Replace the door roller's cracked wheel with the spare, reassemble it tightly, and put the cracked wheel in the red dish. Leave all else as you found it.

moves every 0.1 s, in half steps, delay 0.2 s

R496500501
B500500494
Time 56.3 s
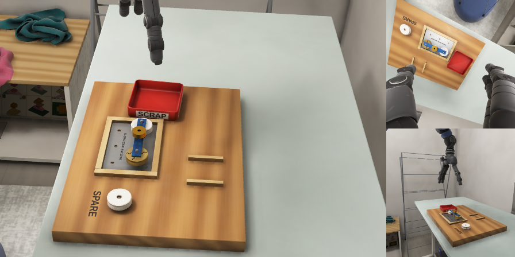C539 R482650505500600500467500594152t500408677i515590678m485590678e437544406

B500500479
B500500462
B500500449
B500500444
B500500449
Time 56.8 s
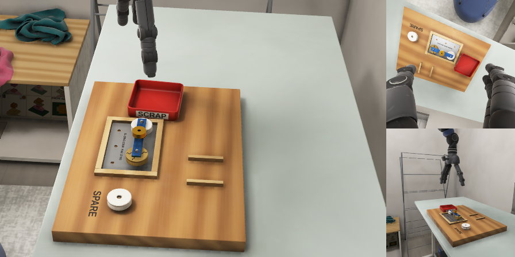C539 R480650488500600500476500597152t500408677i515590678m485590678e425544394

B500500463
B500500482
R500502504
hold
hold
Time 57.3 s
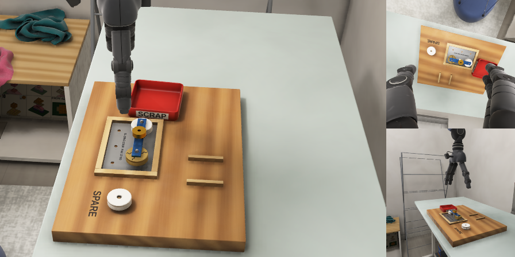C539 R476650470500600500487500599152t500408677i515590678m485590678e411544382

hold
hold
hold
hold
R503508512500512500500t500507500i500493500m500493500
R507518524500530500500t500512500i500488500m500488500
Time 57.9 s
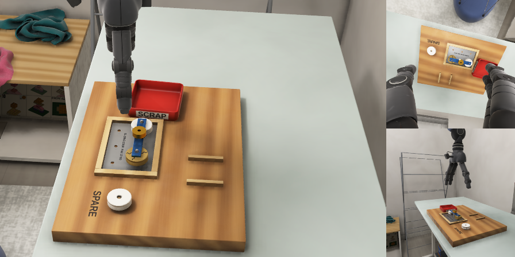C539 R476650469500600500487500599152t500408677i515590678m485590678e411544382

R510530531500552500500t500511500i500489500m500489500
R510540531500572500500t500509499i500490499m500490499e534520514
R512552530500584500500t500507500i500489500m500489500e539526514
R512560530499586498500t500506500i500489500m500489500e542532512
R511566529501588497500t500506500i500488500m500488500e544538511
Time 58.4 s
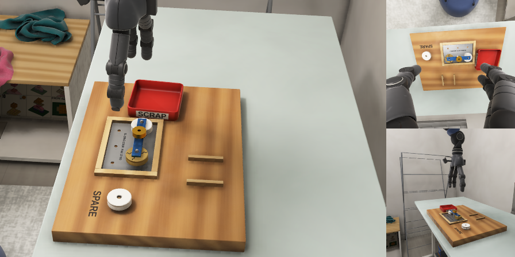C539 R478657476499600500531501595131t500422677i515575678m485575678e420548387

R509568530502588499500t500507500i500489500m500489500e543540509
R507562526502586499500t500507500i500489500m500489500e537540508
R505554520502580499500t500508500i500488500m500488500e531538504
R503542512502562499500t500508500i500488500m500488500
R500532507500540500500t500509500i500488500m500488500
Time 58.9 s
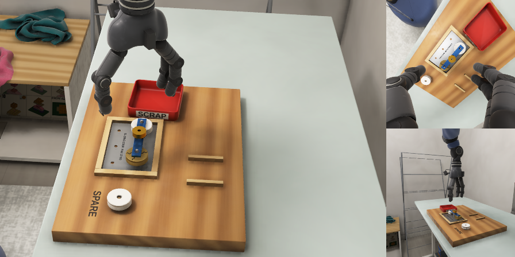C539 R481674483500600500590500544103t500432677i515558678m485558678e432558391

R498518504500520500500t500509500i500488500m500488500
Rt500510500i500488500m500488500
R498500501t500509500i500488500m500488500
Rt500510500i500488500m500488500
Rt500511500i500487500m500487500
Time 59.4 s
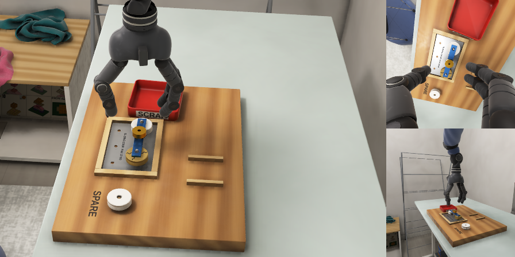C539 R482679484500600500598500519072t500446677i515540678m485540678e434561391

Rt500512500i500494500m500494500
Rt500512500i500495500m500495500
R497500502t500513500
Rt500501499
Rt500503499i500496499m500496499
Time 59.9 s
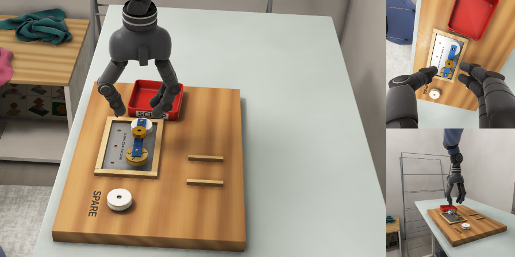C539 R482679484500600500598500520040t500465677i515527678m485527678e434561391

Rt500504500i500499500m500499500
Rt500505500
Rt500505500i500501500m500501500
R494508501500504500500t500502500i500499500m500499500
R488524500500512500500t500503500i500501500m500501500
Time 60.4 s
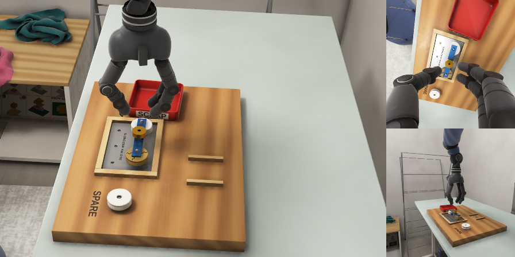C539 R482679484500600500598500520033t500470677i515525678m485525678e434561391

R488536500499514498500
R493544500t500501500i500501500m500501500e511518498
R497542502500502500500e512516500
R499536503e510514501
R498526501
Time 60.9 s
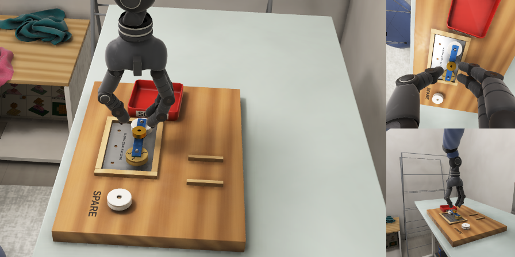C539 R480687484500600500599500512031t500473677i515526678m485526678e437565391

R497518502
R498510501
R498504501
hold
hold
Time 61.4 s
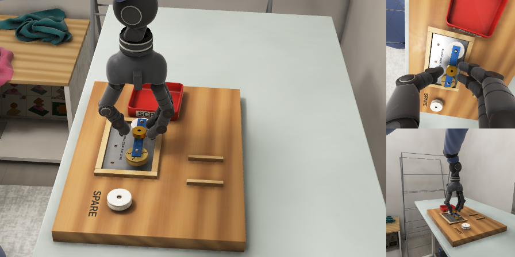C539 R480693484500600500599500512031t500473677i515526678m485526678e438568391

R498500501500498500500t500505500i500495500m500495500
hold
R498500501500496500500t500505500i500495500m500495500
Rt500505500i500495500m500495500
R498500504499496498500t500501500i500499500m500499500
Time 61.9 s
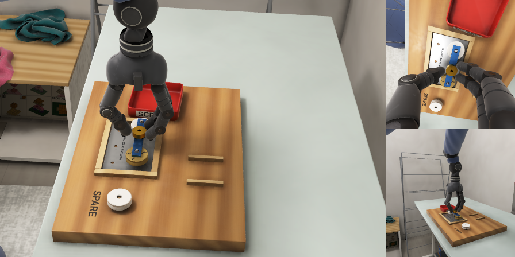C539 R480692484500600500599500515021t500478677i515521678m485521678e438568391

R498500504499494498500t500504499i500496499m500497499
R498500501500492500500t500507497i500494498m500495498
R498500501500484500500t500505498i500496499m500497499
R498500501500454500500i500498499e494492499
R498500501500424500500i500497499
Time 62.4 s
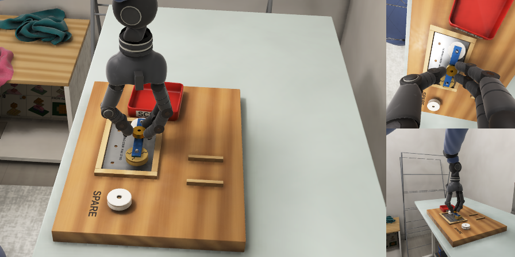C539 R480692484500600500598500522016t500480676i515519678m485518677e438567391

R500500500500408500500t500505498m500497499e492484502
R500502500500404500500t500506498i500497499
R500500500499404498500t500507497i500496498m500496498e491482505
R500500500499404498500i500495498
R498500501500404500500t500508498m500495499e493482507
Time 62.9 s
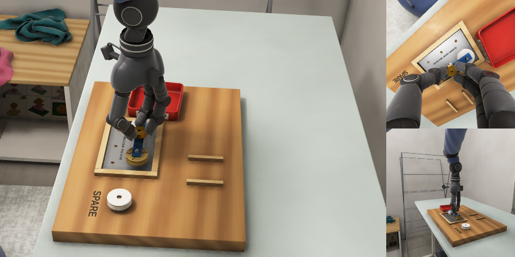C539 R480692483500600500552500585015t500481675i515518677m485518677e437564393

R501502502500404500500t500506498m500496499
R499502503500404500500i500496499e494482509
R499502503500404500500t500504499i500497500m500497500
R499502503500404500500e493480511
R499502503499402498500
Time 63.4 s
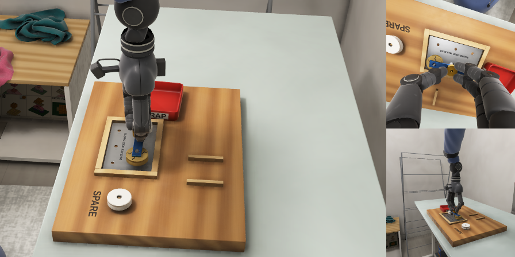C539 R481692483500600500467500594014t500481676i515517677m485517677e436559395

R499502503499400498500e493480511
R500502504500400500500
R500502504500398500500e494480513
R499502506500400500500
R499502506499400498500e492478514
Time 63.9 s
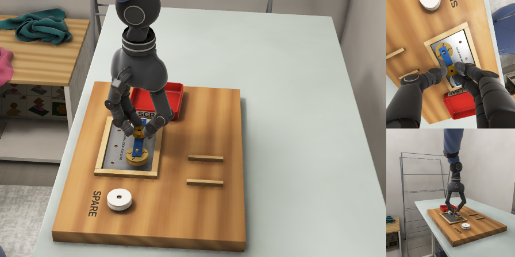C539 R482692484500600500403500523014t500481676i515518678m485517678e434554399

R498502504499398498500
R496502505500398500500e491478515
R498504504500400500500
R496502505500400500500e491478515
R495502503500400500500
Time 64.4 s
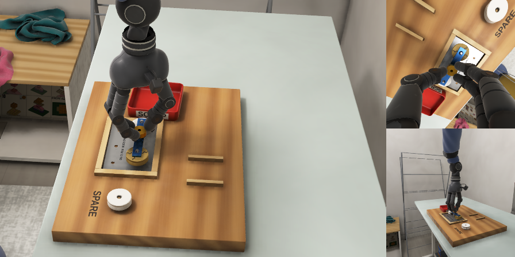C539 R481692484500600500418500443014t500481676i515518678m485517678e433549404

R495502503500398500500e491478515
R495502503502398499500
R495502503502400499500e489478516
R495502503499402498500
R495502503499402498500
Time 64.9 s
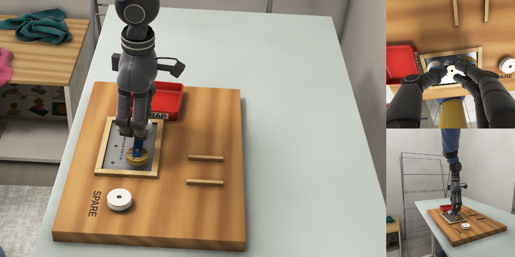C539 R481692485500600500496500400014t500482676i515518678m485517678e430543408

R497502502500402500500i500496498m500497498e494494501
R496502500500404500500e497500495
R496502500500404500500e498502492
R496502500500404500500e499502494
R497502499500422500500
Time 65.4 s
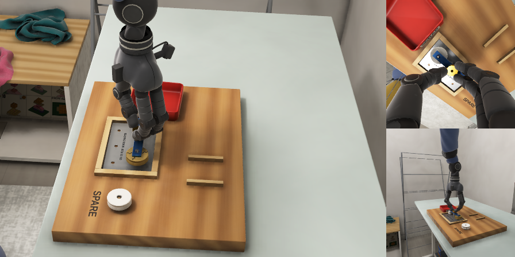C539 R480692484500600500575500434014t500482676i515518677m485518677e429541411

R498502501500458500500
hold
hold
Rt500503499i500497499m500497499e504512483
R498502504500504500500t500501500i500499500m500499500e507522477
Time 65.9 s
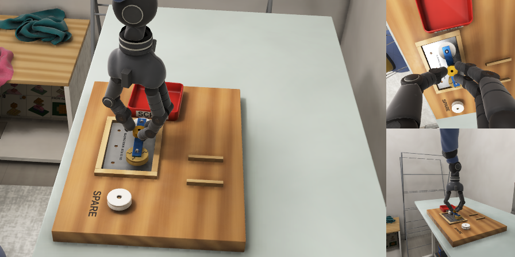C539 R480692484500600500594500465014t500482676i515518677m485518677e429540411

R498502501500508500500t500499500i500501500m500501500e506522475
R499502503500514500500t500498500i500502500m500502500e510530470
R498502504500546500500t500497500i500504500m500503500e525568442
R499502503500580500500t500496500i500505500m500504500e534598425
R500502500500598500500m500503500
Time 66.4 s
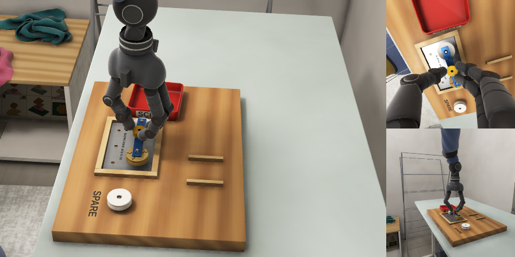C539 R480692485500600500587500451018t500480676i515520677m485520677e433549402

R501500502500602500500
R499496506500602500500t500499500
R500498504500600500500t500498500
R501500502498600501500m500501500e505516492
R500504500498600501500t500498500i500501500
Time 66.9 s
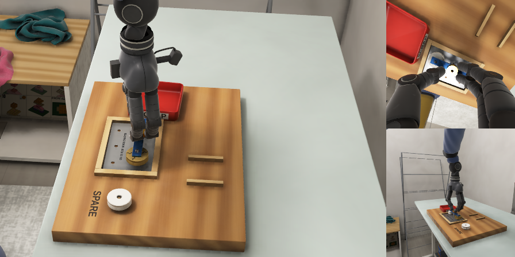C539 R481692485500600501515501401025t500476676i515524677m485523677e437562394

R500500500500600500500m500501501e504516491
R500500500500600500500t500499501
R500500500500600500500e503514489
R500502500500600500500m500501500
R500500500500600500500e501514490
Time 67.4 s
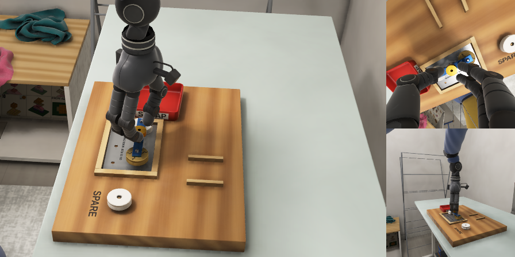C539 R481692484500600500430500429028t500474677i515525678m485525678e438567392

R499502498500600500500
R499500498500598500500e502514492
R497502499498598501500
R497500499500598500500e502514492
R497500499500600500500
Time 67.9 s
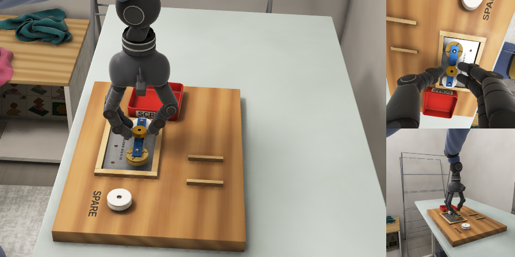C539 R482692484500600500402500522029t500474677i515525678m485525678e440571390

R496500498500600500500e500516488
R496502500500600500500
R496500500500598500500e500510493
R496500500500598500500
R497500502500596500500e501510494
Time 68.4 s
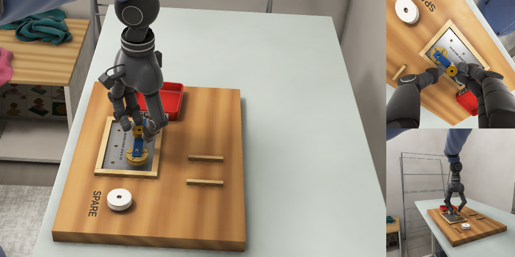C539 R481692483500600500450500586029t500474677i515525678m485525678e440575387

R497502502500594500500
R497502502500594500500e501512494
R496502500500596500500
R497500502500596500500e500510493
R497500502501596502500
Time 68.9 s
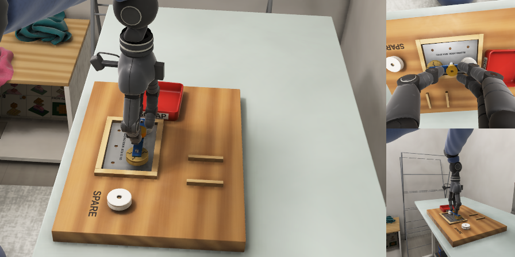C539 R481692483501600500543500590029t500474677i515525678m485525678e441578386

R497502502501596502500e501512494
R497504502500596500500
R498502504500594500500e501512494
R498502504500568500500
hold
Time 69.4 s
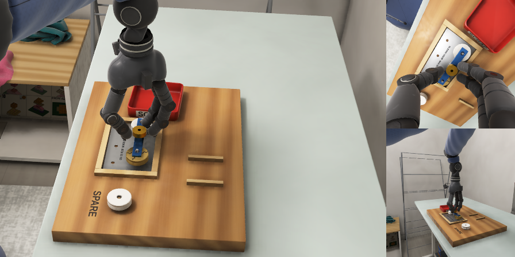C539 R480692484500600500596500527029t500474677i515525678m485525678e442582385

R497500502500506500500
hold
Rt500502500m500498500
Rt500506500i500496501m500495500e497490502
R499500503500496500500m500495500e493480504
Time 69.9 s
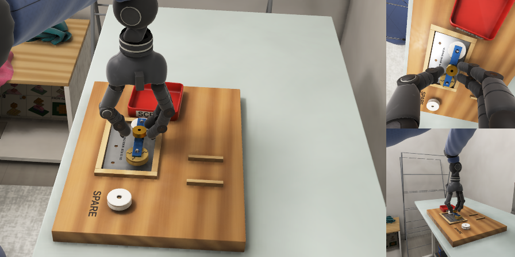C539 R480692484500600500598500520028t500474677i515525678m485525678e442582385

Rt500506500m500495500e491476505
R498500501499496498500t500501500i500495500m500495500e491478505
R498500501499496498500t500503498i500498499m500498499e494484501
R498500501500496500500t500507497i500496498m500497498e496492498
R498500501500494500500t500511496i500494497m500494497
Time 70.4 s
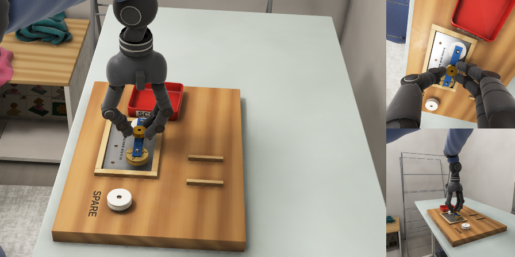C539 R480692484500600500597500523019t500479677i515520679m485519678e441577387

R498500501500490500500
R498500501500464500500i500494498
R500500500500430500500m500494498e493490500
R501500502499410498500
R501500502499404498500e494486501
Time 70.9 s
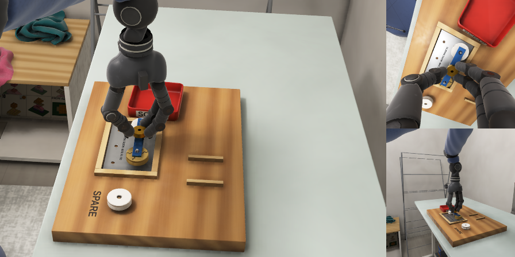C539 R480692483500600500582500557015t500481676i515519677m485518677e441576387

R501500502500402500500
R499500503500404500500e494484501
R499500503500404500500
R499500503500406500500e493484504
R499500503500406500500
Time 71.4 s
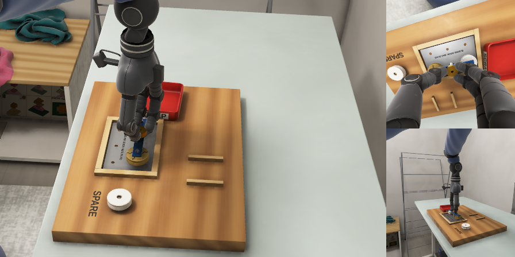C539 R481692483500600500518500598015t500481676i515519677m485518677e440573389

R499500503500408500500e500502496
R499500503500406500500
R498500504500404500500
R499500506499404498500e494484506
R499500506499400498500
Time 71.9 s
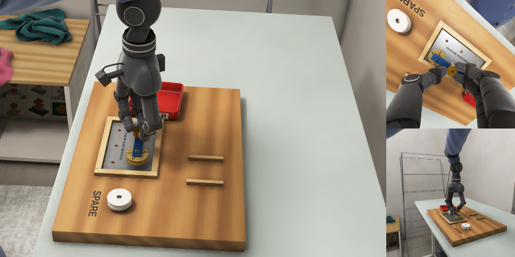C539 R482692484500600500429500571015t500481676i515519677m485518677e440571389

R499500506500400500500e493482504
R499500506500400500500
R496500505500400500500e494480509
R496500505500400500500
R496500505500400500500e491482505
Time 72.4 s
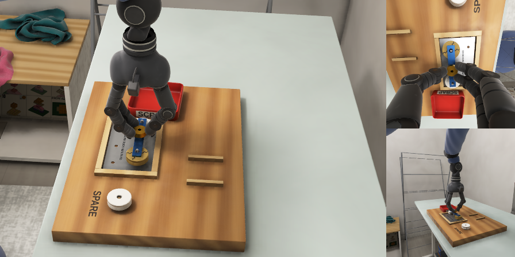C539 R482692484500600500400500496015t500481676i515519677m485518677e439567392

R496500505500400500500
R496500505500400500500e492482502
R496500505500400500500
R495500503500398500500e493480507
R495500503500398500500
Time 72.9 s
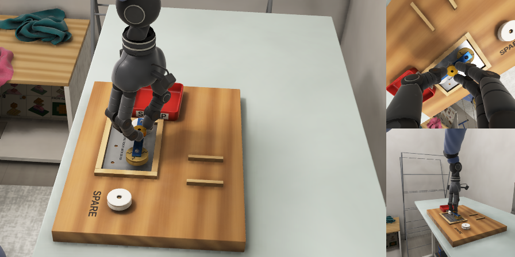C539 R481692485500600500443500418015t500482676i515519677m485518677e438562395

R495500503500400500500e490480506
R496500500500400500500
R496500500500400500500e489480505
R496500500500400500500
R496500500500400500500e490478506
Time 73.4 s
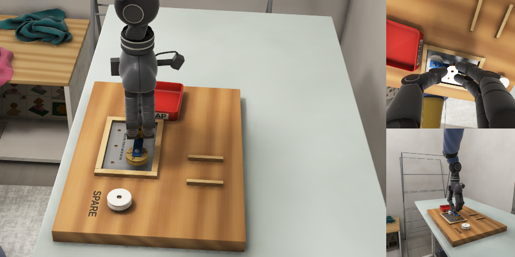C539 R481692485500600500531500405015t500482676i515519677m485518677e436557398

R498500501502400499500
R498500501500400500500e490480506
R498500501500416500500
R498500501499452498500
hold
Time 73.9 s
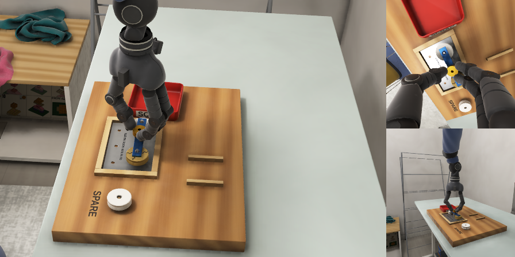C539 R480692484500600500593500464015t500482676i515519677m485519677e434553400

R499500503500498500500
hold
hold
R498500504500502500500t500505498i500497499m500496499
R498500504500504500500t500501500i500499500m500499500e502512487
R499500503500506500500t500499500i500501500m500501500e503514486
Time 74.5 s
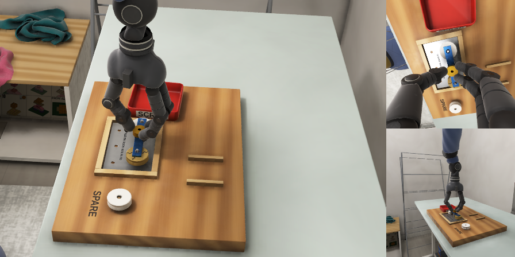C539 R480692484500600500595500470015t500482676i515519677m485519677e434552400

R499500503500514500500t500497500i500503500m500502500
R499500506500546500500t500497500i500504500m500504500
R499500506500580500500t500496500i500505500m500504500
R499500503500596500500i500502500m500503500e503516486
R501500502500598500500m500502499
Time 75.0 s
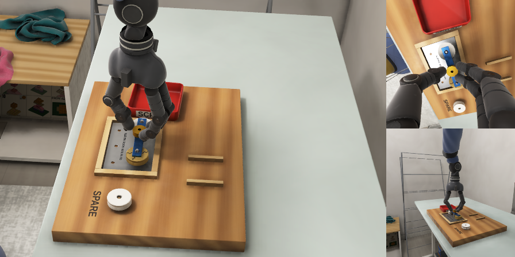C539 R480692485500600500580500441023t500478677i515523678m485523678e435556398

R501500502499598498500t500498500m500500499
R500500500500596500500i500501500m500501500e504516491
R501500502500598500500m500500501
R501500502500598500500t500499500
R500502500500598500500e504518488
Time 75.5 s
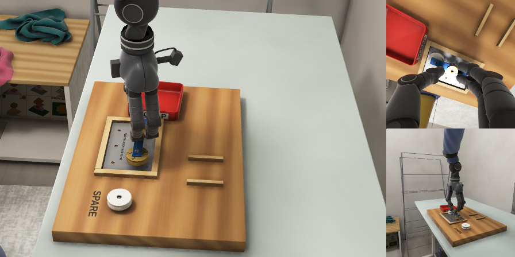C539 R481692485500600500513500401027t500475677i515524678m485525677e437560395

R500502500500598500500
R500500500500598500500
R500500500500598500500e502516487
R499500498500596500500
R497500499500596500500e500510493
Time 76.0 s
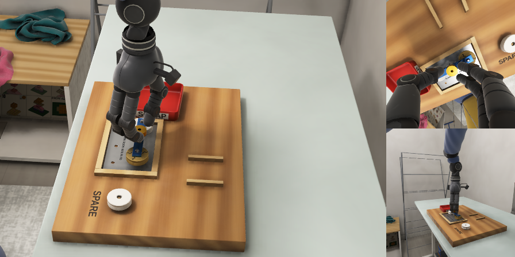C539 R482692485500600500429500429029t500474677i515525678m485525678e438566392

R497500499500598500500
R499500498500598500500
R499502498500600500500e502514492
R497502499498598501500
R496500500498596501500
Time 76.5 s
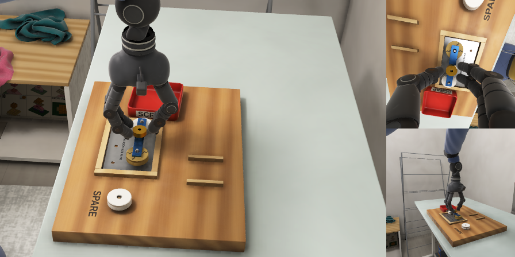C539 R482692484500600500402500521029t500474677i515525678m485525678e439570390

R496500500500598500500e502518487
R496500500500598500500
R496502500500598500500e501512490
R497502502500598500500
R497500502500598500500e499510491
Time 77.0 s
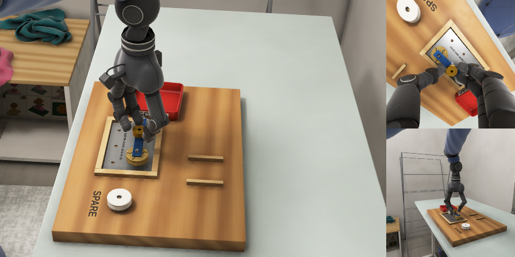C539 R481692483500600500455500589029t500474677i515525678m485525678e440574388

R496500500500598500500
R497500502500598500500e500510493
R497502502500598500500
R497502502500598500500
R497502502500598500500e502516492
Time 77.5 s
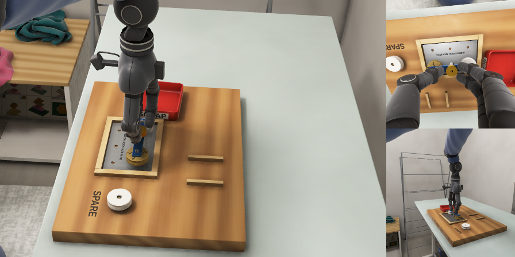C539 R481692484500600500534500594029t500474677i515525678m485525678e441577387

R498502504500598500500e500508493
R498502504500598500500
R498502504500596500500e501512494
R497502502500566500500
R497500502500528500500
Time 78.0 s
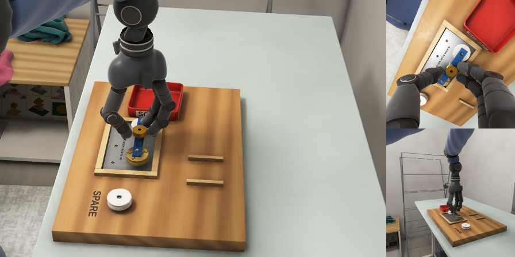C539 R481692484500600500597500523029t500474677i515525678m485525678e442581386

hold
hold
R498500501500496500500t500503500i500499501m500497500e494488499
Rt500505500i500496501m500495500e492480502
R498500501500496500500t500505500i500496500m500495500e490476504
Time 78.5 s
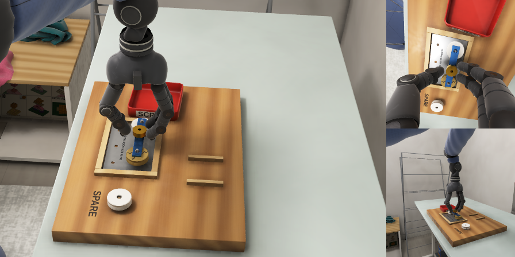C539 R480692484500600500599500512028t500474677i515525678m485524678e442580386

R497500502500496500500t500505500i500494500m500495500e492478502
R498500501499496498500t500502499i500498499m500499499e494486501
R498500501499494498500t500504498i500497498m500497498e497494499
R499502503500492500500t500507497i500495498m500494498e498500497
R499500503500484500500t500506498m500495499e498498497
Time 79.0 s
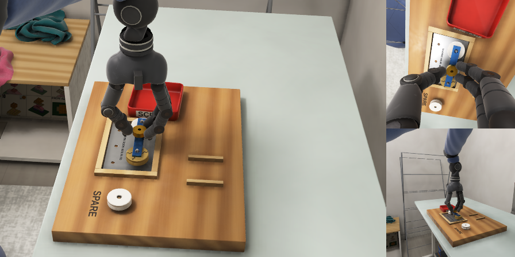C539 R480692484500600500599500516020t500478677i515521678m485520678e441576388

R498500501500454500500t500506498i500496499
R498500501500422500500t500507498e493488500
R500500500500406500500i500495498m500495498
R500500500500404500500t500508497e494484501
R500500500500404500500t500509497i500494499m500494498
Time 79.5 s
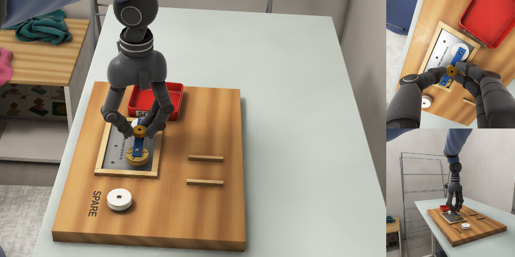C539 R480692484500600500584500554018t500479676i515520678m485519678e440574388

R499500503499402498500e493484500
R499500503499404498500t500509497i500494498
R499500503500404500500
R501500502500406500500
R501500502500406500500
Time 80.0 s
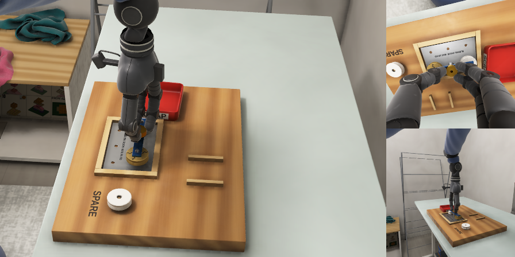C539 R481692484500600500502500600017t500479676i515519677m485518677e439571389

R499500503500406500500
R499500503500404500500e495488503
R499500503499404498500
R500500504499402498500e494482506
R499500506500402500500
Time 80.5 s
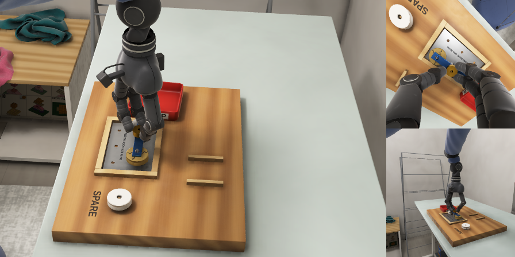C539 R482692484500600500430500572017t500480676i515520678m485518678e439569391

R499500506500402500500e493482504
R498500504500404500500
R498500504500404500500e493480507
R498500504500404500500
R498500504500402500500e493482507
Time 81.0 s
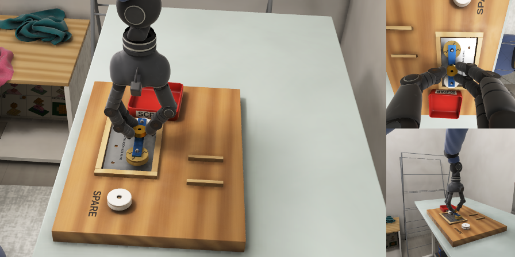C539 R482692484500600500402500482016t500480676i515520678m485518677e438565393

R498500504500402500500
R498500504501404497500e491480508
R498500504502402499500
R495500503500404500500
R497500502500404500500e491482508
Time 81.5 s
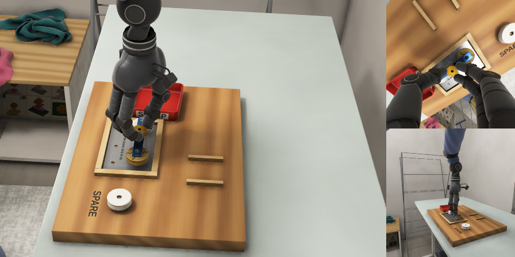C539 R481692485500600500453500412016t500481676i515520678m485518678e437560396

R497500502499404498500
R497500502499402498500e491478508
R497500502500402500500
R497500502500402500500e490480506
R498500501500404500500
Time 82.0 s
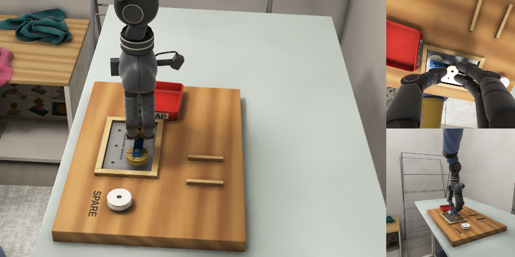C539 R481692485500600500531500405016t500481676i515520678m485519678e435555399

R498500501500402500500e489480509
R498500501500404500500
R498500501502430499500
hold
R499500503500494500500
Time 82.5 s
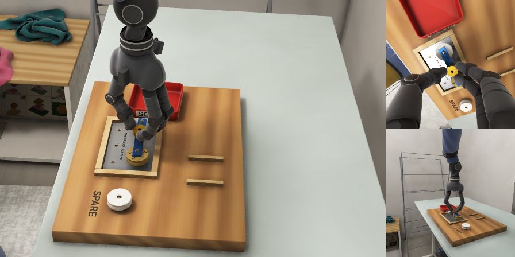C539 R480692484500600500594500466016t500481676i515519677m485518678e433551401

hold
Rt500507497
Rt500503499i500498499m500498499
R498500504499504498500t500499500i500501500m500501500e503510489
R498500504499506498500t500498500i500502500m500502500e506520482
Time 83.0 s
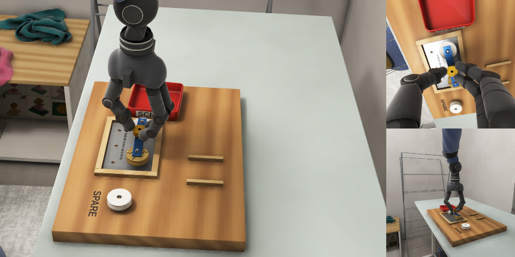C539 R480692484500600500595500469016t500481676i515519677m485518678e433551402

R498502504500510500500t500497500i500503500m500503500e508526479
R499502503500536500500t500496500i500504500m500503500e511538472
R499500503500570500500t500497500i500503500m500503500
R499500503500592500500i500501500
R499498503500598500500e506518487
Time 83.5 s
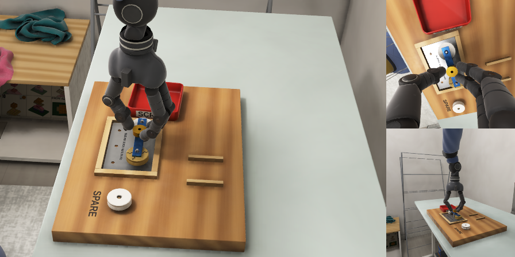C539 R481692485500600500583500444025t500476676i515523677m485523678e436558397

R499500503500598500500t500499500i500501500m500501500
R501500502500598500500e503516486
R500502500500598500500t500498500m500501500
R500500500500598500500e503514489
R500500500500596500500
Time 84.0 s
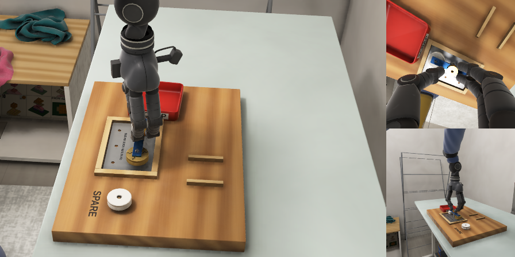C539 R481692485500600500516500401027t500475676i515524677m485524678e438563394

R501500502500598500500e503514489
R500502500500598500500
R500500500500598500500e501516490
R499500498500598500500
R499500498500598500500e501514490
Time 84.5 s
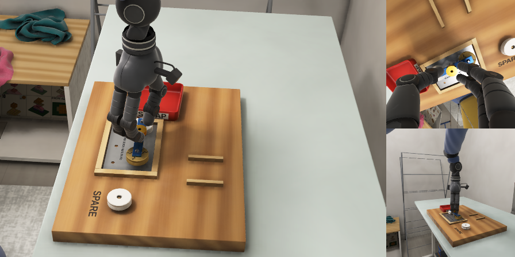C539 R482692484500600500427500432029t500473676i515524677m485525678e439568391

R499502498500598500500
R497502499500598500500
R497502499500598500500e502514492
R497500499498598501500
R496500500498598501500e503512493
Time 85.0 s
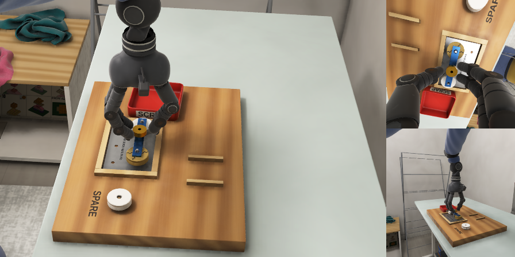C539 R482692484500600500401500515029t500473676i515524677m485525678e439572389

R496502500500598500500
R497500499500596500500e499510491
R497500499500598500500
R497500502500598500500e500510493
R495502503500596500500
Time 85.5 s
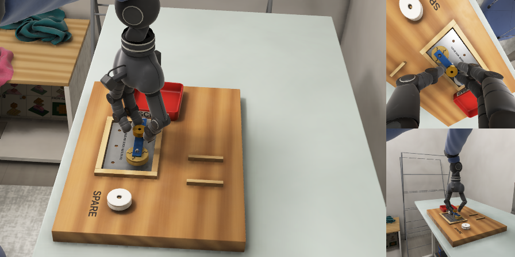C539 R481692483500600500451500587029t500473676i515524677m485525678e440575387

R497500502500598500500e500512493
R496500500500598500500
R497500502500596500500e500510493
R497502502500598500500
R497502502500598500500e501512494
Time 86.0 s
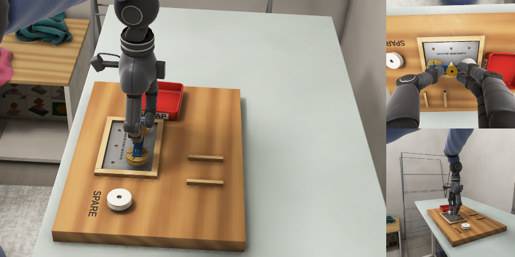C539 R481692483500600500529500596029t500473676i515524677m485525678e441579386

R497502502500598500500
R498500504500596500500e501510494
R498502504500596500500
R498502504500576500500
R497502502500540500500e498500497
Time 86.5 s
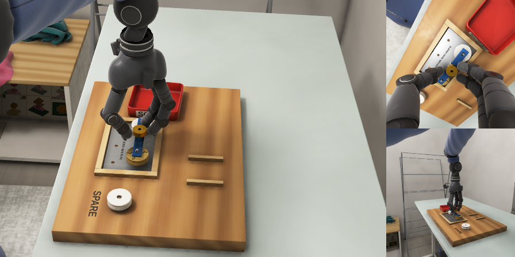C539 R481692484500600500596500529029t500473676i515524677m485525678e442582386

hold
hold
hold
R498502501500498500500t500504500i500497500m500495500
R498502501500496500500e494484501
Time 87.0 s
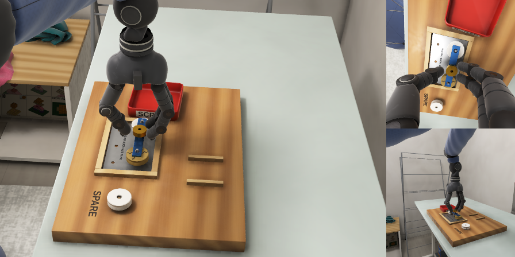C539 R480692484500600500599500512029t500473676i515524677m485525678e442582386

R498500501500496500500t500504500e490474504
R498498504500496500500t500504500i500497500m500495500e490474504
R498500501500496500500t500504500i500497500
R498500501500494500500t500499500i500497501m500500499
R498500501500492500500t500501499i500501500m500498499
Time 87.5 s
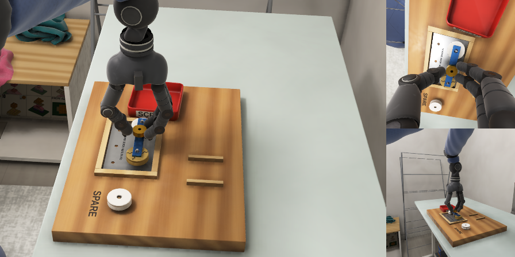C539 R480692484500600500599500515020t500478676i515521677m485520678e441578387

R498500501499484498500t500505498i500498499m500496498
R498500501499454498500t500509497i500495498m500493498
R498500501500422500500t500507498i500496499m500495499e494490499
R499500503500406500500i500495498m500495499
R499500503500404500500t500507498i500494498m500494499e492480502
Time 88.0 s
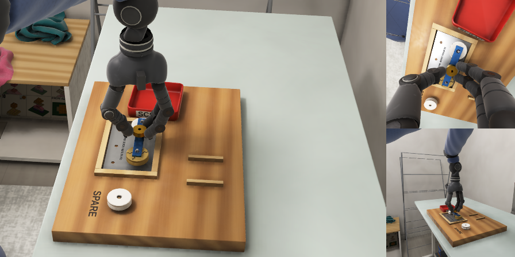C539 R480692484500600500592500539018t500479676i515521678m485519678e441577387

R498500501500404500500t500508497m500494498
R499500503500404500500t500509497i500494498m500493498
R498500501500402500500e494486501
R499500503500402500500m500494498
R499500503499402498500e493482504
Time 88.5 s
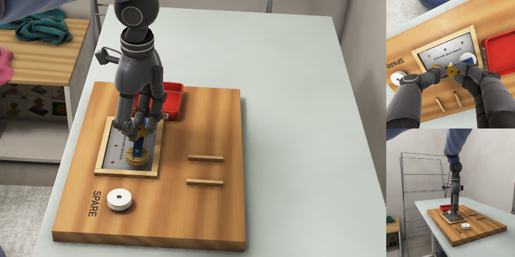C539 R481692483500600500519500598017t500479676i515520677m485518678e440573388

R499500503500404500500e498500497
R499500503500406500500
R501502502500406500500
R499500503499404498500e495486503
R499500503499404498500
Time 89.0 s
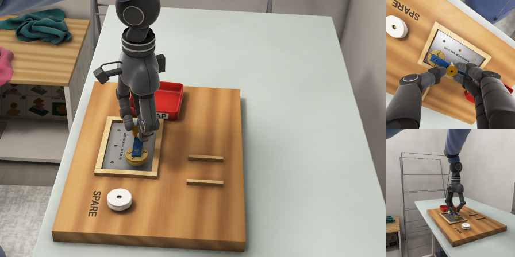C539 R481692484500600500437500577017t500480676i515520677m485518678e440572389

R499500503500404500500e494482506
R499500503500402500500
R499500503500402500500e493482507
R498500504500402500500
R498500504499404498500e494482509
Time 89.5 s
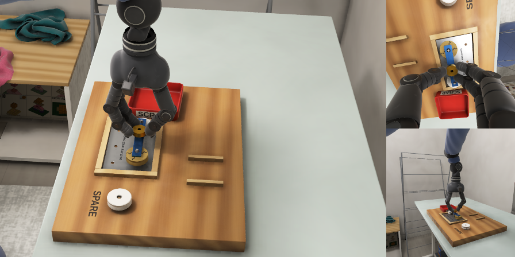C539 R482692484500600500400500508017t500480676i515521677m485518678e439568392

R498500504499404498500
R498500504500402500500e493480507
R498500504500404500500
R498500504500404500500e493482504
R498500504500402500500
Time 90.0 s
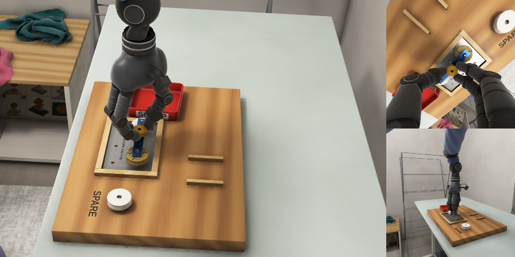C539 R481692485500600500431500427017t500480676i515521677m485518678e438563394

R498500504502402499500i500492498e490480506
R497500502502404499500
R497500502499402498500
R498500504499402498500e491480508
R498500504500402500500
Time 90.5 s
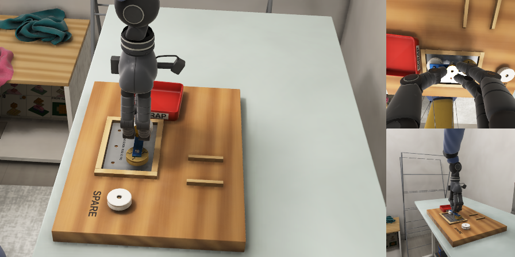C539 R481692485500600500522500402017t500481676i515521678m485518678e436559397

R498500501500402500500e490480506
R498500501502404499500
R498500501502404499500e490480506
R499500503500430500500
R499500506500468500500
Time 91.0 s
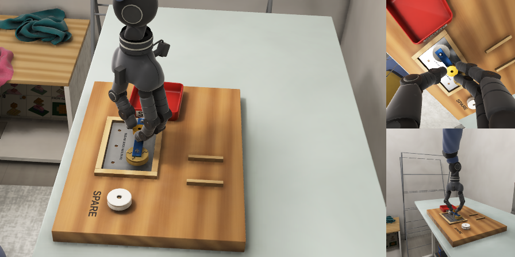C539 R480692484500600500585500448017t500480676i515520678m485518678e434553399

R499500506
hold
Rt500506498i500494498
Rt500503499i500497499m500497499e500508493
R499500506500504500500t500499500i500501500m500501500e503516486
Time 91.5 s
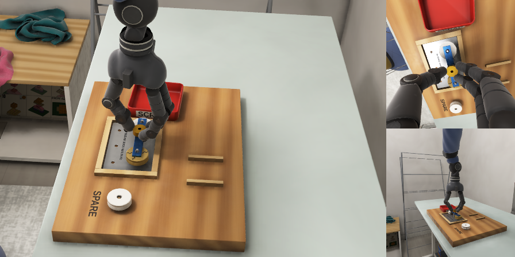C539 R480692484500600500595500469016t500480676i515520678m485518678e434552400

R498500504500506500500t500498500i500502500m500502500e506522482
R498500504500510500500t500497500i500503500m500503500e506524480
R498500504500536500500t500497500i500504500m500503500e515550467
R499500503499570498500i500503500
R501502502500592500500i500501500m500501500
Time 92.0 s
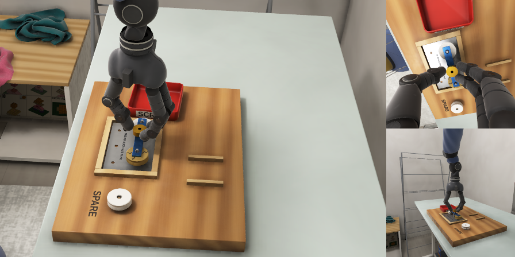C539 R480692485500600500591500457024t500477676i515523678m485522678e436559396

R500500504500598500500t500499500m500502500
R499498503500598500500t500499500
R501500502500598500500t500498500i500501500e503516489
R502500499500598500500
R500500500500598500500
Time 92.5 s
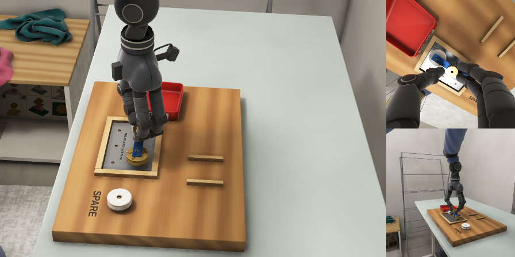C539 R481692485500600500525500403027t500475676i515524678m485525678e439567392

R500500500500598500500e502514492
R500502500500598500500
R498502501500598500500
R498502501500596500500e503514493
R500500500498594501500e497494499
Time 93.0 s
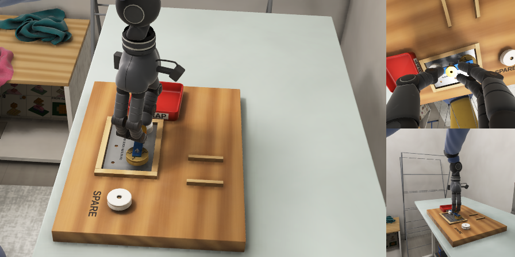C539 R482692484500600500447500415029t500474676i515525678m485525678e440572389

R499500498500592500500e496492500
R497500499500594500500
R497500499500598500500
R497502499500598500500e501516490
R497502499500598500500
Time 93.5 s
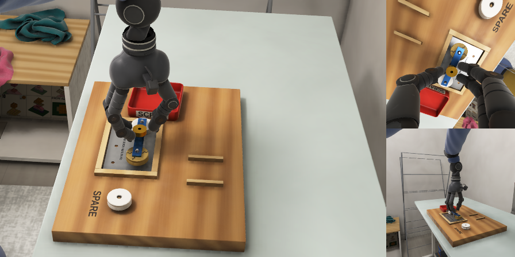C539 R482692484500600500401500486029t500474676i515525678m485525678e440573389

R496500500500598500500e500510493
R497502499500598500500
R497502502500598500500e501512494
R497504502500598500500
R498502501500578500500
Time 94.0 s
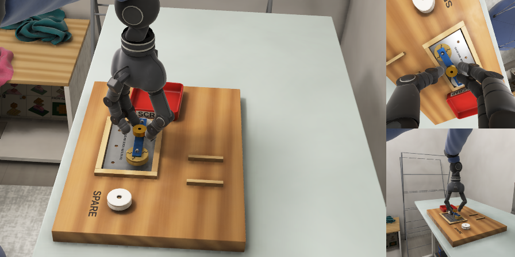C539 R481692484500600500428500569029t500474676i515525678m485525678e441577387

R498500501500538500500
R498500501500510500500
hold
hold
R497500502500498500500t500504500i500496500m500494499
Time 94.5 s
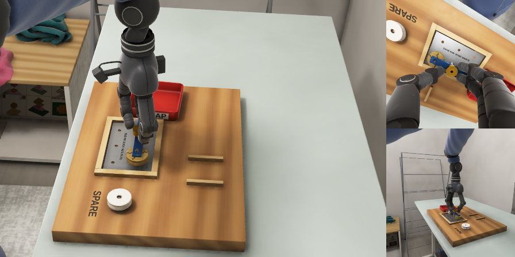C539 R481692483500600500465500594029t500474676i515525678m485525678e441579386

R497500502500496500500
R498500501500496500500t500504500i500496500m500495500
R498500501500496500500t500504500i500496500m500496500e497492502
R498500501500496500500t500504500i500496500m500501500
R498500501500494500500t500501500i500499500m500499500
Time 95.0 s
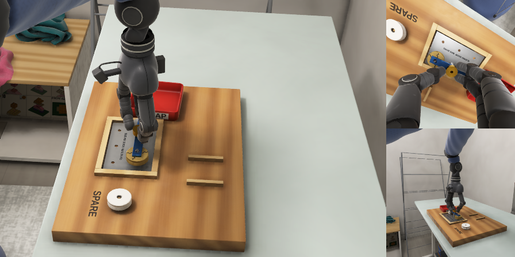C539 R481692483500600500463500593021t500478676i515521678m485520678e441578387

R498500501500492500500t500504498i500498499m500496498
R498500501500484500500t500506497i500496498m500494498
R499500503500454500500
R499500503499422498500t500506498i500495498m500494498e497490502
R498500504499406498500i500495499m500494499
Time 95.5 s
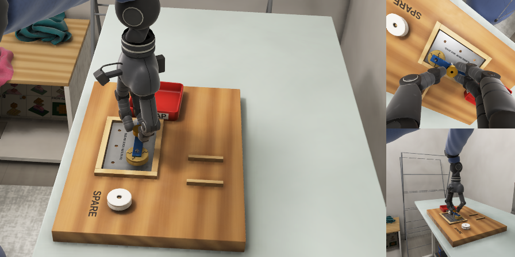C539 R481692483500600500446499584017t500480676i515520677m485519678e441577387

R498500504499404498500t500507498m500493498e495482508
R499500506500404500500t500508497i500494498
R499500506500404500500e495482508
R499500503500402500500
R498498504499402498500
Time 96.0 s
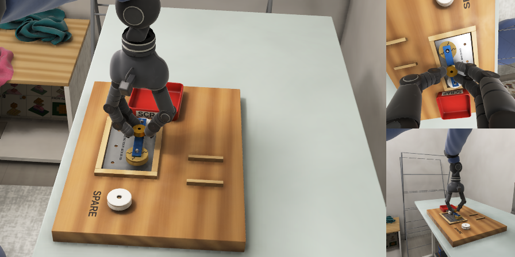C539 R482693484500600500401500513016t500480676i515518677m485518678e440573389

R498500504500402500500e494484506
R498500504500404500500
R496498505500402500500
R496500505499402498500e493482504
R496500505499402498500
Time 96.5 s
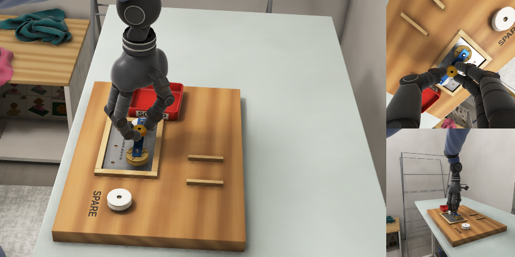C539 R481692485500600500428500431016t500480676i515519677m485518678e440570391

R495498503500404500500e491482505
R497500502500404500500
R497500502500404500500e492482502
R497498502500402500500
R497500502500402500500e491480505
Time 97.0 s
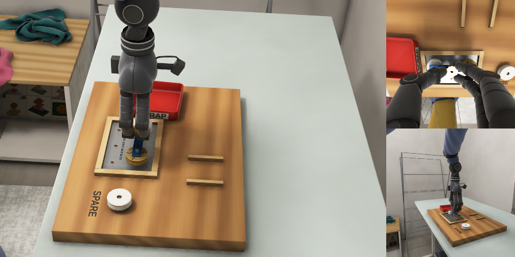C539 R481692485500600500518500402016t500480675i515519677m485518678e438565393

R496500500502402499500
R496498500500402500500
R497500499500404500500e491482505
R498500501500410500500
R497496502500442500500
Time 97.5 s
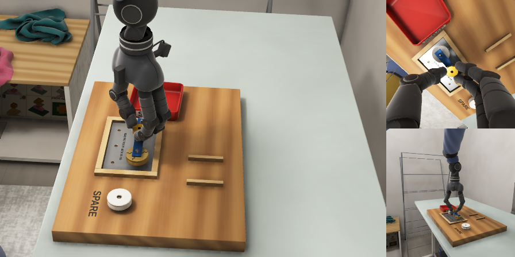C539 R480692484500600500584500445016t500480675i515519677m485518678e437561395

R497494502e499510487
R498492501e502520480
R497492499e500520481
R498494501500500500500e498510489
Re499504494
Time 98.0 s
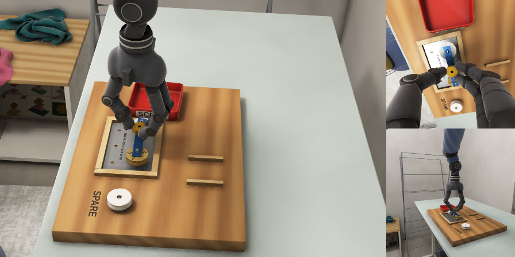C539 R480691484500600500595500468016t500480675i515519677m485518678e437562393

hold
hold
R508490505499510498500
R521480511499526498500
R539480518500552500500
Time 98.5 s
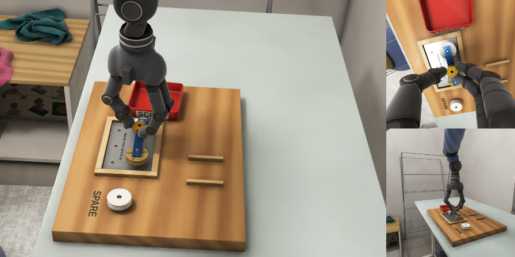C539 R481690485500600500594500466016t500480675i515519677m485518678e437563393

R557488524500576500500
R577496530500590500500e534514540
R587504535500594500500e541520552
R595516540499596498500e549532557
R593530537499592498500e551542556
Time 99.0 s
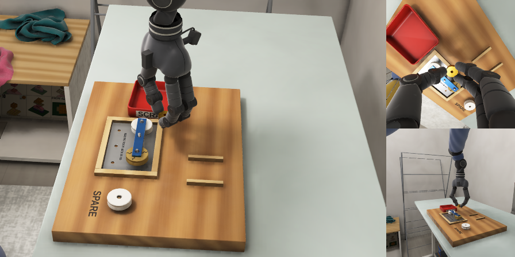C539 R501687492499600500544500410016t500480675i515519677m485518678e444565403

R573546528501572497500e545548543
R546556518501548497500e534544528
R521554511501526497500
R506542506
R498524501
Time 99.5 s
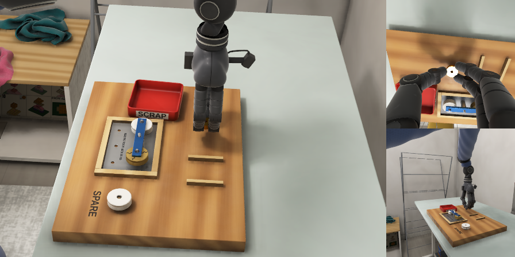C539 R515699498499600500497500400016t500480675i515519677m485518678e455576413

hold
hold
Rt500505499i500496499m500494498
R498500501500498500500t500502500i500499500m500498500
Rt500499500i500501500m500501500
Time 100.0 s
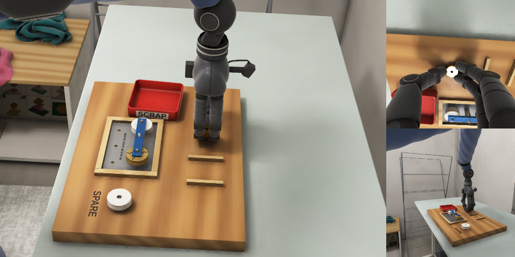C539 R515702498500600500497500400016t500480675i515519677m485518678e456578413

R498498501500500500500t500498500i500502500m500502500
R498486501t500497500i500503500m500504500
R496472500499504498500t500496500i500504500m500504500
R487460498499518498500t500498500
R478454495500536500500t500497500i500503500m500504500
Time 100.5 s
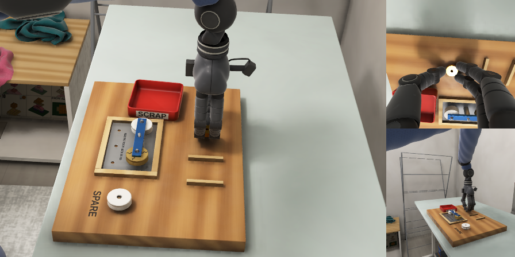C539 R515698497500600500494500400024t500476676i515523677m485522678e455577413

R459456487501558502500
R442464479501578502500t500498500i500502500e476494454
R429472473498584501500t500498500
R422478473498586501500m500501500
R419488472499586503500
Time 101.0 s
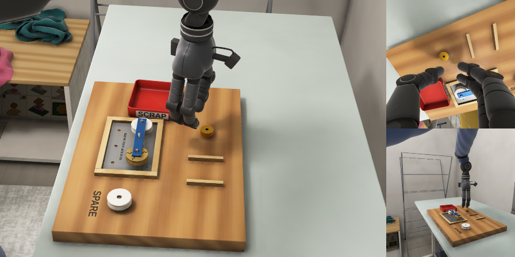C539 R501688492501600500438501422030t500473676i515525678m485525678e449574402

R422496473501586502500e471510445
R430504475499584503500e467482462
R438508479499582503500e472480473
R454512486498566501500e483498475
R470516490500546500500e492512479
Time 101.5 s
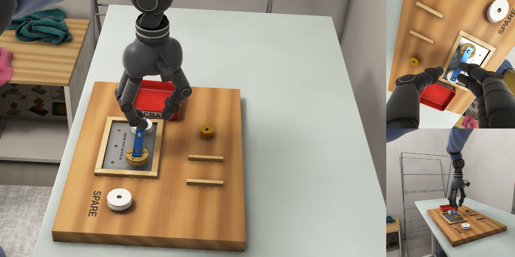C539 R485687486501600500402501481031t500472676i515526678m485526678e441574390

R485512495501524502500
hold
hold
hold
R498514501
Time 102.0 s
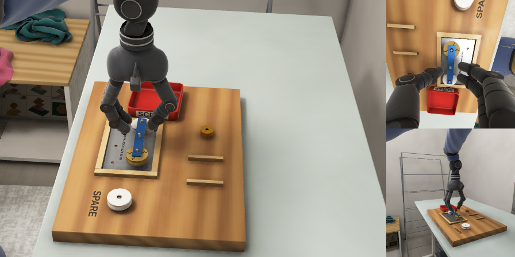C539 R481689484500600500400500503031t500472676i515526678m485526678e440576387

R498528501
R498534501
R498530501
R497524502
R497514502
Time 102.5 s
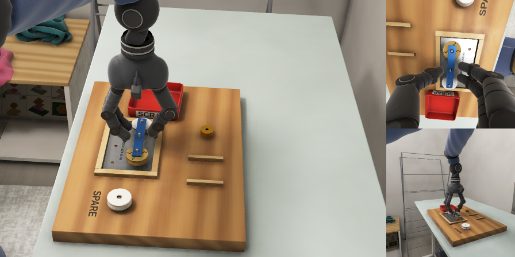C539 R481696484500600500400500502031t500472676i515526678m485526678e442579387

R498506501
hold
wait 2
Rt500504501i500496501m500495500
hold
Rt500504500i500496500m500495500
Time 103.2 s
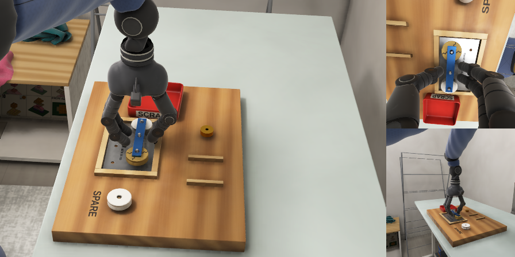C539 R481697484500600500400500502031t500473676i515526678m485526678e443580387

Rt500506500i500494500m500495500
Rt500506500i500494500m500495500
Rt500505500m500495500
Rt500501500i500494500m500495500
Rt500503499i500497499m500498499
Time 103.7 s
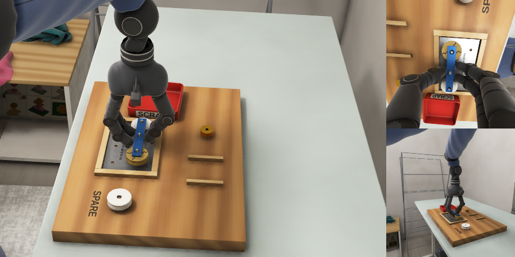C539 R481697484500600500400500502016t500480677i515518679m485518679e443580387

Rt500507497i500495498m500496498
Rt500512495i500494497m500494497
R498498501
R498494501i500493497m500493497
R498486501i500492497
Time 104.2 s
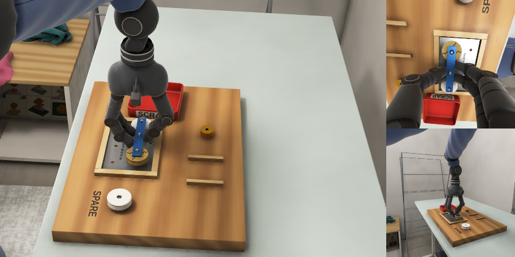C539 R481697484500600500400500502014t500481676i515517678m485517678e443580387

R498476501t500510497
R508468498e488478500
R526464489
R545468477
R564476467
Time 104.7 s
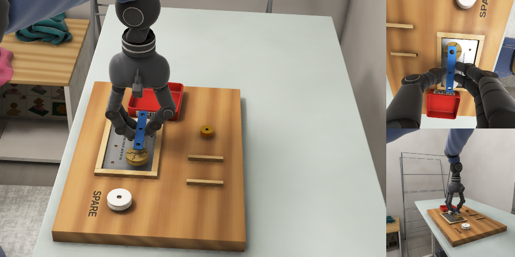C539 R483690483500600500400500502013t500482677i515517678m485517678e440576387

R579488461
R588500456e504502507
R583512459e509504511
R572520465
R553528475
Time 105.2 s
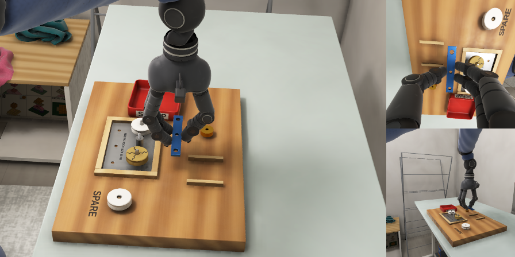C539 R504688473499600501400499502013t500482677i515517678m485517678e441577387

R531532486
R513526494
hold
hold
hold
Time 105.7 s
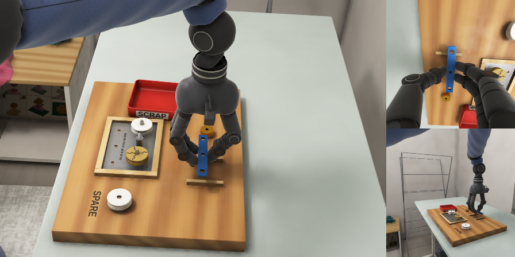C539 R513694468500600501400500502013t500482677i515517678m485517678e443581388

R498500501
R498502501
R497512499499502498500
R497524499500504500500
R497530499
R498530501
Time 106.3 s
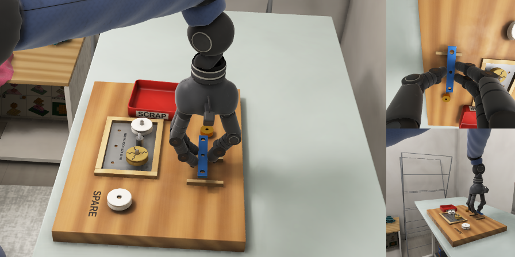C539 R512696468501600500400501503013t500482677i515517678m485517678e444582388

R497522502
R497512502
R498504501499500498500
hold
hold
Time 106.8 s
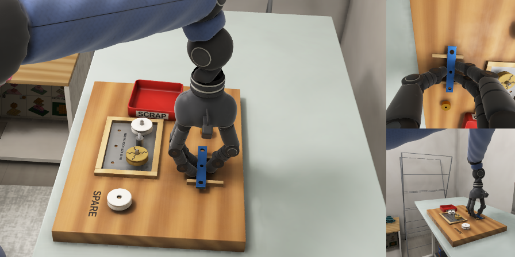C539 R512702468500600500400500504013t500482677i515517678m485517678e445585387

hold
R497500502500498500500t500505498i500496498m500496499
Rt500501500i500499500m500499500
R498500501t500498500i500501500m500502500
R498498501500502500500t500497500i500503500m500503500
R498486501t500496500i500504500m500504500e496484505
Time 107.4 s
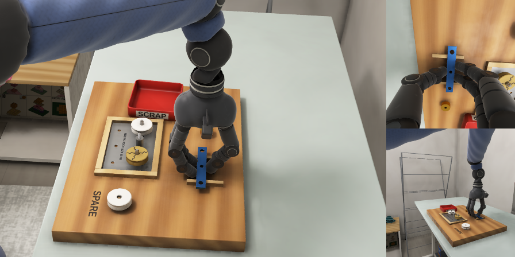C539 R512702468500600500400500503015t500481677i515518678m485518678e445585387

R497470502t500492500i500508500m500508500e493478504
R486456504t500485500i500515500m500515500
R471452506t500486500i500515500m500514500
R449454508
R430462512
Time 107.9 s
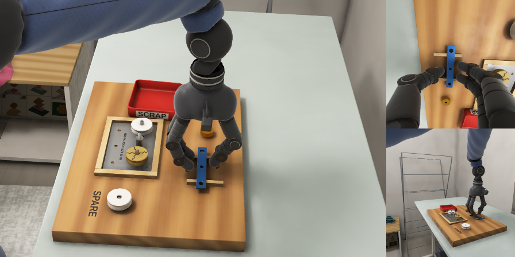C539 R510694468500600500400500504043t500466677i515532678m485532678e442580386

R415476515498498501500e473484475
R409486516e471468483
R415498515e471464487
R427506512e477476489
R449518508e488496488
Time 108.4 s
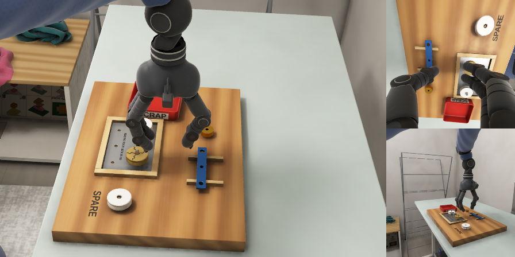C539 R491687471501600500400501503052t500462677i515537678m485536678e435573381

R468520505501498502500
R484514505
hold
R497500502
hold
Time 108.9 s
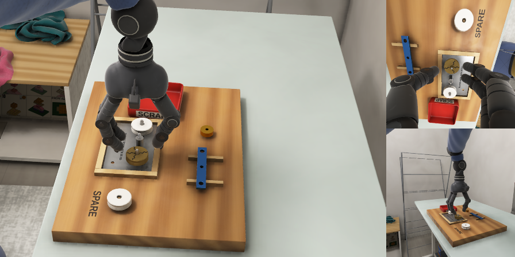C539 R481691473500600500400500503052t500462677i515537678m485536678e434573380

R497502502
R498514501
R498526501
R498532501
R498530501
R498524501
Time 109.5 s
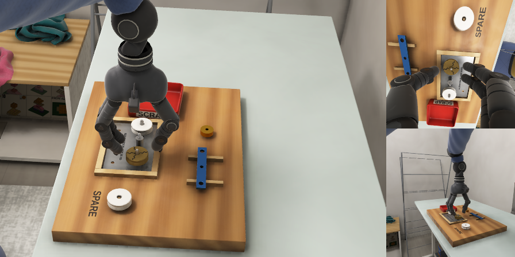C539 R481694473500600500400500503052t500462677i515537678m485536678e435576380

R497516502
hold
hold
R498500501
hold
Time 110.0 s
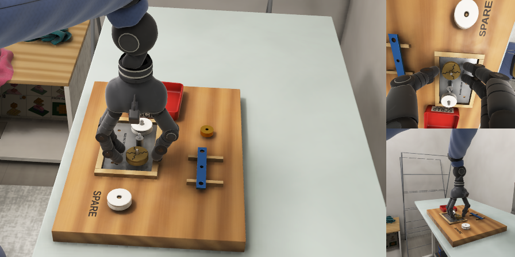C539 R481699473500600500400500503052t500462677i515537678m485536678e436578380

Rt500505500i500495500m500496500
R498500501t500506500i500489500m500489500
Rt500506500i500493500
Rt500506500i500494500m500495500
Rt500502499i500498499
Rt500505499i500496499m500497499
Rt500507497i500494498m500494498
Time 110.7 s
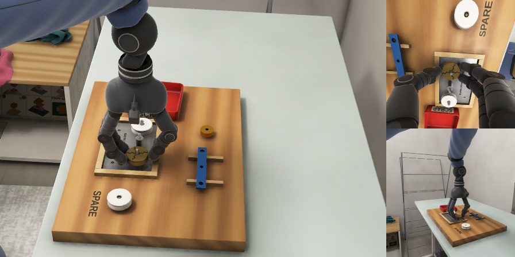C539 R481699472500600500400500503038t500469677i515529679m485529679e436578380

Rt500507498i500495499
Rt500507498i500494498m500493498
R498496501i500494499
R498490501
R498482501e490482499
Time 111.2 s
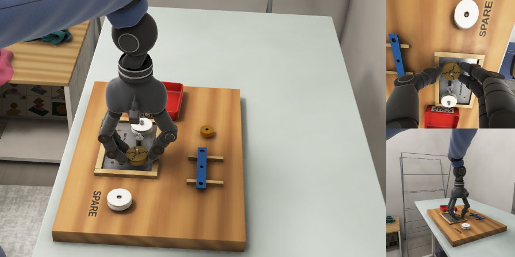C539 R481699472500600500400500503036t500470676i515528678m485528678e436578380

R498474504e490480499
R499462510e491478505
R501458521500496500500
R507462545500486500500
R512472570500476500500
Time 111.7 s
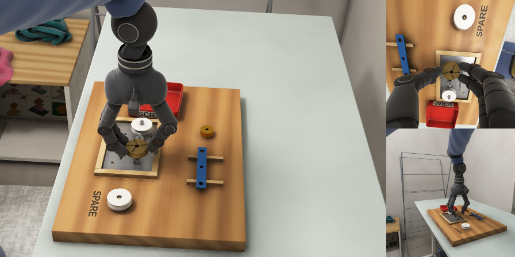C539 R481692474500600500400500502036t500470676i515528678m485528678e434573381

R517482588498468501500e537472576
R515490597500464500500e540474584
R515494601500462500500e539478586
R517498600502462499500e538486585
R517504597502462499500e535492584
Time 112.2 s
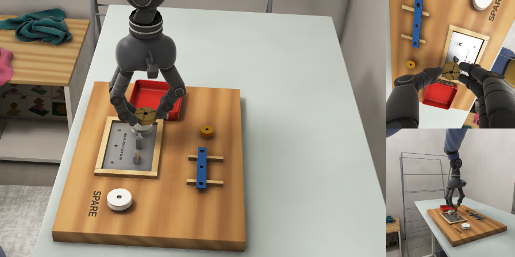C539 R485686497500600500404499473036t500470676i515528678m485528678e444566402

R514510592502462499500t500509498i500493498m500493498e533496581
R512516584502462499500m500492498e529500574
R511516568501466497500t500510498i500492498
R508520547501474497500t500510497
R502522529502484499500t500508498i500493498m500493498
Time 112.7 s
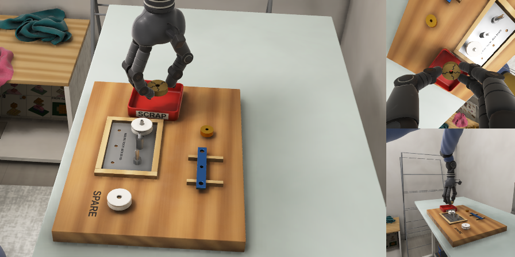C539 R490689519500600499418499442035t500470677i515528678m485528678e453565423

R500514512502492499500t500507498i500494498m500494498
R499504503
hold
Ri500495499m500494499
R498502501
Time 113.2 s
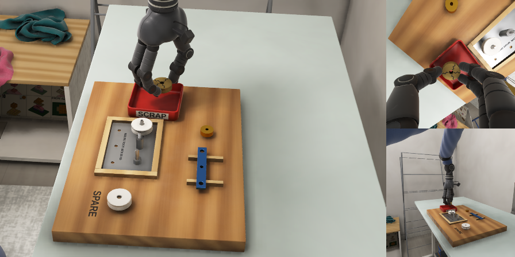C539 R490692523500600500424500435036t500470677i515527678m485528678e454566427

R498516501500502500500
R499528498
R499536498
R498536501
R498528501
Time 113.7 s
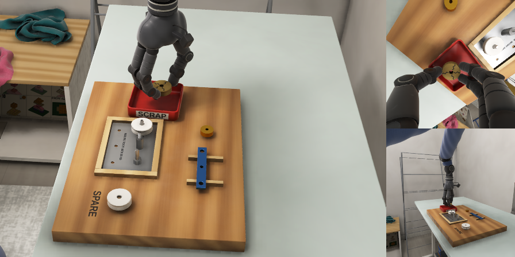C539 R490695523500600500423500436036t500470677i515528678m485528678e456569427

R498518501
hold
hold
hold
Rt500503499i500497499m500497499
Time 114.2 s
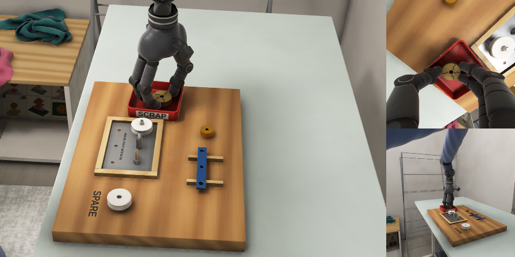C539 R490700523500600500423500436036t500470677i515528678m485528678e457572427

R498500501500498500500t500500501i500499500m500499500
Rt500499500i500502500m500502500
R498498501500502500500t500498500i500503500m500503500
R497484502t500497499i500505500m500504500e492484502
R497468499t500495500i500506500m500506500
R495454491t500497500
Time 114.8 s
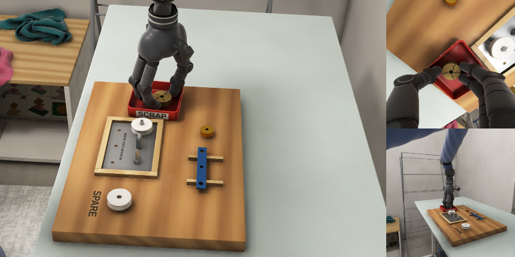C539 R490699523500600500423500436041t500467677i515531678m485531678e457571427

R493448476498504501500t500498500m500503500
R487454449498512501500i500501500
R483464426500520500500
R480476407500524500500e458490409
R478482399500524500500e453494409
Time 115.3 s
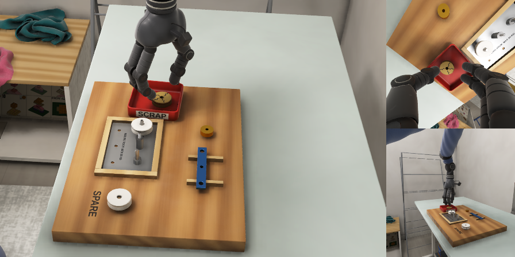C539 R488687512500600500418500443049t500463677i515535678m485535678e450565415

R477488397498526501500e451500405
R477494397498526501500e452510407
R478498396498526501500e450514407
R478500396498526501500e447516410
R478502396498526501500e444520412
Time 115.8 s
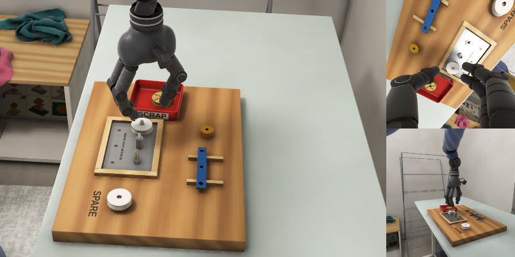C539 R483684487500600501408501462049t500463677i515535678m485535678e437567390

R477506397498526501500e442524413
R478510399498526501500e443528418
R478514403498526501500e444532424
R482520413498526501500e450534434
R484522428497524499500e458532446
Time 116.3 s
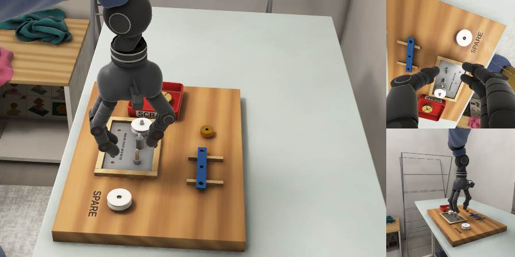C539 R478686459500600501401500485049t500463677i515535678m485535678e421574367

R489526451497520499500e474526465
R492526472498514501500
R495516489
hold
hold
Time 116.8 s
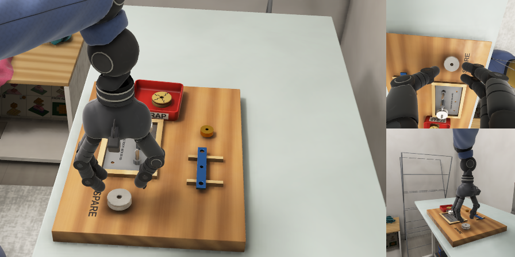C539 R475692444500600500400500503049t500463677i515535678m485535678e415580358

hold
R498512501t500498500i500502500m500502500
R500526500
R500534500
R498532501
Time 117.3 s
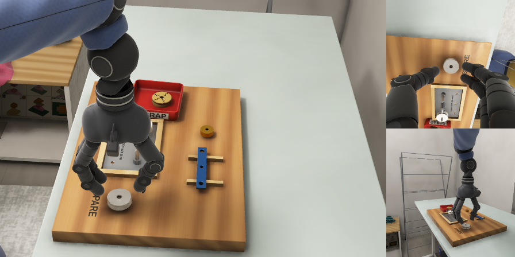C539 R475694444500600500400500503051t500463677i515536678m485536678e416582358

R497522502
R497514502
R498506501
hold
hold
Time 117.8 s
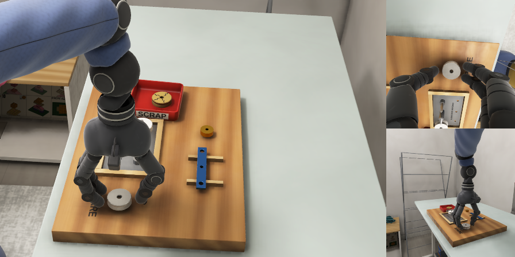C539 R475700444500600500400500503053t500462677i515537678m485537678e417584358

hold
Rt500509500i500491500m500491500
Rt500502500i500498500m500498500
Rt500505499i500495499m500495499
Rt500505500i500494500m500494500
Rt500505500i500495500m500495500
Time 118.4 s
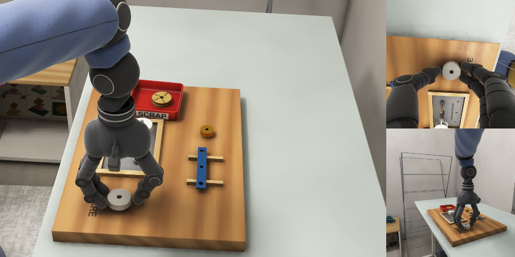C539 R475700444500600500400500503043t500466676i515532678m485532678e417584358

Rt500504500i500495500m500495500
Rt500502499i500499499m500499499
Rt500506498i500496498m500496498
Rt500509497i500493498m500493498
Rt500509497
R498498501t500509498
R498494501
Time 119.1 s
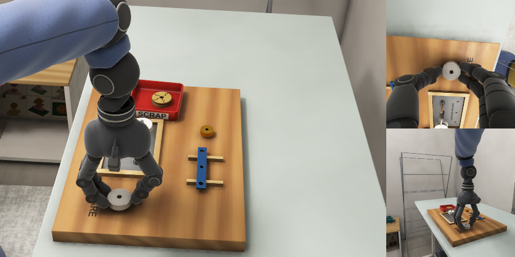C539 R475700444500600500400500503036t500470676i515528678m485528678e417584358

R497488502i500493498m500493498
R497478502e490486499
R500468507e491476505
R502460518
R506460536
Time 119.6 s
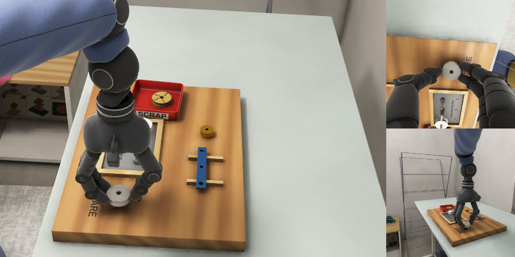C539 R475695444500600500400500503036t500470676i515528678m485528678e416581358

R510464555
R512474573
R514484583e546470559
R514494583e547474561
R513504574e542484554
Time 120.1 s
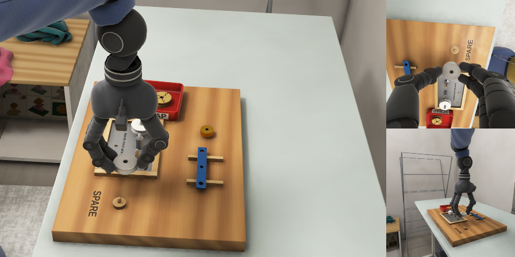C539 R478687459500600500400500503036t500470676i515528678m485528678e424574370

R510512555
R507516538
R501514521
R499508510
hold
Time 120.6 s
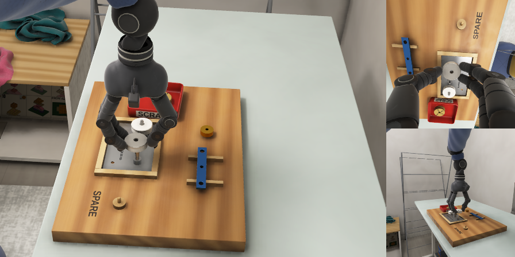C539 R481690473499600500400499503036t500470676i515528678m485528678e433572380

R498500501
hold
R497502499
R497508499
R497512499
R498516501
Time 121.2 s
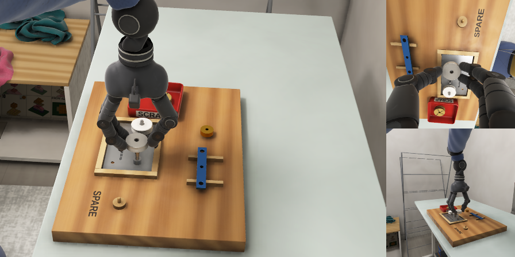C539 R481691472500600500400500503036t500470676i515528678m485528678e433573380

R498518501
R498520501
R498522501
R498522501
R498518501
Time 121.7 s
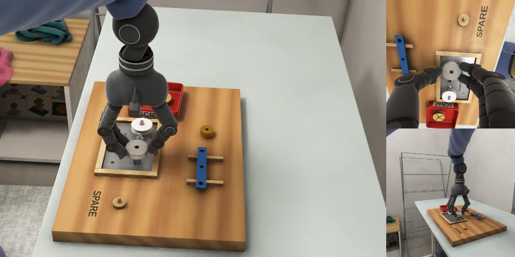C539 R481696472500600500400500503036t500470676i515528678m485528678e435576380

R498512501
R498508501e498496501
Re496494500
hold
hold
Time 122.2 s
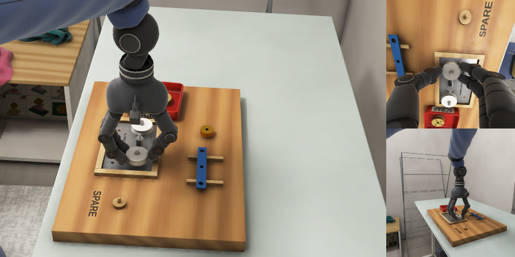C539 R481699472500600500400500503036t500470676i515528678m485528678e436576381

hold
Rt500505498i500497499m500497499
R498500501499498498500t500499500i500499500m500499500
Rt500498500i500501500m500501500
R498496501500502500500t500497500i500503500m500503500
R498484501t500497500i500504500m500504500
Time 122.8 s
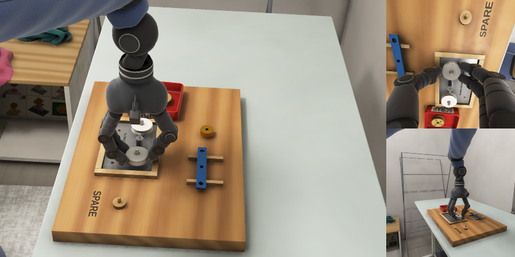C539 R481699472500600500400500502039t500468676i515529678m485529678e436576381

R501472502t500495500i500505500m500506500
R512460500m500504500
R529456498
R553462495
R570476492i500501500e509486523
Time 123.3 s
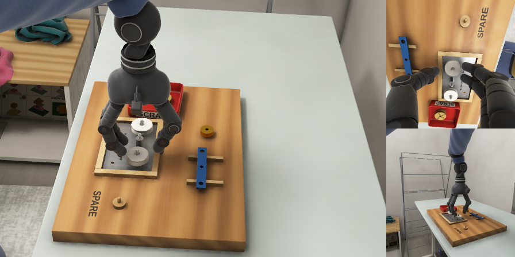C539 R486690472500600500400500503049t500463676i515535678m485535678e434573380

R587490489e518492529
R590500490e523500530
R578514490e527508528
R562524490
R541528494
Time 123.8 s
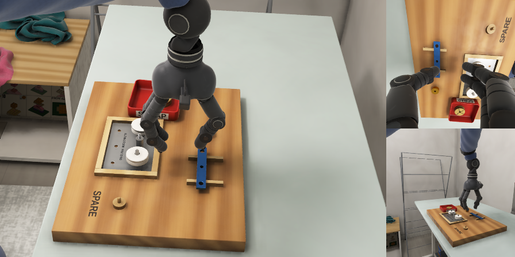C539 R508689469499600500400499503050t500463676i515535678m485535678e439572388

R522526498
R507516500
hold
hold
hold
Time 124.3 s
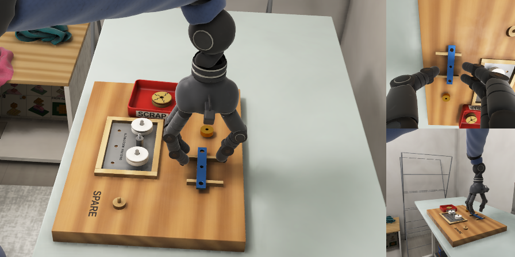C539 R512694468500600500400500503050t500463676i515535678m485535678e442575390

R497514502t500504500i500496500m500496500
R497526502t500505500i500495500
R498534501m500496500
R498530501t500505500i500495500m500496500
R498522501t500505500i500495500m500496500
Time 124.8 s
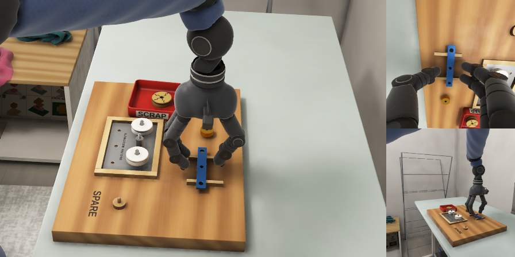C539 R512698468500600500400500503042t500467676i515531678m485532678e443578390

R498514501m500496500
R498506501t500502500i500499500m500499500
Rt500505499i500497499m500496499
Rt500501500i500499500m500499500
Rt500504499i500497500m500497500
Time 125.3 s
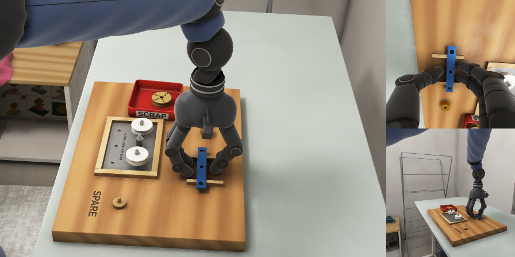C539 R512702468500600500400500503030t500474676i515526677m485527677e444580390

Rt500502501m500498501
Rt500503501i500496501m500496501
Rt500503500i500496500m500496500
Rt500505500i500495500m500495500
Rt500505500i500495500m500495500
Rt500504500i500495500m500495500
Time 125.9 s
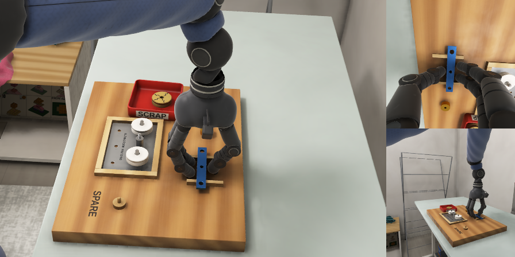C539 R512702468500600500400500503019t500479676i515520678m485521678e444580390

Rt500505500i500495500m500495500
Rt500502499i500499499m500499499
Rt500506498i500497499m500497499
Rt500509496i500494497m500494497
Rt500510496i500492497m500492497
R497496502
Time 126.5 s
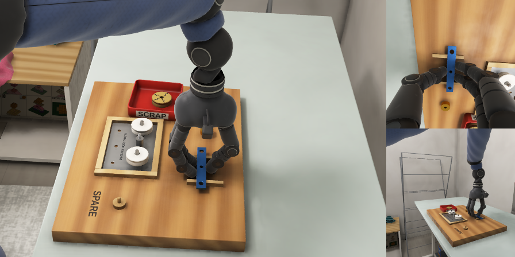C539 R512702468500600500400500503015t500482677i515519678m485519678e444580390

R497492502
R498480501e493482504
R495470503e492482502
R485458509e487478498
R470452516e483474496
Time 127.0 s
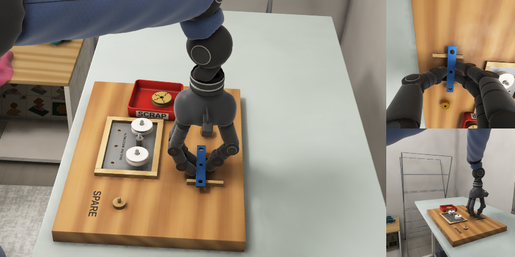C539 R512698468500600500400500503014t500482676i515518678m485518678e443577390

R450454526e482474494
R430464536e483478492
R415478545e487482494
R409490547e491488496
R417502544e494494499
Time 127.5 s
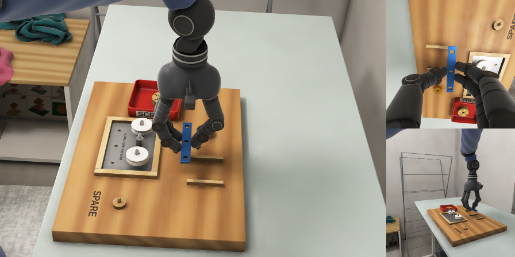C539 R500688474501600500400501503014t500482676i515518678m485518678e439571388

R429510537
R447518528
R467520518
R485514509
R493504504
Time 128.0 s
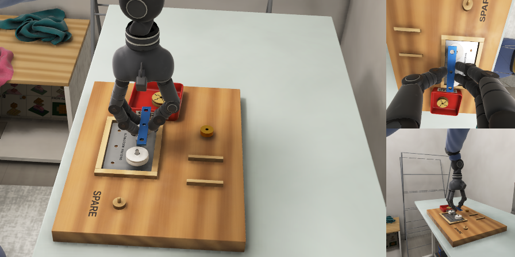C539 R481690484500600500400500503014t500482676i515518678m485518678e439571389

hold
hold
R500506500
R501514502
R501518502500502500500
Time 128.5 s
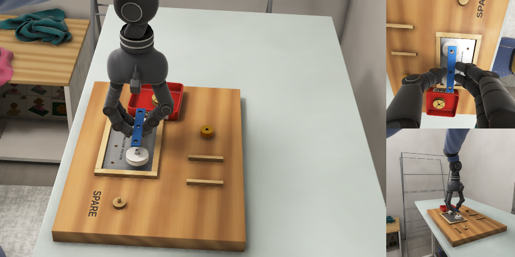C539 R481691484500600500400500503014t500482676i515518678m485518678e439572389

R498518501
R497516499
R498516501
R498514501
R498512501
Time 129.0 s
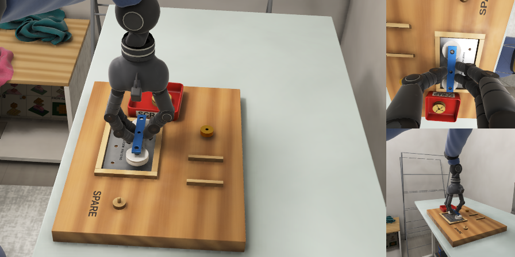C539 R481696484500600500400500504014t500482676i515518678m485518678e441574389

R498508501
hold
hold
hold
R497500502500498500500t500505499i500496499m500496499
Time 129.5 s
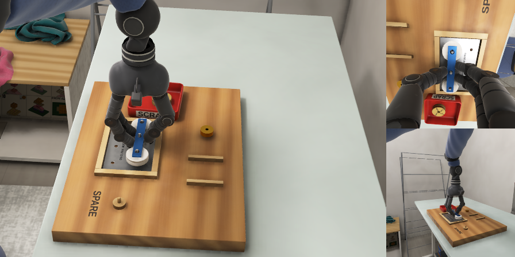C539 R481697484500600500400500504014t500482676i515518678m485518678e441575389

Rt500501500i500499500m500499500
R498500501t500499500i500502500m500502500
R498496501t500497500i500503500m500503500e496490500
R498484501t500496500i500504500m500504500
R502468503499498498500t500491500i500507500m500507500
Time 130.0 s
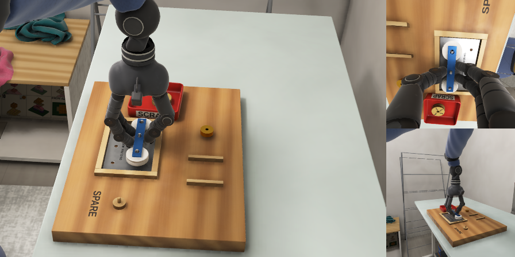C539 R481697484500600500400500503017t500480677i515520678m485520678e441575389

R518460510499480498500
R539462518500460500500m500504500e499466529
R558472525500438500500e505456551
R571480532500422500500e513462560
R576492533499416498500e522476562
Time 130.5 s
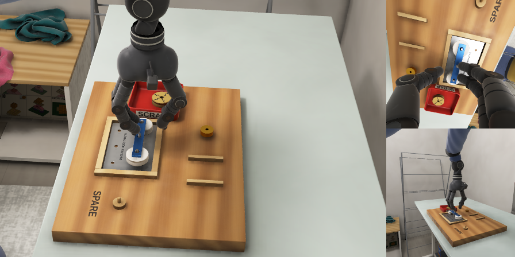C539 R489688487500600500403500476033t500472677i515527678m485527678e441567395

R581500532499414498500e526484566
R576508533501414497500e526490566
R568516531501412497500e523492564
R555522525501418497500e523504549
R538526516501434497500e526532519
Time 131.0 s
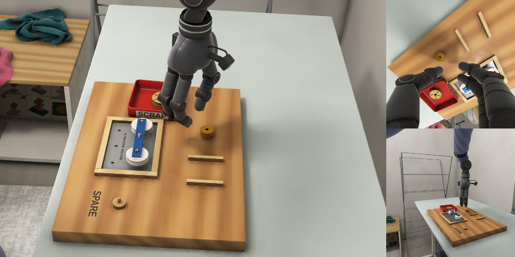C539 R509689495499600500449499414033t500471677i515527678m485527678e447562413

R519524507501458497500e525546494
R506516501501482497500e513530490
Re505510497
R495500503500500500500
hold
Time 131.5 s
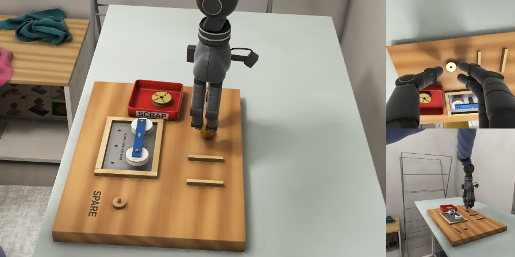C539 R515693497500600500480500402033t500471677i515527678m485527678e452568415

hold
R499514503
R499526503
R499534503e515534493
R498532501e517546485
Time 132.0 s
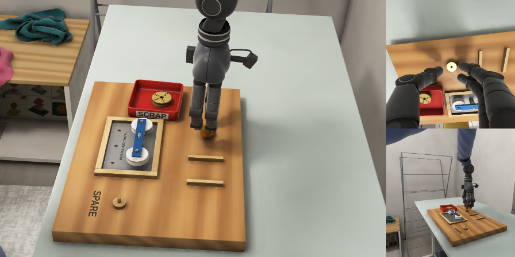C539 R515696498500600500480500402033t500471677i515527678m485527678e453570416

R498526501e513538487
R498514501
R497504502
hold
hold
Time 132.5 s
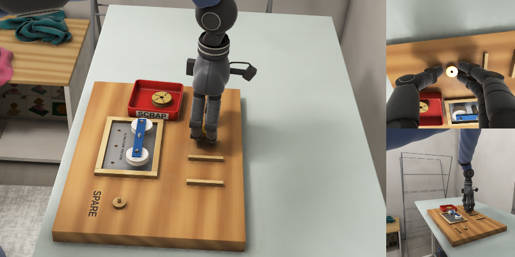C539 R515701498500600500480500402033t500471677i515527678m485527678e455577414

hold
Rt500505500i500496500m500495500
Ri500495500
Rt500505500i500495500m500495500
Rt500505500i500495500m500495500
Rt500505500i500495500m500495500
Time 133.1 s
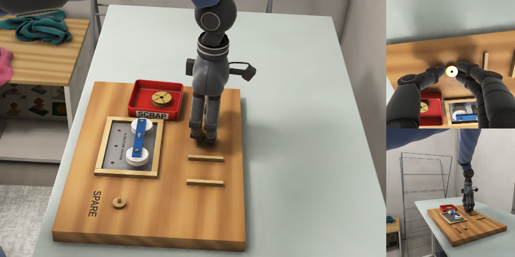C539 R515701498500600500480500402024t500476677i515523678m485523678e455577413

Rt500502499i500498499m500499499
Rt500505498i500496499m500497499
Rt500508497i500494498m500495498
Rt500509497i500493498m500493498
R498496501t500509497i500492498m500493498
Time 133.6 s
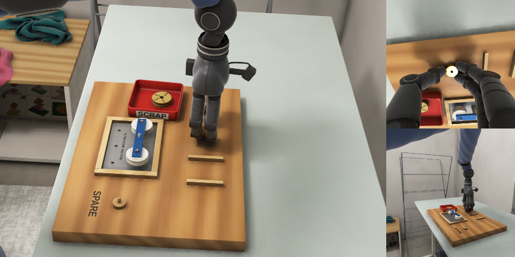C539 R515701498500600500480500402017t500480676i515520678m485519678e455577413

R498490501m500492498
R498480501499498498500
R494470501499492498500m500493498
R482458497500472500500
R465454489500448500500
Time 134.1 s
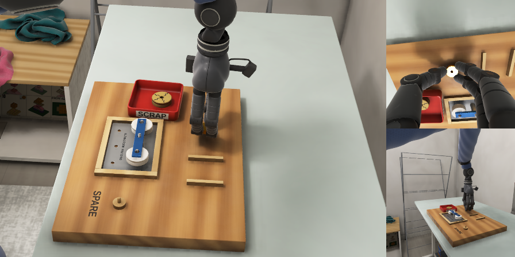C539 R515696497501600500485500401016t500480676i515519678m485518678e454575413

R441456480500426500500
R419462472498412501500e452450457
R407474468498408501500e449452456
R402484466498406501500e448460450
R407496468498408501500e455476450
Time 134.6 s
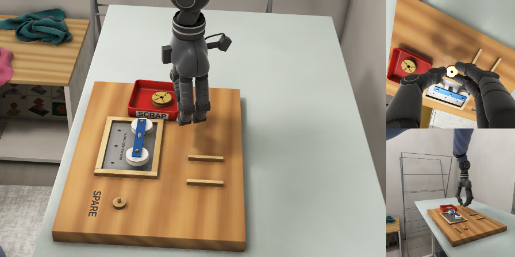C539 R499687491501600500548500412016t500480676i515519678m485518678e443563404

R421506471499414503500e462482458
R443514479499432503500
R462518488499452503500
R479514496499476503500
hold
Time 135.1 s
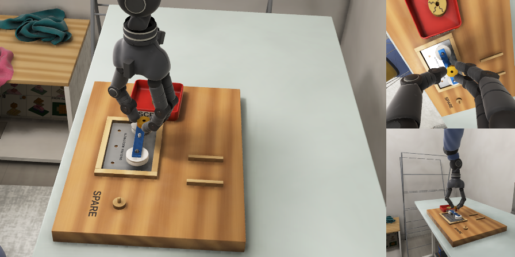C539 R481688484500600500593500462016t500480676i515519678m485518678e435559394

R498500501500500500500
hold
hold
R499504503
R499510503
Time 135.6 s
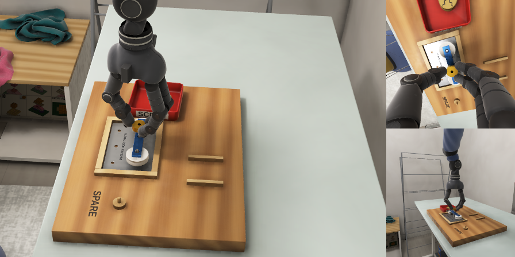C539 R480689484500600500594500465016t500480676i515519678m485518678e435560394

R498512501
R498512501
R497510502
R497508502
R498504501500508500500
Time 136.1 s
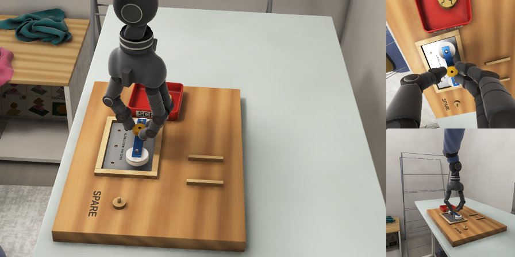C539 R480692484500600500594500465016t500480676i515519678m485518678e436561394

R498502501500520500500e507526484
R499502503500550500500e511540477
R499502503500580500500
R499502503500594500500
R499502503500598500500
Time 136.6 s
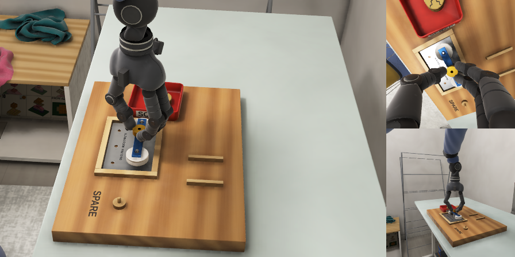C539 R480692484500600500570500429016t500480676i515518678m485518678e438567391

R501502502500598500500e503514493
R501502502500598500500
R501502502500596500500
R501502502500594500500e501508494
R501502502500592500500e497492502
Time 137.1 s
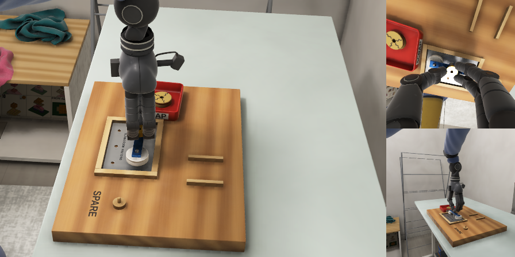C539 R481692485500600500497500400016t500480676i515518678m485518678e440572389

R500502500500596500500
R500502500500596500500e500508493
R500502500500596500500
R500502500500596500500
R499502498500596500500e499514491
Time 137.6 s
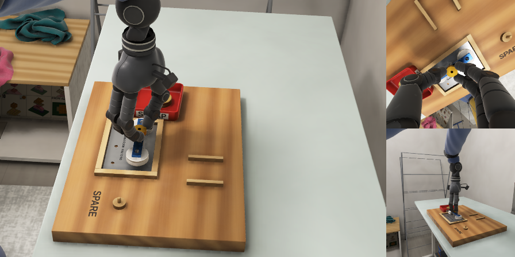C539 R482692484500600500421500438016t500480676i515518678m485518678e440573389

R499502498500598500500
R499502498500596500500e499512491
R499502498500596500500
R497502499500598500500e502512492
R497502499500598500500
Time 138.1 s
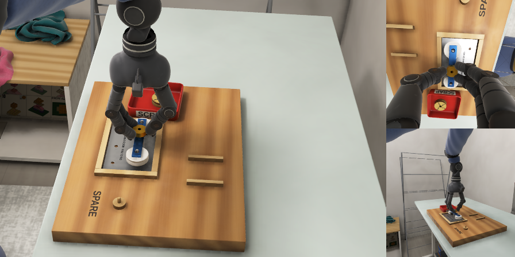C539 R482692484500600500402500521016t500480676i515518678m485518678e441577387

R497502499500596500500e500512493
R497502499500598500500
R496502500500596500500e499510494
R496502500500596500500
R496502500498596501500
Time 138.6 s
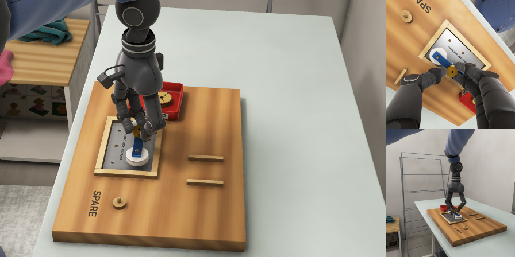C539 R481692483500600500464500593016t500480676i515518678m485518678e441580385

R496502500498598501500e501508494
R496502500500598500500
R496502500500596500500e499506494
R497502502500596500500
R497502502500596500500e498496501
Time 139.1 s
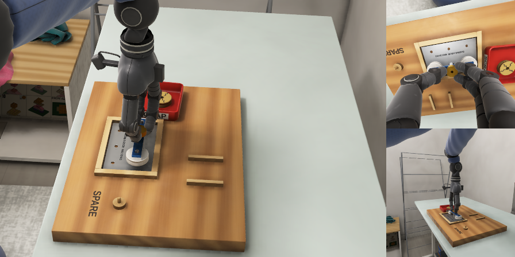C539 R481692483500600500542500591016t500481676i515518678m485518678e442583384

R497502502500594500500
R497500502500592500500e498498501
R498502504500596500500
R498502504500574500500
R497502502500534500500
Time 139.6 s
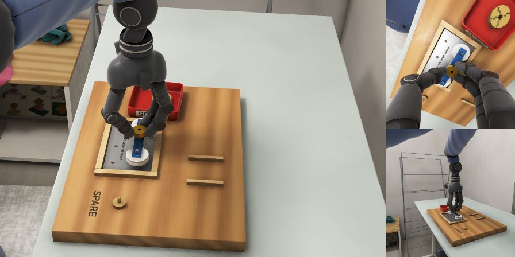C539 R480692484500600500597500526016t500480676i515518678m485518678e442584385

hold
R498502501
Rt500508497i500493497
Rt500504499i500497499m500497499e497490502
R498502501500496500500t500499500i500501500m500501500e494480506
R498500501500494500500t500498500i500502500m500502500e493476507
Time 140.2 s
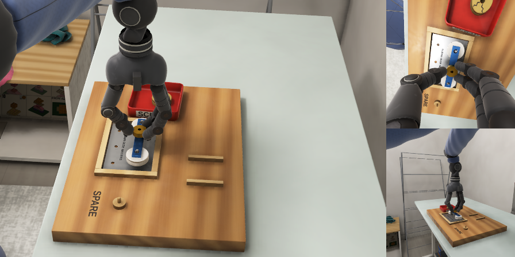C539 R480693484500600500599500511016t500480676i515518678m485518678e443584384

R498502501500492500500t500497500i500503500m500503500e491476505
R498500501500470500500t500496500i500504500m500504500e491476505
R497498499500434500500t500496500i500505500m500505500
R500498500500410500500
R500500500499404498500m500502500e494486501
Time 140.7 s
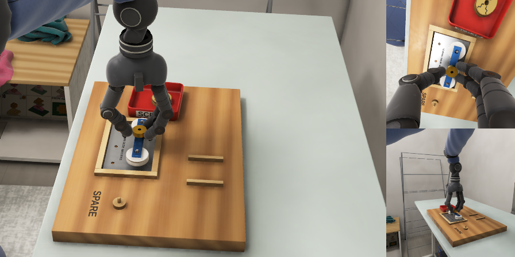C539 R480692484500600500593500536025t500475676i515523678m485523678e441578386

R500498500499402498500t500499500
R500498500500402500500e494486501
R500500500500402500500
R501500502500402500500e495484503
R502500503499402498500
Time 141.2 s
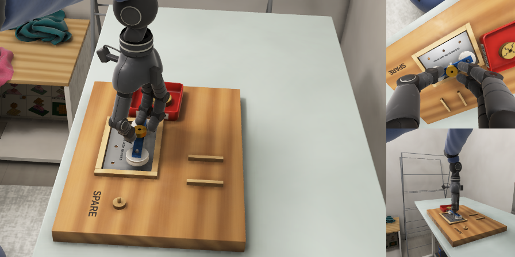C539 R481692483500600500539500592029t500474676i515525678m485525678e440576387

R502500503499402498500e494482506
R499500503500402500500
R499498503500404500500e493484504
R499500503500404500500e498494501
R499500503499406498500
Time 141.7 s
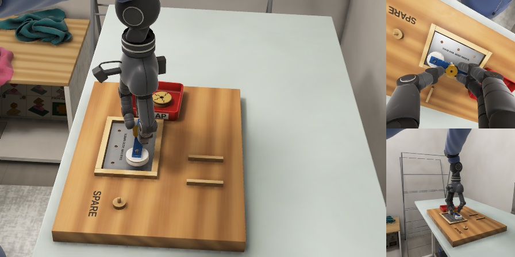C539 R482692483500600500444500583029t500474676i515525678m485525678e439571389

R499500503499406498500
R498500504500404500500
R498500504500404500500e494486506
R498500504499402498500
R498500504499402498500
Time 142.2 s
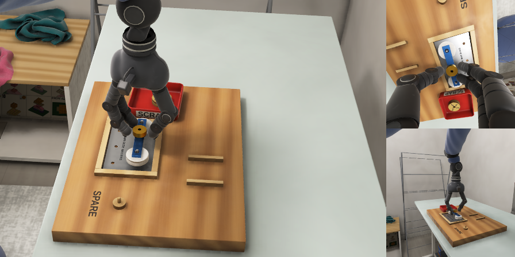C539 R482692484500600500402500518029t500474676i515525678m485525678e439570390

R498500504500404500500e494484506
R498500504500402500500
R498500504500402500500e493480507
R497500502500402500500
R497498502500404500500
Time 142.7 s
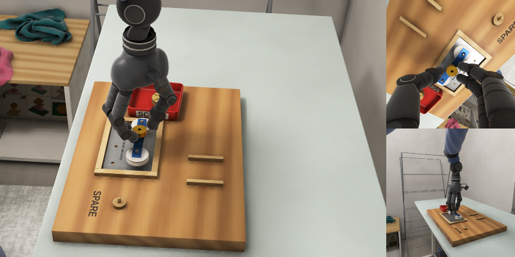C539 R482692484500600500425500434029t500474676i515525678m485525678e438565393

R495500503500402500500e491482505
R495500503500402500500
R497500502499402498500e491480505
R496502500502404499500
R496500500500404500500e490482504
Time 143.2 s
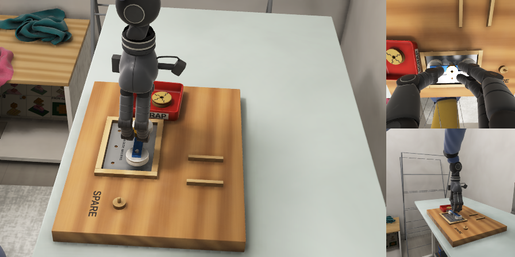C539 R481692485500600500506500400029t500474676i515525678m485525678e437561395

R497500499500402500500
R498500501500402500500e489478509
R497502499500402500500
R496502500499418498500
R498500501499454498500
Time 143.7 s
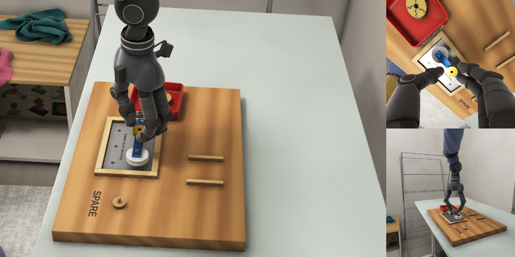C539 R481692484500600500586500450029t500474676i515525678m485525678e435556398

hold
hold
hold
R497502502500502500500t500505500i500495500m500495500
R497502502500504500500e502514485
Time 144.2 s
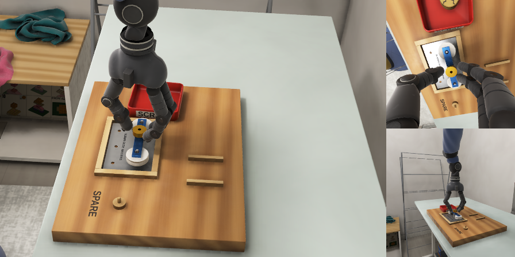C539 R481692484500600500595500468029t500474676i515525678m485525678e435555398

R498500501500504500500t500505500
R498500501500504500500t500504500i500495500m500501500
R497500502500504500500t500502499i500499499m500499499
R497500502500504500500t500506498i500497499m500496499
R499500503500508500500t500508497i500495498m500492498
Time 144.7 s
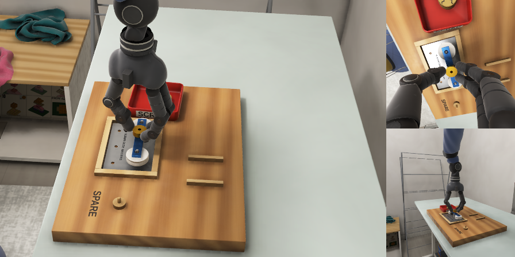C539 R480692484500600500594500465020t500479677i515519678m485522678e435557397

R499500503500516500500t500508497
R499500503500546500500t500509497i500494498m500493498
R499500503500578500500m500493498
R499500503500594500500e503514489
R501500502500598500500
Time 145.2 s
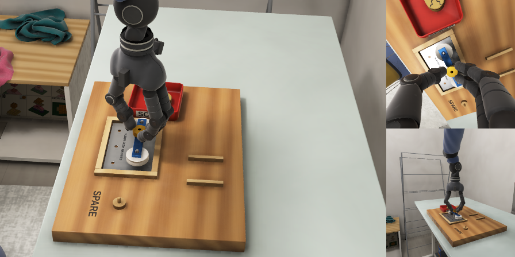C539 R481692484500600500577500436016t500481676i515518677m485519678e436560395

R501500502500598500500
R498500501500596500500e504516488
R498500501500596500500
R499500503500598500500e502512492
R501500502500596500500
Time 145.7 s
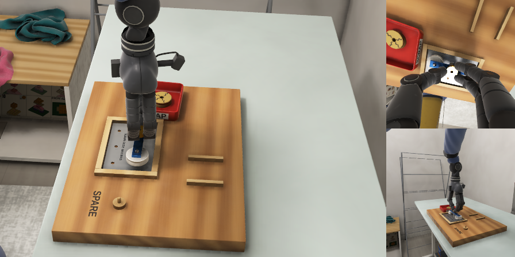C539 R481692484500600500489500401015t500481676i515518677m485519678e438564393

R500500500500596500500
R500500500500598500500e504516491
R500500500498598501500
R500500500498596501500
R499500498500598500500e501514490
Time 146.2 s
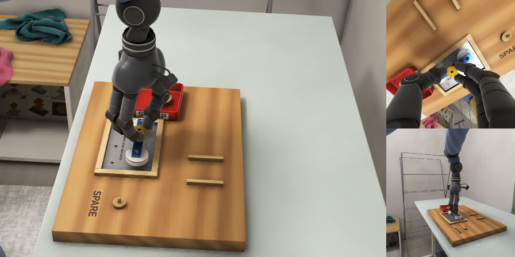C539 R482692484500600500416500446015t500481676i515518677m485519678e439568391

R499500498500596500500
R497500499500598500500
R497500499500598500500e499514491
R497500499500596500500
R497500499500596500500e500510493
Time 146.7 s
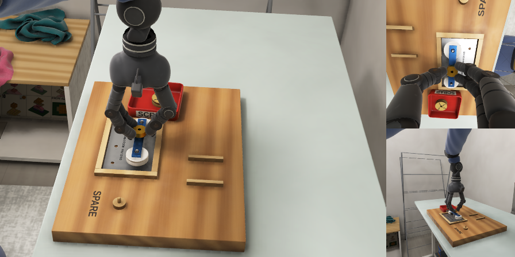C539 R482692483500600500405500532015t500481676i515518677m485519678e440573388

R497500499500598500500
R496500500498598501500
R496500500498598501500e500512493
R496500500500596500500
R496500500500598500500e499510491
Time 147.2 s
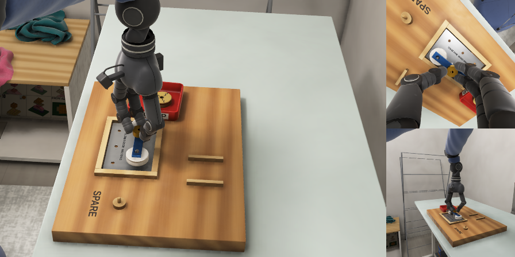C539 R481692483500600500457500590015t500481676i515518677m485519678e441576387

R496500500500598500500
R497500502500596500500e500510493
R497500502500598500500
R497500502500598500500e501510494
R497500502500598500500
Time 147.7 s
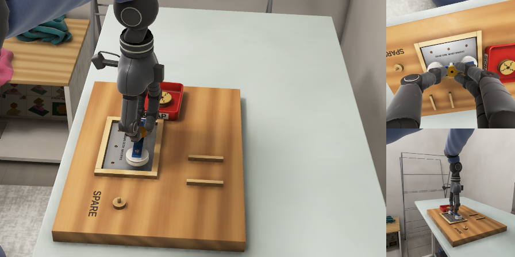C539 R480692483500600500552500586015t500481676i515518677m485519678e441580386

R497500502500598500500e500512493
R498500504500596500500
R498500504500594500500e501508497
R498500501500566500500
R498500501500528500500
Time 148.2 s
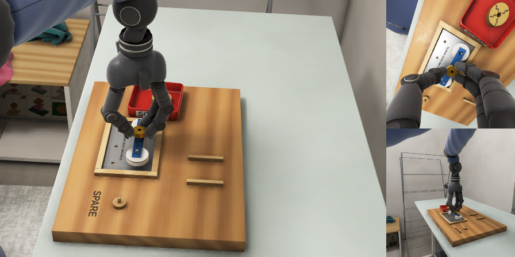C539 R480692484500600500599500516015t500481676i515518677m485519678e442583385

hold
hold
R498500501500496500500t500507498i500495499e496488500
R498500501500494500500t500503499i500498499m500497499e492478502
R498500501499494498500t500499500i500501500m500501500e491474505
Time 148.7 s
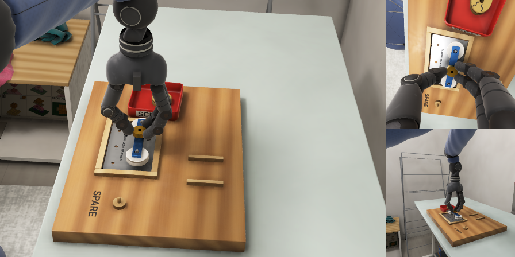C539 R480692484500600500599500511015t500481676i515518677m485519678e442582385

R498500501499486498500t500498500i500502500m500502500e490476504
R499500498500454500500t500497500i500503500m500504500
R499500498500422500500t500496500i500504500m500504500e493486500
R500498500500406500500m500504500
R501498502500402500500i500502500m500502500e493482504
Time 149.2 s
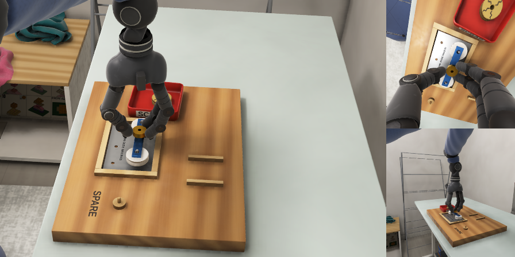C539 R480692483500600500587500550024t500476676i515523678m485523678e441577386

R500500500500402500500t500499500
R500498500499402498500t500499500e492482502
R501500502499402498500t500499500i500501500
R501500502500404500500t500499500m500501500e496486505
R499500503500402500500t500499500
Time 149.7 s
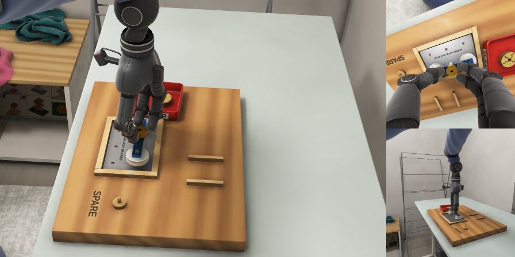C539 R481692483500600500523500597027t500475677i515524678m485524678e440573388

R499500503500404500500e493484504
R499502503499406498500e499498503
R499500503499404498500
R499498503500404500500
R499500503500404500500e495488503
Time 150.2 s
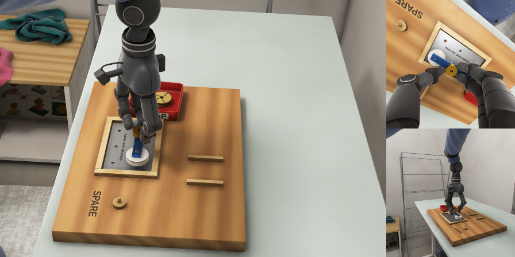C539 R482692483500600500439500579029t500474677i515524678m485525678e439571389

R499500503500402500500
R499500506499404498500e494482506
R499500506499402498500
R498500504500402500500e494482506
R498500504500402500500
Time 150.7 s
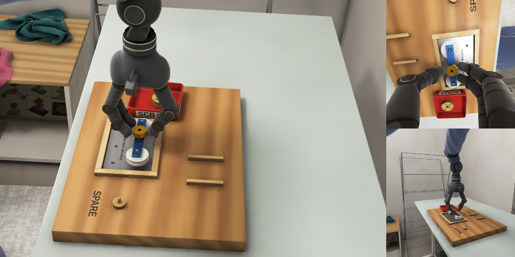C539 R482692484500600500400500493029t500474677i515524678m485525678e439568391

R497500502500402500500e491482505
R495500503499402498500
R495500503500402500500e491482505
R497500502500404500500
R497500502500402500500e491480505
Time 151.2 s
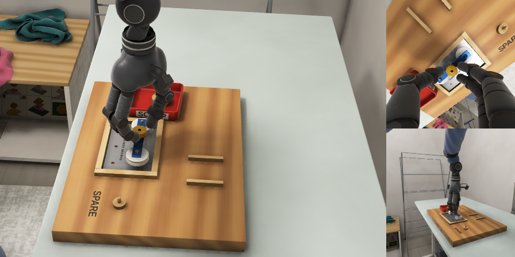C539 R481692484500600500443500418029t500474677i515524678m485525678e437563394

R497500502500402500500
R497500502500402500500
R497500502500402500500e491482505
R496500500502402499500
R497500502501404497500e490480506
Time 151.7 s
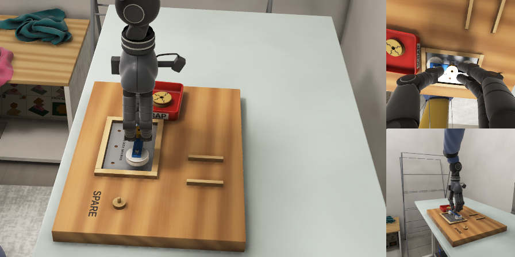C539 R481692484499600500521500402029t500474677i515524678m485525678e436559396

R497502499499402498500
R497502499500404500500e492480510
R497502499500404500500
R497500499500430500500
R497500502500468500500
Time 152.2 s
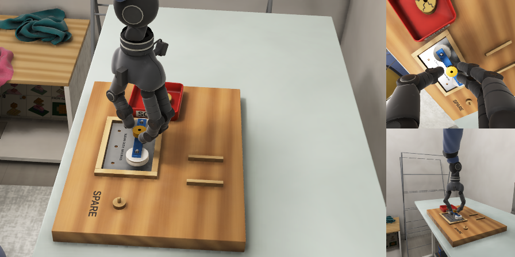C539 R481692484500600500592500461029t500474677i515524678m485525678e434554399

hold
hold
R498502501500502500500t500502500i500499500m500499500
R498500501500504500500t500505500i500496500m500495500e503514489
R498500501499506498500e502516487
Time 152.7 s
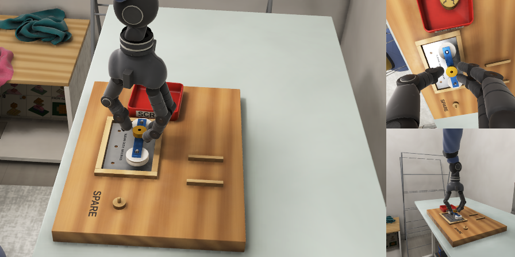C539 R481692484500600500595500467029t500474677i515524678m485525678e434554399

Rt500505500i500496500m500495500
R498500501500504500500t500501500i500496500m500495500
R498500501500506500500i500500501m500499500
R498502501500508500500t500504499i500499500m500497499
R497502502500514500500t500508497i500497499m500495498
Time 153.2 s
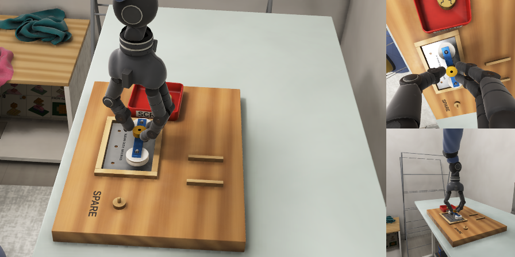C539 R481692484500600500593500463020t500477677i515520678m485520678e434556397

R499500503500546500500t500511496i500494497m500493497
R499500503500578500500e505512492
R499500503500594500500i500494498m500492497
R499500503500596500500i500495499
R499502503500598500500e505518490
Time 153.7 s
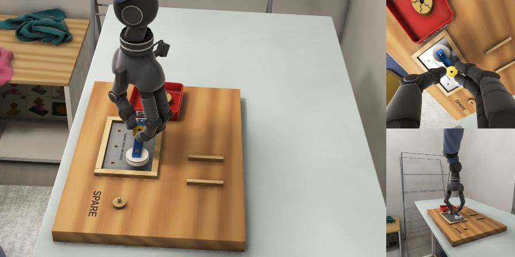C539 R481692484500600500564500423016t500481676i515518677m485519677e436558396

R501502502500598500500m500493498
R501500502500596500500e504516491
R500502500500598500500
R500502500500598500500e504516491
R500502500500598500500
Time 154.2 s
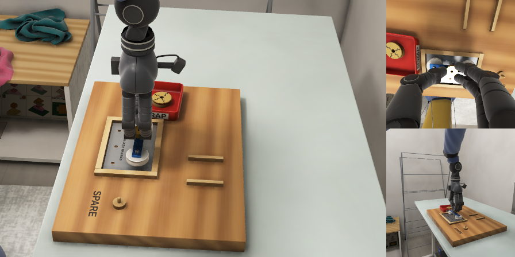C539 R481692484500600500481500402015t500481676i515518677m485519677e437563393

R500502500500598500500e504516491
R500502500500596500500
R500502500500596500500e503514493
R500502500500596500500
R497502499500596500500
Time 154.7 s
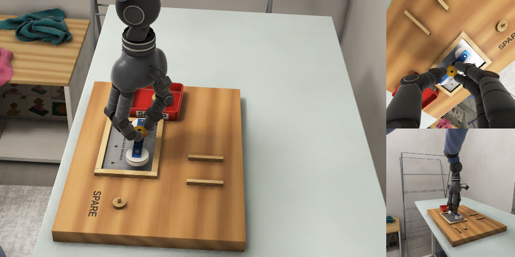C539 R482692484500600500408500462015t500481676i515518677m485519677e439568391

R497502499500598500500e503516489
R497502499500596500500
R497502499500598500500e499510491
R497502499500596500500
R497502499500596500500
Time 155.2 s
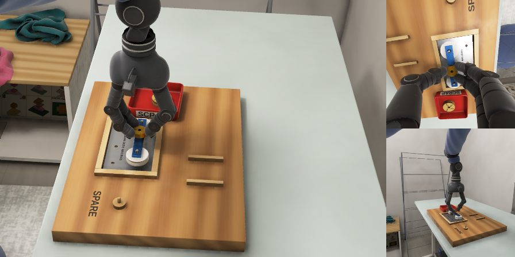C539 R482692483500600500412500548015t500481676i515518677m485519677e439572389

R497502499500598500500e501514490
R496502500500598500500
R496502500500596500500e500512493
R497502502500596500500
R497502502500598500500e501512490
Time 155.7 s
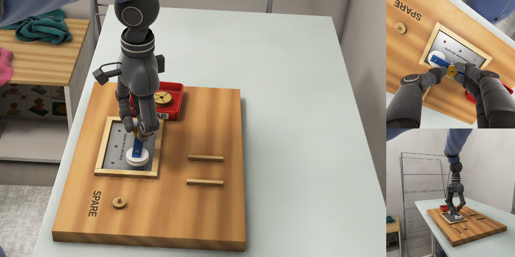C539 R481692483500600500474500597015t500481676i515518677m485519677e440576387

R497502502500598500500
R497502502500598500500e500510493
R497502502500596500500
R497502502500596500500e500510493
R497502502500598500500
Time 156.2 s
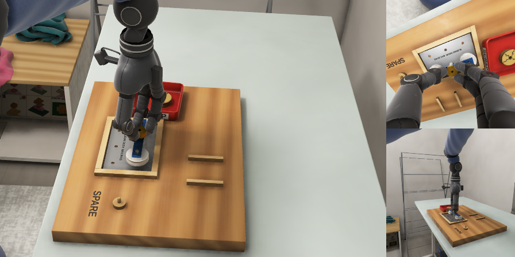C539 R480692483500600500565500576015t500481676i515518677m485519677e441579386

R497502502500598500500e501510494
R497502502500594500500
R498502501500564500500
R498502501500528500500
hold
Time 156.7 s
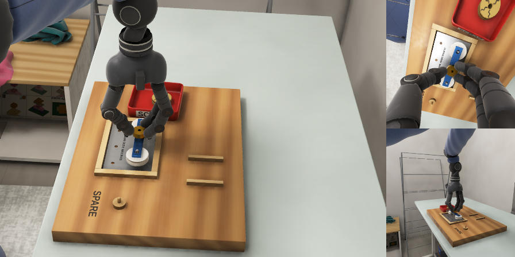C539 R480692484500600500599500514015t500481676i515518677m485519677e442582385

hold
Rt500506498i500496499m500494498e494484501
R498502501500494500500t500503499i500498499m500497499e491474505
R498502501500492500500t500499500i500501500m500501500e491474505
R498502501500486500500t500498500i500502500m500502500e491478505
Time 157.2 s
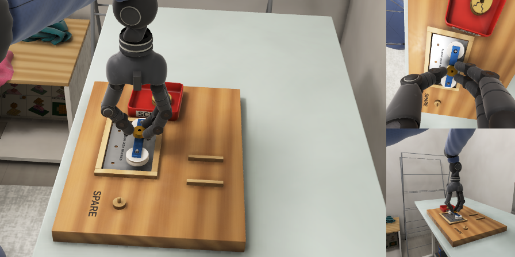C539 R480692484500600500599500512015t500481676i515518677m485519677e442580386

R499502498500456500500t500497500i500503500m500503500
R499500498499422498500t500496500i500504500m500504500e492484502
R500498500499404498500m500504500
R501498502500402500500i500502500e493482504
R501498502500402500500m500501500
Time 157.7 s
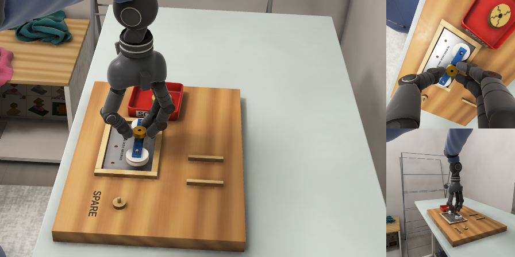C539 R481692483500600500581500558024t500476676i515523678m485523677e440575387

R500498500499402498500t500499500i500501500m500501500e493482504
R498500501499404498500t500498500i500501500
R499500503500408500500m500501501e496486505
R501502502500408500500e499500498
R501500502500408500500t500499501
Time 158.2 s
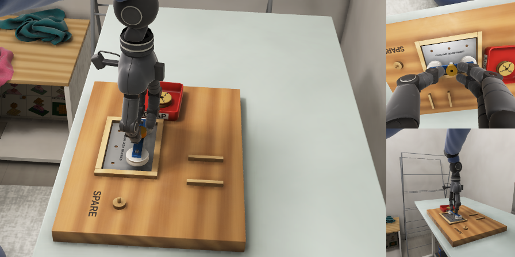C539 R481692483500600500498500600028t500474676i515524678m485525678e439571389

R501500502500404500500i500501501
R499500503499402498500
R498500504499402498500e494480509
R498500504499402498500
R500498504500404500500
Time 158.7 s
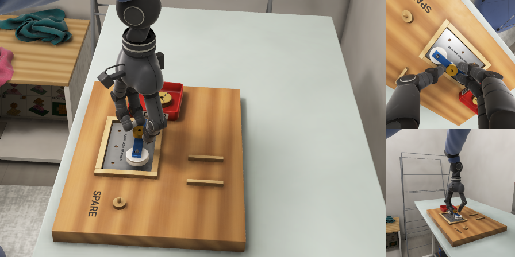C539 R482692483500600500421500562030t500473677i515525678m485525678e439570390

R499500503500404500500e495486508
R498500504500402500500
R496500505499402498500e494480509
R498500504499402498500
R498500504500402500500e493482507
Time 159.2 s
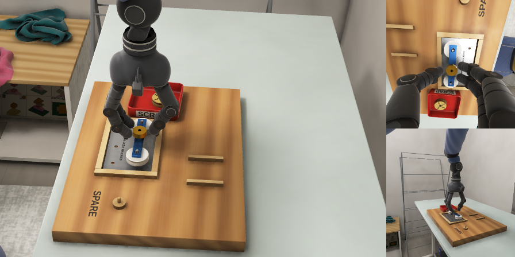C539 R482692484500600500401500486030t500473677i515525678m485525678e438566392

R497502502500402500500
R497500502500402500500e493482507
R497498502500402500500
R496500505500402500500e493480507
R495500503500402500500
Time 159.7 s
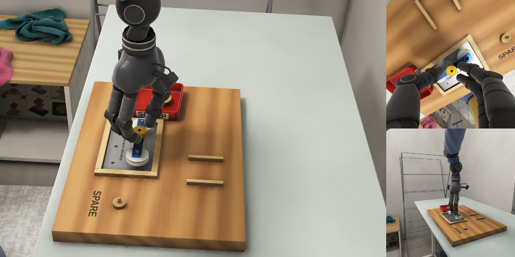C539 R481692484500600500458500409030t500473677i515525678m485525678e437561395

R497500502499402498500e490480506
R498500501502404499500
R496500500500404500500e490480506
R497502499500402500500
R497500502499402498500e492478510
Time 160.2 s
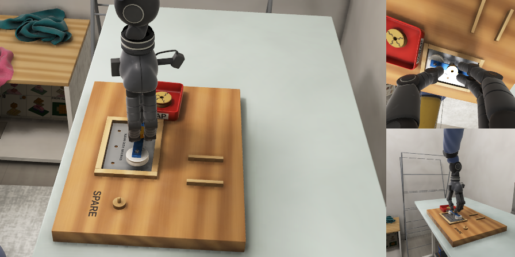C539 R481692484500600500536500407030t500473677i515525678m485525678e435556398

R497502499500402500500
R496502500500402500500e489480509
R497502499500426500500
R498500501500466500500
hold
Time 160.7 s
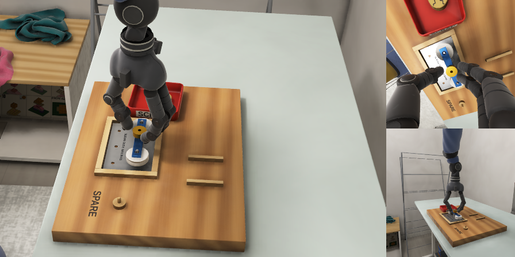C539 R481692484500600500593500465030t500473677i515525678m485525678e433552401

hold
Rt500502500i500498500m500498500
R497500502499502498500t500506500i500494500m500494500e501508490
R497500502499504498500e502514485
R498500501500504500500t500506500i500494500m500494500e502512487
R498500501500504500500t500503499i500498499m500498499
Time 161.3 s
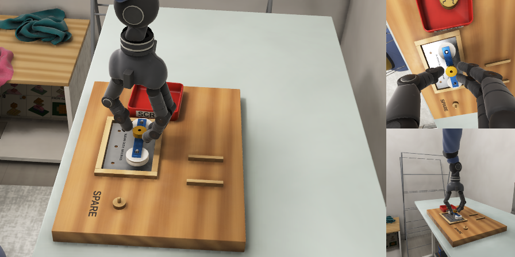C539 R480692484500600500594500466021t500478677i515521679m485521679e434553400

R498500501500504500500t500505497i500497498m500496498
R498502501500506500500t500509496i500495497m500494497
R498500501500508500500
R498500501500516500500i500495499m500493498
R499500503500546500500t500509497
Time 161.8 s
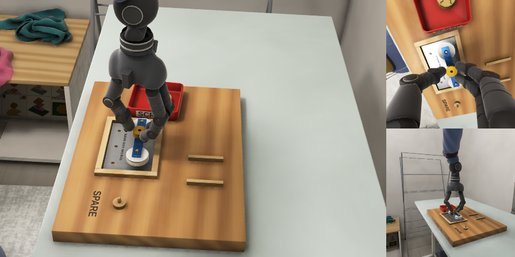C539 R481692484500600500592500462018t500479676i515518677m485520678e434554399

R499500503500578500500e504512491
R499500503500594500500m500493498
R499500503500596500500i500495498m500492497
R498500501500598500500t500509497e504518488
R498502501500598500500m500491497
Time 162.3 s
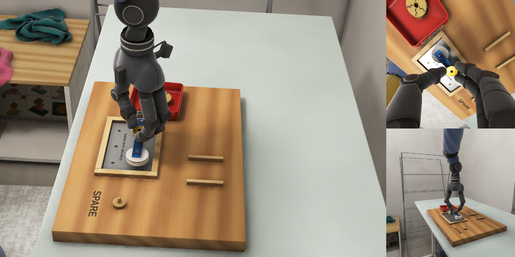C539 R481692484500600500557500418017t500480676i515518678m485520678e436558396

R499502503500596500500
R501502502500596500500e505516490
R500502500500598500500
R500502500500596500500
R500502500500598500500e503518489
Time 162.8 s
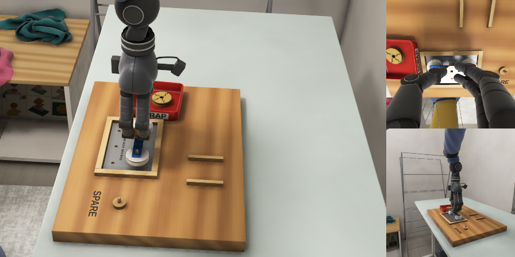C539 R481692484500600500472500404014t500481676i515517677m485518677e437563394

R500502500498596501500
R500502500500596500500e502514492
R499502498500598500500
R499502498500598500500e501512490
R499502498500598500500
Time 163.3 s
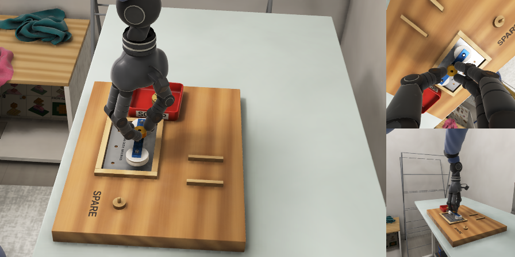C539 R482692484500600500408500462014t500481676i515517677m485518677e438567391

R497502499500598500500
R497502499500596500500e503516489
R497502499500596500500
R497502499500598500500e500512493
R497502499500598500500
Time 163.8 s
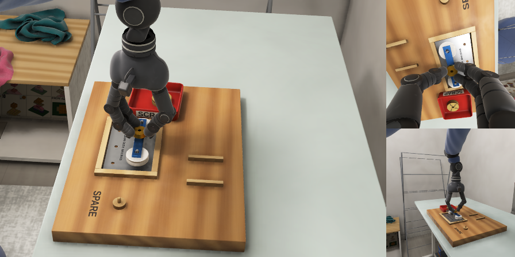C539 R482692483500600500417500556014t500482676i515517677m485518677e439571389

R496502500500598500500e502514492
R496502500500598500500
R496502500500596500500e500512493
R496502500501596502500
R497502502501596502500e501512494
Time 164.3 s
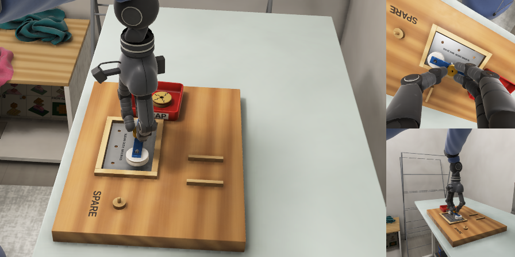C539 R481692483500600500492500600014t500482676i515518677m485518677e440575387

R497502502500596500500
R497502502500598500500e502510496
R497502502500598500500
R497502502500596500500e502512496
R497504502500598500500t500505498i500496499m500495499
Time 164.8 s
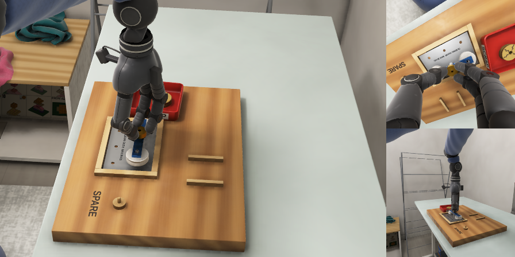C539 R480692483500600500566500575014t500482676i515518677m485518677e441578386

R498502504500596500500t500504499i500497500m500497499e502510496
R498502501500564500500
R498502501500526500500
hold
hold
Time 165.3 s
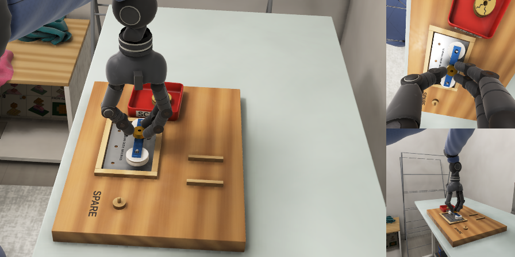C539 R480692484500600500599500512014t500481676i515517678m485518677e442581385

Rt500503499i500499499m500498499e495488503
R498504501498496501500t500501500i500499500m500499500e494478506
R498502501498492501500t500499500i500501500m500501500e493476507
R498502501500486500500t500497500i500503500m500503500e491478505
R499502498500456500500t500496500i500504500m500504500
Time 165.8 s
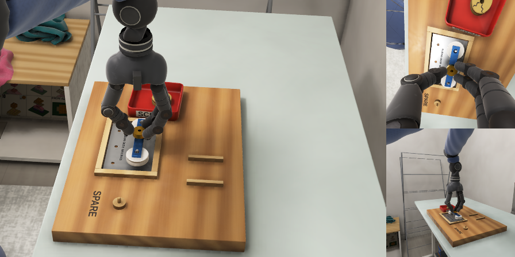C539 R480692484500600500599500513015t500480676i515518678m485518677e441577387

R499502498500422500500t500495500i500506500m500506500e492480502
R500500500500406500500t500495500i500506500m500506500
R499498503499404498500t500497500i500505500m500503500
R501498502499406498500i500502500e494486501
R501498502500402500500
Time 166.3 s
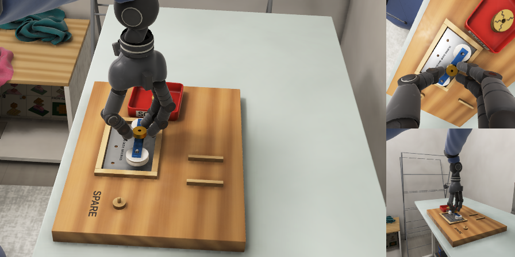C539 R481692483500600500577500564028t500474676i515525678m485524677e440574388

R501498502500402500500i500499500
R498502501500404500500m500500501
R499502503500408500500
R499500503500406500500
R499500503499402498500e495486503
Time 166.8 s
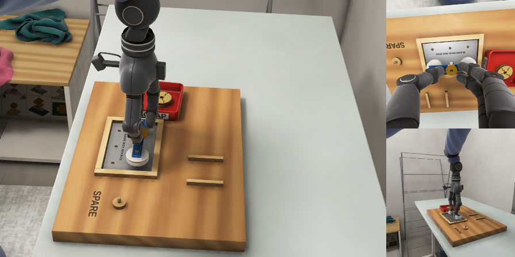C539 R481692483500600500499500600029t500474676i515525678m485525678e439572389

R499500503499402498500
R498498504500400500500e494480509
R498500504500400500500
R498500504499400498500e494482506
R499502503499402498500
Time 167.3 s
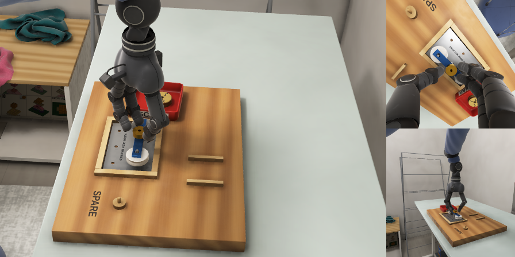C539 R481692484500600500415500553029t500474676i515525678m485525678e438568391

R499500503500400500500e491482505
R497500502500400500500
R497500502500400500500e491480505
R497500502500400500500
R498500504500400500500e493480507
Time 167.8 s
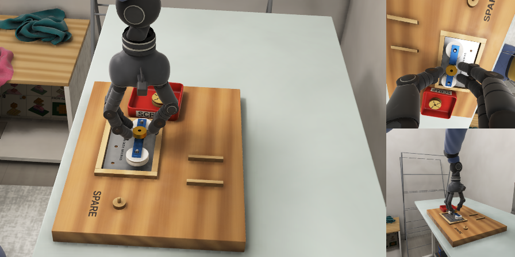C539 R481692484500600500406500465029t500474676i515525678m485525678e437563393

R497502502500400500500
R497500502500402500500e491482505
R497500499499400498500
R498500501501400497500e490480506
R498500501500400500500
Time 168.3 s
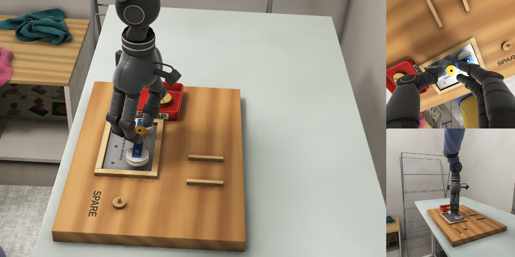C539 R481692484500600500462500408029t500474676i515525678m485525678e436559396

R498502501500400500500e492480510
R498502501500400500500
R498500501500408500500
R497500502500440500500
hold
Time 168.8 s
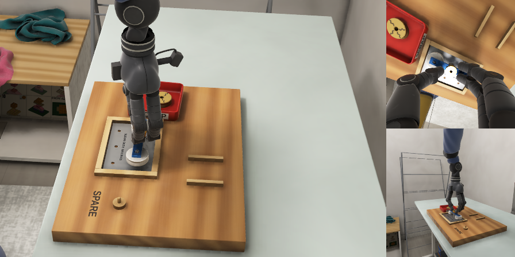C539 R481692484500600500550500414029t500474676i515525678m485525678e434554399

hold
hold
Rt500505501i500497501m500497501
hold
Rt500505500i500497501m500497501
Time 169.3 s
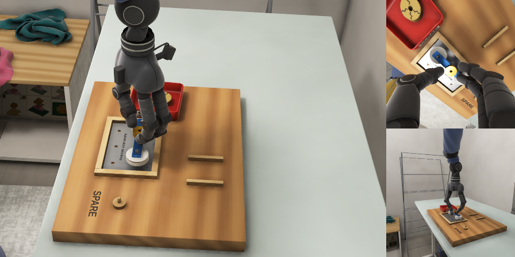C539 R481692484500600500564500423026t500476677i515524678m485524679e434554399

Rt500504500i500496501m500495500
Rt500505498i500496500m500495499
Rt500507498i500495500m500494499
Rt500508497i500494499m500495499
Rt500508497m500494499
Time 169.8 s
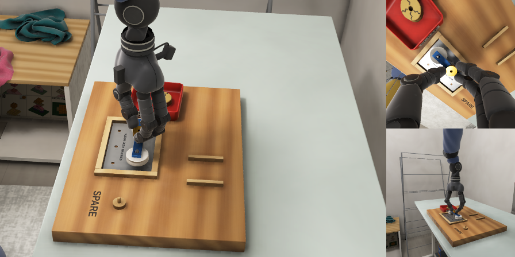C539 R481692484500600500564500423017t500479677i515519679m485519679e434554399

Rt500508497i500495499
Rt500509496i500493498m500493498
Rm500492498
Ri500492497m500492497
R500502500500506500500t500509497
R498502501500538500500e512548467
R498500501500576500500e521578450
R499502498500594500500
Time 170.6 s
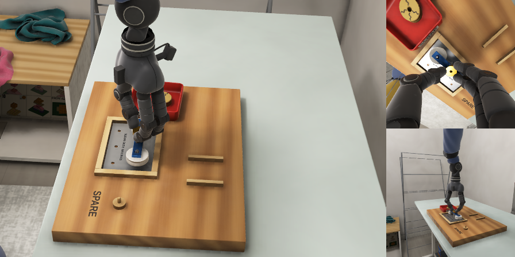C539 R481692484500600500556500417014t500479677i515515678m485517679e435557397

R499502498500596500500t500509497i500499500m500496499
R498500501499596498500i500499500m500495499
R497502499500598500500t500508497m500493498e503514493
R497502499498598501500i500497499
R497502499498598501500i500496498
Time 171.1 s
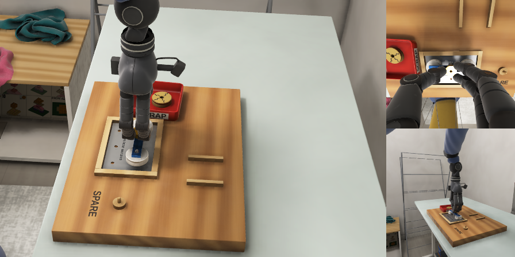C539 R481692484500600500463500407015t500479677i515516679m485516679e438567391

R498502501500598500500i500495498e502514492
R498502501500596500500
R498502501500596500500
R498502501500596500500e502514492
R497502502500594500500e497496499
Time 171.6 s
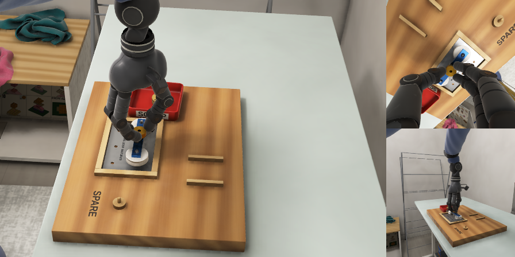C539 R481692484500600500408500462015t500479677i515515678m485516679e439572389

R497502502500594500500i500499500e497492502
R498502501500594500500i500498500m500494498
R498502501500596500500
R498502501500596500500i500496499e503514493
R498502504500598500500i500495499
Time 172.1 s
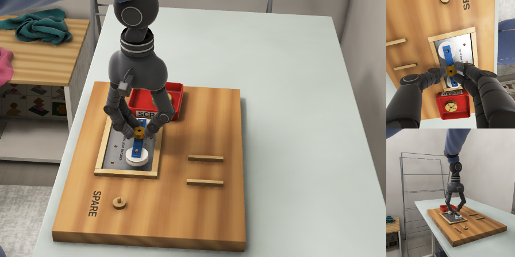C539 R481692483500600500416500554015t500479676i515516679m485517679e440573388

R498502504500596500500i500494498e502512492
R498502501500596500500
R498502501500596500500e501512494
R499502503500598500500
R501502502500598500500e502510496
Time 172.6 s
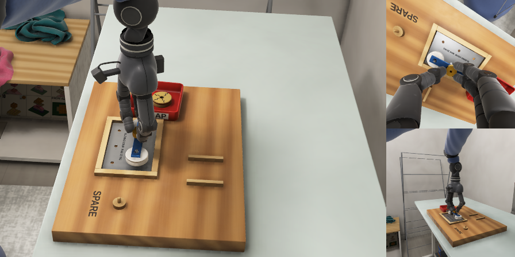C539 R481692484500600500480500598015t500479676i515515678m485517679e441576387

R501502502500598500500
R501502502500596500500i500498499m500490497e501512490
R502504499500572500500i500502501m500491498
R502504499500536500500i500506502m499490497
Ri499507502m499489496
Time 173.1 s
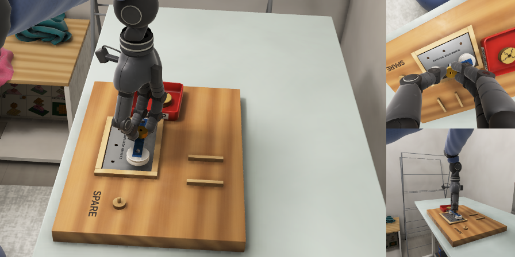C539 R480692484500600500557500582014t500480676i515510677m485521680e442579387

Ri500504501
Ri500500499m500492497
R501500502499526498500i500497499m500493498
R501500502499564498500i501496498m501494498e499506494
R501502502502568499500t500508497i501495498m501494498
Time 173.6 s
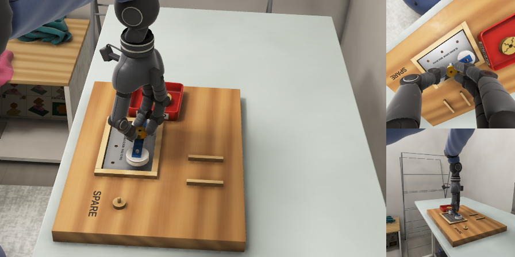C539 R481693484500600500567501575016t500479676i515516678m485519679e442580386

R501502502502538499500i502496498m501493497
hold
hold
hold
Rt500504499i500499500m500496499e494484501
Rt500499500i500501500m500499500e491476505
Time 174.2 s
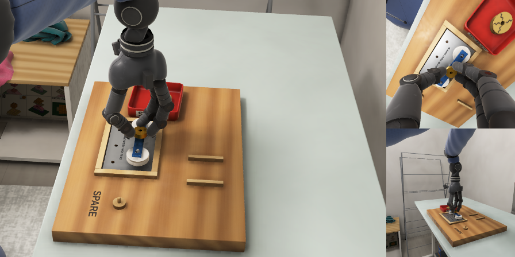C539 R481693484500600500586500551015t500480676i515513677m485520679e442582386

R502500499t500498500i500502500m500501500e491474505
R502498499t500497500i500503500m500503500e490478504
R501486497t500497500i500505500m500504500e488480500
R499472498t500492500i500512501m500509500
R498456501500496500500t500484500i500521501m500514499
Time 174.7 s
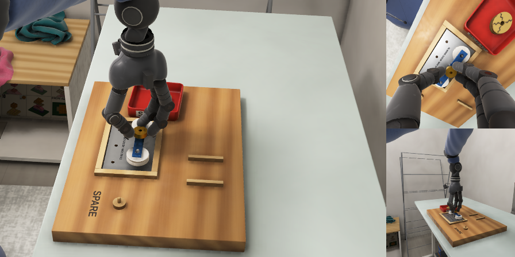C539 R481692484500600500586500551020t500476676i515515677m485522680e440576387

R497444502500490500500t500478500i500526501m500520499e475450506
R498430504499478498500t500474500i500528500m500524499e464424515
R498422504499464498500t500481500i500522500m500520499e462430511
R497420502500456500500e467448504
R498422501498456501500e471456502
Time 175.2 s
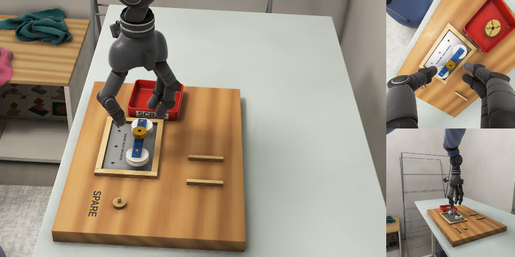C539 R481676484501600500577499564080t500447677i515549678m485549679e433562389

R498434501498464501500e475464506
R499448503498476501500e479470504
R499470503500488500500
hold
hold
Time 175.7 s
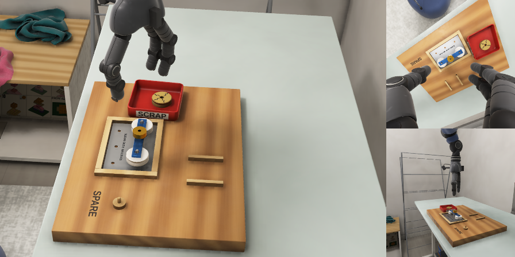C539 R481660484500600500557500582089t500443677i515555678m485555678e428554390

hold
hold
hold
hold
hold
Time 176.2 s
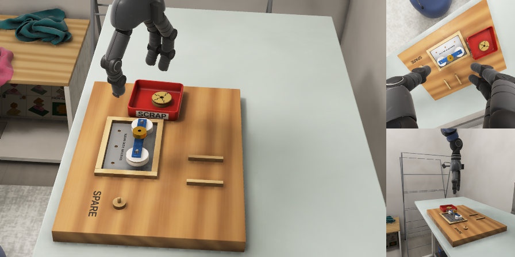C539 R481660484500600500557500582089t500443677i515555678m485555678e428554390

hold
hold
hold
hold
hold
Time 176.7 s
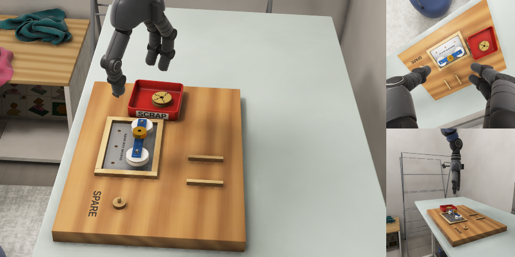C539 R481660484500600500557500582089t500443677i515555678m485555678e428554390

done
